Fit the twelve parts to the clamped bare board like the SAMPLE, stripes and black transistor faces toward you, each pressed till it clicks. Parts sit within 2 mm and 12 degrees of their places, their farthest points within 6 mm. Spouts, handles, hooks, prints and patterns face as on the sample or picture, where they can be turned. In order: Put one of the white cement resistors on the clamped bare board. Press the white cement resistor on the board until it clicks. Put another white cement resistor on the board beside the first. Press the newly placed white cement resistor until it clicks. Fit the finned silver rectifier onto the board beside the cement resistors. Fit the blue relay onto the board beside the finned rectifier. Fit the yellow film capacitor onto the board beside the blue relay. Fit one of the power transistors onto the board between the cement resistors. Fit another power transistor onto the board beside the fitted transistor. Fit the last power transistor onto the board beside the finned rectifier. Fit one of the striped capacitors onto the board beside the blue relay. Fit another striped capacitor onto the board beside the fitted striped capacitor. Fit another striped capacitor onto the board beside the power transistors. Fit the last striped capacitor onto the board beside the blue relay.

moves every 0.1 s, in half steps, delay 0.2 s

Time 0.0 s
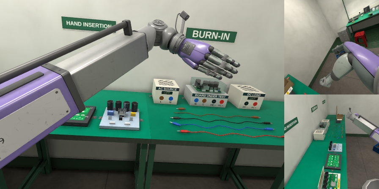C522 R566521376592537512512502401093t515490622i521603619m504605623r487605619l472601598e500514379

R499498497
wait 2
R500500500e501502503
Re502500501
Re500498500
Re498496499
R499500497e499496497
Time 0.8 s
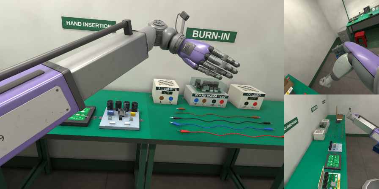C522 R566521376592537512512502401093t515490622i521603619m504605623r487605619l472601598e500513379

Re499496497
Re501498498
Re498494499
Re498494499
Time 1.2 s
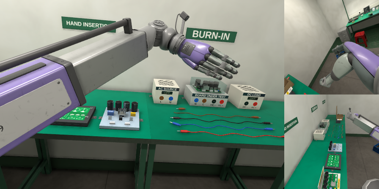C522 R566521376592537512512502401093t515490622i521603619m504605623r487605619l472601598e500513378

Re498494499
Re498494499
Re498494499
Re500496500
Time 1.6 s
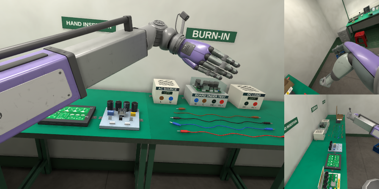C522 R566521376592537512512501401093t515490622i521603619m504605623r487605619l472601598e500512378

Re500492500
Re498492499
Re500492500
Re500494500
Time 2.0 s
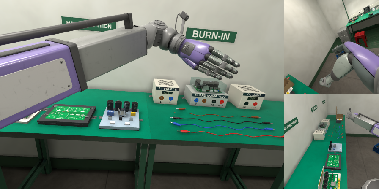C522 R566521376592537512512501401093t515490622i521603619m504605623r487605619l472601598e499510378

Re500492500
Re500492500
Re500492500
Re500492500
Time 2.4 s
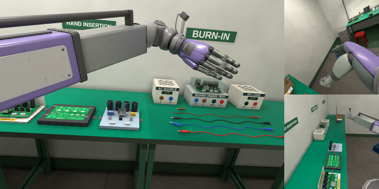C522 R566521376592537512512501401093t515490622i521603619m504605623r487605619l472601598e499509378

Re500494500
Re500494500
R498498499e500494500
hold
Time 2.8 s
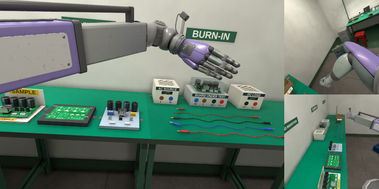C522 R566522376592537512512501401093t515490622i521603619m504605623r487605619l472601598e499508378

Re500496500
R501496498e500496500
Re500494500
hold
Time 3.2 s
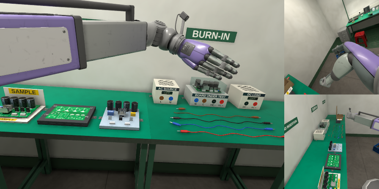C522 R566521376592537512512502401093t515490622i521603619m504605623r487605619l472601598e499507378

hold
hold
hold
hold
B504496500
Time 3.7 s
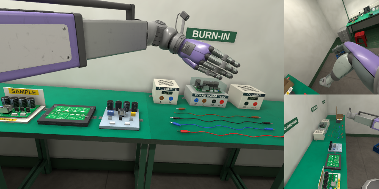C522 R566521376592537512512502401093t515490622i521603619m504605623r487605619l472601598e499507378

B510491500
B512489500
B507493500
hold
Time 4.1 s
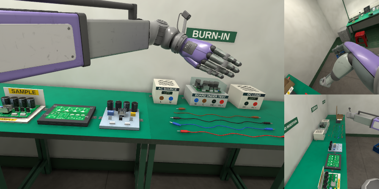C522 R569521379592537512512502401093t515490622i521603619m504605623r487605619l472601598e503507380

hold
R495496496
hold
hold
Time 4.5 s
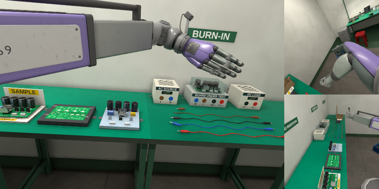C522 R569521379592537512512502401093t515490622i521603619m504605623r487605619l472602598e503507381

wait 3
Ri501500500r500493502l500499501
Ri502500500m501500500r500469502l501484506
Rm502500500r502439484l505455503
Rm502500500r503437461l508440484
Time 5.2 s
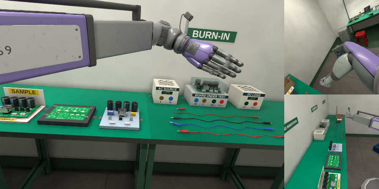C522 R570521379592537512512502401093t515490622i522603619m504605623r487601621l472601599e503507381

Ri501500500r501459458l508452470
Rr501486476l505475473
Rr501497493l503492483
Rr501499497l503497492
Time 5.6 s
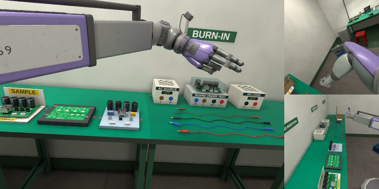C522 R570521379592537512512502401093t515490622i524603619m506605623r490533584l479538583e503507381

R498500499499498502500t500504500i500497501m500497500r501499496l502498495
R496500500499498504500t500507500i500494502m500493500l501499498
R486502503494492510500t500510500i500492503m500490500r500500498
R471506508488482519500t500510500i500492502m500489500
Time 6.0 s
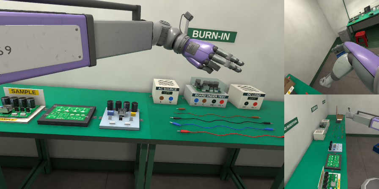C522 R569521379592538513513501401093t515492622i524602620m506604623r491531579l482532571e503507380

R454512512484470530500t500511500i500491502m500489500
R441518518476460538500t500511500i500490501m500489500
R433522523472452543500t500510500i500490501m500489500
R427526527471448542500t500507500i500490500m500489500
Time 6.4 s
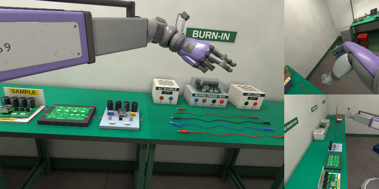C522 R562524382582553521528496404071t515505622i524591622m506590623r491531579l482532571e495503376

R424528528472444538500t500506500i500490500m500489500
R422530529471440536500t500505500i500489500m500489500
R422532529470440531500t500506500i500489500m500489500
R424534530472438528500t500507500i500489500m500495500
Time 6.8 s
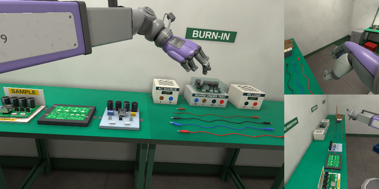C522 R547531388553578533563490423047t515515622i524578623m506576623r491531579l482532571e485499370

R423534532473436526500t500507500i500495500m500495500
R423536532476436523500t500507500i500495500m500496500
R420538533477434521500t500508500
R423540532478432517500t500505500
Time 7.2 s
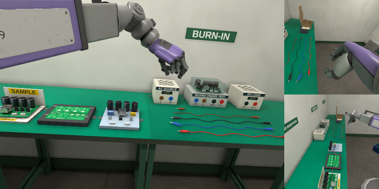C522 R530539395522592532591493459030t515522622i524567623m506567623r491531579l482532571e478499366

R423540532478432513500t500505500
R425544533480432512500t500506498i499497499m500497499r500500498l501500499
R425546533481430510500t500502500i499500500m501500500r500500499l501500500
R425550533484428509500i500501500
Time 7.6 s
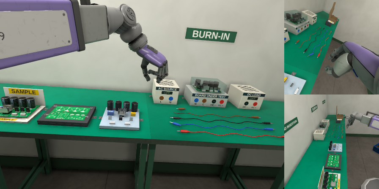C522 R513547401499598521600500505020t515529622i524564623m506565623r491531579l482532571e472502364

R426552531487428506500m500501500
R428556530490428505500
R431558529490426503500
R433562528494426500500
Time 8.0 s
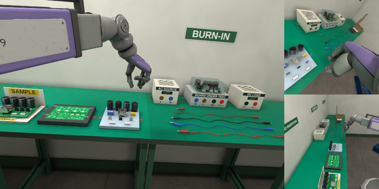C522 R497558407488599506585507552019t515530622i523564623m506564623r491531578l482532570e469509365

R439566525499428497500
R444572523501428496500
R450578517504428495500
R458584514507430492500
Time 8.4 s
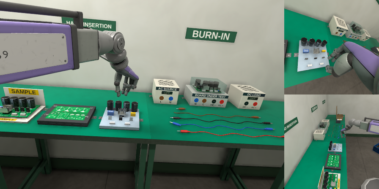C522 R483571413489599496548509587019t515530622i524565623m506564623r491531578l482532570e467519367

R468582509510438491500
R481572503510450491500
R494554500509466495500
R498532499506482496500
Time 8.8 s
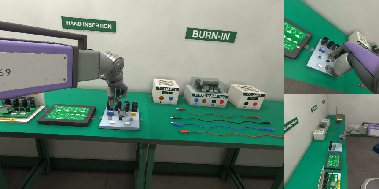C522 R476587416497600497504503600019t515530622i524565623m506564623r491531578l482532570e468533367

R501514498503492499500
hold
R501500498
hold
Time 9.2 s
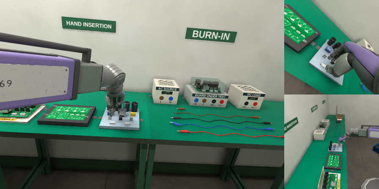C522 R475593416500600500492500600019t515530622i524565623m506564623r491531578l482532570e469538367

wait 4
R501498498
hold
hold
R502508501
R502516505
R503522508
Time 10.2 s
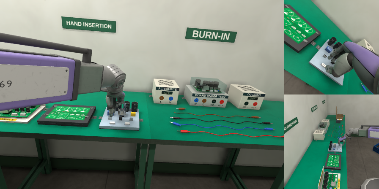C522 R475594416500600500492500600019t515530622i524565623m506564623r491531578l482532570e470538367

R504524506
R503532503
R502538501
R500536500
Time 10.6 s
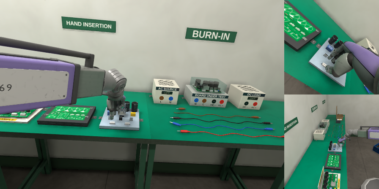C522 R476599417500600500492500600019t515530622i524565623m506564623r491531578l482532570e470543369

R499530497t500503499i500499500m500499500
R499520497t500504499
R501512498t500508497i500497499m500497499r500499498l501500498
Rt500501500i500498500m500498500r500500499l500501500
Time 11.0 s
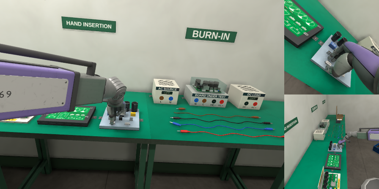C522 R476606417500600500492500600017t515532622i524564623m506564623r491531578l482532570e470548369

R500500500t500502500m500499500
Rt500497502i500502501r500500501
Rt500500501i500498500m500499501
Rt500502500m500498500r500500499l501500500
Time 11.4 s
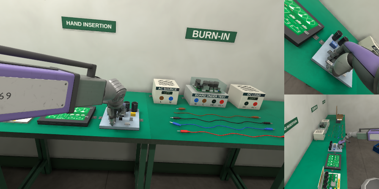C522 R476606418500600500492500600013t515534622i524563623m506562622r491531578l482533570e470549369

R501500498t501508497i499495499m500496499r500499496l501499498
Ri499496499m500496498l502499496
Rt501510497i499495499m500495498r500499496
Rt500508497r500499496l502499496
Ri500495499r500499496l501499496
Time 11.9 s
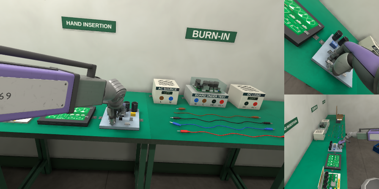C522 R476607417500600500492500600006t516538621i523560622m506559622r492530575l482532567e470549369

Rm500495498r500499496l501499496
Rr500499496l501499496
Rr500499496l501500496
Rr500499496
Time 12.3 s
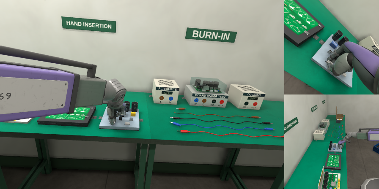C522 R476607417500600500492500600005t515538621i524559622m507559622r492529571l483531562e470549369

Rr500499496l500500498
hold
R501494498t501508497r500500497l500501499
R501490498
R501484498
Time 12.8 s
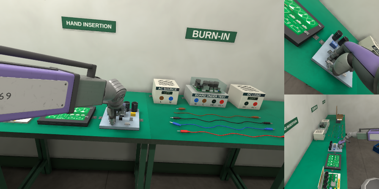C522 R476606417500600500492500600005t515538621i524559622m507559622r492528567l483530558e470549369

R498478499r500501497
R489476500
R476480501
R453486505
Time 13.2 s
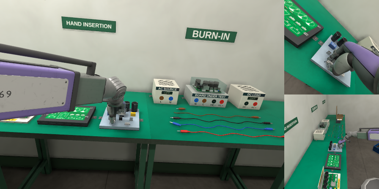C522 R476603417500600500492500600005t515538621i524559622m507559622r492529565l483531557e470546369

R426494508
R406498508
R396498508
R395498510
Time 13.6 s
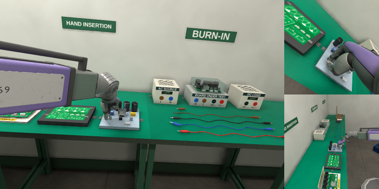C522 R464601419500600500492500600005t515538621i524559622m507559622r492529564l483531557e458544369

R398500509
R413502509
R436506505
R460506504
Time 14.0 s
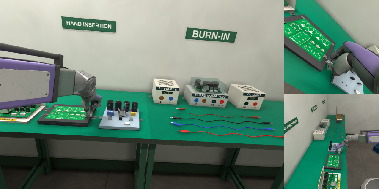C522 R443601421500600500492500600005t515538621i524559622m507559622r492529564l483531557e441544370

R485506500
R496504499
hold
hold
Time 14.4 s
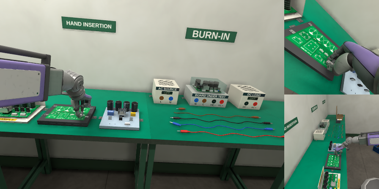C522 R436603422500600500492500600005t515538621i524559622m507559622r492529564l483531557e437545371

hold
R501500498504506500500t502508497m499495498
R501502498506512500500
R501504498504510500500
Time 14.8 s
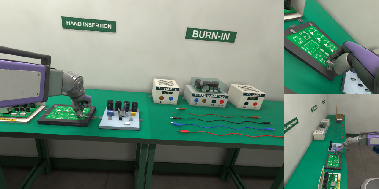C522 R436603422500600501493499600005t516538621i524559622m507559622r492529564l483531557e437546370

R502506501
R500508500
R501508498
R501504498
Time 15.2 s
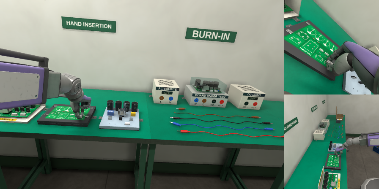C522 R436604422500600503498497600005t516538621i524559622m506558622r492529564l483531557e436547369

hold
R501500498
hold
hold
R501498498t501504499i500498500m500498500r500500499
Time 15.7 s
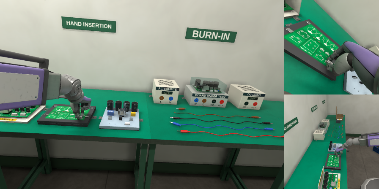C522 R436605422500600503498497600005t516538621i524559622m506558622r492529564l483531557e436548369

Rt500499500i499500500m500499500r500500499l500500499
Ri500501500m500501500r499500500l500500499
Rr499500500l500500501
Rt500499499i500501500m500501499r500500501l500500501
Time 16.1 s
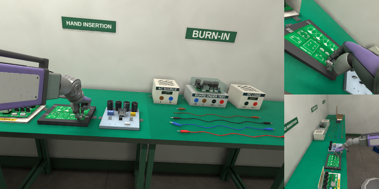C522 R436605422500600503498497600008t516537621i523559622m506559623r492529564l483531556e436548369

Rt500499500i500502501m500501500r501500500
Rt500498500m500502500
Ri500503500m500502500r500500501l500500502
Rt500497500m500502500r499501506l500499505
Rt500497501l500499508
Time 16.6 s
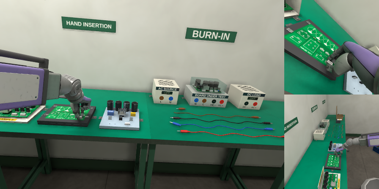C522 R436605422500600503498497600011t516535621i524561623m506561622r493529565l483531557e436548369

Rm500501501l500500506
R502494501r500501503
R502488501r500501503l500501502
R501482498497500501500r500501503l500501502
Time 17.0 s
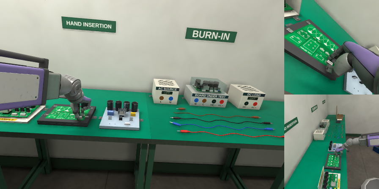C522 R436605422500600503498497600016t515532622i523563623m506563623r492530571l482531564e436548369

R500480494r499501503l500501502
R502484490496498499500r499501504l500501506
R501492481
R502500479497498501500r500500502
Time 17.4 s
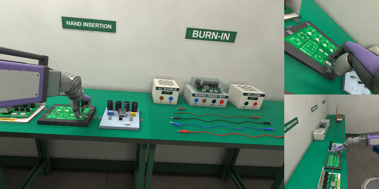C522 R436602421500600502498498600016t515532622i523563623m506563623r491531575l482532566e436545369

R502510484
R503516493
R501520498
R501524498m500501500
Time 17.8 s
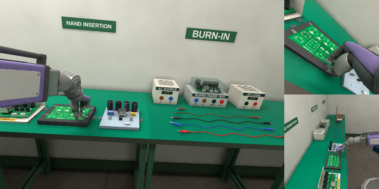C522 R436603418500600500496500600016t515532622i523563623m506563623r491532579l482532570e436545367

R501528498498500499500
R501530496
R501530496i501502500m500502502
hold
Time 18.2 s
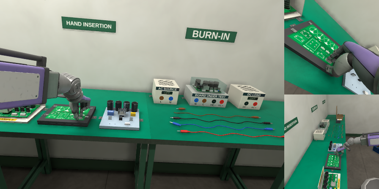C522 R436603419500600502497498600015t515532622i523562623m506562621r491532579l482532570e436546367

hold
R501522496m500503503
R501512496
R503496499i501502500m500503503
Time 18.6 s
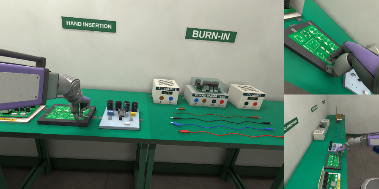C522 R436603418500600503497497600016t515532622i524563623m506563622r491532579l482532570e436546366

R507480498t500499500i500502500m500504503
R524468499i500501500
R546462499m500500499
R575472499500498500500m500498498
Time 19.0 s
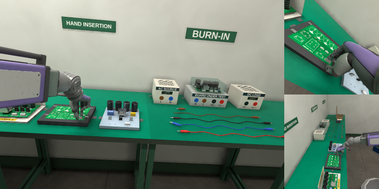C522 R438600418500600500496500600020t515531622i524565623m506567625r491532579l482532570e437543366

R599484500500498500500
R614494500500496500500
R616496500
R616498500500498500500
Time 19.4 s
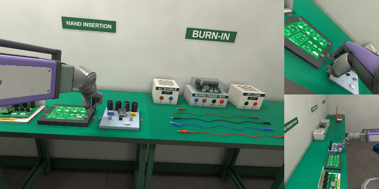C522 R456596418500600500495500600019t515531622i524565623m506564623r491532579l482532570e453540367

R617500498498498499500
R614508500498496499500
R608514499
R586522499501498498500
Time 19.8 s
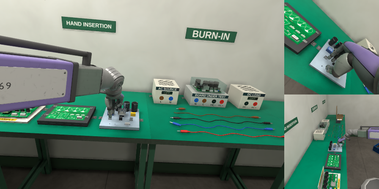C522 R480596418500600500492500600019t515531622i524565623m506564623r491532579l482532570e474541370

R561526498
R532524500
R513516499
R503508499
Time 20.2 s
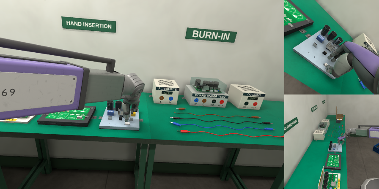C522 R493601418500600500491500600019t515531622i524565623m506564623r491532579l482532570e486545371

hold
hold
hold
R496504499
R496510499
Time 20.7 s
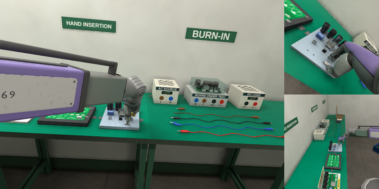C522 R494603418500600500492500600019t515531622i524565623m506564623r491532579l482532570e486546371

R497516497
R499516497t500501500i499498500m500498500
R500510500t500503499
R500504500t500507498i499495499m500496499r500499496l501500498
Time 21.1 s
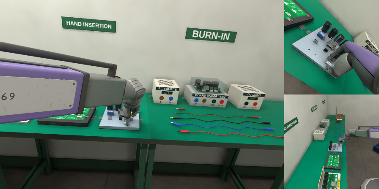C522 R493606418500600500492500600018t515531622i524565623m506564623r491532579l482532570e485549371

R500502500t500499500i500499500m500499500r500500499l500500501
Rt500502500i500498500m500498500r500500499l501500500
Rt500497501i501501500m500500501r500500501l500501502
hold
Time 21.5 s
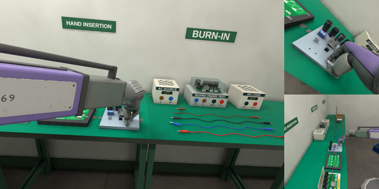C522 R493607418500600500492500600012t515534621i523562623m506561623r491531578l482532570e485550371

Rt500504499i500497499m500497499r500499498l500501500
Rt500508498i499496499m500496498r500499496l501499496
Rt501510497i499495499m500495498l502499496
Rt501508497i499496499r500499496l502499496
Rr500499496l502500496
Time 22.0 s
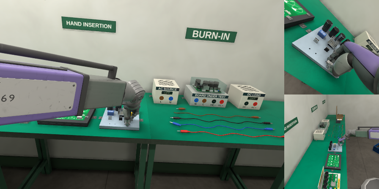C522 R493607418500600500492500600007t515537621i523559622m506559622r491531576l482532567e485550371

Ri499496499m499496499r500499496l501499496
Rr500499496l501499496
Rr500499496l500499496
Ri500495499m500496498r500499496
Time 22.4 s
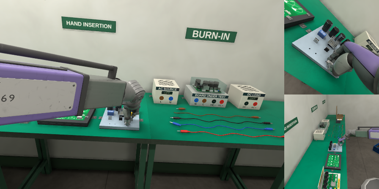C522 R493607418500600500492500600006t515538620i523559622m506558622r492529572l484531562e485550371

Rr500499496l500500498
Rm500495498r500499496l500501498
Rt500508498r500500496
hold
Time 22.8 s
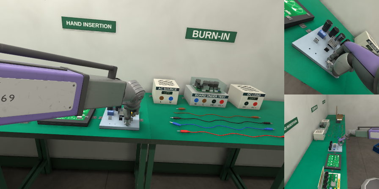C522 R493607418500600500492500600006t515537620i524558622m506558622r492528568l483530558e485550371

R501494498
R501486498t501509497r500500497
R499476497
R498468499
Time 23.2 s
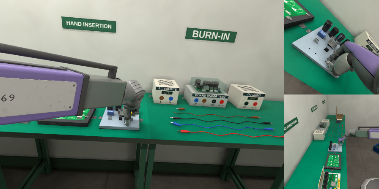C522 R493606418500600500492500600005t515537621i524558622m506558622r492528565l483531557e486549371

R487464499
R470464501
R444472501
R417484504
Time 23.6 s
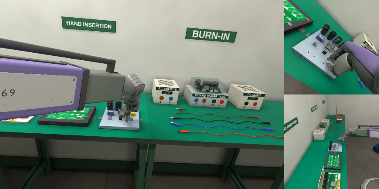C522 R491599418500600500492500600005t515537621i524558622m506558622r492528565l483531557e483543371

R398492503
R389496504
R386498505
R386500505
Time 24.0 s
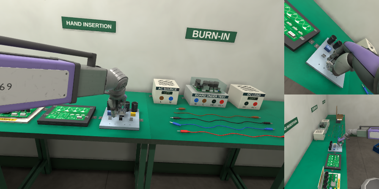C522 R471597419501600500492500600005t515537621i524558622m506558622r492528565l483531557e466541370

R386500505
R388498506
R389502504
R392508503
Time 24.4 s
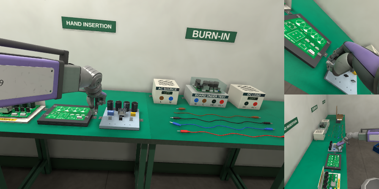C522 R448597421501600500492500600005t515537621i524558622m506558622r492528565l483531557e447541370

R409514503
R430522503
R456524502
R478518500
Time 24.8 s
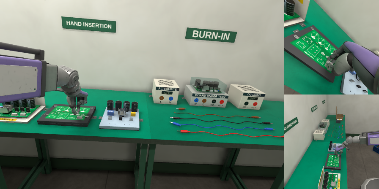C522 R429600422501600500492500600005t515537621i524558622m506558622r492528565l483531557e431543370

R494510500
R501504498
hold
hold
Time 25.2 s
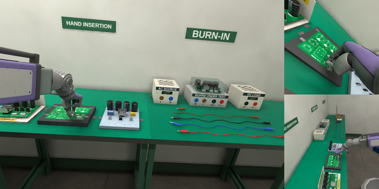C522 R426603422501600500492500600005t515537621i524558622m506558622r492528565l483531557e429545371

hold
R503500499502504501500
R503502499503508499500
R501506498
R500508500
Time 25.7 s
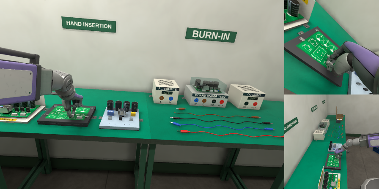C522 R427603422501600501494499600005t515537621i524558622m506558622r492528565l483531557e429546370

R502508501
R503506499
R501504498
hold
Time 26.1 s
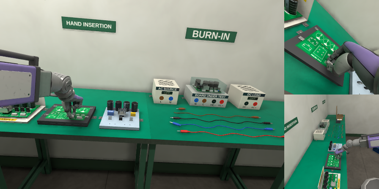C522 R426605422501600501495499600005t515537621i524558622m506558622r492528565l483531557e428547370

hold
Rt501508497i499497499m500497499
R501498498t500503499i500499500m500499500r500500499
Rt500499500i500501500m500501500r500500501l501500500
Rr499500500l500500499
Rt500499500i500501500m500501499r500500499l499500500
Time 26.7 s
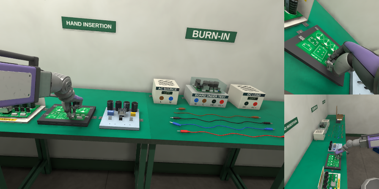C522 R426605422501600501495499600007t515536621i524558622m506558623r492528565l483531557e428547370

Rt500499500i500501500m500501500r500500499l500500501
Rt500497500i500503501m500503500l500500501
hold
Ri500503500r500500503l500500502
Ri500502500m500502500l500500508
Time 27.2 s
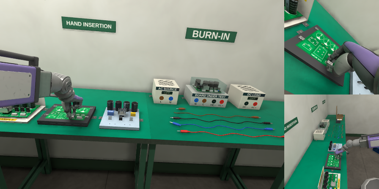C522 R426605422501600501495499600013t515533621i524561623m506561622r492528565l483531557e428547370

Rr500502507l500499508
R503494499500502500500t500499501r500501506l500500506
R503488499m500501501r500501505
R501484496r499501503l500501502
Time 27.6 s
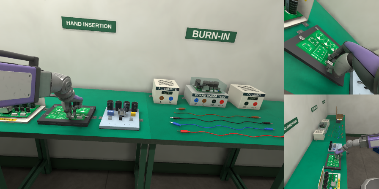C522 R426605422501600501495499600015t515533621i524563623m506563622r492529571l482530563e428547370

R502480494499500502500r499502505l500502506
R503484488
R502490479499502502500l500501502
R502502477l500500502
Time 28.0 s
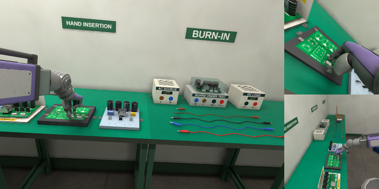C522 R427602421500600501496500600017t515532622i524563623m506564623r491531577l482532568e428544369

R501510486
R500516494
R501518498
R501524498
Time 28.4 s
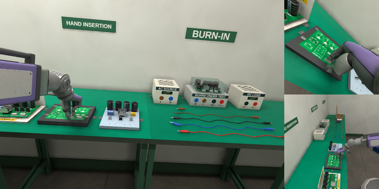C522 R427603418500600500497500600017t515532622i524563623m506563623r491531579l482532570e428545366

R501530496
R501532496i500501500
Ri500502500
hold
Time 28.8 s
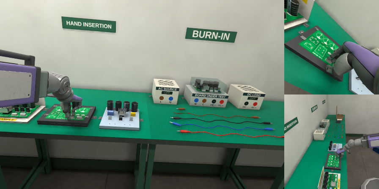C522 R427603418500600503497497600016t515532622i523562623m506562621r491531579l482532570e428546366

R501502503500500500500m500502503
Rm501503503
hold
hold
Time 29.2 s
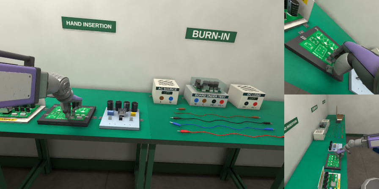C522 R427603419500600505497495600016t515532622i523564623m506562623r491531579l482532570e428546365

Ri500499500m500504502
R500502500
R500500500m500505502
hold
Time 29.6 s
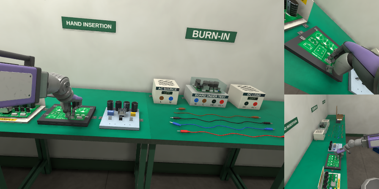C522 R427603419500600504497496600016t515532622i523564623m506562623r491531579l482532570e428546365

R503496499
R504488500498498499500m500506501
R515478506498490499500t500496500i500504500m500508500
R530470512499478502500t500493500i500507500m500506499
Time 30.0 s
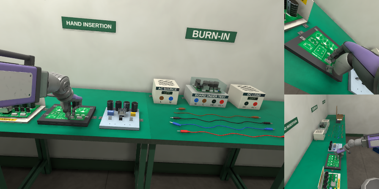C522 R427602419500600503497497600018t515532622i523563623m506566624r491531579l482532570e429545366

R555470517499458502500t500490500i500510500m500507499
R576472525497440501500t500489500i500511500m500507499
R595478533500428500500t500490500i500510500m500507499
R602488536500422500500
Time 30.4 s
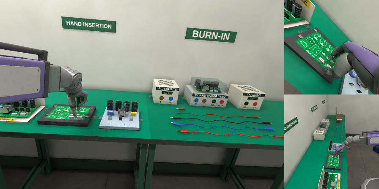C522 R439596423499600501464499593040t514521622i524575623m506576623r491531579l482532570e443541372

R602496536500420500500
R602498536498420499500m500501500
R604500536498420499500
R603500534498420499500
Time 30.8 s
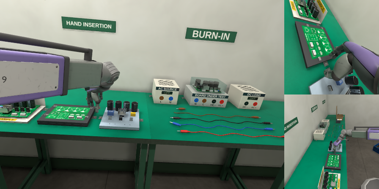C522 R457595430498600501425498566048t514516622i524580623m506579623r491531579l482532570e471540391

R600500535499422497500
R593502532499428497500
R574506525499442497500
R554508517499456497500
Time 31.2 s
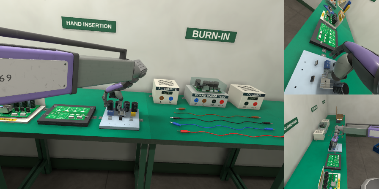C522 R477595437499600500402499518049t514515622i524580623m506579623r491531579l482532570e494541413

R527508508499476497500
R510506502498490499500
R501504498
hold
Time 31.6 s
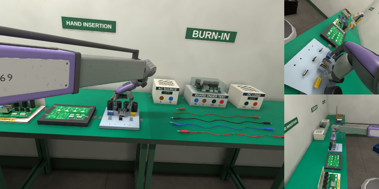C522 R485597439499600499400499497049t514515622i524580623m506579623r491531579l482532570e500543422

hold
hold
R501506498501500498500
R501514498
R499518497
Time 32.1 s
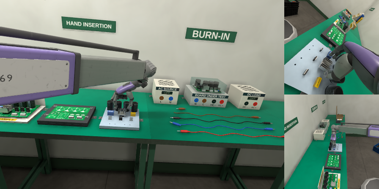C522 R485598439500600499400500497049t514515622i524580623m506579623r491531579l482532570e500543422

R499518497t501502500i500498500m500499500
R499512497t501504499r500500499
R501508498t501515497i500492500m500493499r500499496l501500498
Rt500501500i500498500m500498500r500500499l500501500
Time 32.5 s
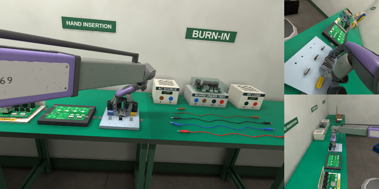C522 R484602439500600499400500496046t515517622i523578623m506579623r491531579l482532570e500547422

Rt501508498i500495499m500495499r500499498l501500499
Rt500498501i500499500m500500501r500500501l500501502
Rt500506499i500495500m500497500r500500498l501500500
Rt501513497i499492499m500493498r500499496l501499497
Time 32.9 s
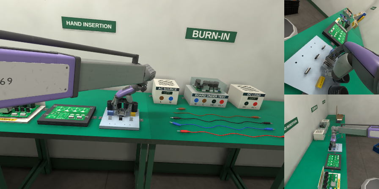C522 R485602439500600499400500496037t515523621i524574623m506575622r491531577l482532569e500547422

Rt502523493i499487498m499488497
Rt503524492i499487498m499488497r500499496l502499496
Rt503527490i499485497m499487496r500499496l502500496
Rt503528489i498485497r500499496l502500496
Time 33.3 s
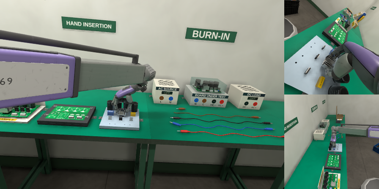C522 R485602439500600499400500496034t515524621i524573623m506573622r491530574l483531566e500547422

Rt503531488i498481496m500484495r500499496l501499496
Rt503530488r500499496l500499496
hold
Ri498482496r500499496
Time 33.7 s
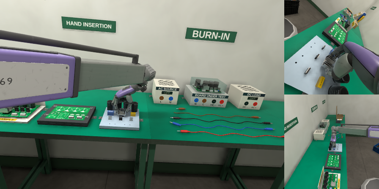C522 R485602439500600499400500496033t515524621i524572623m507573622r492529570l484530560e500547422

Rt504531488r500500496l500501499
R499494497
R499488497
R499478497r500500497l501500499
R499470497502502501500
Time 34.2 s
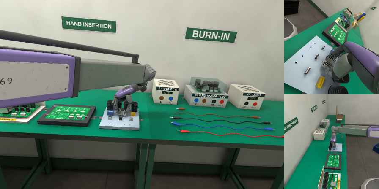C522 R485601439500600499400500497033t515524621i524572623m507572623r492529566l483531557e500547422

R493464497502506501500
R479464494500514500500
R456472491500528500500
R430482487500544500500
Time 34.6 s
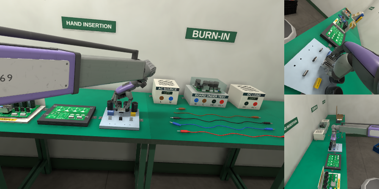C522 R483595439500600500400500501033t515524621i524572623m507573623r492528565l484531556e499541420

R412490483500556500500
R401494478500564500500
R397498479500568500500
R395498478500568500500
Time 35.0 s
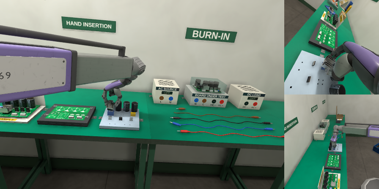C522 R466593436500600499407501537033t515524621i524572623m507573623r492528565l484531556e483539407

R395498478502568501500
R393498477502568501500
R394498480502568501500
R394500480502568501500
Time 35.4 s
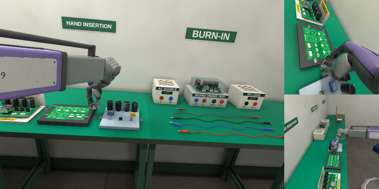C522 R445593432500600499435501576033t515524621i524572623m507573623r492528565l484531556e458538391

R398502480501566498500
R402508481501564498500
R416514484502554501500
R439518487502540501500
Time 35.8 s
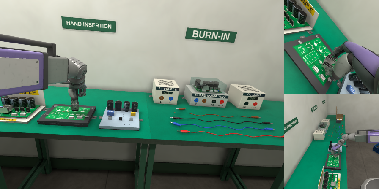C522 R424594428500600499476501597033t515524621i524572623m507573623r492528565l484531556e431538379

R464518492502524501500
R484516496
R496510499499504502500
hold
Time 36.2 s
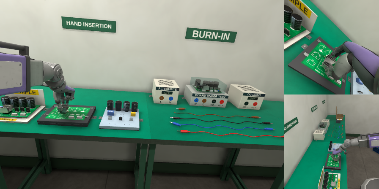C522 R415598427500600500496500600033t515524621i524572623m507573623r492528565l484531556e419541375

hold
hold
R503500497502502501500t505531487r500501498
R502502494504504500500
R502506494
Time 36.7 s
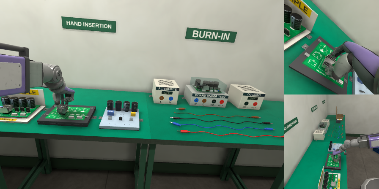C522 R415599427499600500497500600033t515524621i524572623m507572623r492528565l484531556e419542375

R501506498
R503508499
R503506499
hold
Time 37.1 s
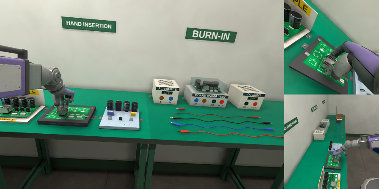C522 R415600427500600501498499600033t516524621i524572623m507572623r492529565l484531556e419544374

hold
R501504498t506543477i497474493m498477491l500500502
R501508498t507548472i497471491m498474489l500500501
R501514498t507549470i496468490m499472488
R500522500
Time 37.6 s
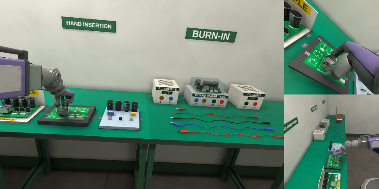C522 R415601426500600501498499600032t516525621i524572623m506572623r492529565l483531556e419544374

R500526500
R500528500
R502530501
hold
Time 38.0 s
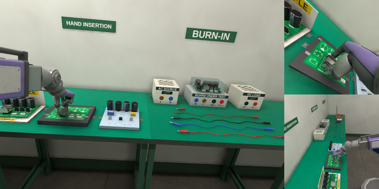C522 R415601426500600502498498600032t517525621i518572623m508572622r492529564l483531556e419545374

hold
R500512500
R501496498
R501494498
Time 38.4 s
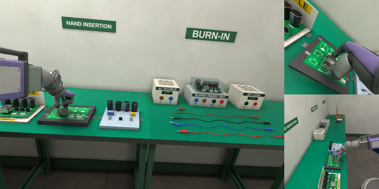C522 R415601426500600502498498600032t517525621i518572623m508572622r492529564l483531556e419545374

hold
R501496498
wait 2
R501498498t502529489i502483496m498486495r500500499
R501500498t500501500i500501500m500501500r500500501
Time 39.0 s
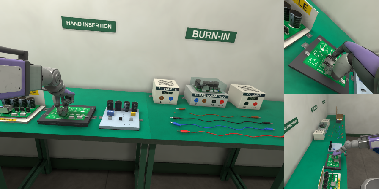C522 R415601427500600501498499600032t517524621i519572623m508571622r492529564l483531556e419544374

Rt500499500r499500500
Rr500500499
Rt500500499i499500500m501500500r500500499
Rt500500499i499501500m501501500
Rt500496500i499504500m501504500r500500501
Rt500491501i501507500m500507500r500500503l500500505
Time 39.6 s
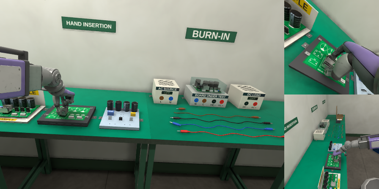C522 R415601427500600501498499600038t516522621i519574623m508574623r492529565l483531556e419544374

Rt499493501i501505500m499505500r500499506l500499507
Rt499498501i501502500m499502500r499501509l499501509
Ri501499500m499499500l500501505
Ri502499500r499502505l500501503
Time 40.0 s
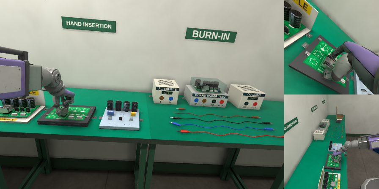C522 R415601427500600501498499600050t516515622i520580623m507580623r492529571l483530563e419544374

R503496499i503499500l500501502
R503490499r500501503l500501505
R501480498r500501502
R501472498l500501502
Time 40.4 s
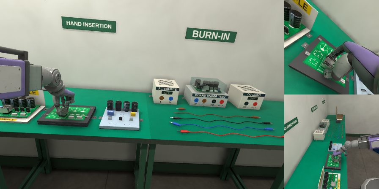C522 R415601427500600501498499600048t515516622i523579623m506579623r491531577l482532567e419544374

R501468498l500501502
R501472498
R501478498
hold
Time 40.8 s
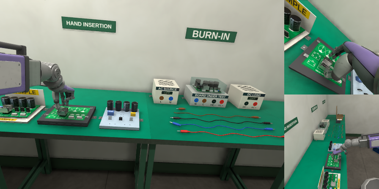C522 R415595426500600501498499600047t515516622i523578623m506579623r491531579l482532570e419539374

hold
hold
R502498501
Rt499496501i499505500m500494498
Rt500488502i497514499m499480491
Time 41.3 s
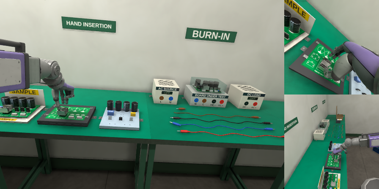C522 R415594427500600501498499600048t515516622i523579623m506579623r491532579l482532570e419538374

Rt500479501i495521497m499466477
Rt500479499i494519496m500467470
Rt500485498i495512496m501478474
hold
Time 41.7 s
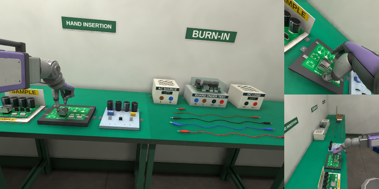C522 R415594427500600501498499600060t515497624i519598621m505546602r491532579l482532570e419538374

Rm501497494
hold
R503498499500502500500t500502500i500498501
R504498500500506500500t500506500i500495502
R511498500499516502500t500509500i500492502
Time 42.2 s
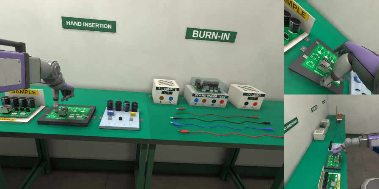C522 R415594427500600501498499600065t515490622i516603619m507537587r491532579l482532570e419538374

R523500502497534501500t500511500i500490503
R534500507497554501500t500511500i499491502
R546498509496572500500t500511500i499493502
R551498512496582500500t500510500i500493501
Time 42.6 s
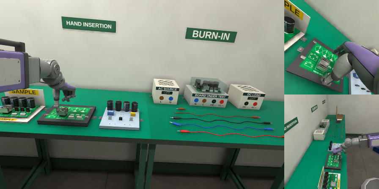C522 R418594427499600500515500599050t515501622i516594621m507537587r491532579l482532570e417538375

R555498513496588500500t500508500i500491501
R555498513496588500500t500506500i500490501
R556496511495588502500t500505500i500489500
R558496510497590503500t500505500i500489500
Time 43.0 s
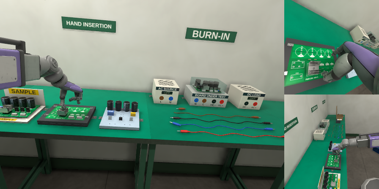C522 R429594430496600498571504570032t515513622i515582623m507537587r491532579l482532570e414538384

R558498510497588503500t500505500
R558498510497590503500t500506500i500495500
R556498511499588504500t500507500i500497500
R556498511499588504500t500507500
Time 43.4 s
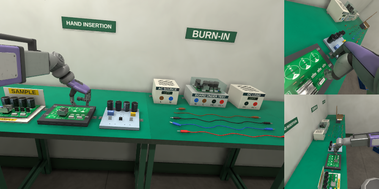C522 R439594432493600499597507523021t515518622i515572623m507537587r491532579l482532570e417537399

R557498509500588504500t501506498i501490498m500499498r500499498l501500500
R555498509500590504500t500500499i500499500m500500499r500500499l500500501
R555498509500588504500t500501500i500499500
R554500510502588505500t500512497i501490498m500499498r500499497l500500499
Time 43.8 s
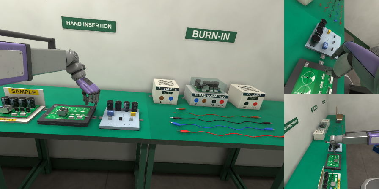C522 R450594434491599505592511462009t516526621i516565622m507536586r491531578l482532570e428537416

R554500510502588505500t500500501i500503500m500499500r500500499l501500499
R555502509503586503500t500498501i500505501m500500501l500500501
R553508508503582503500i499508501r500500501
R546516507504574501500
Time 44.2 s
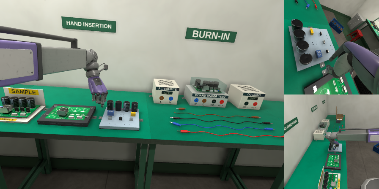C522 R461594437493599512552514416005t515530621i516564622m507536586r491531577l482532569e445537429

R535522505504558501500
R523524502502538501500
R512520498502520501500
R503512499
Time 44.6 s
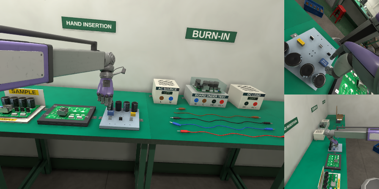C522 R469598439499599517508517402011t515526622i515569623m507536587r491531579l481532571e459540433

R501504498
R501500498
hold
hold
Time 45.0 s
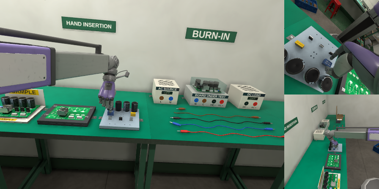C522 R470600439499599517502517402011t515526622i515569623m507536587r491531579l481532571e460542433

R501506498
R501512498
R501518498500498500500
R501516498t500502500
R501512498t500504499i500499500r500500499
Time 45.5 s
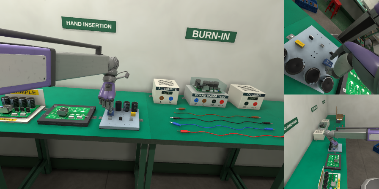C522 R470602439499599517503517402011t515526622i515569623m507536587r491531579l481532571e460544433

R501506498t501509498i501493499m500499498r500499497l501500499
Rt499500500i500499500m499500500r500500499l501501500
Rt500503500i500498500m500500499r500500499l501500500
Rt500509497i501492498m500499497r500499496l501500498
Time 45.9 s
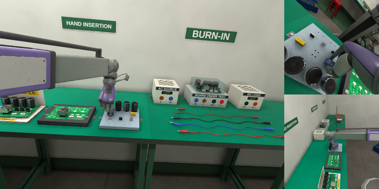C522 R470605439499599517503517402004t516531621i516565622m507536586r491531578l482532570e460546434

Rt502517494i503484496m500498496l501499496
Ri502484496m500498496r500499496l502499496
Rm500498496r500499496l502500496
Ri502485496m500499496r500499496l502500496
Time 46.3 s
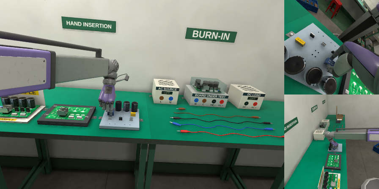C522 R470605439499599517503517402001t515534621i516564622m506535583r491530575l482531567e460546434

Rm500499496r500499496l501499496
Rm500499496r500499496l501499496
Rm500499496r500499496l500500496
Rm500499496r500499496
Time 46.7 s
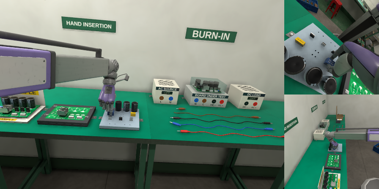C522 R470605439499599517503517402000t515534621i516564622m506533578r492529571l484530562e460546434

Rm501499496r500499496
Rm501499496r500500496l500500498
hold
Rt502514495m500500497
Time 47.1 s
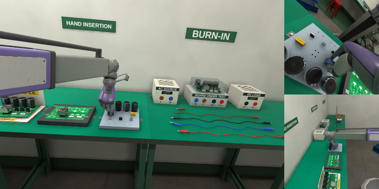C522 R470605439499599517503517402000t515534621i516564622m507532574r492528567l483531558e460546434

R501494498r500501497
R499486497
R499474497
R499462497
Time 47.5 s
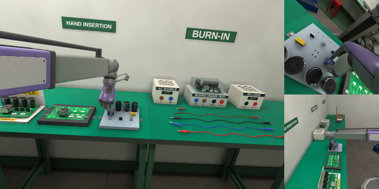C522 R470604439499599517503517402000t516534621i516564622m507532570r492529564l483531556e460545433

R496454499500492500500
R486450497500480500500
R472452495498462499500
R455458493498440499500
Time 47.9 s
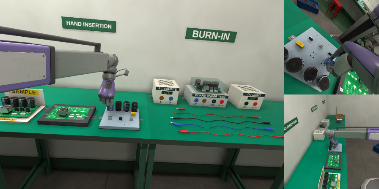C522 R468594439498599517513517402000t516534621i516564622m507532570r492529564l483531556e458538433

R443472493498422499500
R435482492498410499500
R433492491499408497500
R433496491499406497500
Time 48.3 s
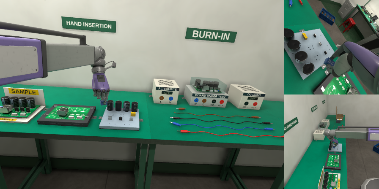C522 R458590438491599513556516419000t516534621i516564622m507532570r492529564l483531556e440533427

R433498491499406497500
R433498491499406497500
R431498490500406496500
R431498490500408496500
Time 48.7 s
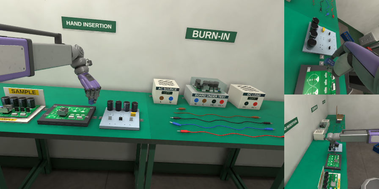C522 R444589436487599504595513471000t516534621i516564622m507532570r492529564l483531556e422533414

R431498490501408498500
R431498490503406499500
R432498488503406499500
R432498488503408499500
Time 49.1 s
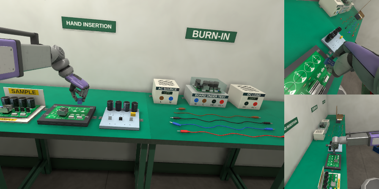C522 R430589434490599495593511535000t516534621i516564622m507532570r492529564l483531556e411533398

R431498490503406499500
R431498490504406501500
R433504491504410501500
R437510490504414501500
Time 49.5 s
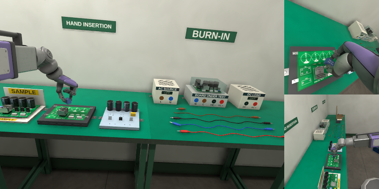C522 R415589432497600492551509585000t516534621i516564622m507532570r492529564l483531556e408533386

R447520492504426501500
R464530494503448503500
R480536496500470504500
R493540497499486504500
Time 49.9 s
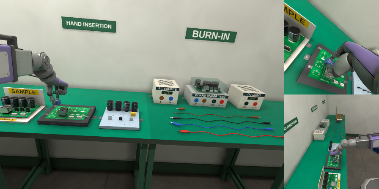C522 R404593431502600493503507600000t516534621i516564622m507532570r492529564l483531556e408536382

R499534497
R501526498
R501514498
R503504499502500501500
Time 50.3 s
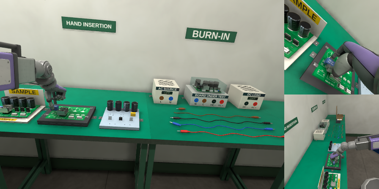C522 R403601431501600493497507600000t516534621i516564622m507532570r492529564l483531556e409542382

R501500498
hold
hold
R503500499496502499500
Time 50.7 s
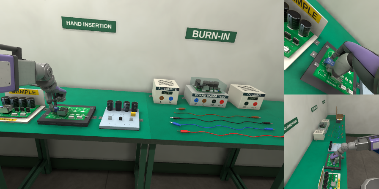C522 R403601431500600494496506600000t516534621i516564622m507532570r492529564l483531556e409543382

R502502501494506498500
R500504500
R501506498497502501500
R501508498
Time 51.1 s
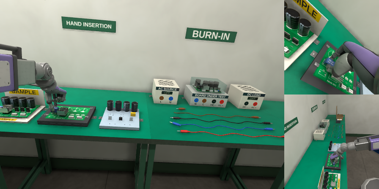C522 R403602431501600491499509600000t516534621i516564622m507532570r492529564l483531556e408543383

R503508499
hold
hold
R501496498
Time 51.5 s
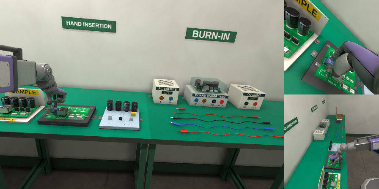C522 R403603431501600490499510600000t516534621i516564622m507532570r492529564l483531556e408545384

R501488498
R501486498
R501488498
hold
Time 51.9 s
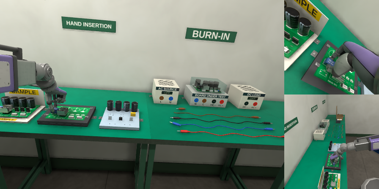C522 R403602431501600490499510600000t516534621i516564622m507532570r492529564l483531556e408543383

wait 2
R504500500
R504502500501498498500
R504504500
R501504498t503514495
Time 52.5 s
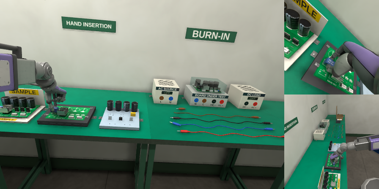C522 R403602431501600490499510600000t516534621i516564622m507532570r492529564l483531556e409543383

R501506498
R501506498
hold
hold
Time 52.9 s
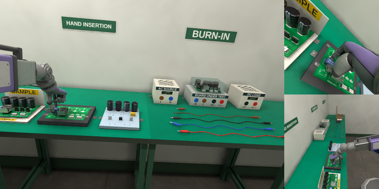C522 R403603431502600490498510600000t517533621i516564622m507532570r492529564l483531556e408544384

hold
R503502499t503522491i504476492l501500502
R503506499t503527487i505471489
R501512498l501500501
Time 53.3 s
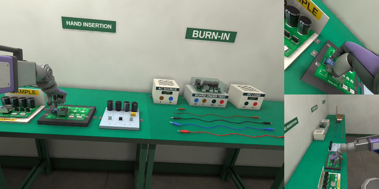C522 R403604431502600490498510600000t517534621i518563622m507532570r492529564l483531556e409545384

R500518500t503527487i502471488
R503524499i505471489
R503526499t503528487
R503526499
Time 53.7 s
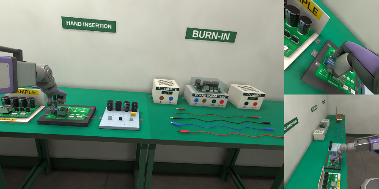C522 R403605431501600491498509600000t516534620i516563622m507532570r492529564l483531556e408546384

hold
hold
R503508499
R503494499
R503494499
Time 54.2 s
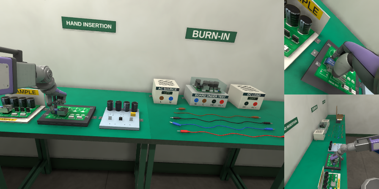C522 R403604431501600491498509600000t515534620i516563622m507532570r492529564l483531556e408546384

hold
R503496499
hold
hold
R503498499t502515494i503485496r500500499
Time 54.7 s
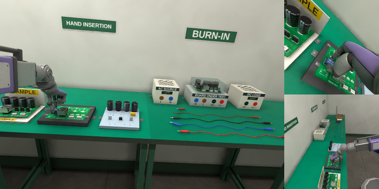C522 R403604431502600491498509600000t515534621i516563622m507532570r492529564l483531556e408545383

Rt500501500i500501500r500500499l500500499
R503500499t500499500r499500500l499500500
Rr499500500l500500501
Rt500500499i499500500r500501500l501500501
Rt500499500i500501500r501500500l501500500
R503498499t500498500i500502500
Ri500502500
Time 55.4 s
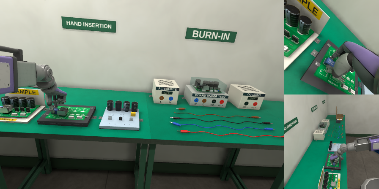C522 R403604431502600490498510600002t516531621i515565623m507532570r492529564l483531556e408545384

hold
Rt500497500i500502500m500502505r499500503l500499504
Rm500501506r499501506l500500509
R501494498m499502512l500500507
R501488498t500499501m499502507l500502509
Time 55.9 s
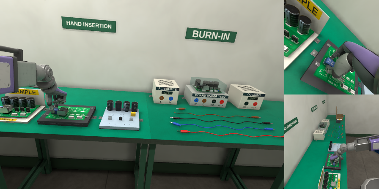C522 R403604431502600490498510600007t515529621i516568623m507533573r492529566l483530558e409545384

R501476498t500499501m499502506r499501503
R503466499m500502504r499501503
R511460500t500503500i499501500m500502506r499501506l500502505
R527458502502500501500i499500500
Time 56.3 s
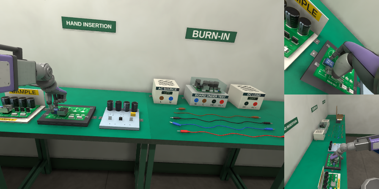C522 R403600431502600490498510600010t515527622i516568622m506535583r491531574l482531567e408542383

R551464503504500501500
R578472505
R597484506504500500500i500499500
R607494507506500500500
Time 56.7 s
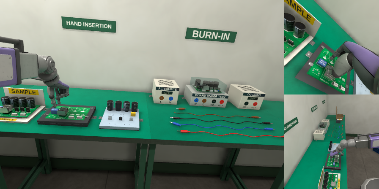C522 R410594432501600492498508600008t515530622i515569623m506536587r491531579l481532570e416536383

R610498509508500501500i500499500
R609500508506500500500i500499500
R610498509506500500500i500499500
R610498509506500500500i500499500
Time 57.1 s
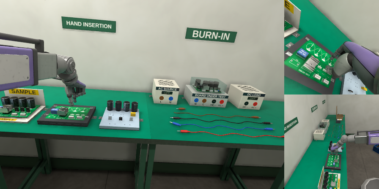C522 R432592433500600496498504600007t515530622i515568623m506537587r491532579l481533571e435537383

R610498509507500498500i500499500
R609498508505500498500i500499500
R609498508504500500500t500501500i500502500
R609498508506500500500t501509497i501494499m500499498r500499498l501500499
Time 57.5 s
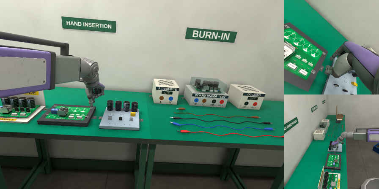C522 R454592436500600500498500600007t515530622i515567623m506537587r491532579l481533571e453538384

R609500508506500500500t500501500i500501500m500500499r500500499l501500500
R609502508507500498500t500498500i500500501
R609506508507500498500m500500501
R605516507506500500500t500499500
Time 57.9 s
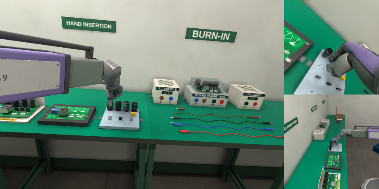C522 R476592438500600504497496600002t516534621i516565622m506536586r491531578l482532570e473539386

R588524505504500500500t501512497i502489498m500499498r500499497l501500499
R565530504504500500500t500500501i500499500m499500500r500500499l500500501
R538526502m500500501
R519520501r500500501
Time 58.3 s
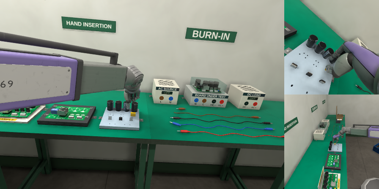C522 R496596439500600508497492600000t516536620i516561622m506536586r491531577l482532570e489544387

R504512500
hold
hold
hold
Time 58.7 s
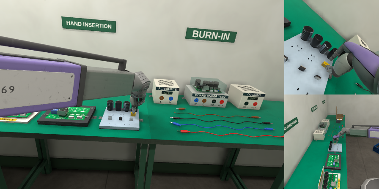C522 R499601440500600509497491600005t515531622i515565623m506536587r491531579l481532571e491547387

hold
R499506497
R499512497
R499516497
R498516499t500502500i500498500
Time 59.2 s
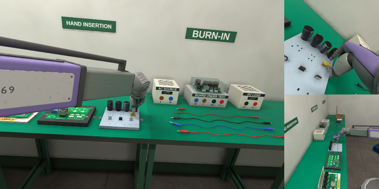C522 R499601440500600509497491600005t515531622i515565623m506536587r491531579l481532571e491548387

R499514497t500505499i500496500m500500499r500500499l501500500
R501508498t501510497i501491498m500499497r500499496l501500497
R501502498t499500500i500499500m500501500r500500499l501500500
Rm500501501
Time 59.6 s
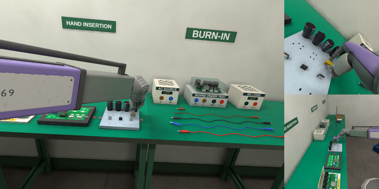C522 R499605440500600509497491600001t515534622i516562622m506536587r491531578l481532571e491551387

Rt500501500i500498500m500500501
Rt501508497i501491498m500498496r500499497l501500498
Rt501511496i502489497r500499496l502499496
Rt500500501i500501500m500501501r500500501l500501501
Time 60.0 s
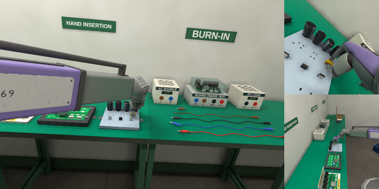C522 R499605440500600509497491600000t515535622i516560622m506536587r491531578l482532570e491551387

Rt500502500i500496499m500501503r500500501l500501502
Rt501508498i501490498m500500499r500500498l501500500
Rt502513495i503485496m500498496r500499496l502499496
Ri502487496r500499496
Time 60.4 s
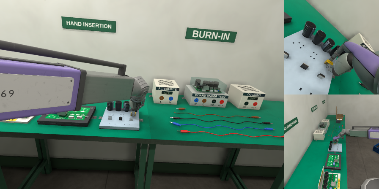C522 R499605440500600509497491600000t515536622i516559622m506536586r491531577l482532569e491551387

Rt502515494i502487496m500498496r500499496l502500496
Rm500499496r500499496l501500496
Ri502488496m500499496r500499496l501499496
Rm500499496r500499496l501499496
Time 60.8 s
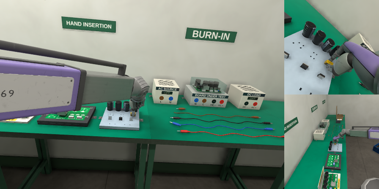C522 R499605440500600509497491600000t515536622i517556621m506533580r492530573l483531563e491551387

Rm500499496r500499496l501500497
Rm500499496r500499496
R501490498m500499496r500500496l500501498
R501480498
R498466499m500500497r500500496
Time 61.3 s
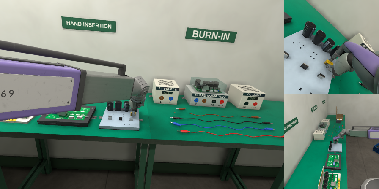C522 R499605440500600509497491600000t515536622i517556621m507532574r492528568l484531559e491551387

R494456498
R483446495
R464444492m500501498r500501497
R436448488
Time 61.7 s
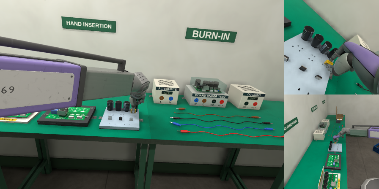C522 R498598440500600509497491600000t515536622i517556621m507532571r492528565l483531557e489544387

R415458482498500499500
R399472478
R393484477497498501500
R392494479
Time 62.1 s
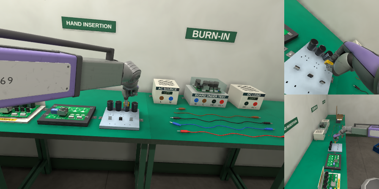C522 R485588437500600508497492600000t515536622i517556621m507533570r492529564l483531557e475536383

R394498480497500501500
R392498479
R393498477
R393498477
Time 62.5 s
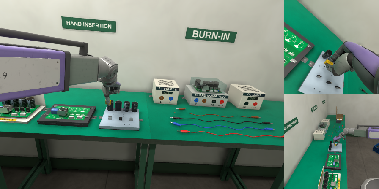C522 R462587433500600506497494600000t515536622i517556621m507533570r492529564l483531557e456535378

R393498477497500501500
R394498480t503516494i502489496
R392498479
R392500479
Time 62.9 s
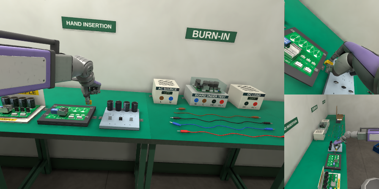C522 R440587429500600505497495600000t515536622i517556621m507533570r492529564l483531557e437534374

R395502478497500501500
R397510479
R405520480
R427532484
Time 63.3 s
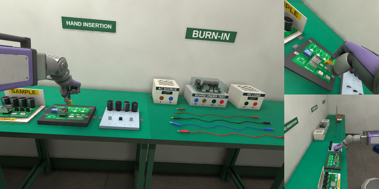C522 R416588424501600504498496600000t516537622i517558621m507533570r492529564l483531557e419534370

R449540488499498502500
R474542494
R490540498
R498532499
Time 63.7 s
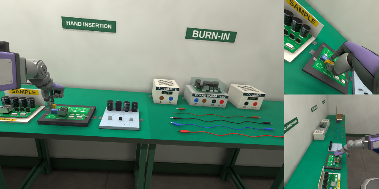C522 R404596422500600504497496600000t516537622i517558621m507533570r492529564l483531557e410541368

R501522498
R503510497
R503502499
hold
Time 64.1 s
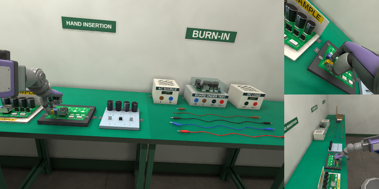C522 R403601422500600504497496600000t516537622i517558621m507533570r492529564l483531557e410545368

hold
hold
R502500501493510497500
R502502501490518494500
R502504501491514494500
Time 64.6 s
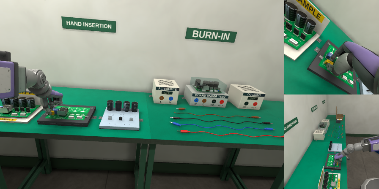C522 R404601422500600503497497600000t516537622i517558621m507533570r492529564l483531557e409545369

R503506499
R501508498
R501508498
hold
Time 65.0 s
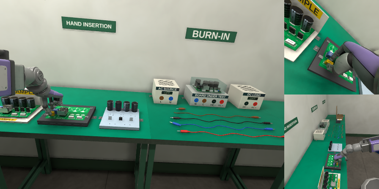C522 R404603422503600498505502600000t516537622i517558621m507533570r492529564l483531557e407545371

hold
Rt504515494
hold
hold
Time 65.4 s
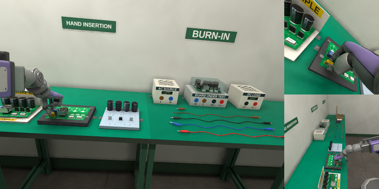C522 R404604422503600498505502600000t516537622i517558621m507533570r492529564l483531557e407546371

R501504498t504522489i503480492m500500501r500500499
R501508498t505530483i505471487
R503512499
R503518499
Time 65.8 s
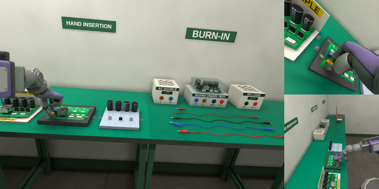C522 R404604422503600498505502600000t516538621i516558621m507533570r492529564l483531557e407546371

R502524501m500500499
R502526501t503527486i506469485
hold
hold
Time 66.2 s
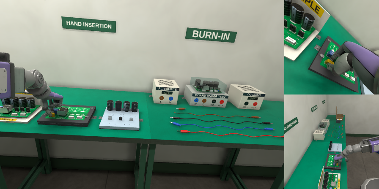C522 R404605422503600499505501600000t516538620i516557621m507533570r492529564l483531557e407547371

R503508499
R503496499
R502494501
hold
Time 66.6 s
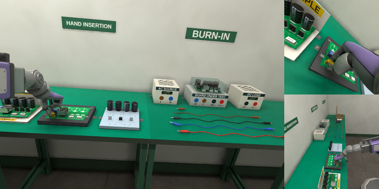C522 R404604422503600499505501600000t515538621i517557621m507533570r492529564l483531557e407546371

R501496498
Rt504529485
hold
Rt502516494i503484495
R501498498t499500500i500499500r500500499l500500499
R501500498t500499500i499500500r500500499l500500499
R501500498i499501500r500500501l500500501
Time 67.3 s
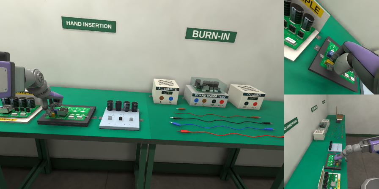C522 R404604422503600498505502600000t516536622i518557621m507533570r492529564l483531556e407546371

Rt500500499r500500501l500500501
Rt500499499i500501500
Rt500496500i499504501m500500501l500500501
Rt500495501i499505501m500501508r499501505l500500506
Rt500497501m500502507r499501506l500500509
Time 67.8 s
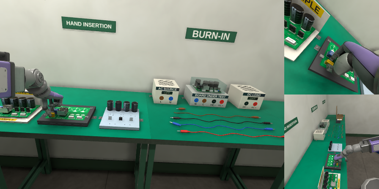C522 R404604422503600498505502600000t515534621i516560622m507533570r492529565l483531557e407546371

Rm500500509l500499508
Rm500502510r500501503l500501507
Rm500502508r500501503
R503490499m500503506r500501503l500502505
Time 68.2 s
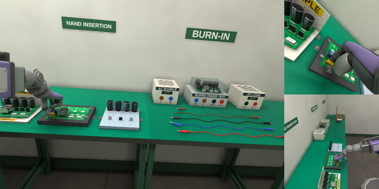C522 R404604422503600498505502600003t515531622i516564623m507533581r492530572l482530565e407546371

R503482499500502500500t500502500i500498500r499501504l500501504
R505470498500506500500t500504499i500495499
R511462500500514500500t501513496i502486497m500499497r500499498l501500499
R527456502500534500500t500502500i500498500m499500500r500500501l501501501
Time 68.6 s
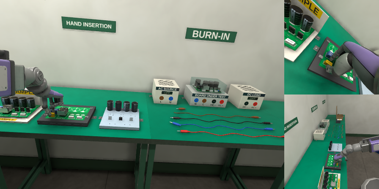C522 R404601422503600498507502600002t515532622i516562622m507536587r491532577l482532570e407543371

R544458502499556502500t499497501i499504501r500500501
R559468504499576502500t499494502m500501502
R569478504499590502500l500500501
R575488506498596499500i500501500
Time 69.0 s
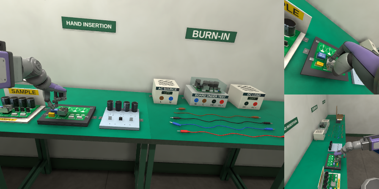C522 R412593423501600497540503591000t515534622i516561622m506536586r491532578l482532570e406537373

R575494506498596499500
R575500506498598499500
R576500504499598502500
R576500504499598502500
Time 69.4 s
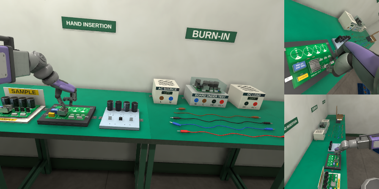C522 R426592424497600497589504546001t515533622i516562622m506537587r491532579l481532571e407536384

R576498504500598500500
R576500504500598500500
R574500503499598502500
R577500502499598502500
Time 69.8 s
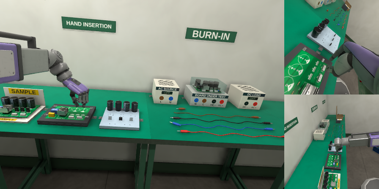C522 R441592425494600501598506480001t515533622i516562622m506537587r491532579l481532571e416536401

R577500502500598500500
R574502503502598501500
R574506503502598501500
R572514502502592501500
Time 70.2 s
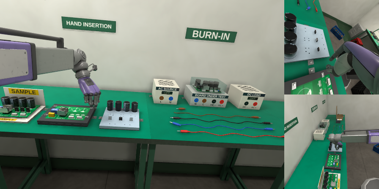C522 R456592426495600506562507422001t515533622i516562622m506537587r491532579l481532571e435536417

R568524503502586501500
R551530501502568501500
R536532501500550500500
R520528499500526500500
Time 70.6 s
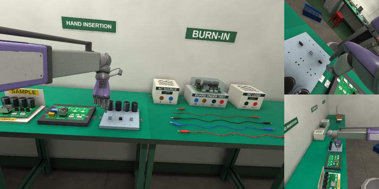C522 R469597427499600509508509401001t515533622i516562622m506537587r491532579l481532571e457540426

R509520499500510500500
R501510498
hold
hold
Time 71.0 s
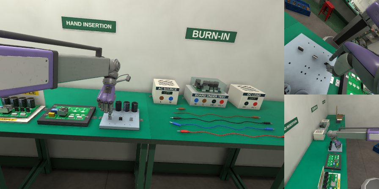C522 R472601427501600508496508400001t515533622i516562622m506537587r491532579l481532571e462544427

hold
R501504498
R501512498
R501518498
R501518498t500502500i499505501
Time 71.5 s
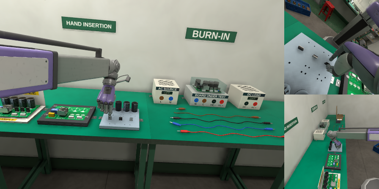C522 R471603427501600508496508400001t515533622i516562622m506537587r491532579l481532571e462546427

R501514498i499502500
R501508498
Ri500498500
Ri500500501
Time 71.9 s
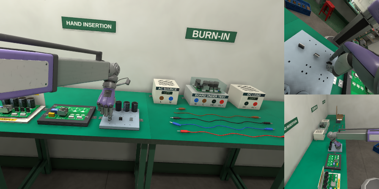C522 R472606427501600508496508400001t515535622i515564622m506537587r491532579l481532571e462548427

Rt500502500i500497500
Ri500498500
Ri501495499
Rt500502499i500497499r500500499l501500500
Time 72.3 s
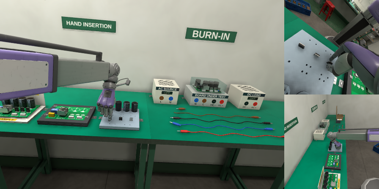C522 R472606427501600508496508400000t515536622i516562622m506537587r491532579l481532571e462549427

Rt501506498i501494499m500498497r500499496l501500498
Rt500500501i500503501m500499500r500500499l501500500
Rt500499501i500501500
Rt500501500i500499500
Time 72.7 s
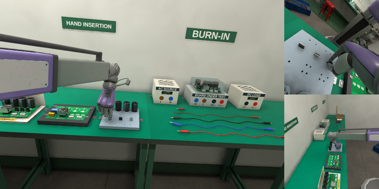C522 R472606427501600508496508400000t515539621i516558622m506536586r491531577l482532569e462549427

Rt501506498i501493499m500499497r500499497l501500498
Rt500501500i499507501m500501500r500499500l500501501
Rt500499500i499506501
Rt500503499i501496499l500500501
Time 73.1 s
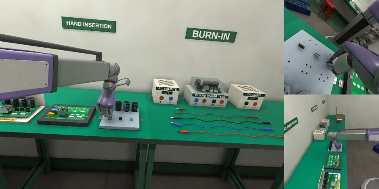C522 R472606427501600508496508400000t516539621i517558622m506536585r491531577l482532569e462549427

Rt501508497i502487497m500498496r500499496l501499497
Rt499500500i499503500m500500501r500501500l501500501
Rt499500500i499502500m500500501
Rt500504498i500497499m500499500r500500499l501500501
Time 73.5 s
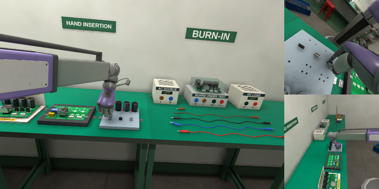C522 R472606427501600508496508400000t516540621i517558621m506536585r491530576l482532568e462549427

Rt501508498i502491498m500498496r500499496l501499496
Rl502499496
Rt500507498m500498496r500499496l502499496
Rt500509497i500493498m500498496r500499496l502500496
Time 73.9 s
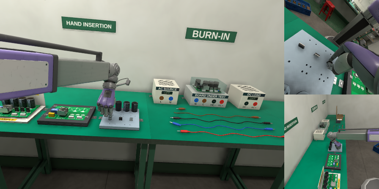C522 R472606427501600508496508400000t516541621i517557621m506535584r492530575l483531567e462549427

Rm500498496r500499496l501499496
Rt501510497m500498496r500499496l501500497
Rm501499496r500499496l500500497
Ri501494498m501499496r500499496
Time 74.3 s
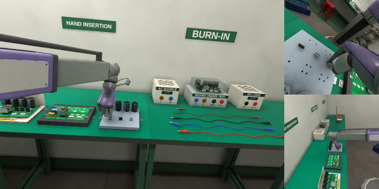C522 R472606427501600508496508400000t515541622i517556621m506534581r492529571l484530562e462549427

R500496500m500499496r500499496l500500498
R501488498
R501478498m500499496r500500497l501501499
R501470498t500508497i501492498m501499496
R499468497500496500500
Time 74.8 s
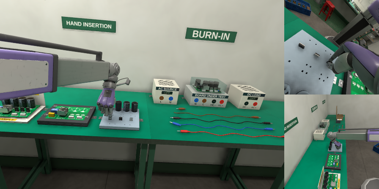C522 R472605427501600508496508400000t516542622i516557621m506534579r492528567l483530559e462547427

R496470499500492500500m500499496r500500497
R492476499500478500500
R485486500500456500500i501493498m500499496
R477494499500434500500
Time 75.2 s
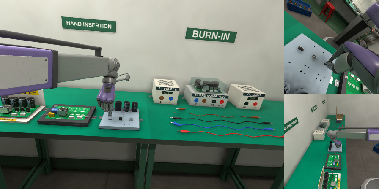C522 R471599427500600508500508400000t515541622i517557621m507534575r492528566l483531558e459542427

R470498501500416500500
R465498501500408500500
R463498502500404500500
R463498502500404500500
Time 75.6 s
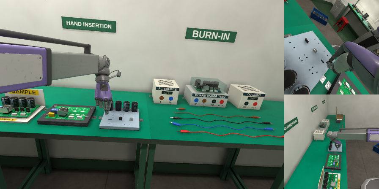C522 R466598428496600507547508412000t515541622i517557621m507533572r492528565l483531558e444541421

R465498501503404499500
R465498501503402499500
R465498501502402501500t501509496m500500499r499501498
R464498503502404501500
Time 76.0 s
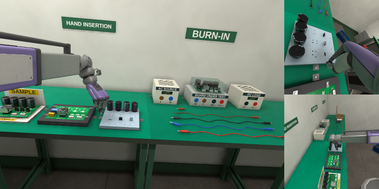C522 R458598428492600503592508462000t515541622i517557621m507533572r492528565l483531558e431541407

R463498502502404501500
R463498502502402501500
R463498502502402501500
R464498503502402501500
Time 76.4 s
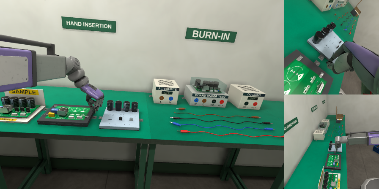C522 R451598429492600497595508529000t515541622i517557621m507533572r492529565l483531557e427540393

R464498503502404501500
R465498501503406503500
R467500502503408503500
R471502502501420503500
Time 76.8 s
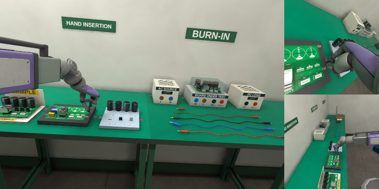C522 R443598430497600492556509583000t515541622i517557621m507533572r492529565l483531557e430540384

R480504503501440503500
R487506501501464503500
R494506500501484503500
R498504499501494503500
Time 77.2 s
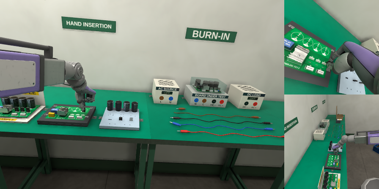C522 R438599430500600491509509599000t515541622i517557621m507533571r492529565l483531557e435541383

hold
hold
hold
R501500496503502503500
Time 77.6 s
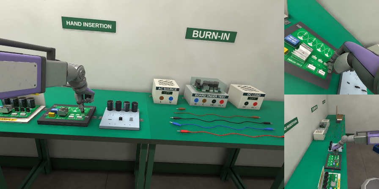C522 R437600431500600492504508600000t515541622i517557621m507533571r492529565l483531557e436542383

R504502495507504505500
R504506495
R501508496t502510496i501494498l500500501
R499508497
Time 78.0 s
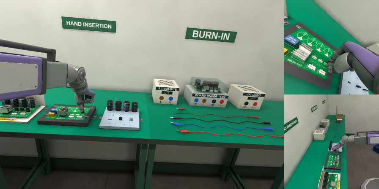C522 R437600430498600495505505600000t515541622i517557621m507533571r492529565l483531557e437543381

R501508498
hold
hold
hold
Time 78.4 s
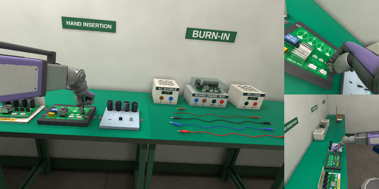C522 R437602430498600495505505600000t516541621i517557621m507533571r492529565l483531558e437544381

R500504500500504500500t502513495i501491498m500500501
R500506500500506500500t503522489i503481493m500500502r500501500l501500502
R501512498t505531481i506471486m500500501r500500499
R501518498500502500500i504470485m500500499r500500498l501500501
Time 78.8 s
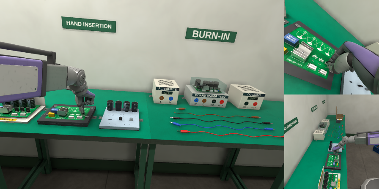C522 R437602430498600495507505600000t516542621i518557621m507533572r492529565l483531558e436545381

R501522498t505530482i502469484l501500500
R500524500t505529483m500499498l501500499
R503524499
hold
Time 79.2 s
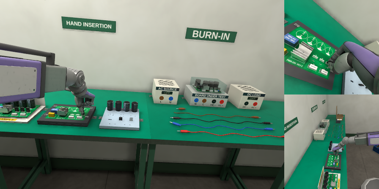C522 R437603430497600496508504600000t514543621i517556621m507533571r492529565l483531557e436546381

hold
R503508499
R503494499
R503494499
hold
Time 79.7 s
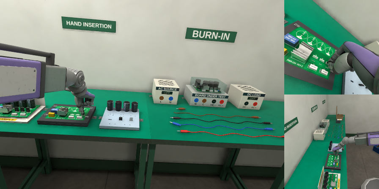C522 R437603430497600495508505600000t514543621i517556621m507532571r492529564l483531557e436545381

R503496499
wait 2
R503498499t503516493i503484494r500500499
Rt499500500i500501500r500499500l500499500
Rt500499500r499500500l499500500
Rr500501500l500501500
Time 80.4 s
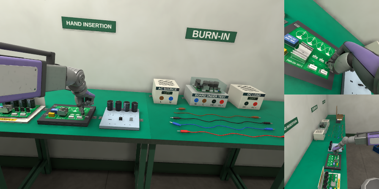C522 R437603430498600495508505600000t514542621i518556621m507532571r492529564l483531557e436545381

Rt500500499i499500500r500501500l501501500
Rt500500499l501500500
Rt500495500i499504501m500500501l500500501
R501500498t500493500i499505501m500500506r500499505l500499505
Rt501494501m500502511r500500506l500499508
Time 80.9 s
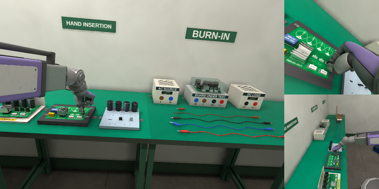C522 R437603430498600495508505600000t514539621i516559622m507532570r492529565l483531557e436545381

Rt501497501i500501500m500501508l500500506
Rm500503509r499500503l500500506
R501494498m500503507r499501503l500502507
R501488498r499501503
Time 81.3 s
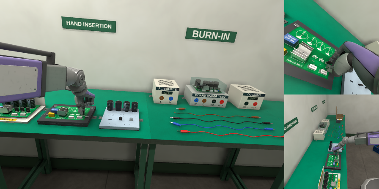C522 R437603430498600495508505600000t515533622i516562622m507534581r492529571l482530564e436545381

R504480500t501508498i500499500r500502504
R512474498t501500500i499505501r500501503l500501503
R529472496t500499500i499502500
R553474495498498499500i500499500r500500501
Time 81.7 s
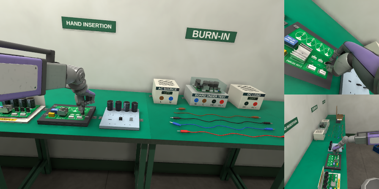C522 R438599430498600495508505600000t515537621i516563622m507536586r492531577l482532569e436542381

R577480496
R597490495498498499500t500499500
R608496493498498499500
R612498493498498499500
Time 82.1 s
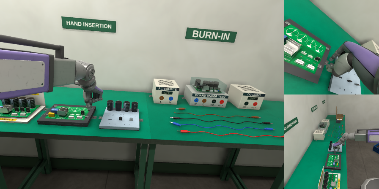C522 R452596429498600494507506600001t515533622i516562622m507536586r492531578l481532570e448539381

R610500494499498497500
R605508494497496497500
R591516493
R569522495
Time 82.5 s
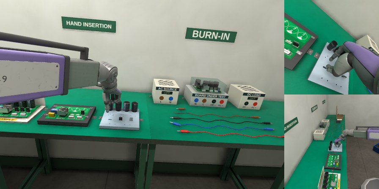C522 R474596428499600492505508600001t515533622i516562622m507536586r492531578l481532570e467539382

R540520496
R520516499
R505510498
R501504498
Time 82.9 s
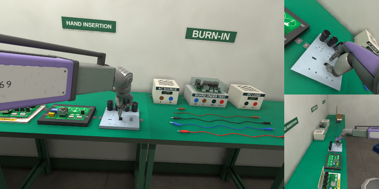C522 R485601428499600492504508600001t515533622i516562622m507536586r492531578l481532570e476543382

hold
hold
R499506497500498500500
R496514499
R498520499
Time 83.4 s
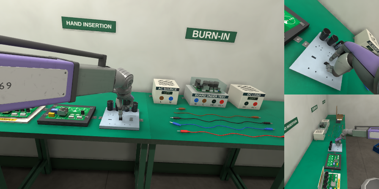C522 R485602427500600492504508600001t515533622i516562622m507536586r492531578l481532570e476544382

R500518500t500501500i500498500
R501514498t500503499i500497499l501500500
R501508498t501508498i501492498m500499497r500499496l501500497
Rt500499500i500501500m499500501r499500500l501500500
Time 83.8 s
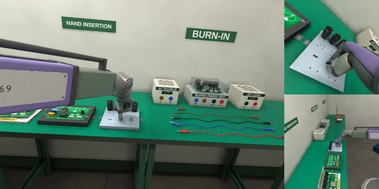C522 R484606428499600492504508600000t515534622i516560622m507536586r492531578l481532570e476547382

Rt500502500i500499500m499500500r500500499l501500500
Rt500504498i500496499m500499496r500499496l501500498
Ri501494499m501498496r500499496l502499496
Rt500498501i500502500m500501502r500500502l500501502
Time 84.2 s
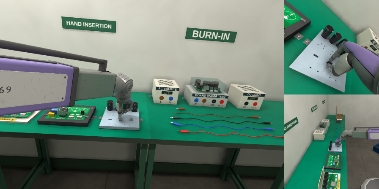C522 R484606427500600492504508600000t515538621i517557621m506536585r491531576l482532569e476548382

Rt500500501i500499500m500501504r500501503l500501503
Rt501505499i501494498m500500499r500500499l501500500
Rt501507498i501493498m500498496r500499496l502499496
Rt500507498i501493498r500499496
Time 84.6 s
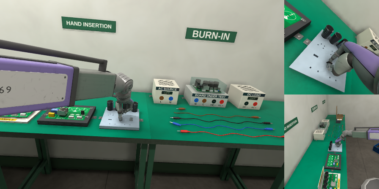C522 R484606427500600492504508600000t515538621i517556621m506536585r492531577l482532569e476548382

Rm500498496r500499496l501499496
Rm500499496r500499496l501499496
Rt501508498i501493498m500499496r500499496
Rm500499496r500499496l501500497
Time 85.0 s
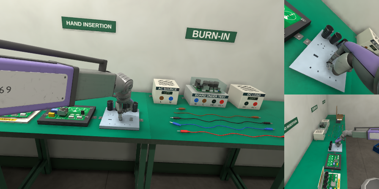C522 R484606428500600492504508600000t515539621i517555621m506534580r492530572l483530563e476548382

Rm501499496r500499496
Rm501499496r500499496l501501498
Rt501508497m500499496r500500496l500501498
hold
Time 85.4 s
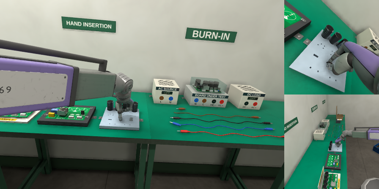C522 R484606427500600492504508600000t515539622i517555621m507532575r492528567l483531559e476548382

Rm500500497r500500497
R499492497
R499482497
R501468498
R500458500
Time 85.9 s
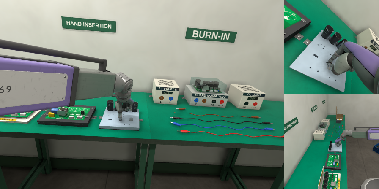C522 R484605427500600492504509600000t515539622i517555621m507532572r492528566l483531558e476546382

R496450499
R487450499
R468452500
R445462502
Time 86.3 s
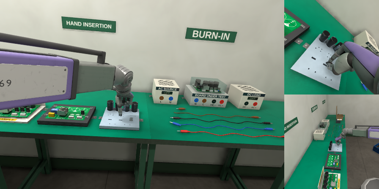C522 R483596427500600492504508600000t515539622i517555621m507532572r492528566l483531558e475539382

R421474503
R404486503
R396494502
R393498503
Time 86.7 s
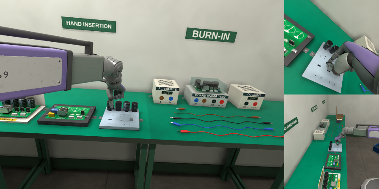C522 R466590428500600491504509600000t515539622i517555621m507532572r492528566l483531558e462534382

R395500504
R395500504
R400502502
R409508503
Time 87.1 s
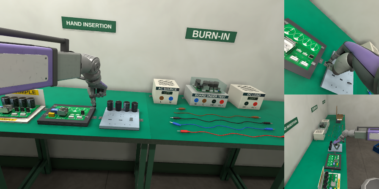C522 R447590429500600491504509600000t515539622i517555621m507532572r492528566l483531558e444534382

R430518503
R454526501
R478532500
R494534500
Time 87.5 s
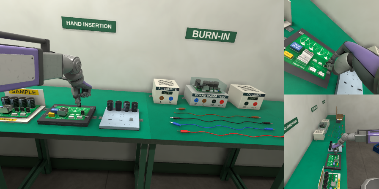C522 R432594430500600491504509600000t515539622i517555621m507532572r492528566l483531558e431537382

R499528497t501509496i501494498m500500499r500501498
R501518498
hold
hold
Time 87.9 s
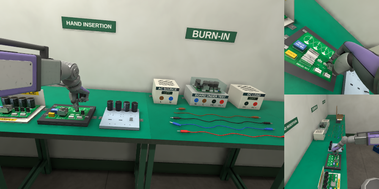C522 R431600430500600491504509600000t515540621i517556621m507532571r492529565l483531558e431542382

hold
R501500496504504501500
R501502496506506502500
R501506498
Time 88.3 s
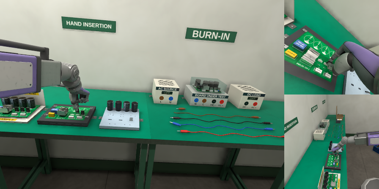C522 R431600430499600492505508600000t515540621i517556621m507532571r492529565l483531558e431542382

R500506500
R501508498
R501508498
hold
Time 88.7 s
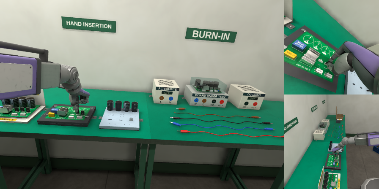C522 R431602430499600494506506600000t515540621i517556621m507532571r492529565l483531558e430544381

Rt501507498
hold
hold
R503502499500504500500t503515494i503485495m500500502r499500500l501500502
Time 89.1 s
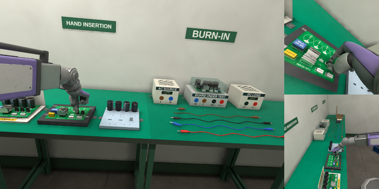C522 R431602430498600494506506600000t515540621i517556621m507532571r492529565l483531558e430544381

R503506499500508500500t504525487i505475489
R501512498t505529483i505470485m500500501r499500499l501500501
R501518498t505531482i505470484m500500499r500500498l501500500
R501522498m500500498r500500497
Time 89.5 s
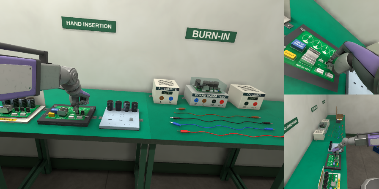C522 R431603430498600494510506599000t515541621i517554621m507532572r492529566l483531558e430545381

R501524498t505529484l500500499
R501524498
R503524499
hold
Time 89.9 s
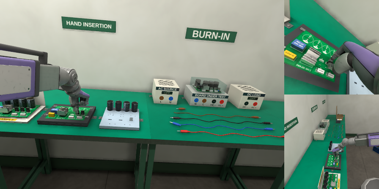C522 R431603430498600495510505599000t514541621i517554621m507532571r492529564l482531557e430545381

hold
R503508499
R503496499498500499500
R503494499
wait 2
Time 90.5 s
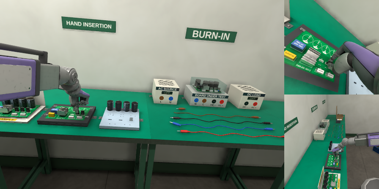C522 R431603430499600494510506599000t514541621i517554621m507532571r492529564l482531557e430545381

R501498498t502516493i503484494
R501500498t499500500i500499500r500500501
Rt500499500i500501500r500499500
Rr500500499
Rt500500499i500501500r500500499
Rt500499499
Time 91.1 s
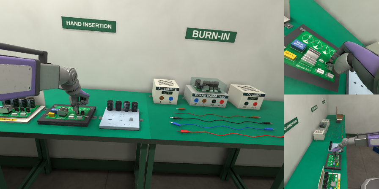C522 R431603430499600494510506599000t514539621i517556621m507532571r492529564l483531557e430545381

Rt500495500i499504501m500500501r500500501l500500501
Rt501493500i499507501m500501508r500500503l500500502
Rt501496501m500502509r499501509l500500509
Ri500502501m499502509r499501507
Rm499503508l500501508
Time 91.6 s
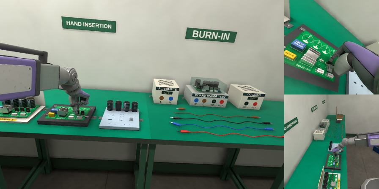C522 R431603430499600494510506599000t515533621i516562622m507533577r492529568l482531560e430545381

R501494498i500499500m499502507r500501503
R501488498r500501503l500502504
R503482497500504500500r500501503l500501502
R507476498500508500500r500501503l500501502
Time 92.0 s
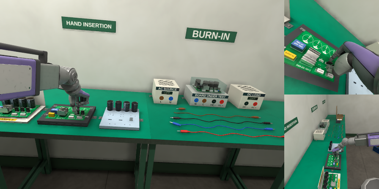C522 R431602430499600494510506599001t515533622i516562622m506536586r492530575l482532567e430544381

R518472498500522500500l500500502
R535474499500542500500l500500503
R551482496500564500500
R563492497500582500500
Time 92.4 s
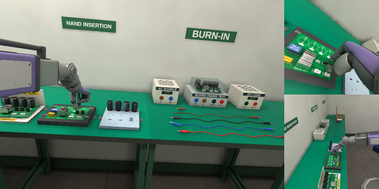C522 R434597430497600494525506597001t515533622i516562622m506536586r492531578l482532570e429540381

R570496497498592499500
R574498497499596497500
R574498497499598497500
R574498497499598497500
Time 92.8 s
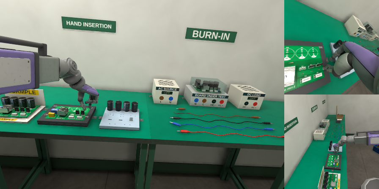C522 R447596429494600496576507565001t515533622i516562622m506536586r492531578l482532571e429539386

R574498497498598499500
R575500495498598499500
R575500495498598499500
R575500495498598499500
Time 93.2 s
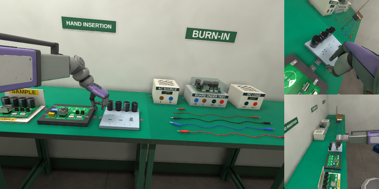C522 R462596429492600501600508503001t515533622i516562622m506536586r492531578l482532571e435539400

R572498496499596502500
R572498496499596502500
R572498496497596501500
R572500496497596501500
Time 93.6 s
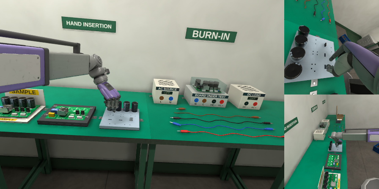C522 R477596429494600506579509439001t515533622i516562622m506536586r492531578l482532571e450539415

R571504495500594500500
R569508495500592500500
R558512495500578500500
R545518496499558502500
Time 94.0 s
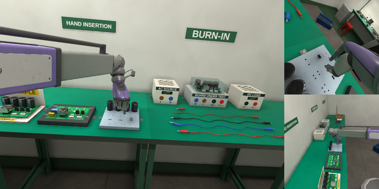C522 R491597428499600508525509404001t515533622i516562622m506536586r492531578l482532571e473541426

R527518498499536502500
R513516499500516500500
R503510499
hold
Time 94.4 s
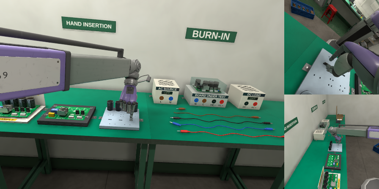C522 R497601428500600508495508400001t515533622i516562622m506536586r492531578l482532571e485544429

hold
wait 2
R501504498
R501512498
R501518498
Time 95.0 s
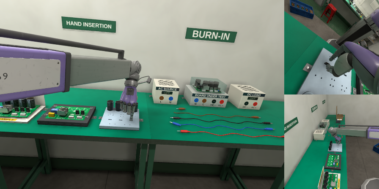C522 R497602428501600508496508400001t515533622i516562622m506536586r492531578l482532571e485545429

R501518498502498501500t500501500i500498500
R499514497t500503499i500497499l501500500
R499508497500500500500t501507498i501492498m501499497r500499496l501500497
Rt500499500i500501500m500500501r499500500l500501500
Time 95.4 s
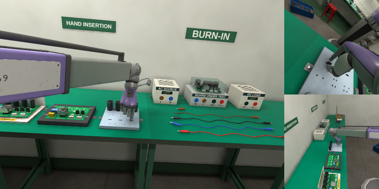C522 R498605428500600509497509400000t515534622i516561622m506536586r492531578l482532571e485548428

Rt500502500i500499500m501500500r500500499l501500500
Rt500504498i500496499m500499496r500499496l501499497
Rt501506498i501494499m500498496r500499496l502499496
Rt500498501i500502500m500501502r500500501l500501502
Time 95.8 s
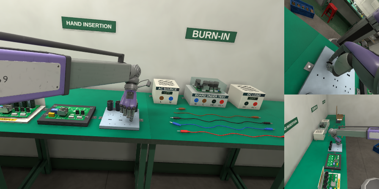C522 R497606428500600508496509400000t515536621i516559621m507536586r491531577l482532570e485549429

Rt500499501i500499500
Rt500504499i501495498m500501500r500500499l500500501
Rt500500501i500501500m500501501r500501501l500500502
Rt500499501i499500500
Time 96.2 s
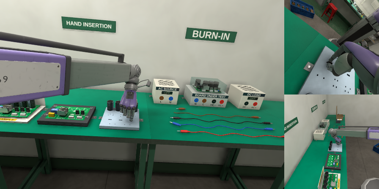C522 R497606428500600508496509400000t515537621i517557621m507536586r492531577l482532570e485549429

Rt500503499i500495499m500499500r499500500l501500500
Rt501507498i502491498m500498496r500499496l502499496
hold
Rt500508498i501492498m500498496r500499496l502499496
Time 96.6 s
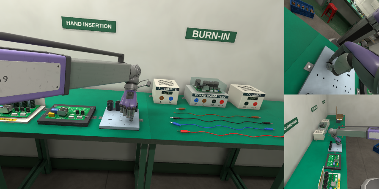C522 R497606428500600508496509400000t515538621i517555621m507536585r491531578l482532570e485549429

Rm500498496r500499496l502500496
Rt501508497m500499496r500499496l501500496
Rt501509497m500499496r500499496l501500497
Rm500499496r500499496l500500497
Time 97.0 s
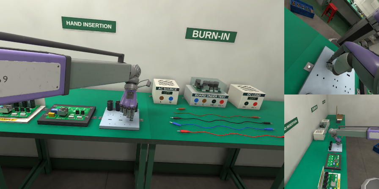C522 R497606428500600508496508400000t515538622i517554620m507534581r492530573l484530564e485549429

Rm500499496r500499496
R501494498m500499496r500499496l500500498
R501484498m500499496r500500496l500501498
R501470498
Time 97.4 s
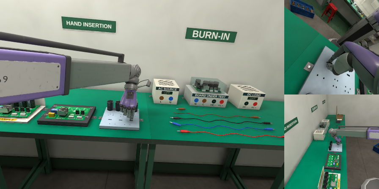C522 R497606428500600508496508400000t515538622i517554620m507533576r492529569l483530560e485549429

R499458497m500500497r500500497
R496448499500496500500
R492442499500490500500
R477444498500472500500
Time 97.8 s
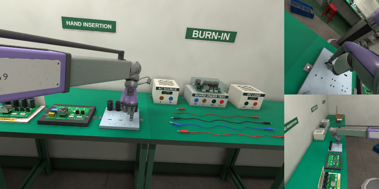C522 R497600428500600509496509400000t515538622i517554620m507532572r492529566l483531558e484542428

R460450499500448500500
R440464500500426500500
R426478501500410500500
R423490500500404500500
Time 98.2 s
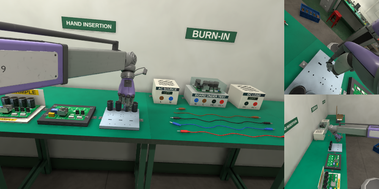C522 R491590428498600508522509403000t515538622i517554620m507532571r492529565l483531558e471534426

R420496501500400500500
R418498500500398500500
R420498501502400501500
R420498501502400501500
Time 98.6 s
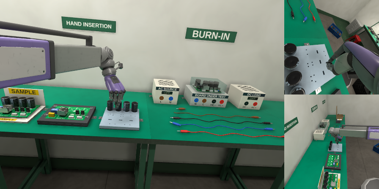C522 R475588429493600505579508439000t515538622i517554620m507532571r492529565l483531558e447532414

R420500501502400501500
R418500500502400501500
R418500500502400501500
R418500500502400501500
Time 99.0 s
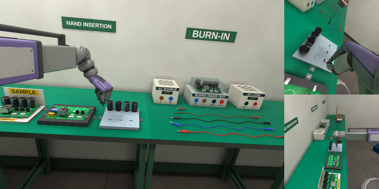C522 R459588429492600499600508505000t515538622i517554620m507532571r492529565l483531558e431532398

R420498501502400501500
R420500501501400503500
R420506501501400503500
R424516502501406503500
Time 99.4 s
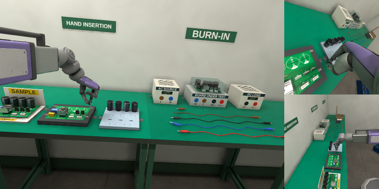C522 R440588429495600493566508575000t515538622i517554620m507532571r492529565l483531558e425532385

R433528502501416503500t502509496i501494498r500501498
R450538502500434504500
R470542501500458504500
R486538499500480504500
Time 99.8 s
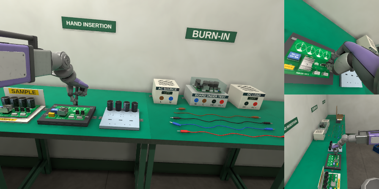C522 R427592430500600491518508598000t515539621i517555621m507532571r492529565l483531558e424536382

R496530499
R501518498
Rt501507498
hold
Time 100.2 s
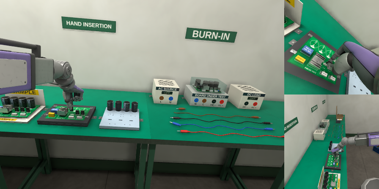C522 R424599430500600491504509600000t516540621i517555621m507532571r492529565l483531557e425542382

hold
R503500499
R503502499502502501500
R503506499
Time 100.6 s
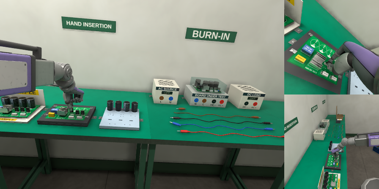C522 R424600430499600491504509600000t515539621i517555621m507532571r492529565l483531557e425542382

R501506498
R501508498
R501508498
hold
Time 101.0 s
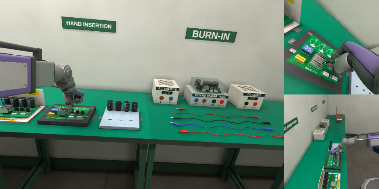C522 R424601430499600492505508600000t515539621i517555621m507532571r492529565l483531557e425543382

hold
hold
R501502498502504501500t503515494i503485495m500500502r499500500l501500502
R501506498502508501500t504524487i505475488
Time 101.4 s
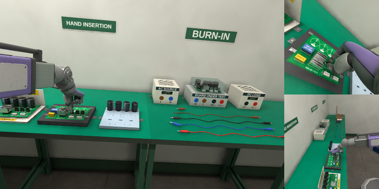C522 R424602430499600492505508600000t515539621i517555621m507532571r492529565l483531557e425544382

R501512498t505529483i506470484m500501500r499500499l501500501
R501518498t505530483i505469483m500500498r500500498l501500500
R501522498i506470484
R503524499t505529484l501500499
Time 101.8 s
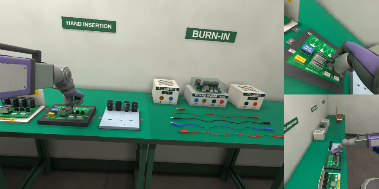C522 R424603430499600493508507599000t515540621i517553620m507533572r492529565l483531558e425545381

R503524499r500500498
hold
hold
R501508498
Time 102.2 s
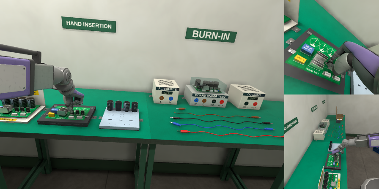C522 R424603430498600494508506599000t514541620i517554620m507532571r492529564l483531557e425545381

R501494498
R503494499
hold
hold
Rt503516493i503484493
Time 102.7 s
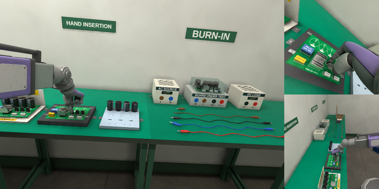C522 R424603430499600493508507599000t514540621i517554620m507532571r492529564l483531557e425544381

R501498498t499500500i500499500r500500501l500500501
Rt500499500i500501500r500500501l500500501
Rr500500499l501500500
Rt500500499r500500499l500500499
Rt500499500i499500500
Rt500495500i499504501m500500501r500500501l500500501
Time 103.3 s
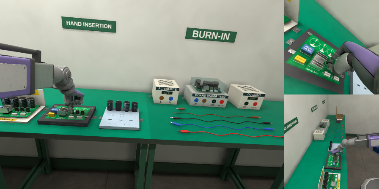C522 R424603430499600493508507599000t514538621i517556621m507532571r493529564l482531556e425544381

Rt501493500i499507501m500501508r499501507l500500505
Rt501495500i499507501m500502511r499501506l500500509
Rt501499501i500503501m500502511l500501510
Rm500503508r500500505l500501505
R503496499i500499500m500502505r500500505l500502504
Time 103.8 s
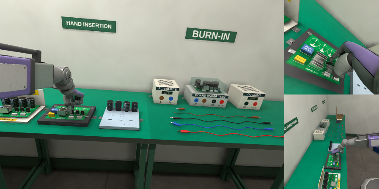C522 R424603430499600493508507599001t514532621i516563622m507534581r492530571l482531564e425544381

R501488498r500500504l500501502
R501480498m500501502r500501503l500501502
R501472498l500500502
R503472499r499501502l500500503
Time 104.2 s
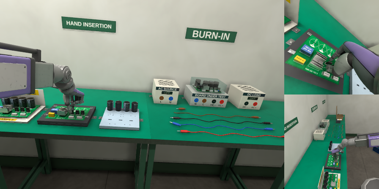C522 R424601430499600493508507599001t515533622i516562622m507536586r492530576l482532568e425543381

R503476499
R501484498
hold
Rl501500501
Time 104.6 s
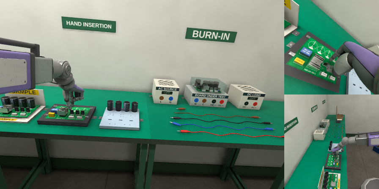C522 R424596430499600493508507599001t515533622i516562622m507536587r491531578l481532570e425539381

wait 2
Rt500499500i500502500m500500501
Rt500490502i501512501m499506511
Rt500475503i502527500m498525528
Rt500464501i505534498m499545533
Rt500467498i505529496m501553524
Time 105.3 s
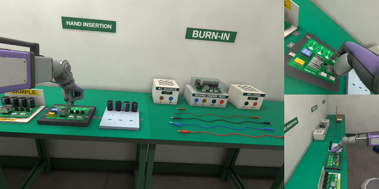C522 R424596430499600493508507599011t515528623i516569623m506539593r491531579l482532571e425539381

Ri506517496m502545509
Ri504507498m501527501
hold
hold
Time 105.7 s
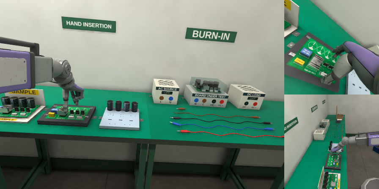C522 R424596430499600493508507599093t515492623i522603619m506597623r491531579l482532571e425539381

R504494500t500503500i500497501m500495500
R509488504500498500500t501507500i500494502m500491500
R524484509500492500500t501510500i500491503m500488500
R537482516502488501500t500510500i500490503m500489500
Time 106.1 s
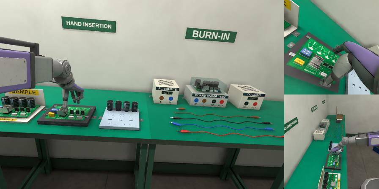C522 R425596430499600493508507599093t515492622i524602620m506601623r491531579l482532571e425538381

R549484523502484501500t500511500i500489502m500489500
R556490528503482499500t500511500i500489501m500489500
R559494530503480499500t500510500i500489501m500489500
R559496530504480500500t500507500i500489500m500495500
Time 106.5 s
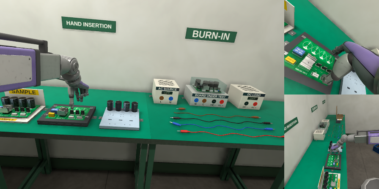C522 R432593434499600494499506600068t515505622i524589623m506587623r491531579l482532571e435536386

R559498530504480501500t500506500i500496500m500495500
R560498528504480501500t500506500i500499500
R559498530504480500500t500503500i500499500m500499500
R559498530504480500500t500503499i500493500m500496499r500500498l501500499
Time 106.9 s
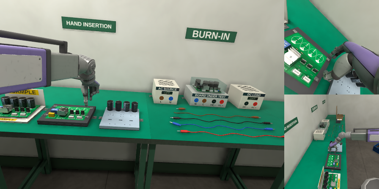C522 R444592441500600496484504599049t515515622i524579623m506578623r491531579l482532571e448537393

R560500528503480499500t500497500i500501500m500499500r500500499l500501500
R560498528502480501500t499500500i500500499
R557498529504480501500t500501500i500501500l500500501
R553498525504482501500
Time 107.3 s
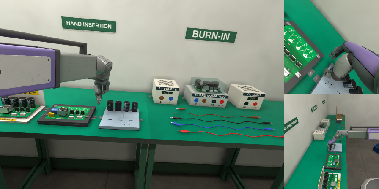C522 R456592447501600498470502595045t515516622i524577623m506576623r491531578l482532570e462538400

R542500519502486501500t500502500
R529500514502490501500
R515500506
R506500500
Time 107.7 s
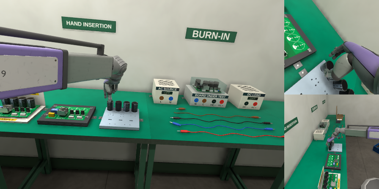C522 R466592452500600500459500591043t515518622i524576623m506576623r491531578l481532570e472538406

hold
hold
R499508497501496498500
R499518497501492498500
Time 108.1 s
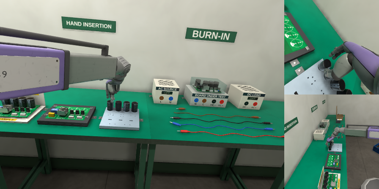C522 R467593453499600500458500591043t515519622i524576623m506576623r491531578l481532570e473539406

R501524498500494500500
R501522498t500502500i500498500m500499500
R501516498t500504499i500496499m500498499l501500500
R500510500t500501500i500499500m500499500
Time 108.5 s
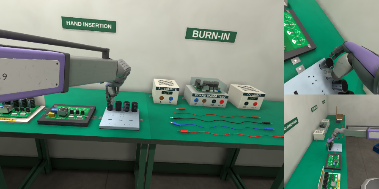C522 R467597453500600500455500589042t515519622i524576623m506576623r491531578l481532570e474543407

hold
hold
Rt500501500i500499500m500499500
Rt500504500i500497500m500498500
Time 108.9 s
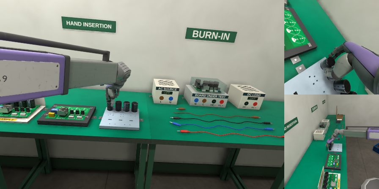C522 R467599453500600500455500589040t515520622i524575623m506575623r491531578l482532570e474544407

Rt501511498i499493499m500495499r500499497l501500498
Rt500502500i500498500m500497500r501500500l500501501
Rt500506498i500495499m500496499r500500499l501500500
Rt501518494i499489498m500491497r500500497l501500498
Rt503531487i498482496m500485494r500499496l502499496
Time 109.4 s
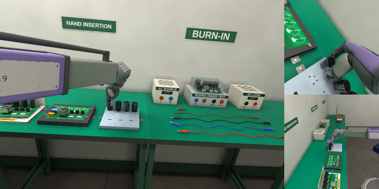C522 R467599453500600500455500589031t515525622i524571623m506571622r492531578l482532570e474544407

Rt504533485i498481495m499484494r500499496
Rt504529488i498482496m499485495r500499496l502500496
Rt503522492i498486497m500489497r500499496l501499496
Rr500499496l501499496
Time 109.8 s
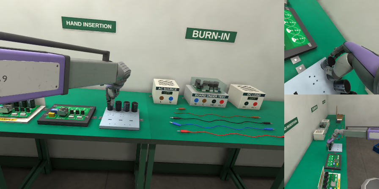C522 R467599453500600500455500589027t515528621i524570623m505569622r492530574l483531565e474544407

Rr500499496l501499496
Rr500499496l501500497
Rr500499496
R499494497t504523492r500499496l500500498
R499488497
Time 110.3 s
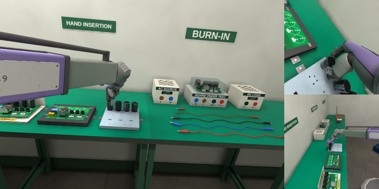C522 R467599453500600500455500589027t515527621i524570623m506570622r492529569l484530559e474544407

R501480498
R501472498r500500497l500501499
R489470496500508500500
R471472493500518500500t503526489i498484496m499487495
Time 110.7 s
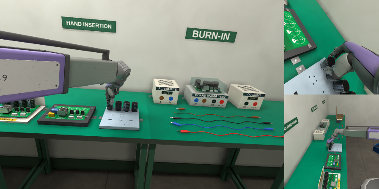C522 R467597453500600500455500589027t516527621i524570623m506569622r492528566l483530557e474541407

R447480488500534500500t504530487i497482495m499486494r500501498
R421488482500552500500t504533485i497480495m499484494
R401496478500566500500
R391498477500570500500
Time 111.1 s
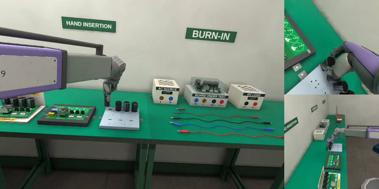C522 R460592451500600500471500596027t516527621i524569623m505569622r492528564l483531556e460538401

R388498478500572500500
R388496478500574500500
R390498478500574500500
R397500479503570499500
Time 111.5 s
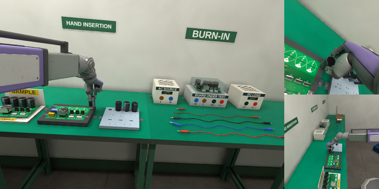C522 R438592447500600499520501598026t516528621i524570623m505569622r492529564l483531556e429537394

R412504483503562499500
R434508487500548500500
R461512491500530500500
R483512495500514500500
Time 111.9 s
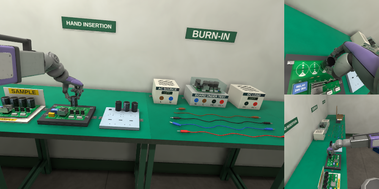C522 R418593443500600501561499579026t516528621i524570623m505569622r492529564l483531556e404538394

R497508497
Rt503529488i498481495m501486495
Rt502522492i498485497m501490497
R501498498499500502500
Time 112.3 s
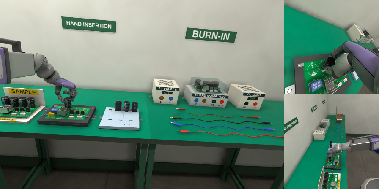C522 R414595443501600500569499573026t516528621i524569623m505569622r492529564l483531556e401540395

Rm500490496
hold
hold
hold
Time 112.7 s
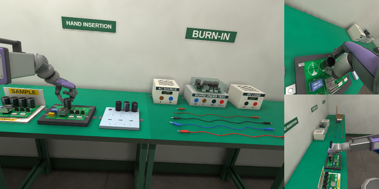C522 R414595443500600500569500573027t515527621i524569623m506569622r492529564l483531556e401540395

R503498497502506501500
R503500497506510502500
R501504496503508503500
R501506498
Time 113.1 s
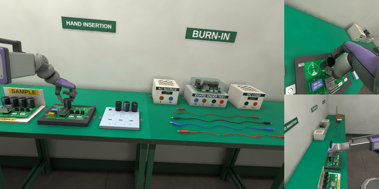C522 R414595443500600501570500571027t515527621i524569623m506569622r492529564l483531556e400541395

R503506499
R503506499
hold
hold
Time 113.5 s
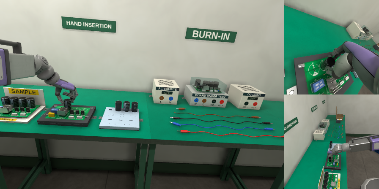C522 R414597443498600502572500569027t515527621i524569623m506569622r492529564l483531556e401542395

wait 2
R501502498t503527489i498483496m500488496
R501508498t504531486i498481494m500486494
R501514498t504534484i497479494m500484494
R503520499t505538480i497477492m499482492
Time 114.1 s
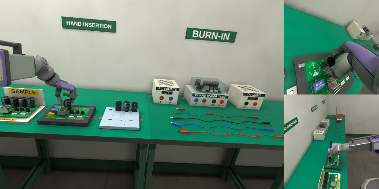C522 R414598443499600502572500569027t515527621i524569623m506569622r492529564l483531556e400542395

R503526499500500500500t506542477i497474492m499480492
R503530499t506544474i497474491m499478490
Rt506543475
R502528501
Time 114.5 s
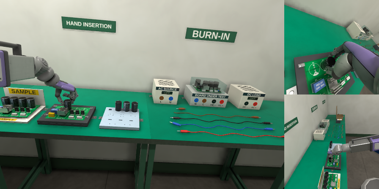C522 R414598442499600503572499569025t516528621i526568623m506568621r492529564l483531556e400543395

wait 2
R502510501
R503494499
R503494499
hold
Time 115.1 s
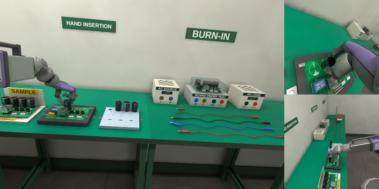C522 R414598442499600503572499569026t516527620i525568623m506568621r492529564l483531556e400543395

R503494499
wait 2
R503498499t503525490i497487497m500489496
Rt500501500i500501500m500501500r500500499
Rt500499500r500500499
Rr499500500
Ri500501500m500501500r499500500
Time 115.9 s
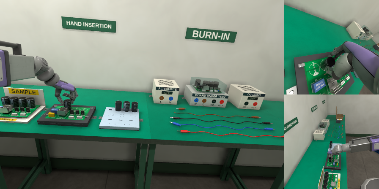C522 R414598443499600502572499569029t516525621i525570623m506569622r492529564l483531556e400542395

Rt500500499r500501500
Rt500496499i500505500m500505500r500500501l500500501
Rt500493500i499506500m500507500r500500505l500500502
Rt500495501m500506501r500499506l500500508
Rt500498501i499501500r499502509l500501510
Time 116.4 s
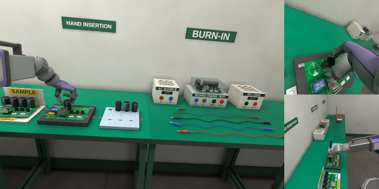C522 R414598443499600502572499569038t515521620i525574623m506574622r492529566l483531557e401542395

Rm500500501r499502508l500501507
R501494498l500501504
R501488498t500501500r500501503l500501502
R501478498r500501502l500501502
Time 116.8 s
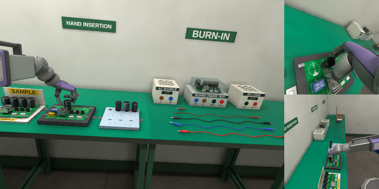C522 R414598443499600502572499569042t515519621i524575623m506576623r491530576l482532566e400542395

R503468499l500500504
R513462501t500499501i500501500m500501500
R529462503500498500500l500500502
R554470506500494500500
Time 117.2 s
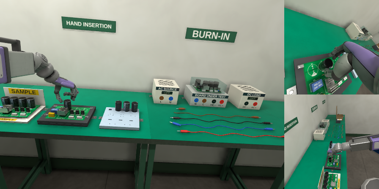C522 R415592443499600502572500569042t515519622i524575623m506576623r491531578l482532570e401538395

R580482510500490500500
R598492513500488500500
R608496515500486500500
R610496515501486498500
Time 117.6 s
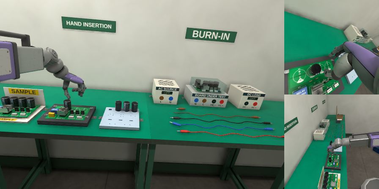C522 R429588445499600501568500574044t515518622i524576623m506577623r491531579l482532570e414534396

R613498514501488498500
R613498514501488498500
R610498515498486499500
R610498515498486499500
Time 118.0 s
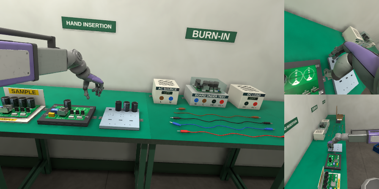C522 R451588448499600501560500580044t515518622i524576623m506577623r491531579l482532570e435534398

R610498515501486498500
R609500513501488498500
R604504513501488498500
R592510512501490498500
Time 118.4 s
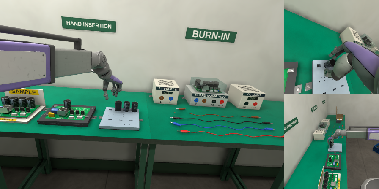C522 R474588451499600500552500585044t515518622i524576623m506577623r491531579l482532570e456534402

R568516507501492498500
R542516503
R519514501500498500500
R504510500
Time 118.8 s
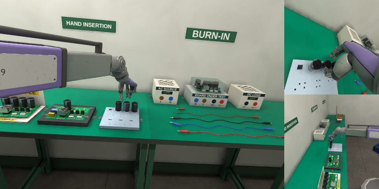C522 R489591454500600500547500588044t515518622i524576623m506577623r491531579l482532570e470537404

hold
hold
hold
R499506497500502500500
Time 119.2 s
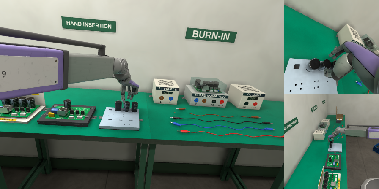C522 R489593454500600500547500589044t515518622i524576623m506577623r491531579l482532570e471538404

R498516495
R497524497500502500500
R499524497t500502500i500499500m500498500
R501516498t500505499i499499500r500500499
R501510498t500512498i499495500m500494499r500499496l501500498
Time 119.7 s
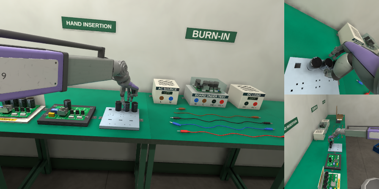C522 R489597453500600500548500588043t515518622i524576623m506577623r491531579l482532570e470542404

Rt500502499i499500500m500499499r500500499l500500501
Rt500497500i500501500m500501500
Rt500496501i501500500m501500500r500500501
hold
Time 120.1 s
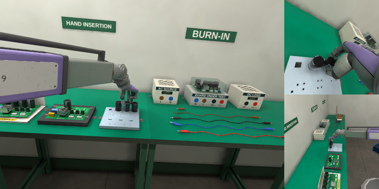C522 R489599453500600500548500588034t515525621i523574623m506573622r491531577l482532569e470544404

Ri500499500m500499500
Rt500501500
Rt500509498i499497500m500496499r500500498l501500499
Rt500502500i500499500m500499500r500500499l500501501
Rt500503499i500499500m500499500l500501501
Rt500498501i500499500
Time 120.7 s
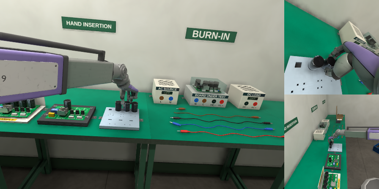C522 R489599453500600500548500588032t515525621i523572623m506572622r491531578l482532570e470544404

Rt500500501
Rt500498500i500496500m500496500
Rt500499500i500495500
Ri500495500m500496500
Ri500499500m500496500
Ri500501500m500496500
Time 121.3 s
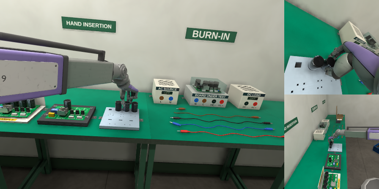C522 R489599453500600500548500588031t515523622i524569623m506569623r491532578l482532570e470544404

Rt501509498i500495499m500498499l501500500
Rt502522493i499488497m500492496r500499496l501499497
Rt502524492i499488497m500491496l502499496
Rt502525492i498487497m499489496r500499496
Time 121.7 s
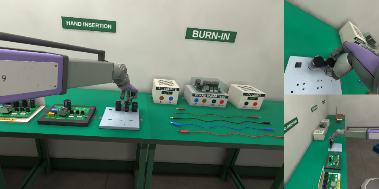C522 R489599453500600500548500588029t515523622i524568623m506568623r491532578l482532570e470544404

Rt503526491i498486497m499488496r500499496l502500496
Rr500499496l501499496
Rt503527490i498485496m500487495r500499496l501499496
Rr500499496l501499496
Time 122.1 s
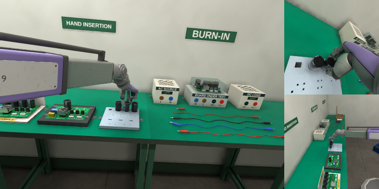C522 R489599453500600500548500588027t515525622i524567623m506567622r492530574l483531565e470544404

R501494498t504529489i497484496m500486495r500499496l501500496
R501486498t504529488m499486494r500499496
R499472497t504530488i497484496r500499496l500500498
R499458497i498483495m499485494r500500496l500500498
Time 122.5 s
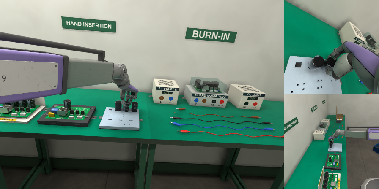C522 R489598453500600500548500588027t515525622i524567623m506567622r492529569l484530560e470543404

R499448497i498482495r500500496
R499442497t504533485i497481494m500484493l500501499
R489448496500498500500t505535484i497480494m500483492r500500497
R472452495500492500500
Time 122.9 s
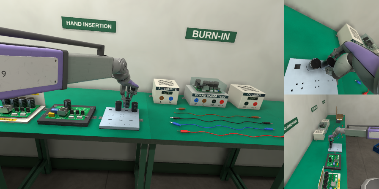C522 R489590453500600500548500588027t515525622i524567623m505567622r492528566l483530557e470535404

R448468490500486500500m500483493
R422480486500478500500
R402492481500472500500
R391496481500470500500
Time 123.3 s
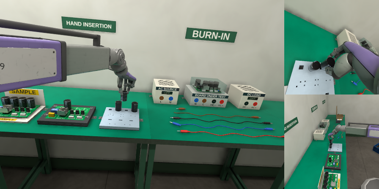C522 R481582452500600500542500591026t515526622i525567623m506567622r492528564l483531556e463529401

R390498480502470501500
R390498480501470503500
R390502480499470502500
R391510481499470502500
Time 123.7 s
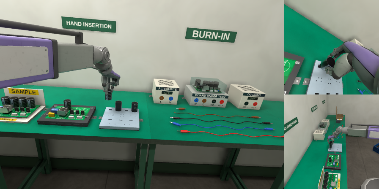C522 R459582449501600500522500598026t515526622i525567623m507567622r492528564l483531556e448529396

R391522481499470502500
R396534481499470502500
R410540484499474502500
R432544488499480502500
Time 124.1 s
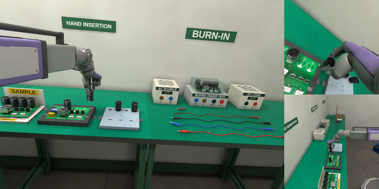C522 R437585445501600500501500600026t515526622i525567623m507567622r492528564l483531556e435532392

R458538492500488500500
R481528495500494500500
R495516496
hold
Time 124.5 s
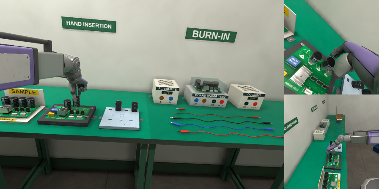C522 R424593443501600499488501599026t515526622i525567623m507567622r492528564l483531556e428539392

hold
hold
hold
R504498501493510506500
R505502504487518510500
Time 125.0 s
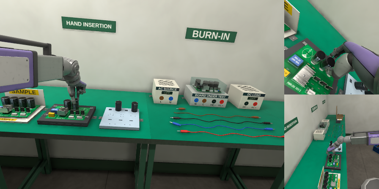C522 R424595443501600499488501599026t515526622i525567623m507567622r492528564l483531556e428540392

R505504504491514507500
R502506501497506503500t506534484
R501506498
R501506498
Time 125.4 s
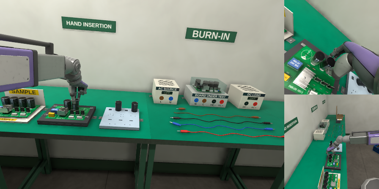C522 R424596444496600494496506600026t515526622i525567623m507567622r492528564l483531556e429540395

hold
R501504498
hold
hold
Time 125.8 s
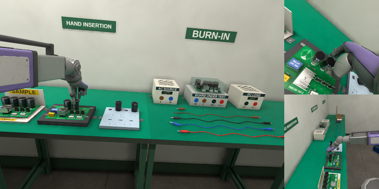C522 R424597444495600494497506600026t516526621i525567623m507567622r492528564l483531556e429540395

R501498498
R501494498
R501490498t505534485i496479494
R501488498
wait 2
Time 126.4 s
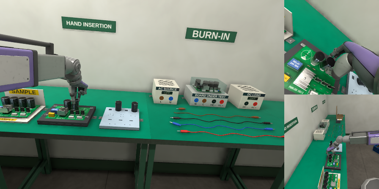C522 R424595444495600494497506600027t516526621i525567623m507567622r492528564l483531556e429539394

R503496499
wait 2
R501498498
R501498498500498500500
R501500498505488498500
R503502499510480497500
R503506499508484497500
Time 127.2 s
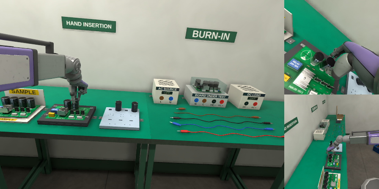C522 R424595444496600494495506600027t516525622i524567623m507567622r492528564l483531556e429539394

R503508499
R501510498502498501500
R501508498
R501508498
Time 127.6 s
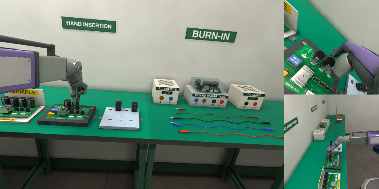C522 R424597444498600498486502599026t517525621i524567623m507567622r492528564l483531556e430541393

Rt503534485
hold
hold
R501502498
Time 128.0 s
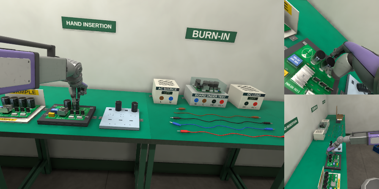C522 R424597444497600499486501599026t516525621i524567623m507567622r492528564l483531556e431541393

R501496498
R500492500
R501488498
hold
R503494499
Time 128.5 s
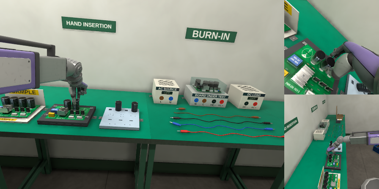C522 R424596444497600498486501599026t516525621i524567623m507567622r492528564l483531556e430540393

hold
hold
hold
R501500498500504500500
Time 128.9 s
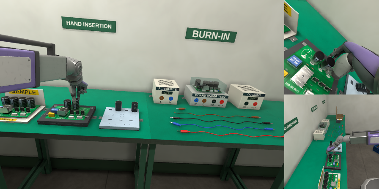C522 R424595444497600498486501599026t516525621i524567623m507567622r492528564l483531556e431540393

R501502498499506502500
R501506498
R501508498
R501508498
R501506498
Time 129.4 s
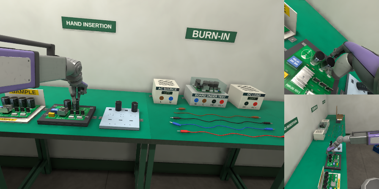C522 R424596444497600498489502599026t516525621i524567623m507567622r492528564l483531556e430541393

R503504499
hold
hold
R500498500
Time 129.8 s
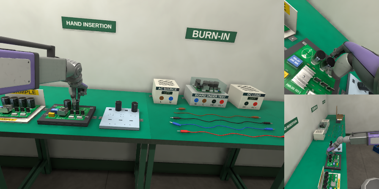C522 R424597444496600498489502599026t516525621i524567623m507567622r492528564l483531556e430542393

R500494500
R501490498
R503488499
hold
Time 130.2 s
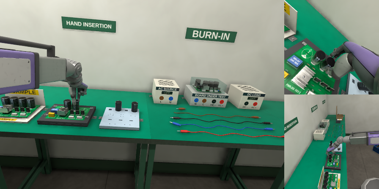C522 R424597444497600498489502599026t516525621i524567623m507567622r492528564l483531556e430541393

hold
hold
R500498496501498498500t503534486i496478493
R500500496503498499500
R500502496
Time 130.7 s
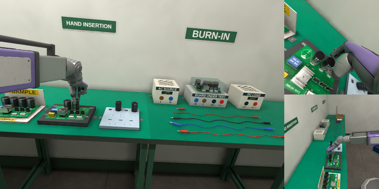C522 R424596444497600498489502599026t516525621i524567623m507567622r492528564l483531556e430540393

R501504498
R503504499
R503506499
hold
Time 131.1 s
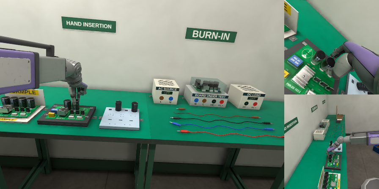C522 R424597444497600499488501599027t515525622i523567623m507566622r492528564l483531556e430541393

hold
R500500500
R500496500
R500494500
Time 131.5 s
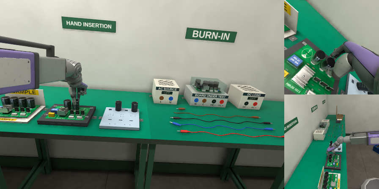C522 R424596444497600499488501599027t515525622i523567623m507566622r492528564l483531556e430541393

R501494498
hold
hold
Rt503535485i498480494m499484493
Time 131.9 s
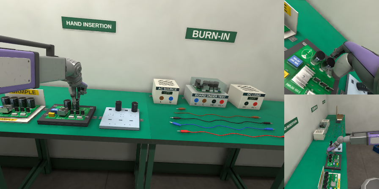C522 R424596444497600499488501599027t515525622i523567623m507566622r492528564l483531556e430541393

R501498498
hold
hold
R501500498
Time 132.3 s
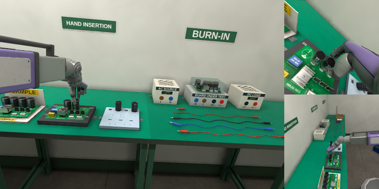C522 R424596444497600499488501599027t514525622i524566623m506567622r492528564l483531556e430541393

hold
R501502498
R501504498
R501504498t506535485
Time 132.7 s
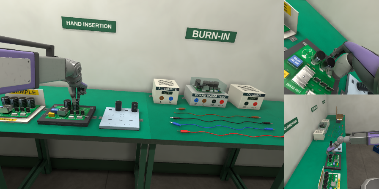C522 R424597444497600499488501599027t514525622i524566623m506567622r492528564l483531556e430541393

R501506498
hold
hold
R501502498
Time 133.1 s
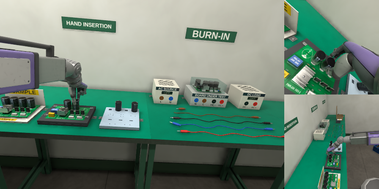C522 R424597444497600499488501599027t514525622i524566623m506567622r492528564l483531556e430541393

R501500498500502500500
R499500497500504500500
R499500497500504500500
R499500497500504500500
hold
R501498498500502500500
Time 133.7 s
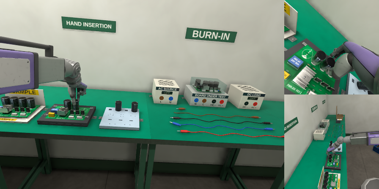C522 R424597444497600499490501600027t514525622i524566623m506566622r492528564l483531556e429541392

hold
hold
R501500498
hold
hold
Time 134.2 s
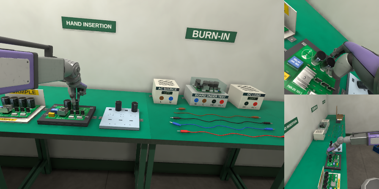C522 R424597444497600499491501600027t514525622i524566623m506566622r492528564l483531556e429541392

hold
R501502498499498502500t508543477i496474490m499479490
R503506499499496502500t508545475i496472490m499478489
R503514499t508546475
R503520499t507546474
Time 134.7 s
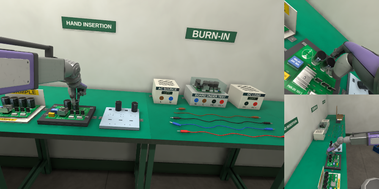C522 R424597444497600499490501599026t516525622i521567623m506566622r492528564l483531556e429542393

R501526498
R501532498t505546473i497474490m498478489
hold
hold
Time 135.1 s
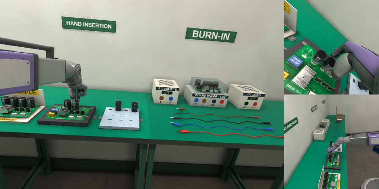C522 R424598444496600499490500599026t517525621i523567623m507566622r492528564l483531556e430543393

R501530498
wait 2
R501512498
R501496498
R501494498
hold
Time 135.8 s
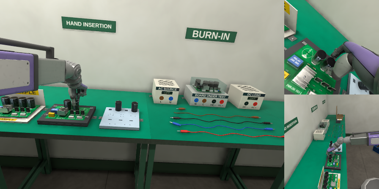C522 R424598444497600499490501599026t516525621i521567623m508566621r492528564l483531556e430542393

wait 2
Rt504537483i499480494m498483493
R501498498t501514496i500493499m499494498r500500499
Rt500499500i500501500m500501500r500500499
Rr499500500
Ri499501500m501501500r499500500
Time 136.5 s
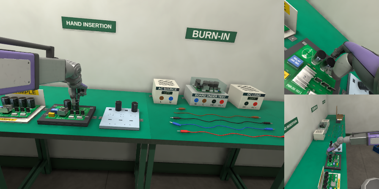C522 R424598444497600499490501599028t516524621i522567623m507567622r492528564l483531556e430542393

Rt500500499r500500499
Rt500498500i499503500m501502500r501500500
Rt500494500i500507500m500508500r500500503l500500502
Rt499495500i501508500m499510500r500501506l500500508
Rt499498500i502505500m499506500l500500510
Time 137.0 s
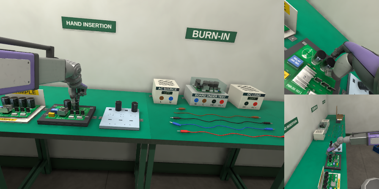C522 R424598444497600498490501599034t516521621i521571623m508570622r492528565l483531556e430542393

Rt499501501i502500500m499500501r499503506l500499508
R501496498r499502505l500501506
R501490498t500502500r499501503l500502505
R501480498r500501503l500502504
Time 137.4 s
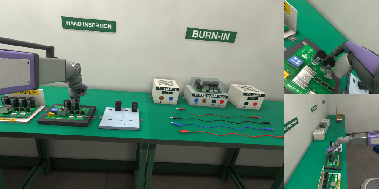C522 R424598444497600498490501599043t515518622i523576623m507576623r492531573l482530566e430542393

R503472499t500501500r500500502
R513472501t500499500i500501500m500501500
R530476501500502500500r500500501
R554484504500506500500
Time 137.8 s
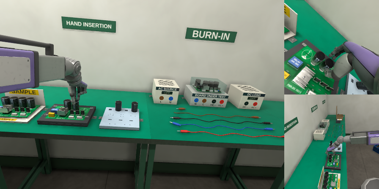C522 R424594444497600499490501599041t515519622i523575623m507575623r491532577l482532570e430538393

R580490510500508500500m500501500
R600496513501510498500
R609498513501510498500
R611498513501512498500
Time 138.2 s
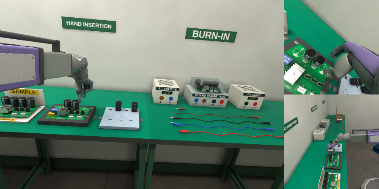C522 R436591445497600498494501600043t515518622i523576623m507576623r491532578l482532570e441537394

R611498513501512498500
R611498513501512496500
R611498513501510496500
R611498513501510496500
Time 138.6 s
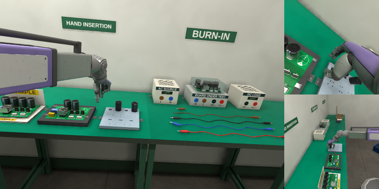C522 R459591448497600499502501600043t515518622i523576623m507577623r491532578l482532570e458537398

R611498513501512498500
R607498512501512498500
R605500511501512498500
R593502511501510496500
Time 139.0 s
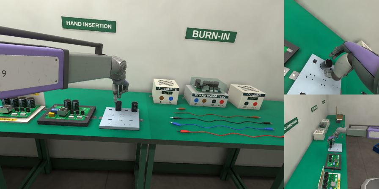C522 R482591451498600500509501600043t515518622i523576623m507577623r491532578l482532570e476537401

R570504508
R542504503501504498500
R519504501
R505502498
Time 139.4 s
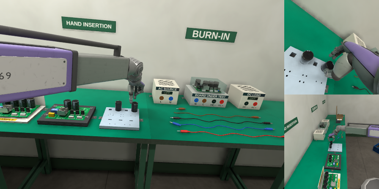C522 R499592454500600500515500599043t515518622i523576623m507577623r491532578l482532570e487538404

hold
R499500497
hold
hold
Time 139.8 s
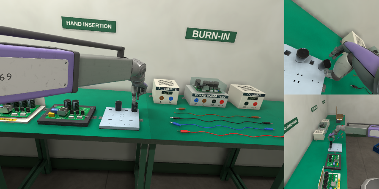C522 R500593454500600500516500599043t515518622i523576623m507577623r491532578l482532570e488539404

R498506499500498500500
R498516499500496500500
R498522499
R501522498t500502500i500499500m500498500
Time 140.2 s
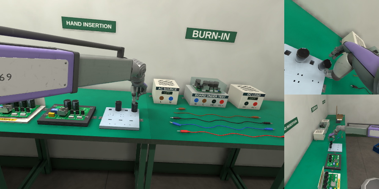C522 R500594454500600500515500599043t515518622i523576623m507577623r491532578l482532570e488540404

R501516498t500506499i500497500m500497499r500499499
R501510498t500501500i500499500m500498500r500499500
Rt500506499i500497500m500496499r500499499
Rt500498500i500501500m500501500r499500500
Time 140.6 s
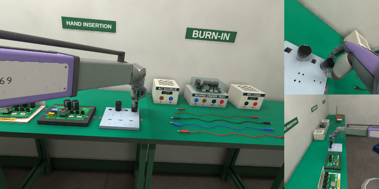C522 R500598454500600500514500599038t515522621i523575623m507575623r491531578l482532570e488544404

Rt500500501i500499500m500499500r500501500
Rt500501500i500498500m500499500r500500499
Rt501509498i500494499m499495499r500499497l501500498
Rt500501500i500498500m500499500r500500499l500500501
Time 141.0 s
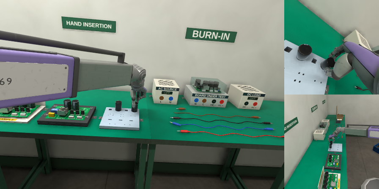C522 R500599454500600500514500599036t515522622i523573623m507573623r491532578l482532570e488544404

Rt500507499i500497500m500497500r500500499l501500500
Rt501519494i499491498m500491497r500499496l501499498
Rt503532487i498483496m499484494l502499496
Rt504532485i498482495m499483493r500499496
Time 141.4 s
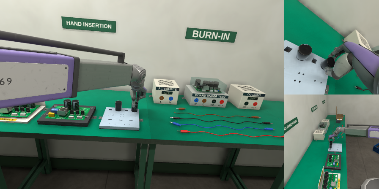C522 R500599454500600500514500599030t515526621i523571623m506571622r491531577l482532569e488544404

Rt504532485i498481495m499482493r500499496l502500496
Rr500499496l501500496
Rr500499496
Rr500499496l501499496
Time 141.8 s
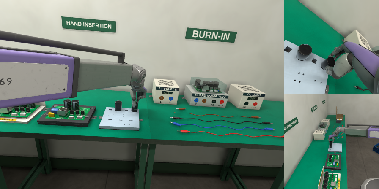C522 R500599454500600500514500599027t515528621i524570623m505570622r492530573l483531564e488544404

Rr500499496l501500496
hold
R499494497r500500496
R499486497
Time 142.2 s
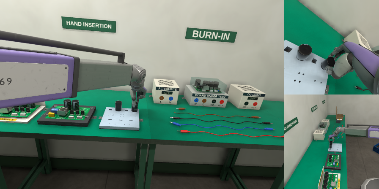C522 R500599454500600500514500599027t515528621i524570623m505570622r492528568l484531558e488544404

R499472497
R499460497r500500497l500500499
R491450496500510500500
R478446496500524500500
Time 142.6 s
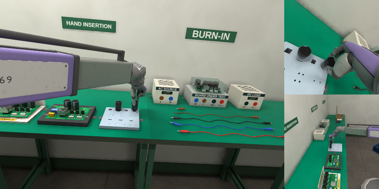C522 R500594454500600500514500599027t515528621i524570623m505570622r492528566l483531557e488540404

R456448491500544500500
R432454488500566500500
R412468485500584500500
R403480484500592500500
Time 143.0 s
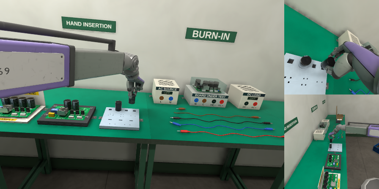C522 R492585452499600500542501591027t515528621i524570623m505570622r492528565l483531556e474531403

R403492484501596498500
R403496484499596497500
R403498484498598499500
R401498483498598499500
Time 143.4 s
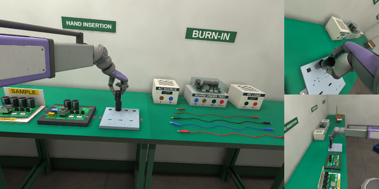C522 R472582449500600501589500546027t515528621i524570623m505570622r492528565l483531556e444530408

R401504483498598499500
R401512485497598501500
R403522484497594501500
R408532483497592501500
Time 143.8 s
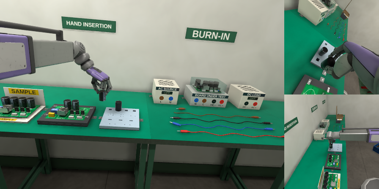C522 R452583446501600501598500479027t515528621i524570623m505570622r492528565l483531556e423531423

R420540486497580501500
R440542489497560503500
R462536492499536504500
R483528493499518504500
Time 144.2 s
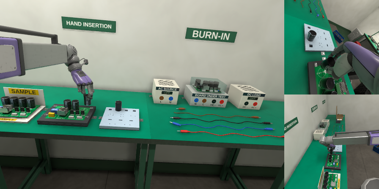C522 R436591444501600501573499431027t515528621i524570623m505570622r492528565l483531556e413537435

R495516496
R501508498
hold
hold
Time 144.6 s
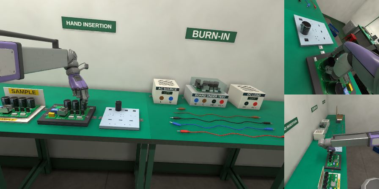C522 R434595443500600500567500426027t515528621i524570623m505570622r492528565l483531556e413541436

Rt503531486i498480495r500501498
hold
hold
R500498500501498498500
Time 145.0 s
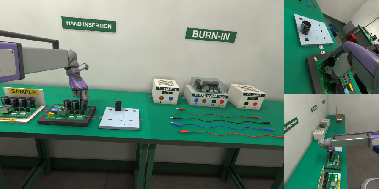C522 R434595443500600500567500426026t515528621i524570623m505570622r492529564l483531556e413541437

R498500499501496498500
R498504499501496498500
R501506498
R501506498
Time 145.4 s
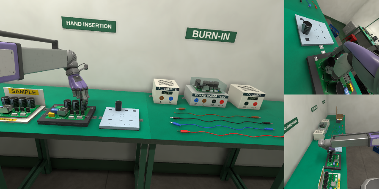C522 R433596444501600500568499427026t515528621i524569623m505570622r492529564l483531556e412542436

R501506498
hold
hold
R501502498t505537481i496477493m500480492
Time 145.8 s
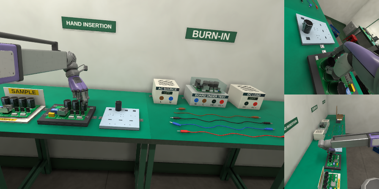C522 R433597444501600500568499427026t515528621i524569623m505570622r492529564l483531556e412543436

R501506498t506541476i496474491m500477490
R501514498t506542476i497473491m500476490
R501520498t506542475
R501526498i497473491
R503530499t506543475i496475492
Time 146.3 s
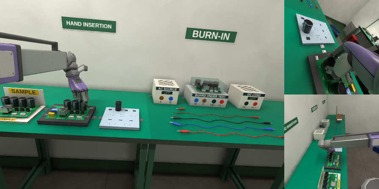C522 R433598444502600500568499427026t515529621i524569623m506569622r492529564l483531556e412544437

R503530499
hold
hold
R502510501
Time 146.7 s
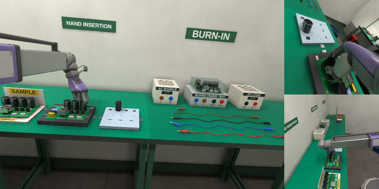C522 R433598444502600501568499427025t516528620i526569623m507569622r492529564l483531556e412544437

R503494499
R503492499
hold
hold
R503496499t503524490i497488497m499488495r500500499
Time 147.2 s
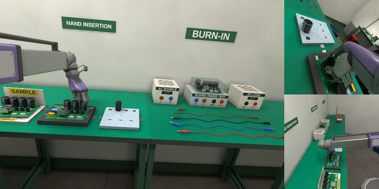C522 R433598444501600500568499427026t515528621i526569623m507569622r492529564l483531556e412543436

R503498499t501500500i500499500m500500499r500500501
Rt500499500i500501500m500501500r499500500
Rr500500499
Rt500500499i500501500m501500500r500500499
Rm500501500
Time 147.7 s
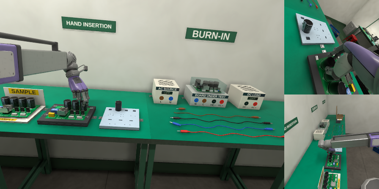C522 R433598444501600500568499427031t515525621i526571623m507572622r492529564l483531556e412543436

Rt500496500i500505500m500505500r500500501l500500501
Rt500492501i499506500m500507500r500500505l500500502
Rt500493501i498505500m500505500r499501510l500500508
Rt500497501m500501500l500499508
Ri498500500m500498500r499502507l500501509
R501494496i499499500r500502504l499502507
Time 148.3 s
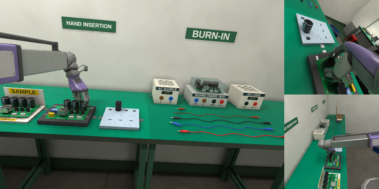C522 R434598444501600500568499427044t515519621i525577623m507578623r492529571l483531561e412543436

R501488496t500501500
R503476499500498500500t500499500i500500501r500500502
R508466501i500501500m500501500l500500502
R526462504500494500500
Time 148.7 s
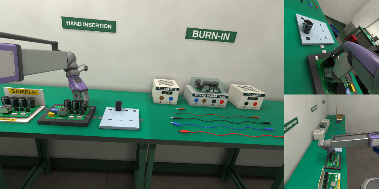C522 R434596444501600500569499427042t515519622i524576623m507576622r492531577l482532569e412541436

R551460507500488500500t501500500l500500501
R575466512500482500500
R592476517500476500500r500500499
R602486519499474502500
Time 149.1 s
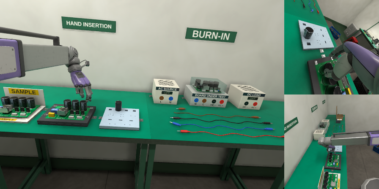C522 R443588446501600500574499433044t515518622i524577623m507577623r491531579l482532570e419535436

R608494521500472500500
R606502520502472501500
R602510519502474501500
R588516515500478500500t499500500
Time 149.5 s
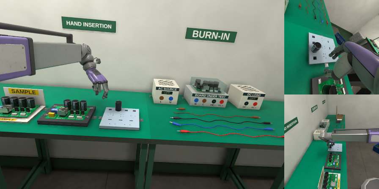C522 R461587450500600499584500446044t516518622i524577623m507577623r491531578l482532570e435534436

R565522510501482498500
R541522505
R517518500503496499500
R504510500
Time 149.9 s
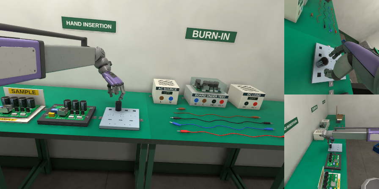C522 R477591453500600499591500459044t515518622i524577623m507577623r491531578l482532570e446537436

hold
hold
R501498498
hold
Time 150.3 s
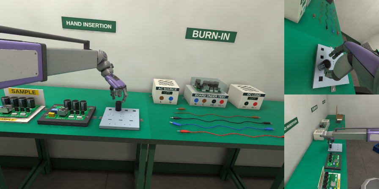C522 R478593453500600500591500460044t515518622i524577623m507577623r491531578l482532570e447539436

R501500498
R501508498
R501516498
R501522498
R501524498t500501500i500498500m500499500
R501518498t501504500
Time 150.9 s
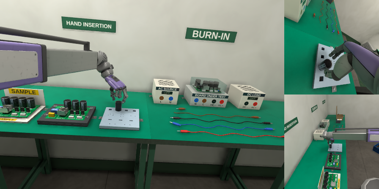C522 R478595453500600500591500460044t515518622i524577623m507577623r491531578l482532570e447542436

R501510498t501514497i499493500m499493499r500499497l501500498
R501504498t500501500i500501500m499500500r500500499l500500501
Ri500501500m500500501
R501498498t499493502m500502501r500501501
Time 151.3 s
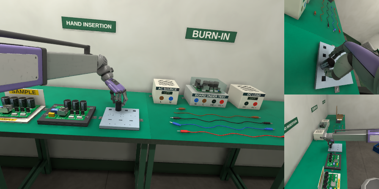C522 R478599453500600500591500460032t515526621i523573623m506573622r492531577l482532569e447544436

Rt500499500
Rt501509498i500495500m500496499r500500498l501500499
Rt500502500i500499500m500498500r499500500l501501500
Rm500499500
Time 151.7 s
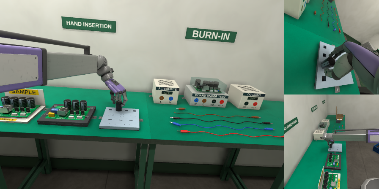C522 R478599453500600500591500460036t515523621i524574623m506574623r492532578l482532571e447544436

Rt501508499i499496500m500495499r500499498l501500499
Rt502518495i499490499m500490498r501499496l502499496
Rt500499500i501500500m500499500r501500500l500500501
Rt500507498i500496499m500496499r500500501l500500501
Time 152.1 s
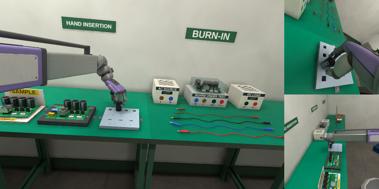C522 R478599453500600500591500460029t516527621i523571623m506571623r491531576l482532569e447544436

Rt502521493i499488498m500489497r500499498l501500499
Rt504534485i498482496m499483494r500499496l502499496
Rt504534484i498482495m499483493r500499496
Rt504534484i497480495m499482493r500499496l502500496
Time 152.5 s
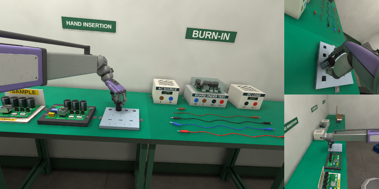C522 R478599453500600500591500460027t516528621i524570623m506570623r492530575l482531567e447544436

Rr500499496l501500496
Rr500499496
Rr500499496l501499496
R501496498r500499496l501500496
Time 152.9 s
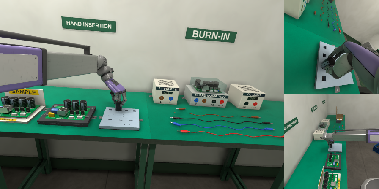C522 R478599453500600500591500460026t516528621i523570623m505569622r492529571l483531562e447544436

R501490498
R501478498500498500500r500499496
R499464497r500500496l500501498
R497452497500496500500
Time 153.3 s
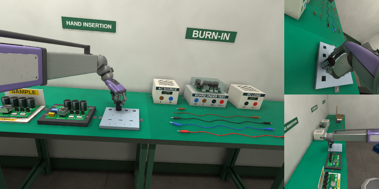C522 R478597453500600500592500460026t516528621i523570623m505569622r492528567l484531558e447543436

R484446496500482500500
R466442493500464500500
R442450488500440500500m501482493r499501498
R424458485500422500500
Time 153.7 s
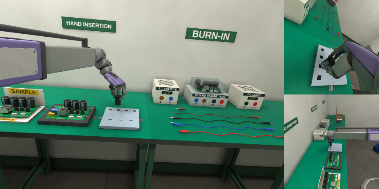C522 R475587453500600500596500472026t516528621i523570623m505569622r492528565l483531556e443534432

R413472485500408500500
R407484485500402500500
R407494485502402501500
R406498482502400501500
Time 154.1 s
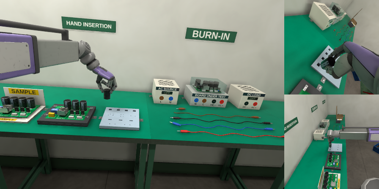C522 R458581450500600499595500532027t516528621i524570623m506570623r492529564l483531556e430528413

R408500483501400503500
R408500483501400503500
R407498485501400503500
R407498485501402503500
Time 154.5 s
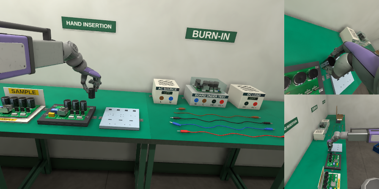C522 R439581447501600499552500585027t516528621i524570623m506570623r492529564l483531556e425528397

R407498485501400503500
R409498486501402503500
R411498486500404504500
R415500486499408504500
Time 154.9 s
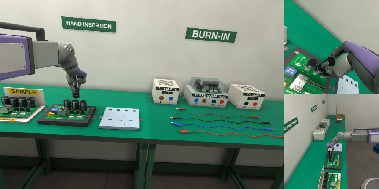C522 R417581444502600500477500597027t516528621i524570623m506570623r492529564l483531556e425528393

R432508488499426504500
R452518492499446504500
R474532496499470504500
R490540498
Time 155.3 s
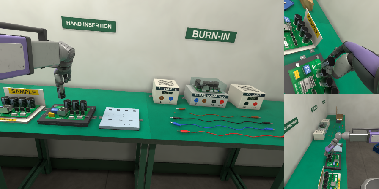C522 R405583443501600500438501578027t516528621i524570623m506570623r492529564l483531556e424530398

R499544497499498502500
R501542498
R501534498
R501522498
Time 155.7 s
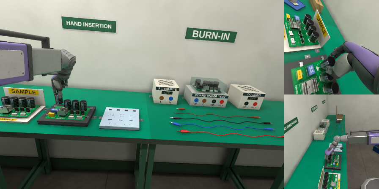C522 R404592442500600500434500575027t516528621i524570623m506570623r492529564l483531556e424537399

R503510499
hold
hold
hold
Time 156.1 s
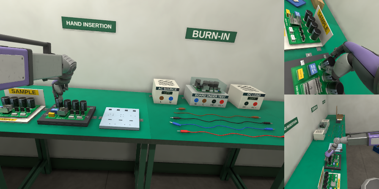C522 R404595443500600500434500575027t516528621i524570623m506570623r492529564l483531556e424540400

R503500497501496503500
R504502495501494503500
R504504495
R503504497
R503506499499500502500
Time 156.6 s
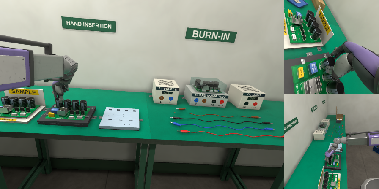C522 R404596442499600500432499573027t516528621i524570623m506570623r492529564l483531556e425541400

R501506498
R501504498
hold
hold
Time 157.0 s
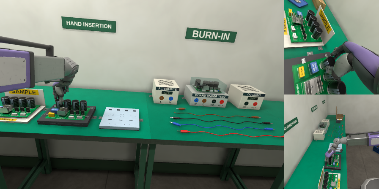C522 R404597442498600500432499573027t515528621i524570623m506570623r492529564l483531556e425542400

R501502498t505542477i497474492m499477489
R501506498t506543474i497473491m499475488
R501514498t506544474
R503520499i496473491
R501526498
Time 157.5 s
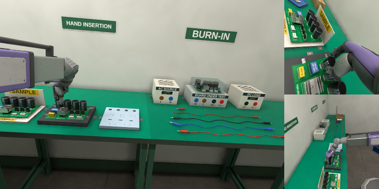C522 R404598442498600500432499573026t515528621i526569623m509569622r492529564l483531556e425543400

R501530498t507544473i495475492m496475489
R501530498
hold
R501528498
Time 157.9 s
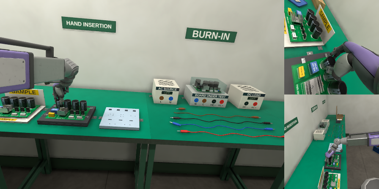C522 R404598442498600501432498573025t514529620i526569623m507570622r492529564l483531556e426544400

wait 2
R501510498
R501496498
R501494498
hold
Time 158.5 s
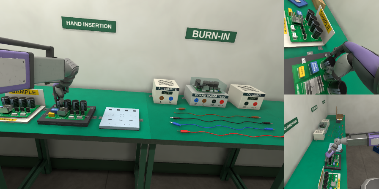C522 R404598442498600500432499573026t514529621i526569623m507570622r492529564l483531556e425543400

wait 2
Rt506536482i496481495m498481492r500500499
R501498498t502513496i498493499m499493498
Rt500499500i500501500m501500500r499500500
Rm501501500r499500500
Rr500500499
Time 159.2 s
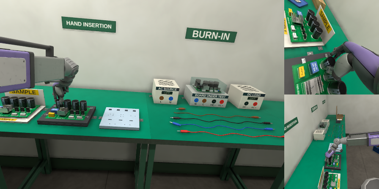C522 R404598442498600500432499573028t514527621i526570623m506571623r492529564l483531556e425543400

Rt500500499i500501500m500501500r500500499
Rt500498500i500503500m500503500r500500501l500500501
Rt501492500i499507500m500507500r500500503l500499504
Rl500499507
Rt501495501i498503500m499503500r500502509l500500505
Rt501499501i499499500m499499500l500501509
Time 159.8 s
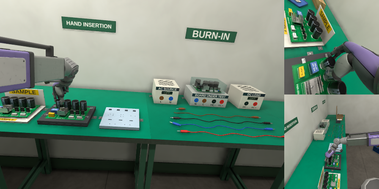C522 R404598442498600500432499573040t514522621i526576623m507577623r492529567l483531558e425543400

R501494498i499498500r499502506
R501484498m500497500r499501504l499501507
R503472499m500498500l500501502
R503458497r500500501l500501502
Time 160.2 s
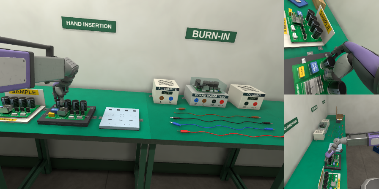C522 R404597442498600500432499573043t515519622i524576623m506577623r491531576l483531567e425542400

R510448491500506500500t500496500i500504500m500504500l500501502
R522442483500512500500t500493500i500506500m500507500
R539446472500522500500t500494500i500506500
R554454461501532498500
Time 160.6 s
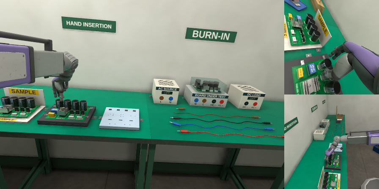C522 R405589441498600500434499575045t515517622i524578623m506578623r491531578l482532569e426534397

R566470453501538498500
R570484448500540500500
R572494449500540500500
R572498449499540497500
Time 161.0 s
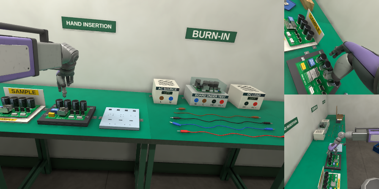C522 R419581432499600500456499590055t515513622i524582623m506582623r491531578l482532570e432528384

R572498449499542497500
R569498450499540497500
R560500457501534498500
R547500467501528498500
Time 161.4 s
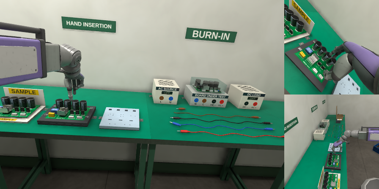C522 R431580423499600500480500598055t515513622i524582623m506582623r491531578l482532570e437527371

R530500478498518499500
R515500489498508499500
hold
hold
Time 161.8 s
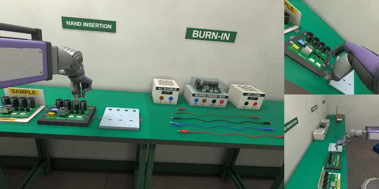C522 R440580417499600500497500600055t515513622i524582623m506582623r491531578l482532570e439527365

hold
R501498498
hold
hold
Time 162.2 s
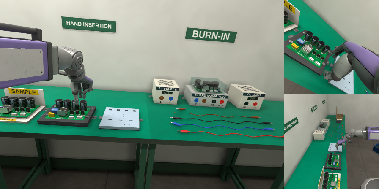C522 R440581417500600500497500600055t515513622i524582623m506582623r491531578l482532570e439527365

hold
hold
hold
hold
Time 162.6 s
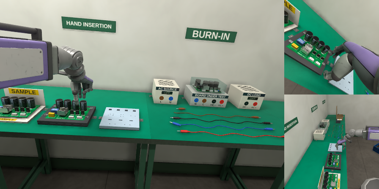C522 R440580417500600500496500600055t515513622i524582623m506582623r491531578l482532570e439527365

done
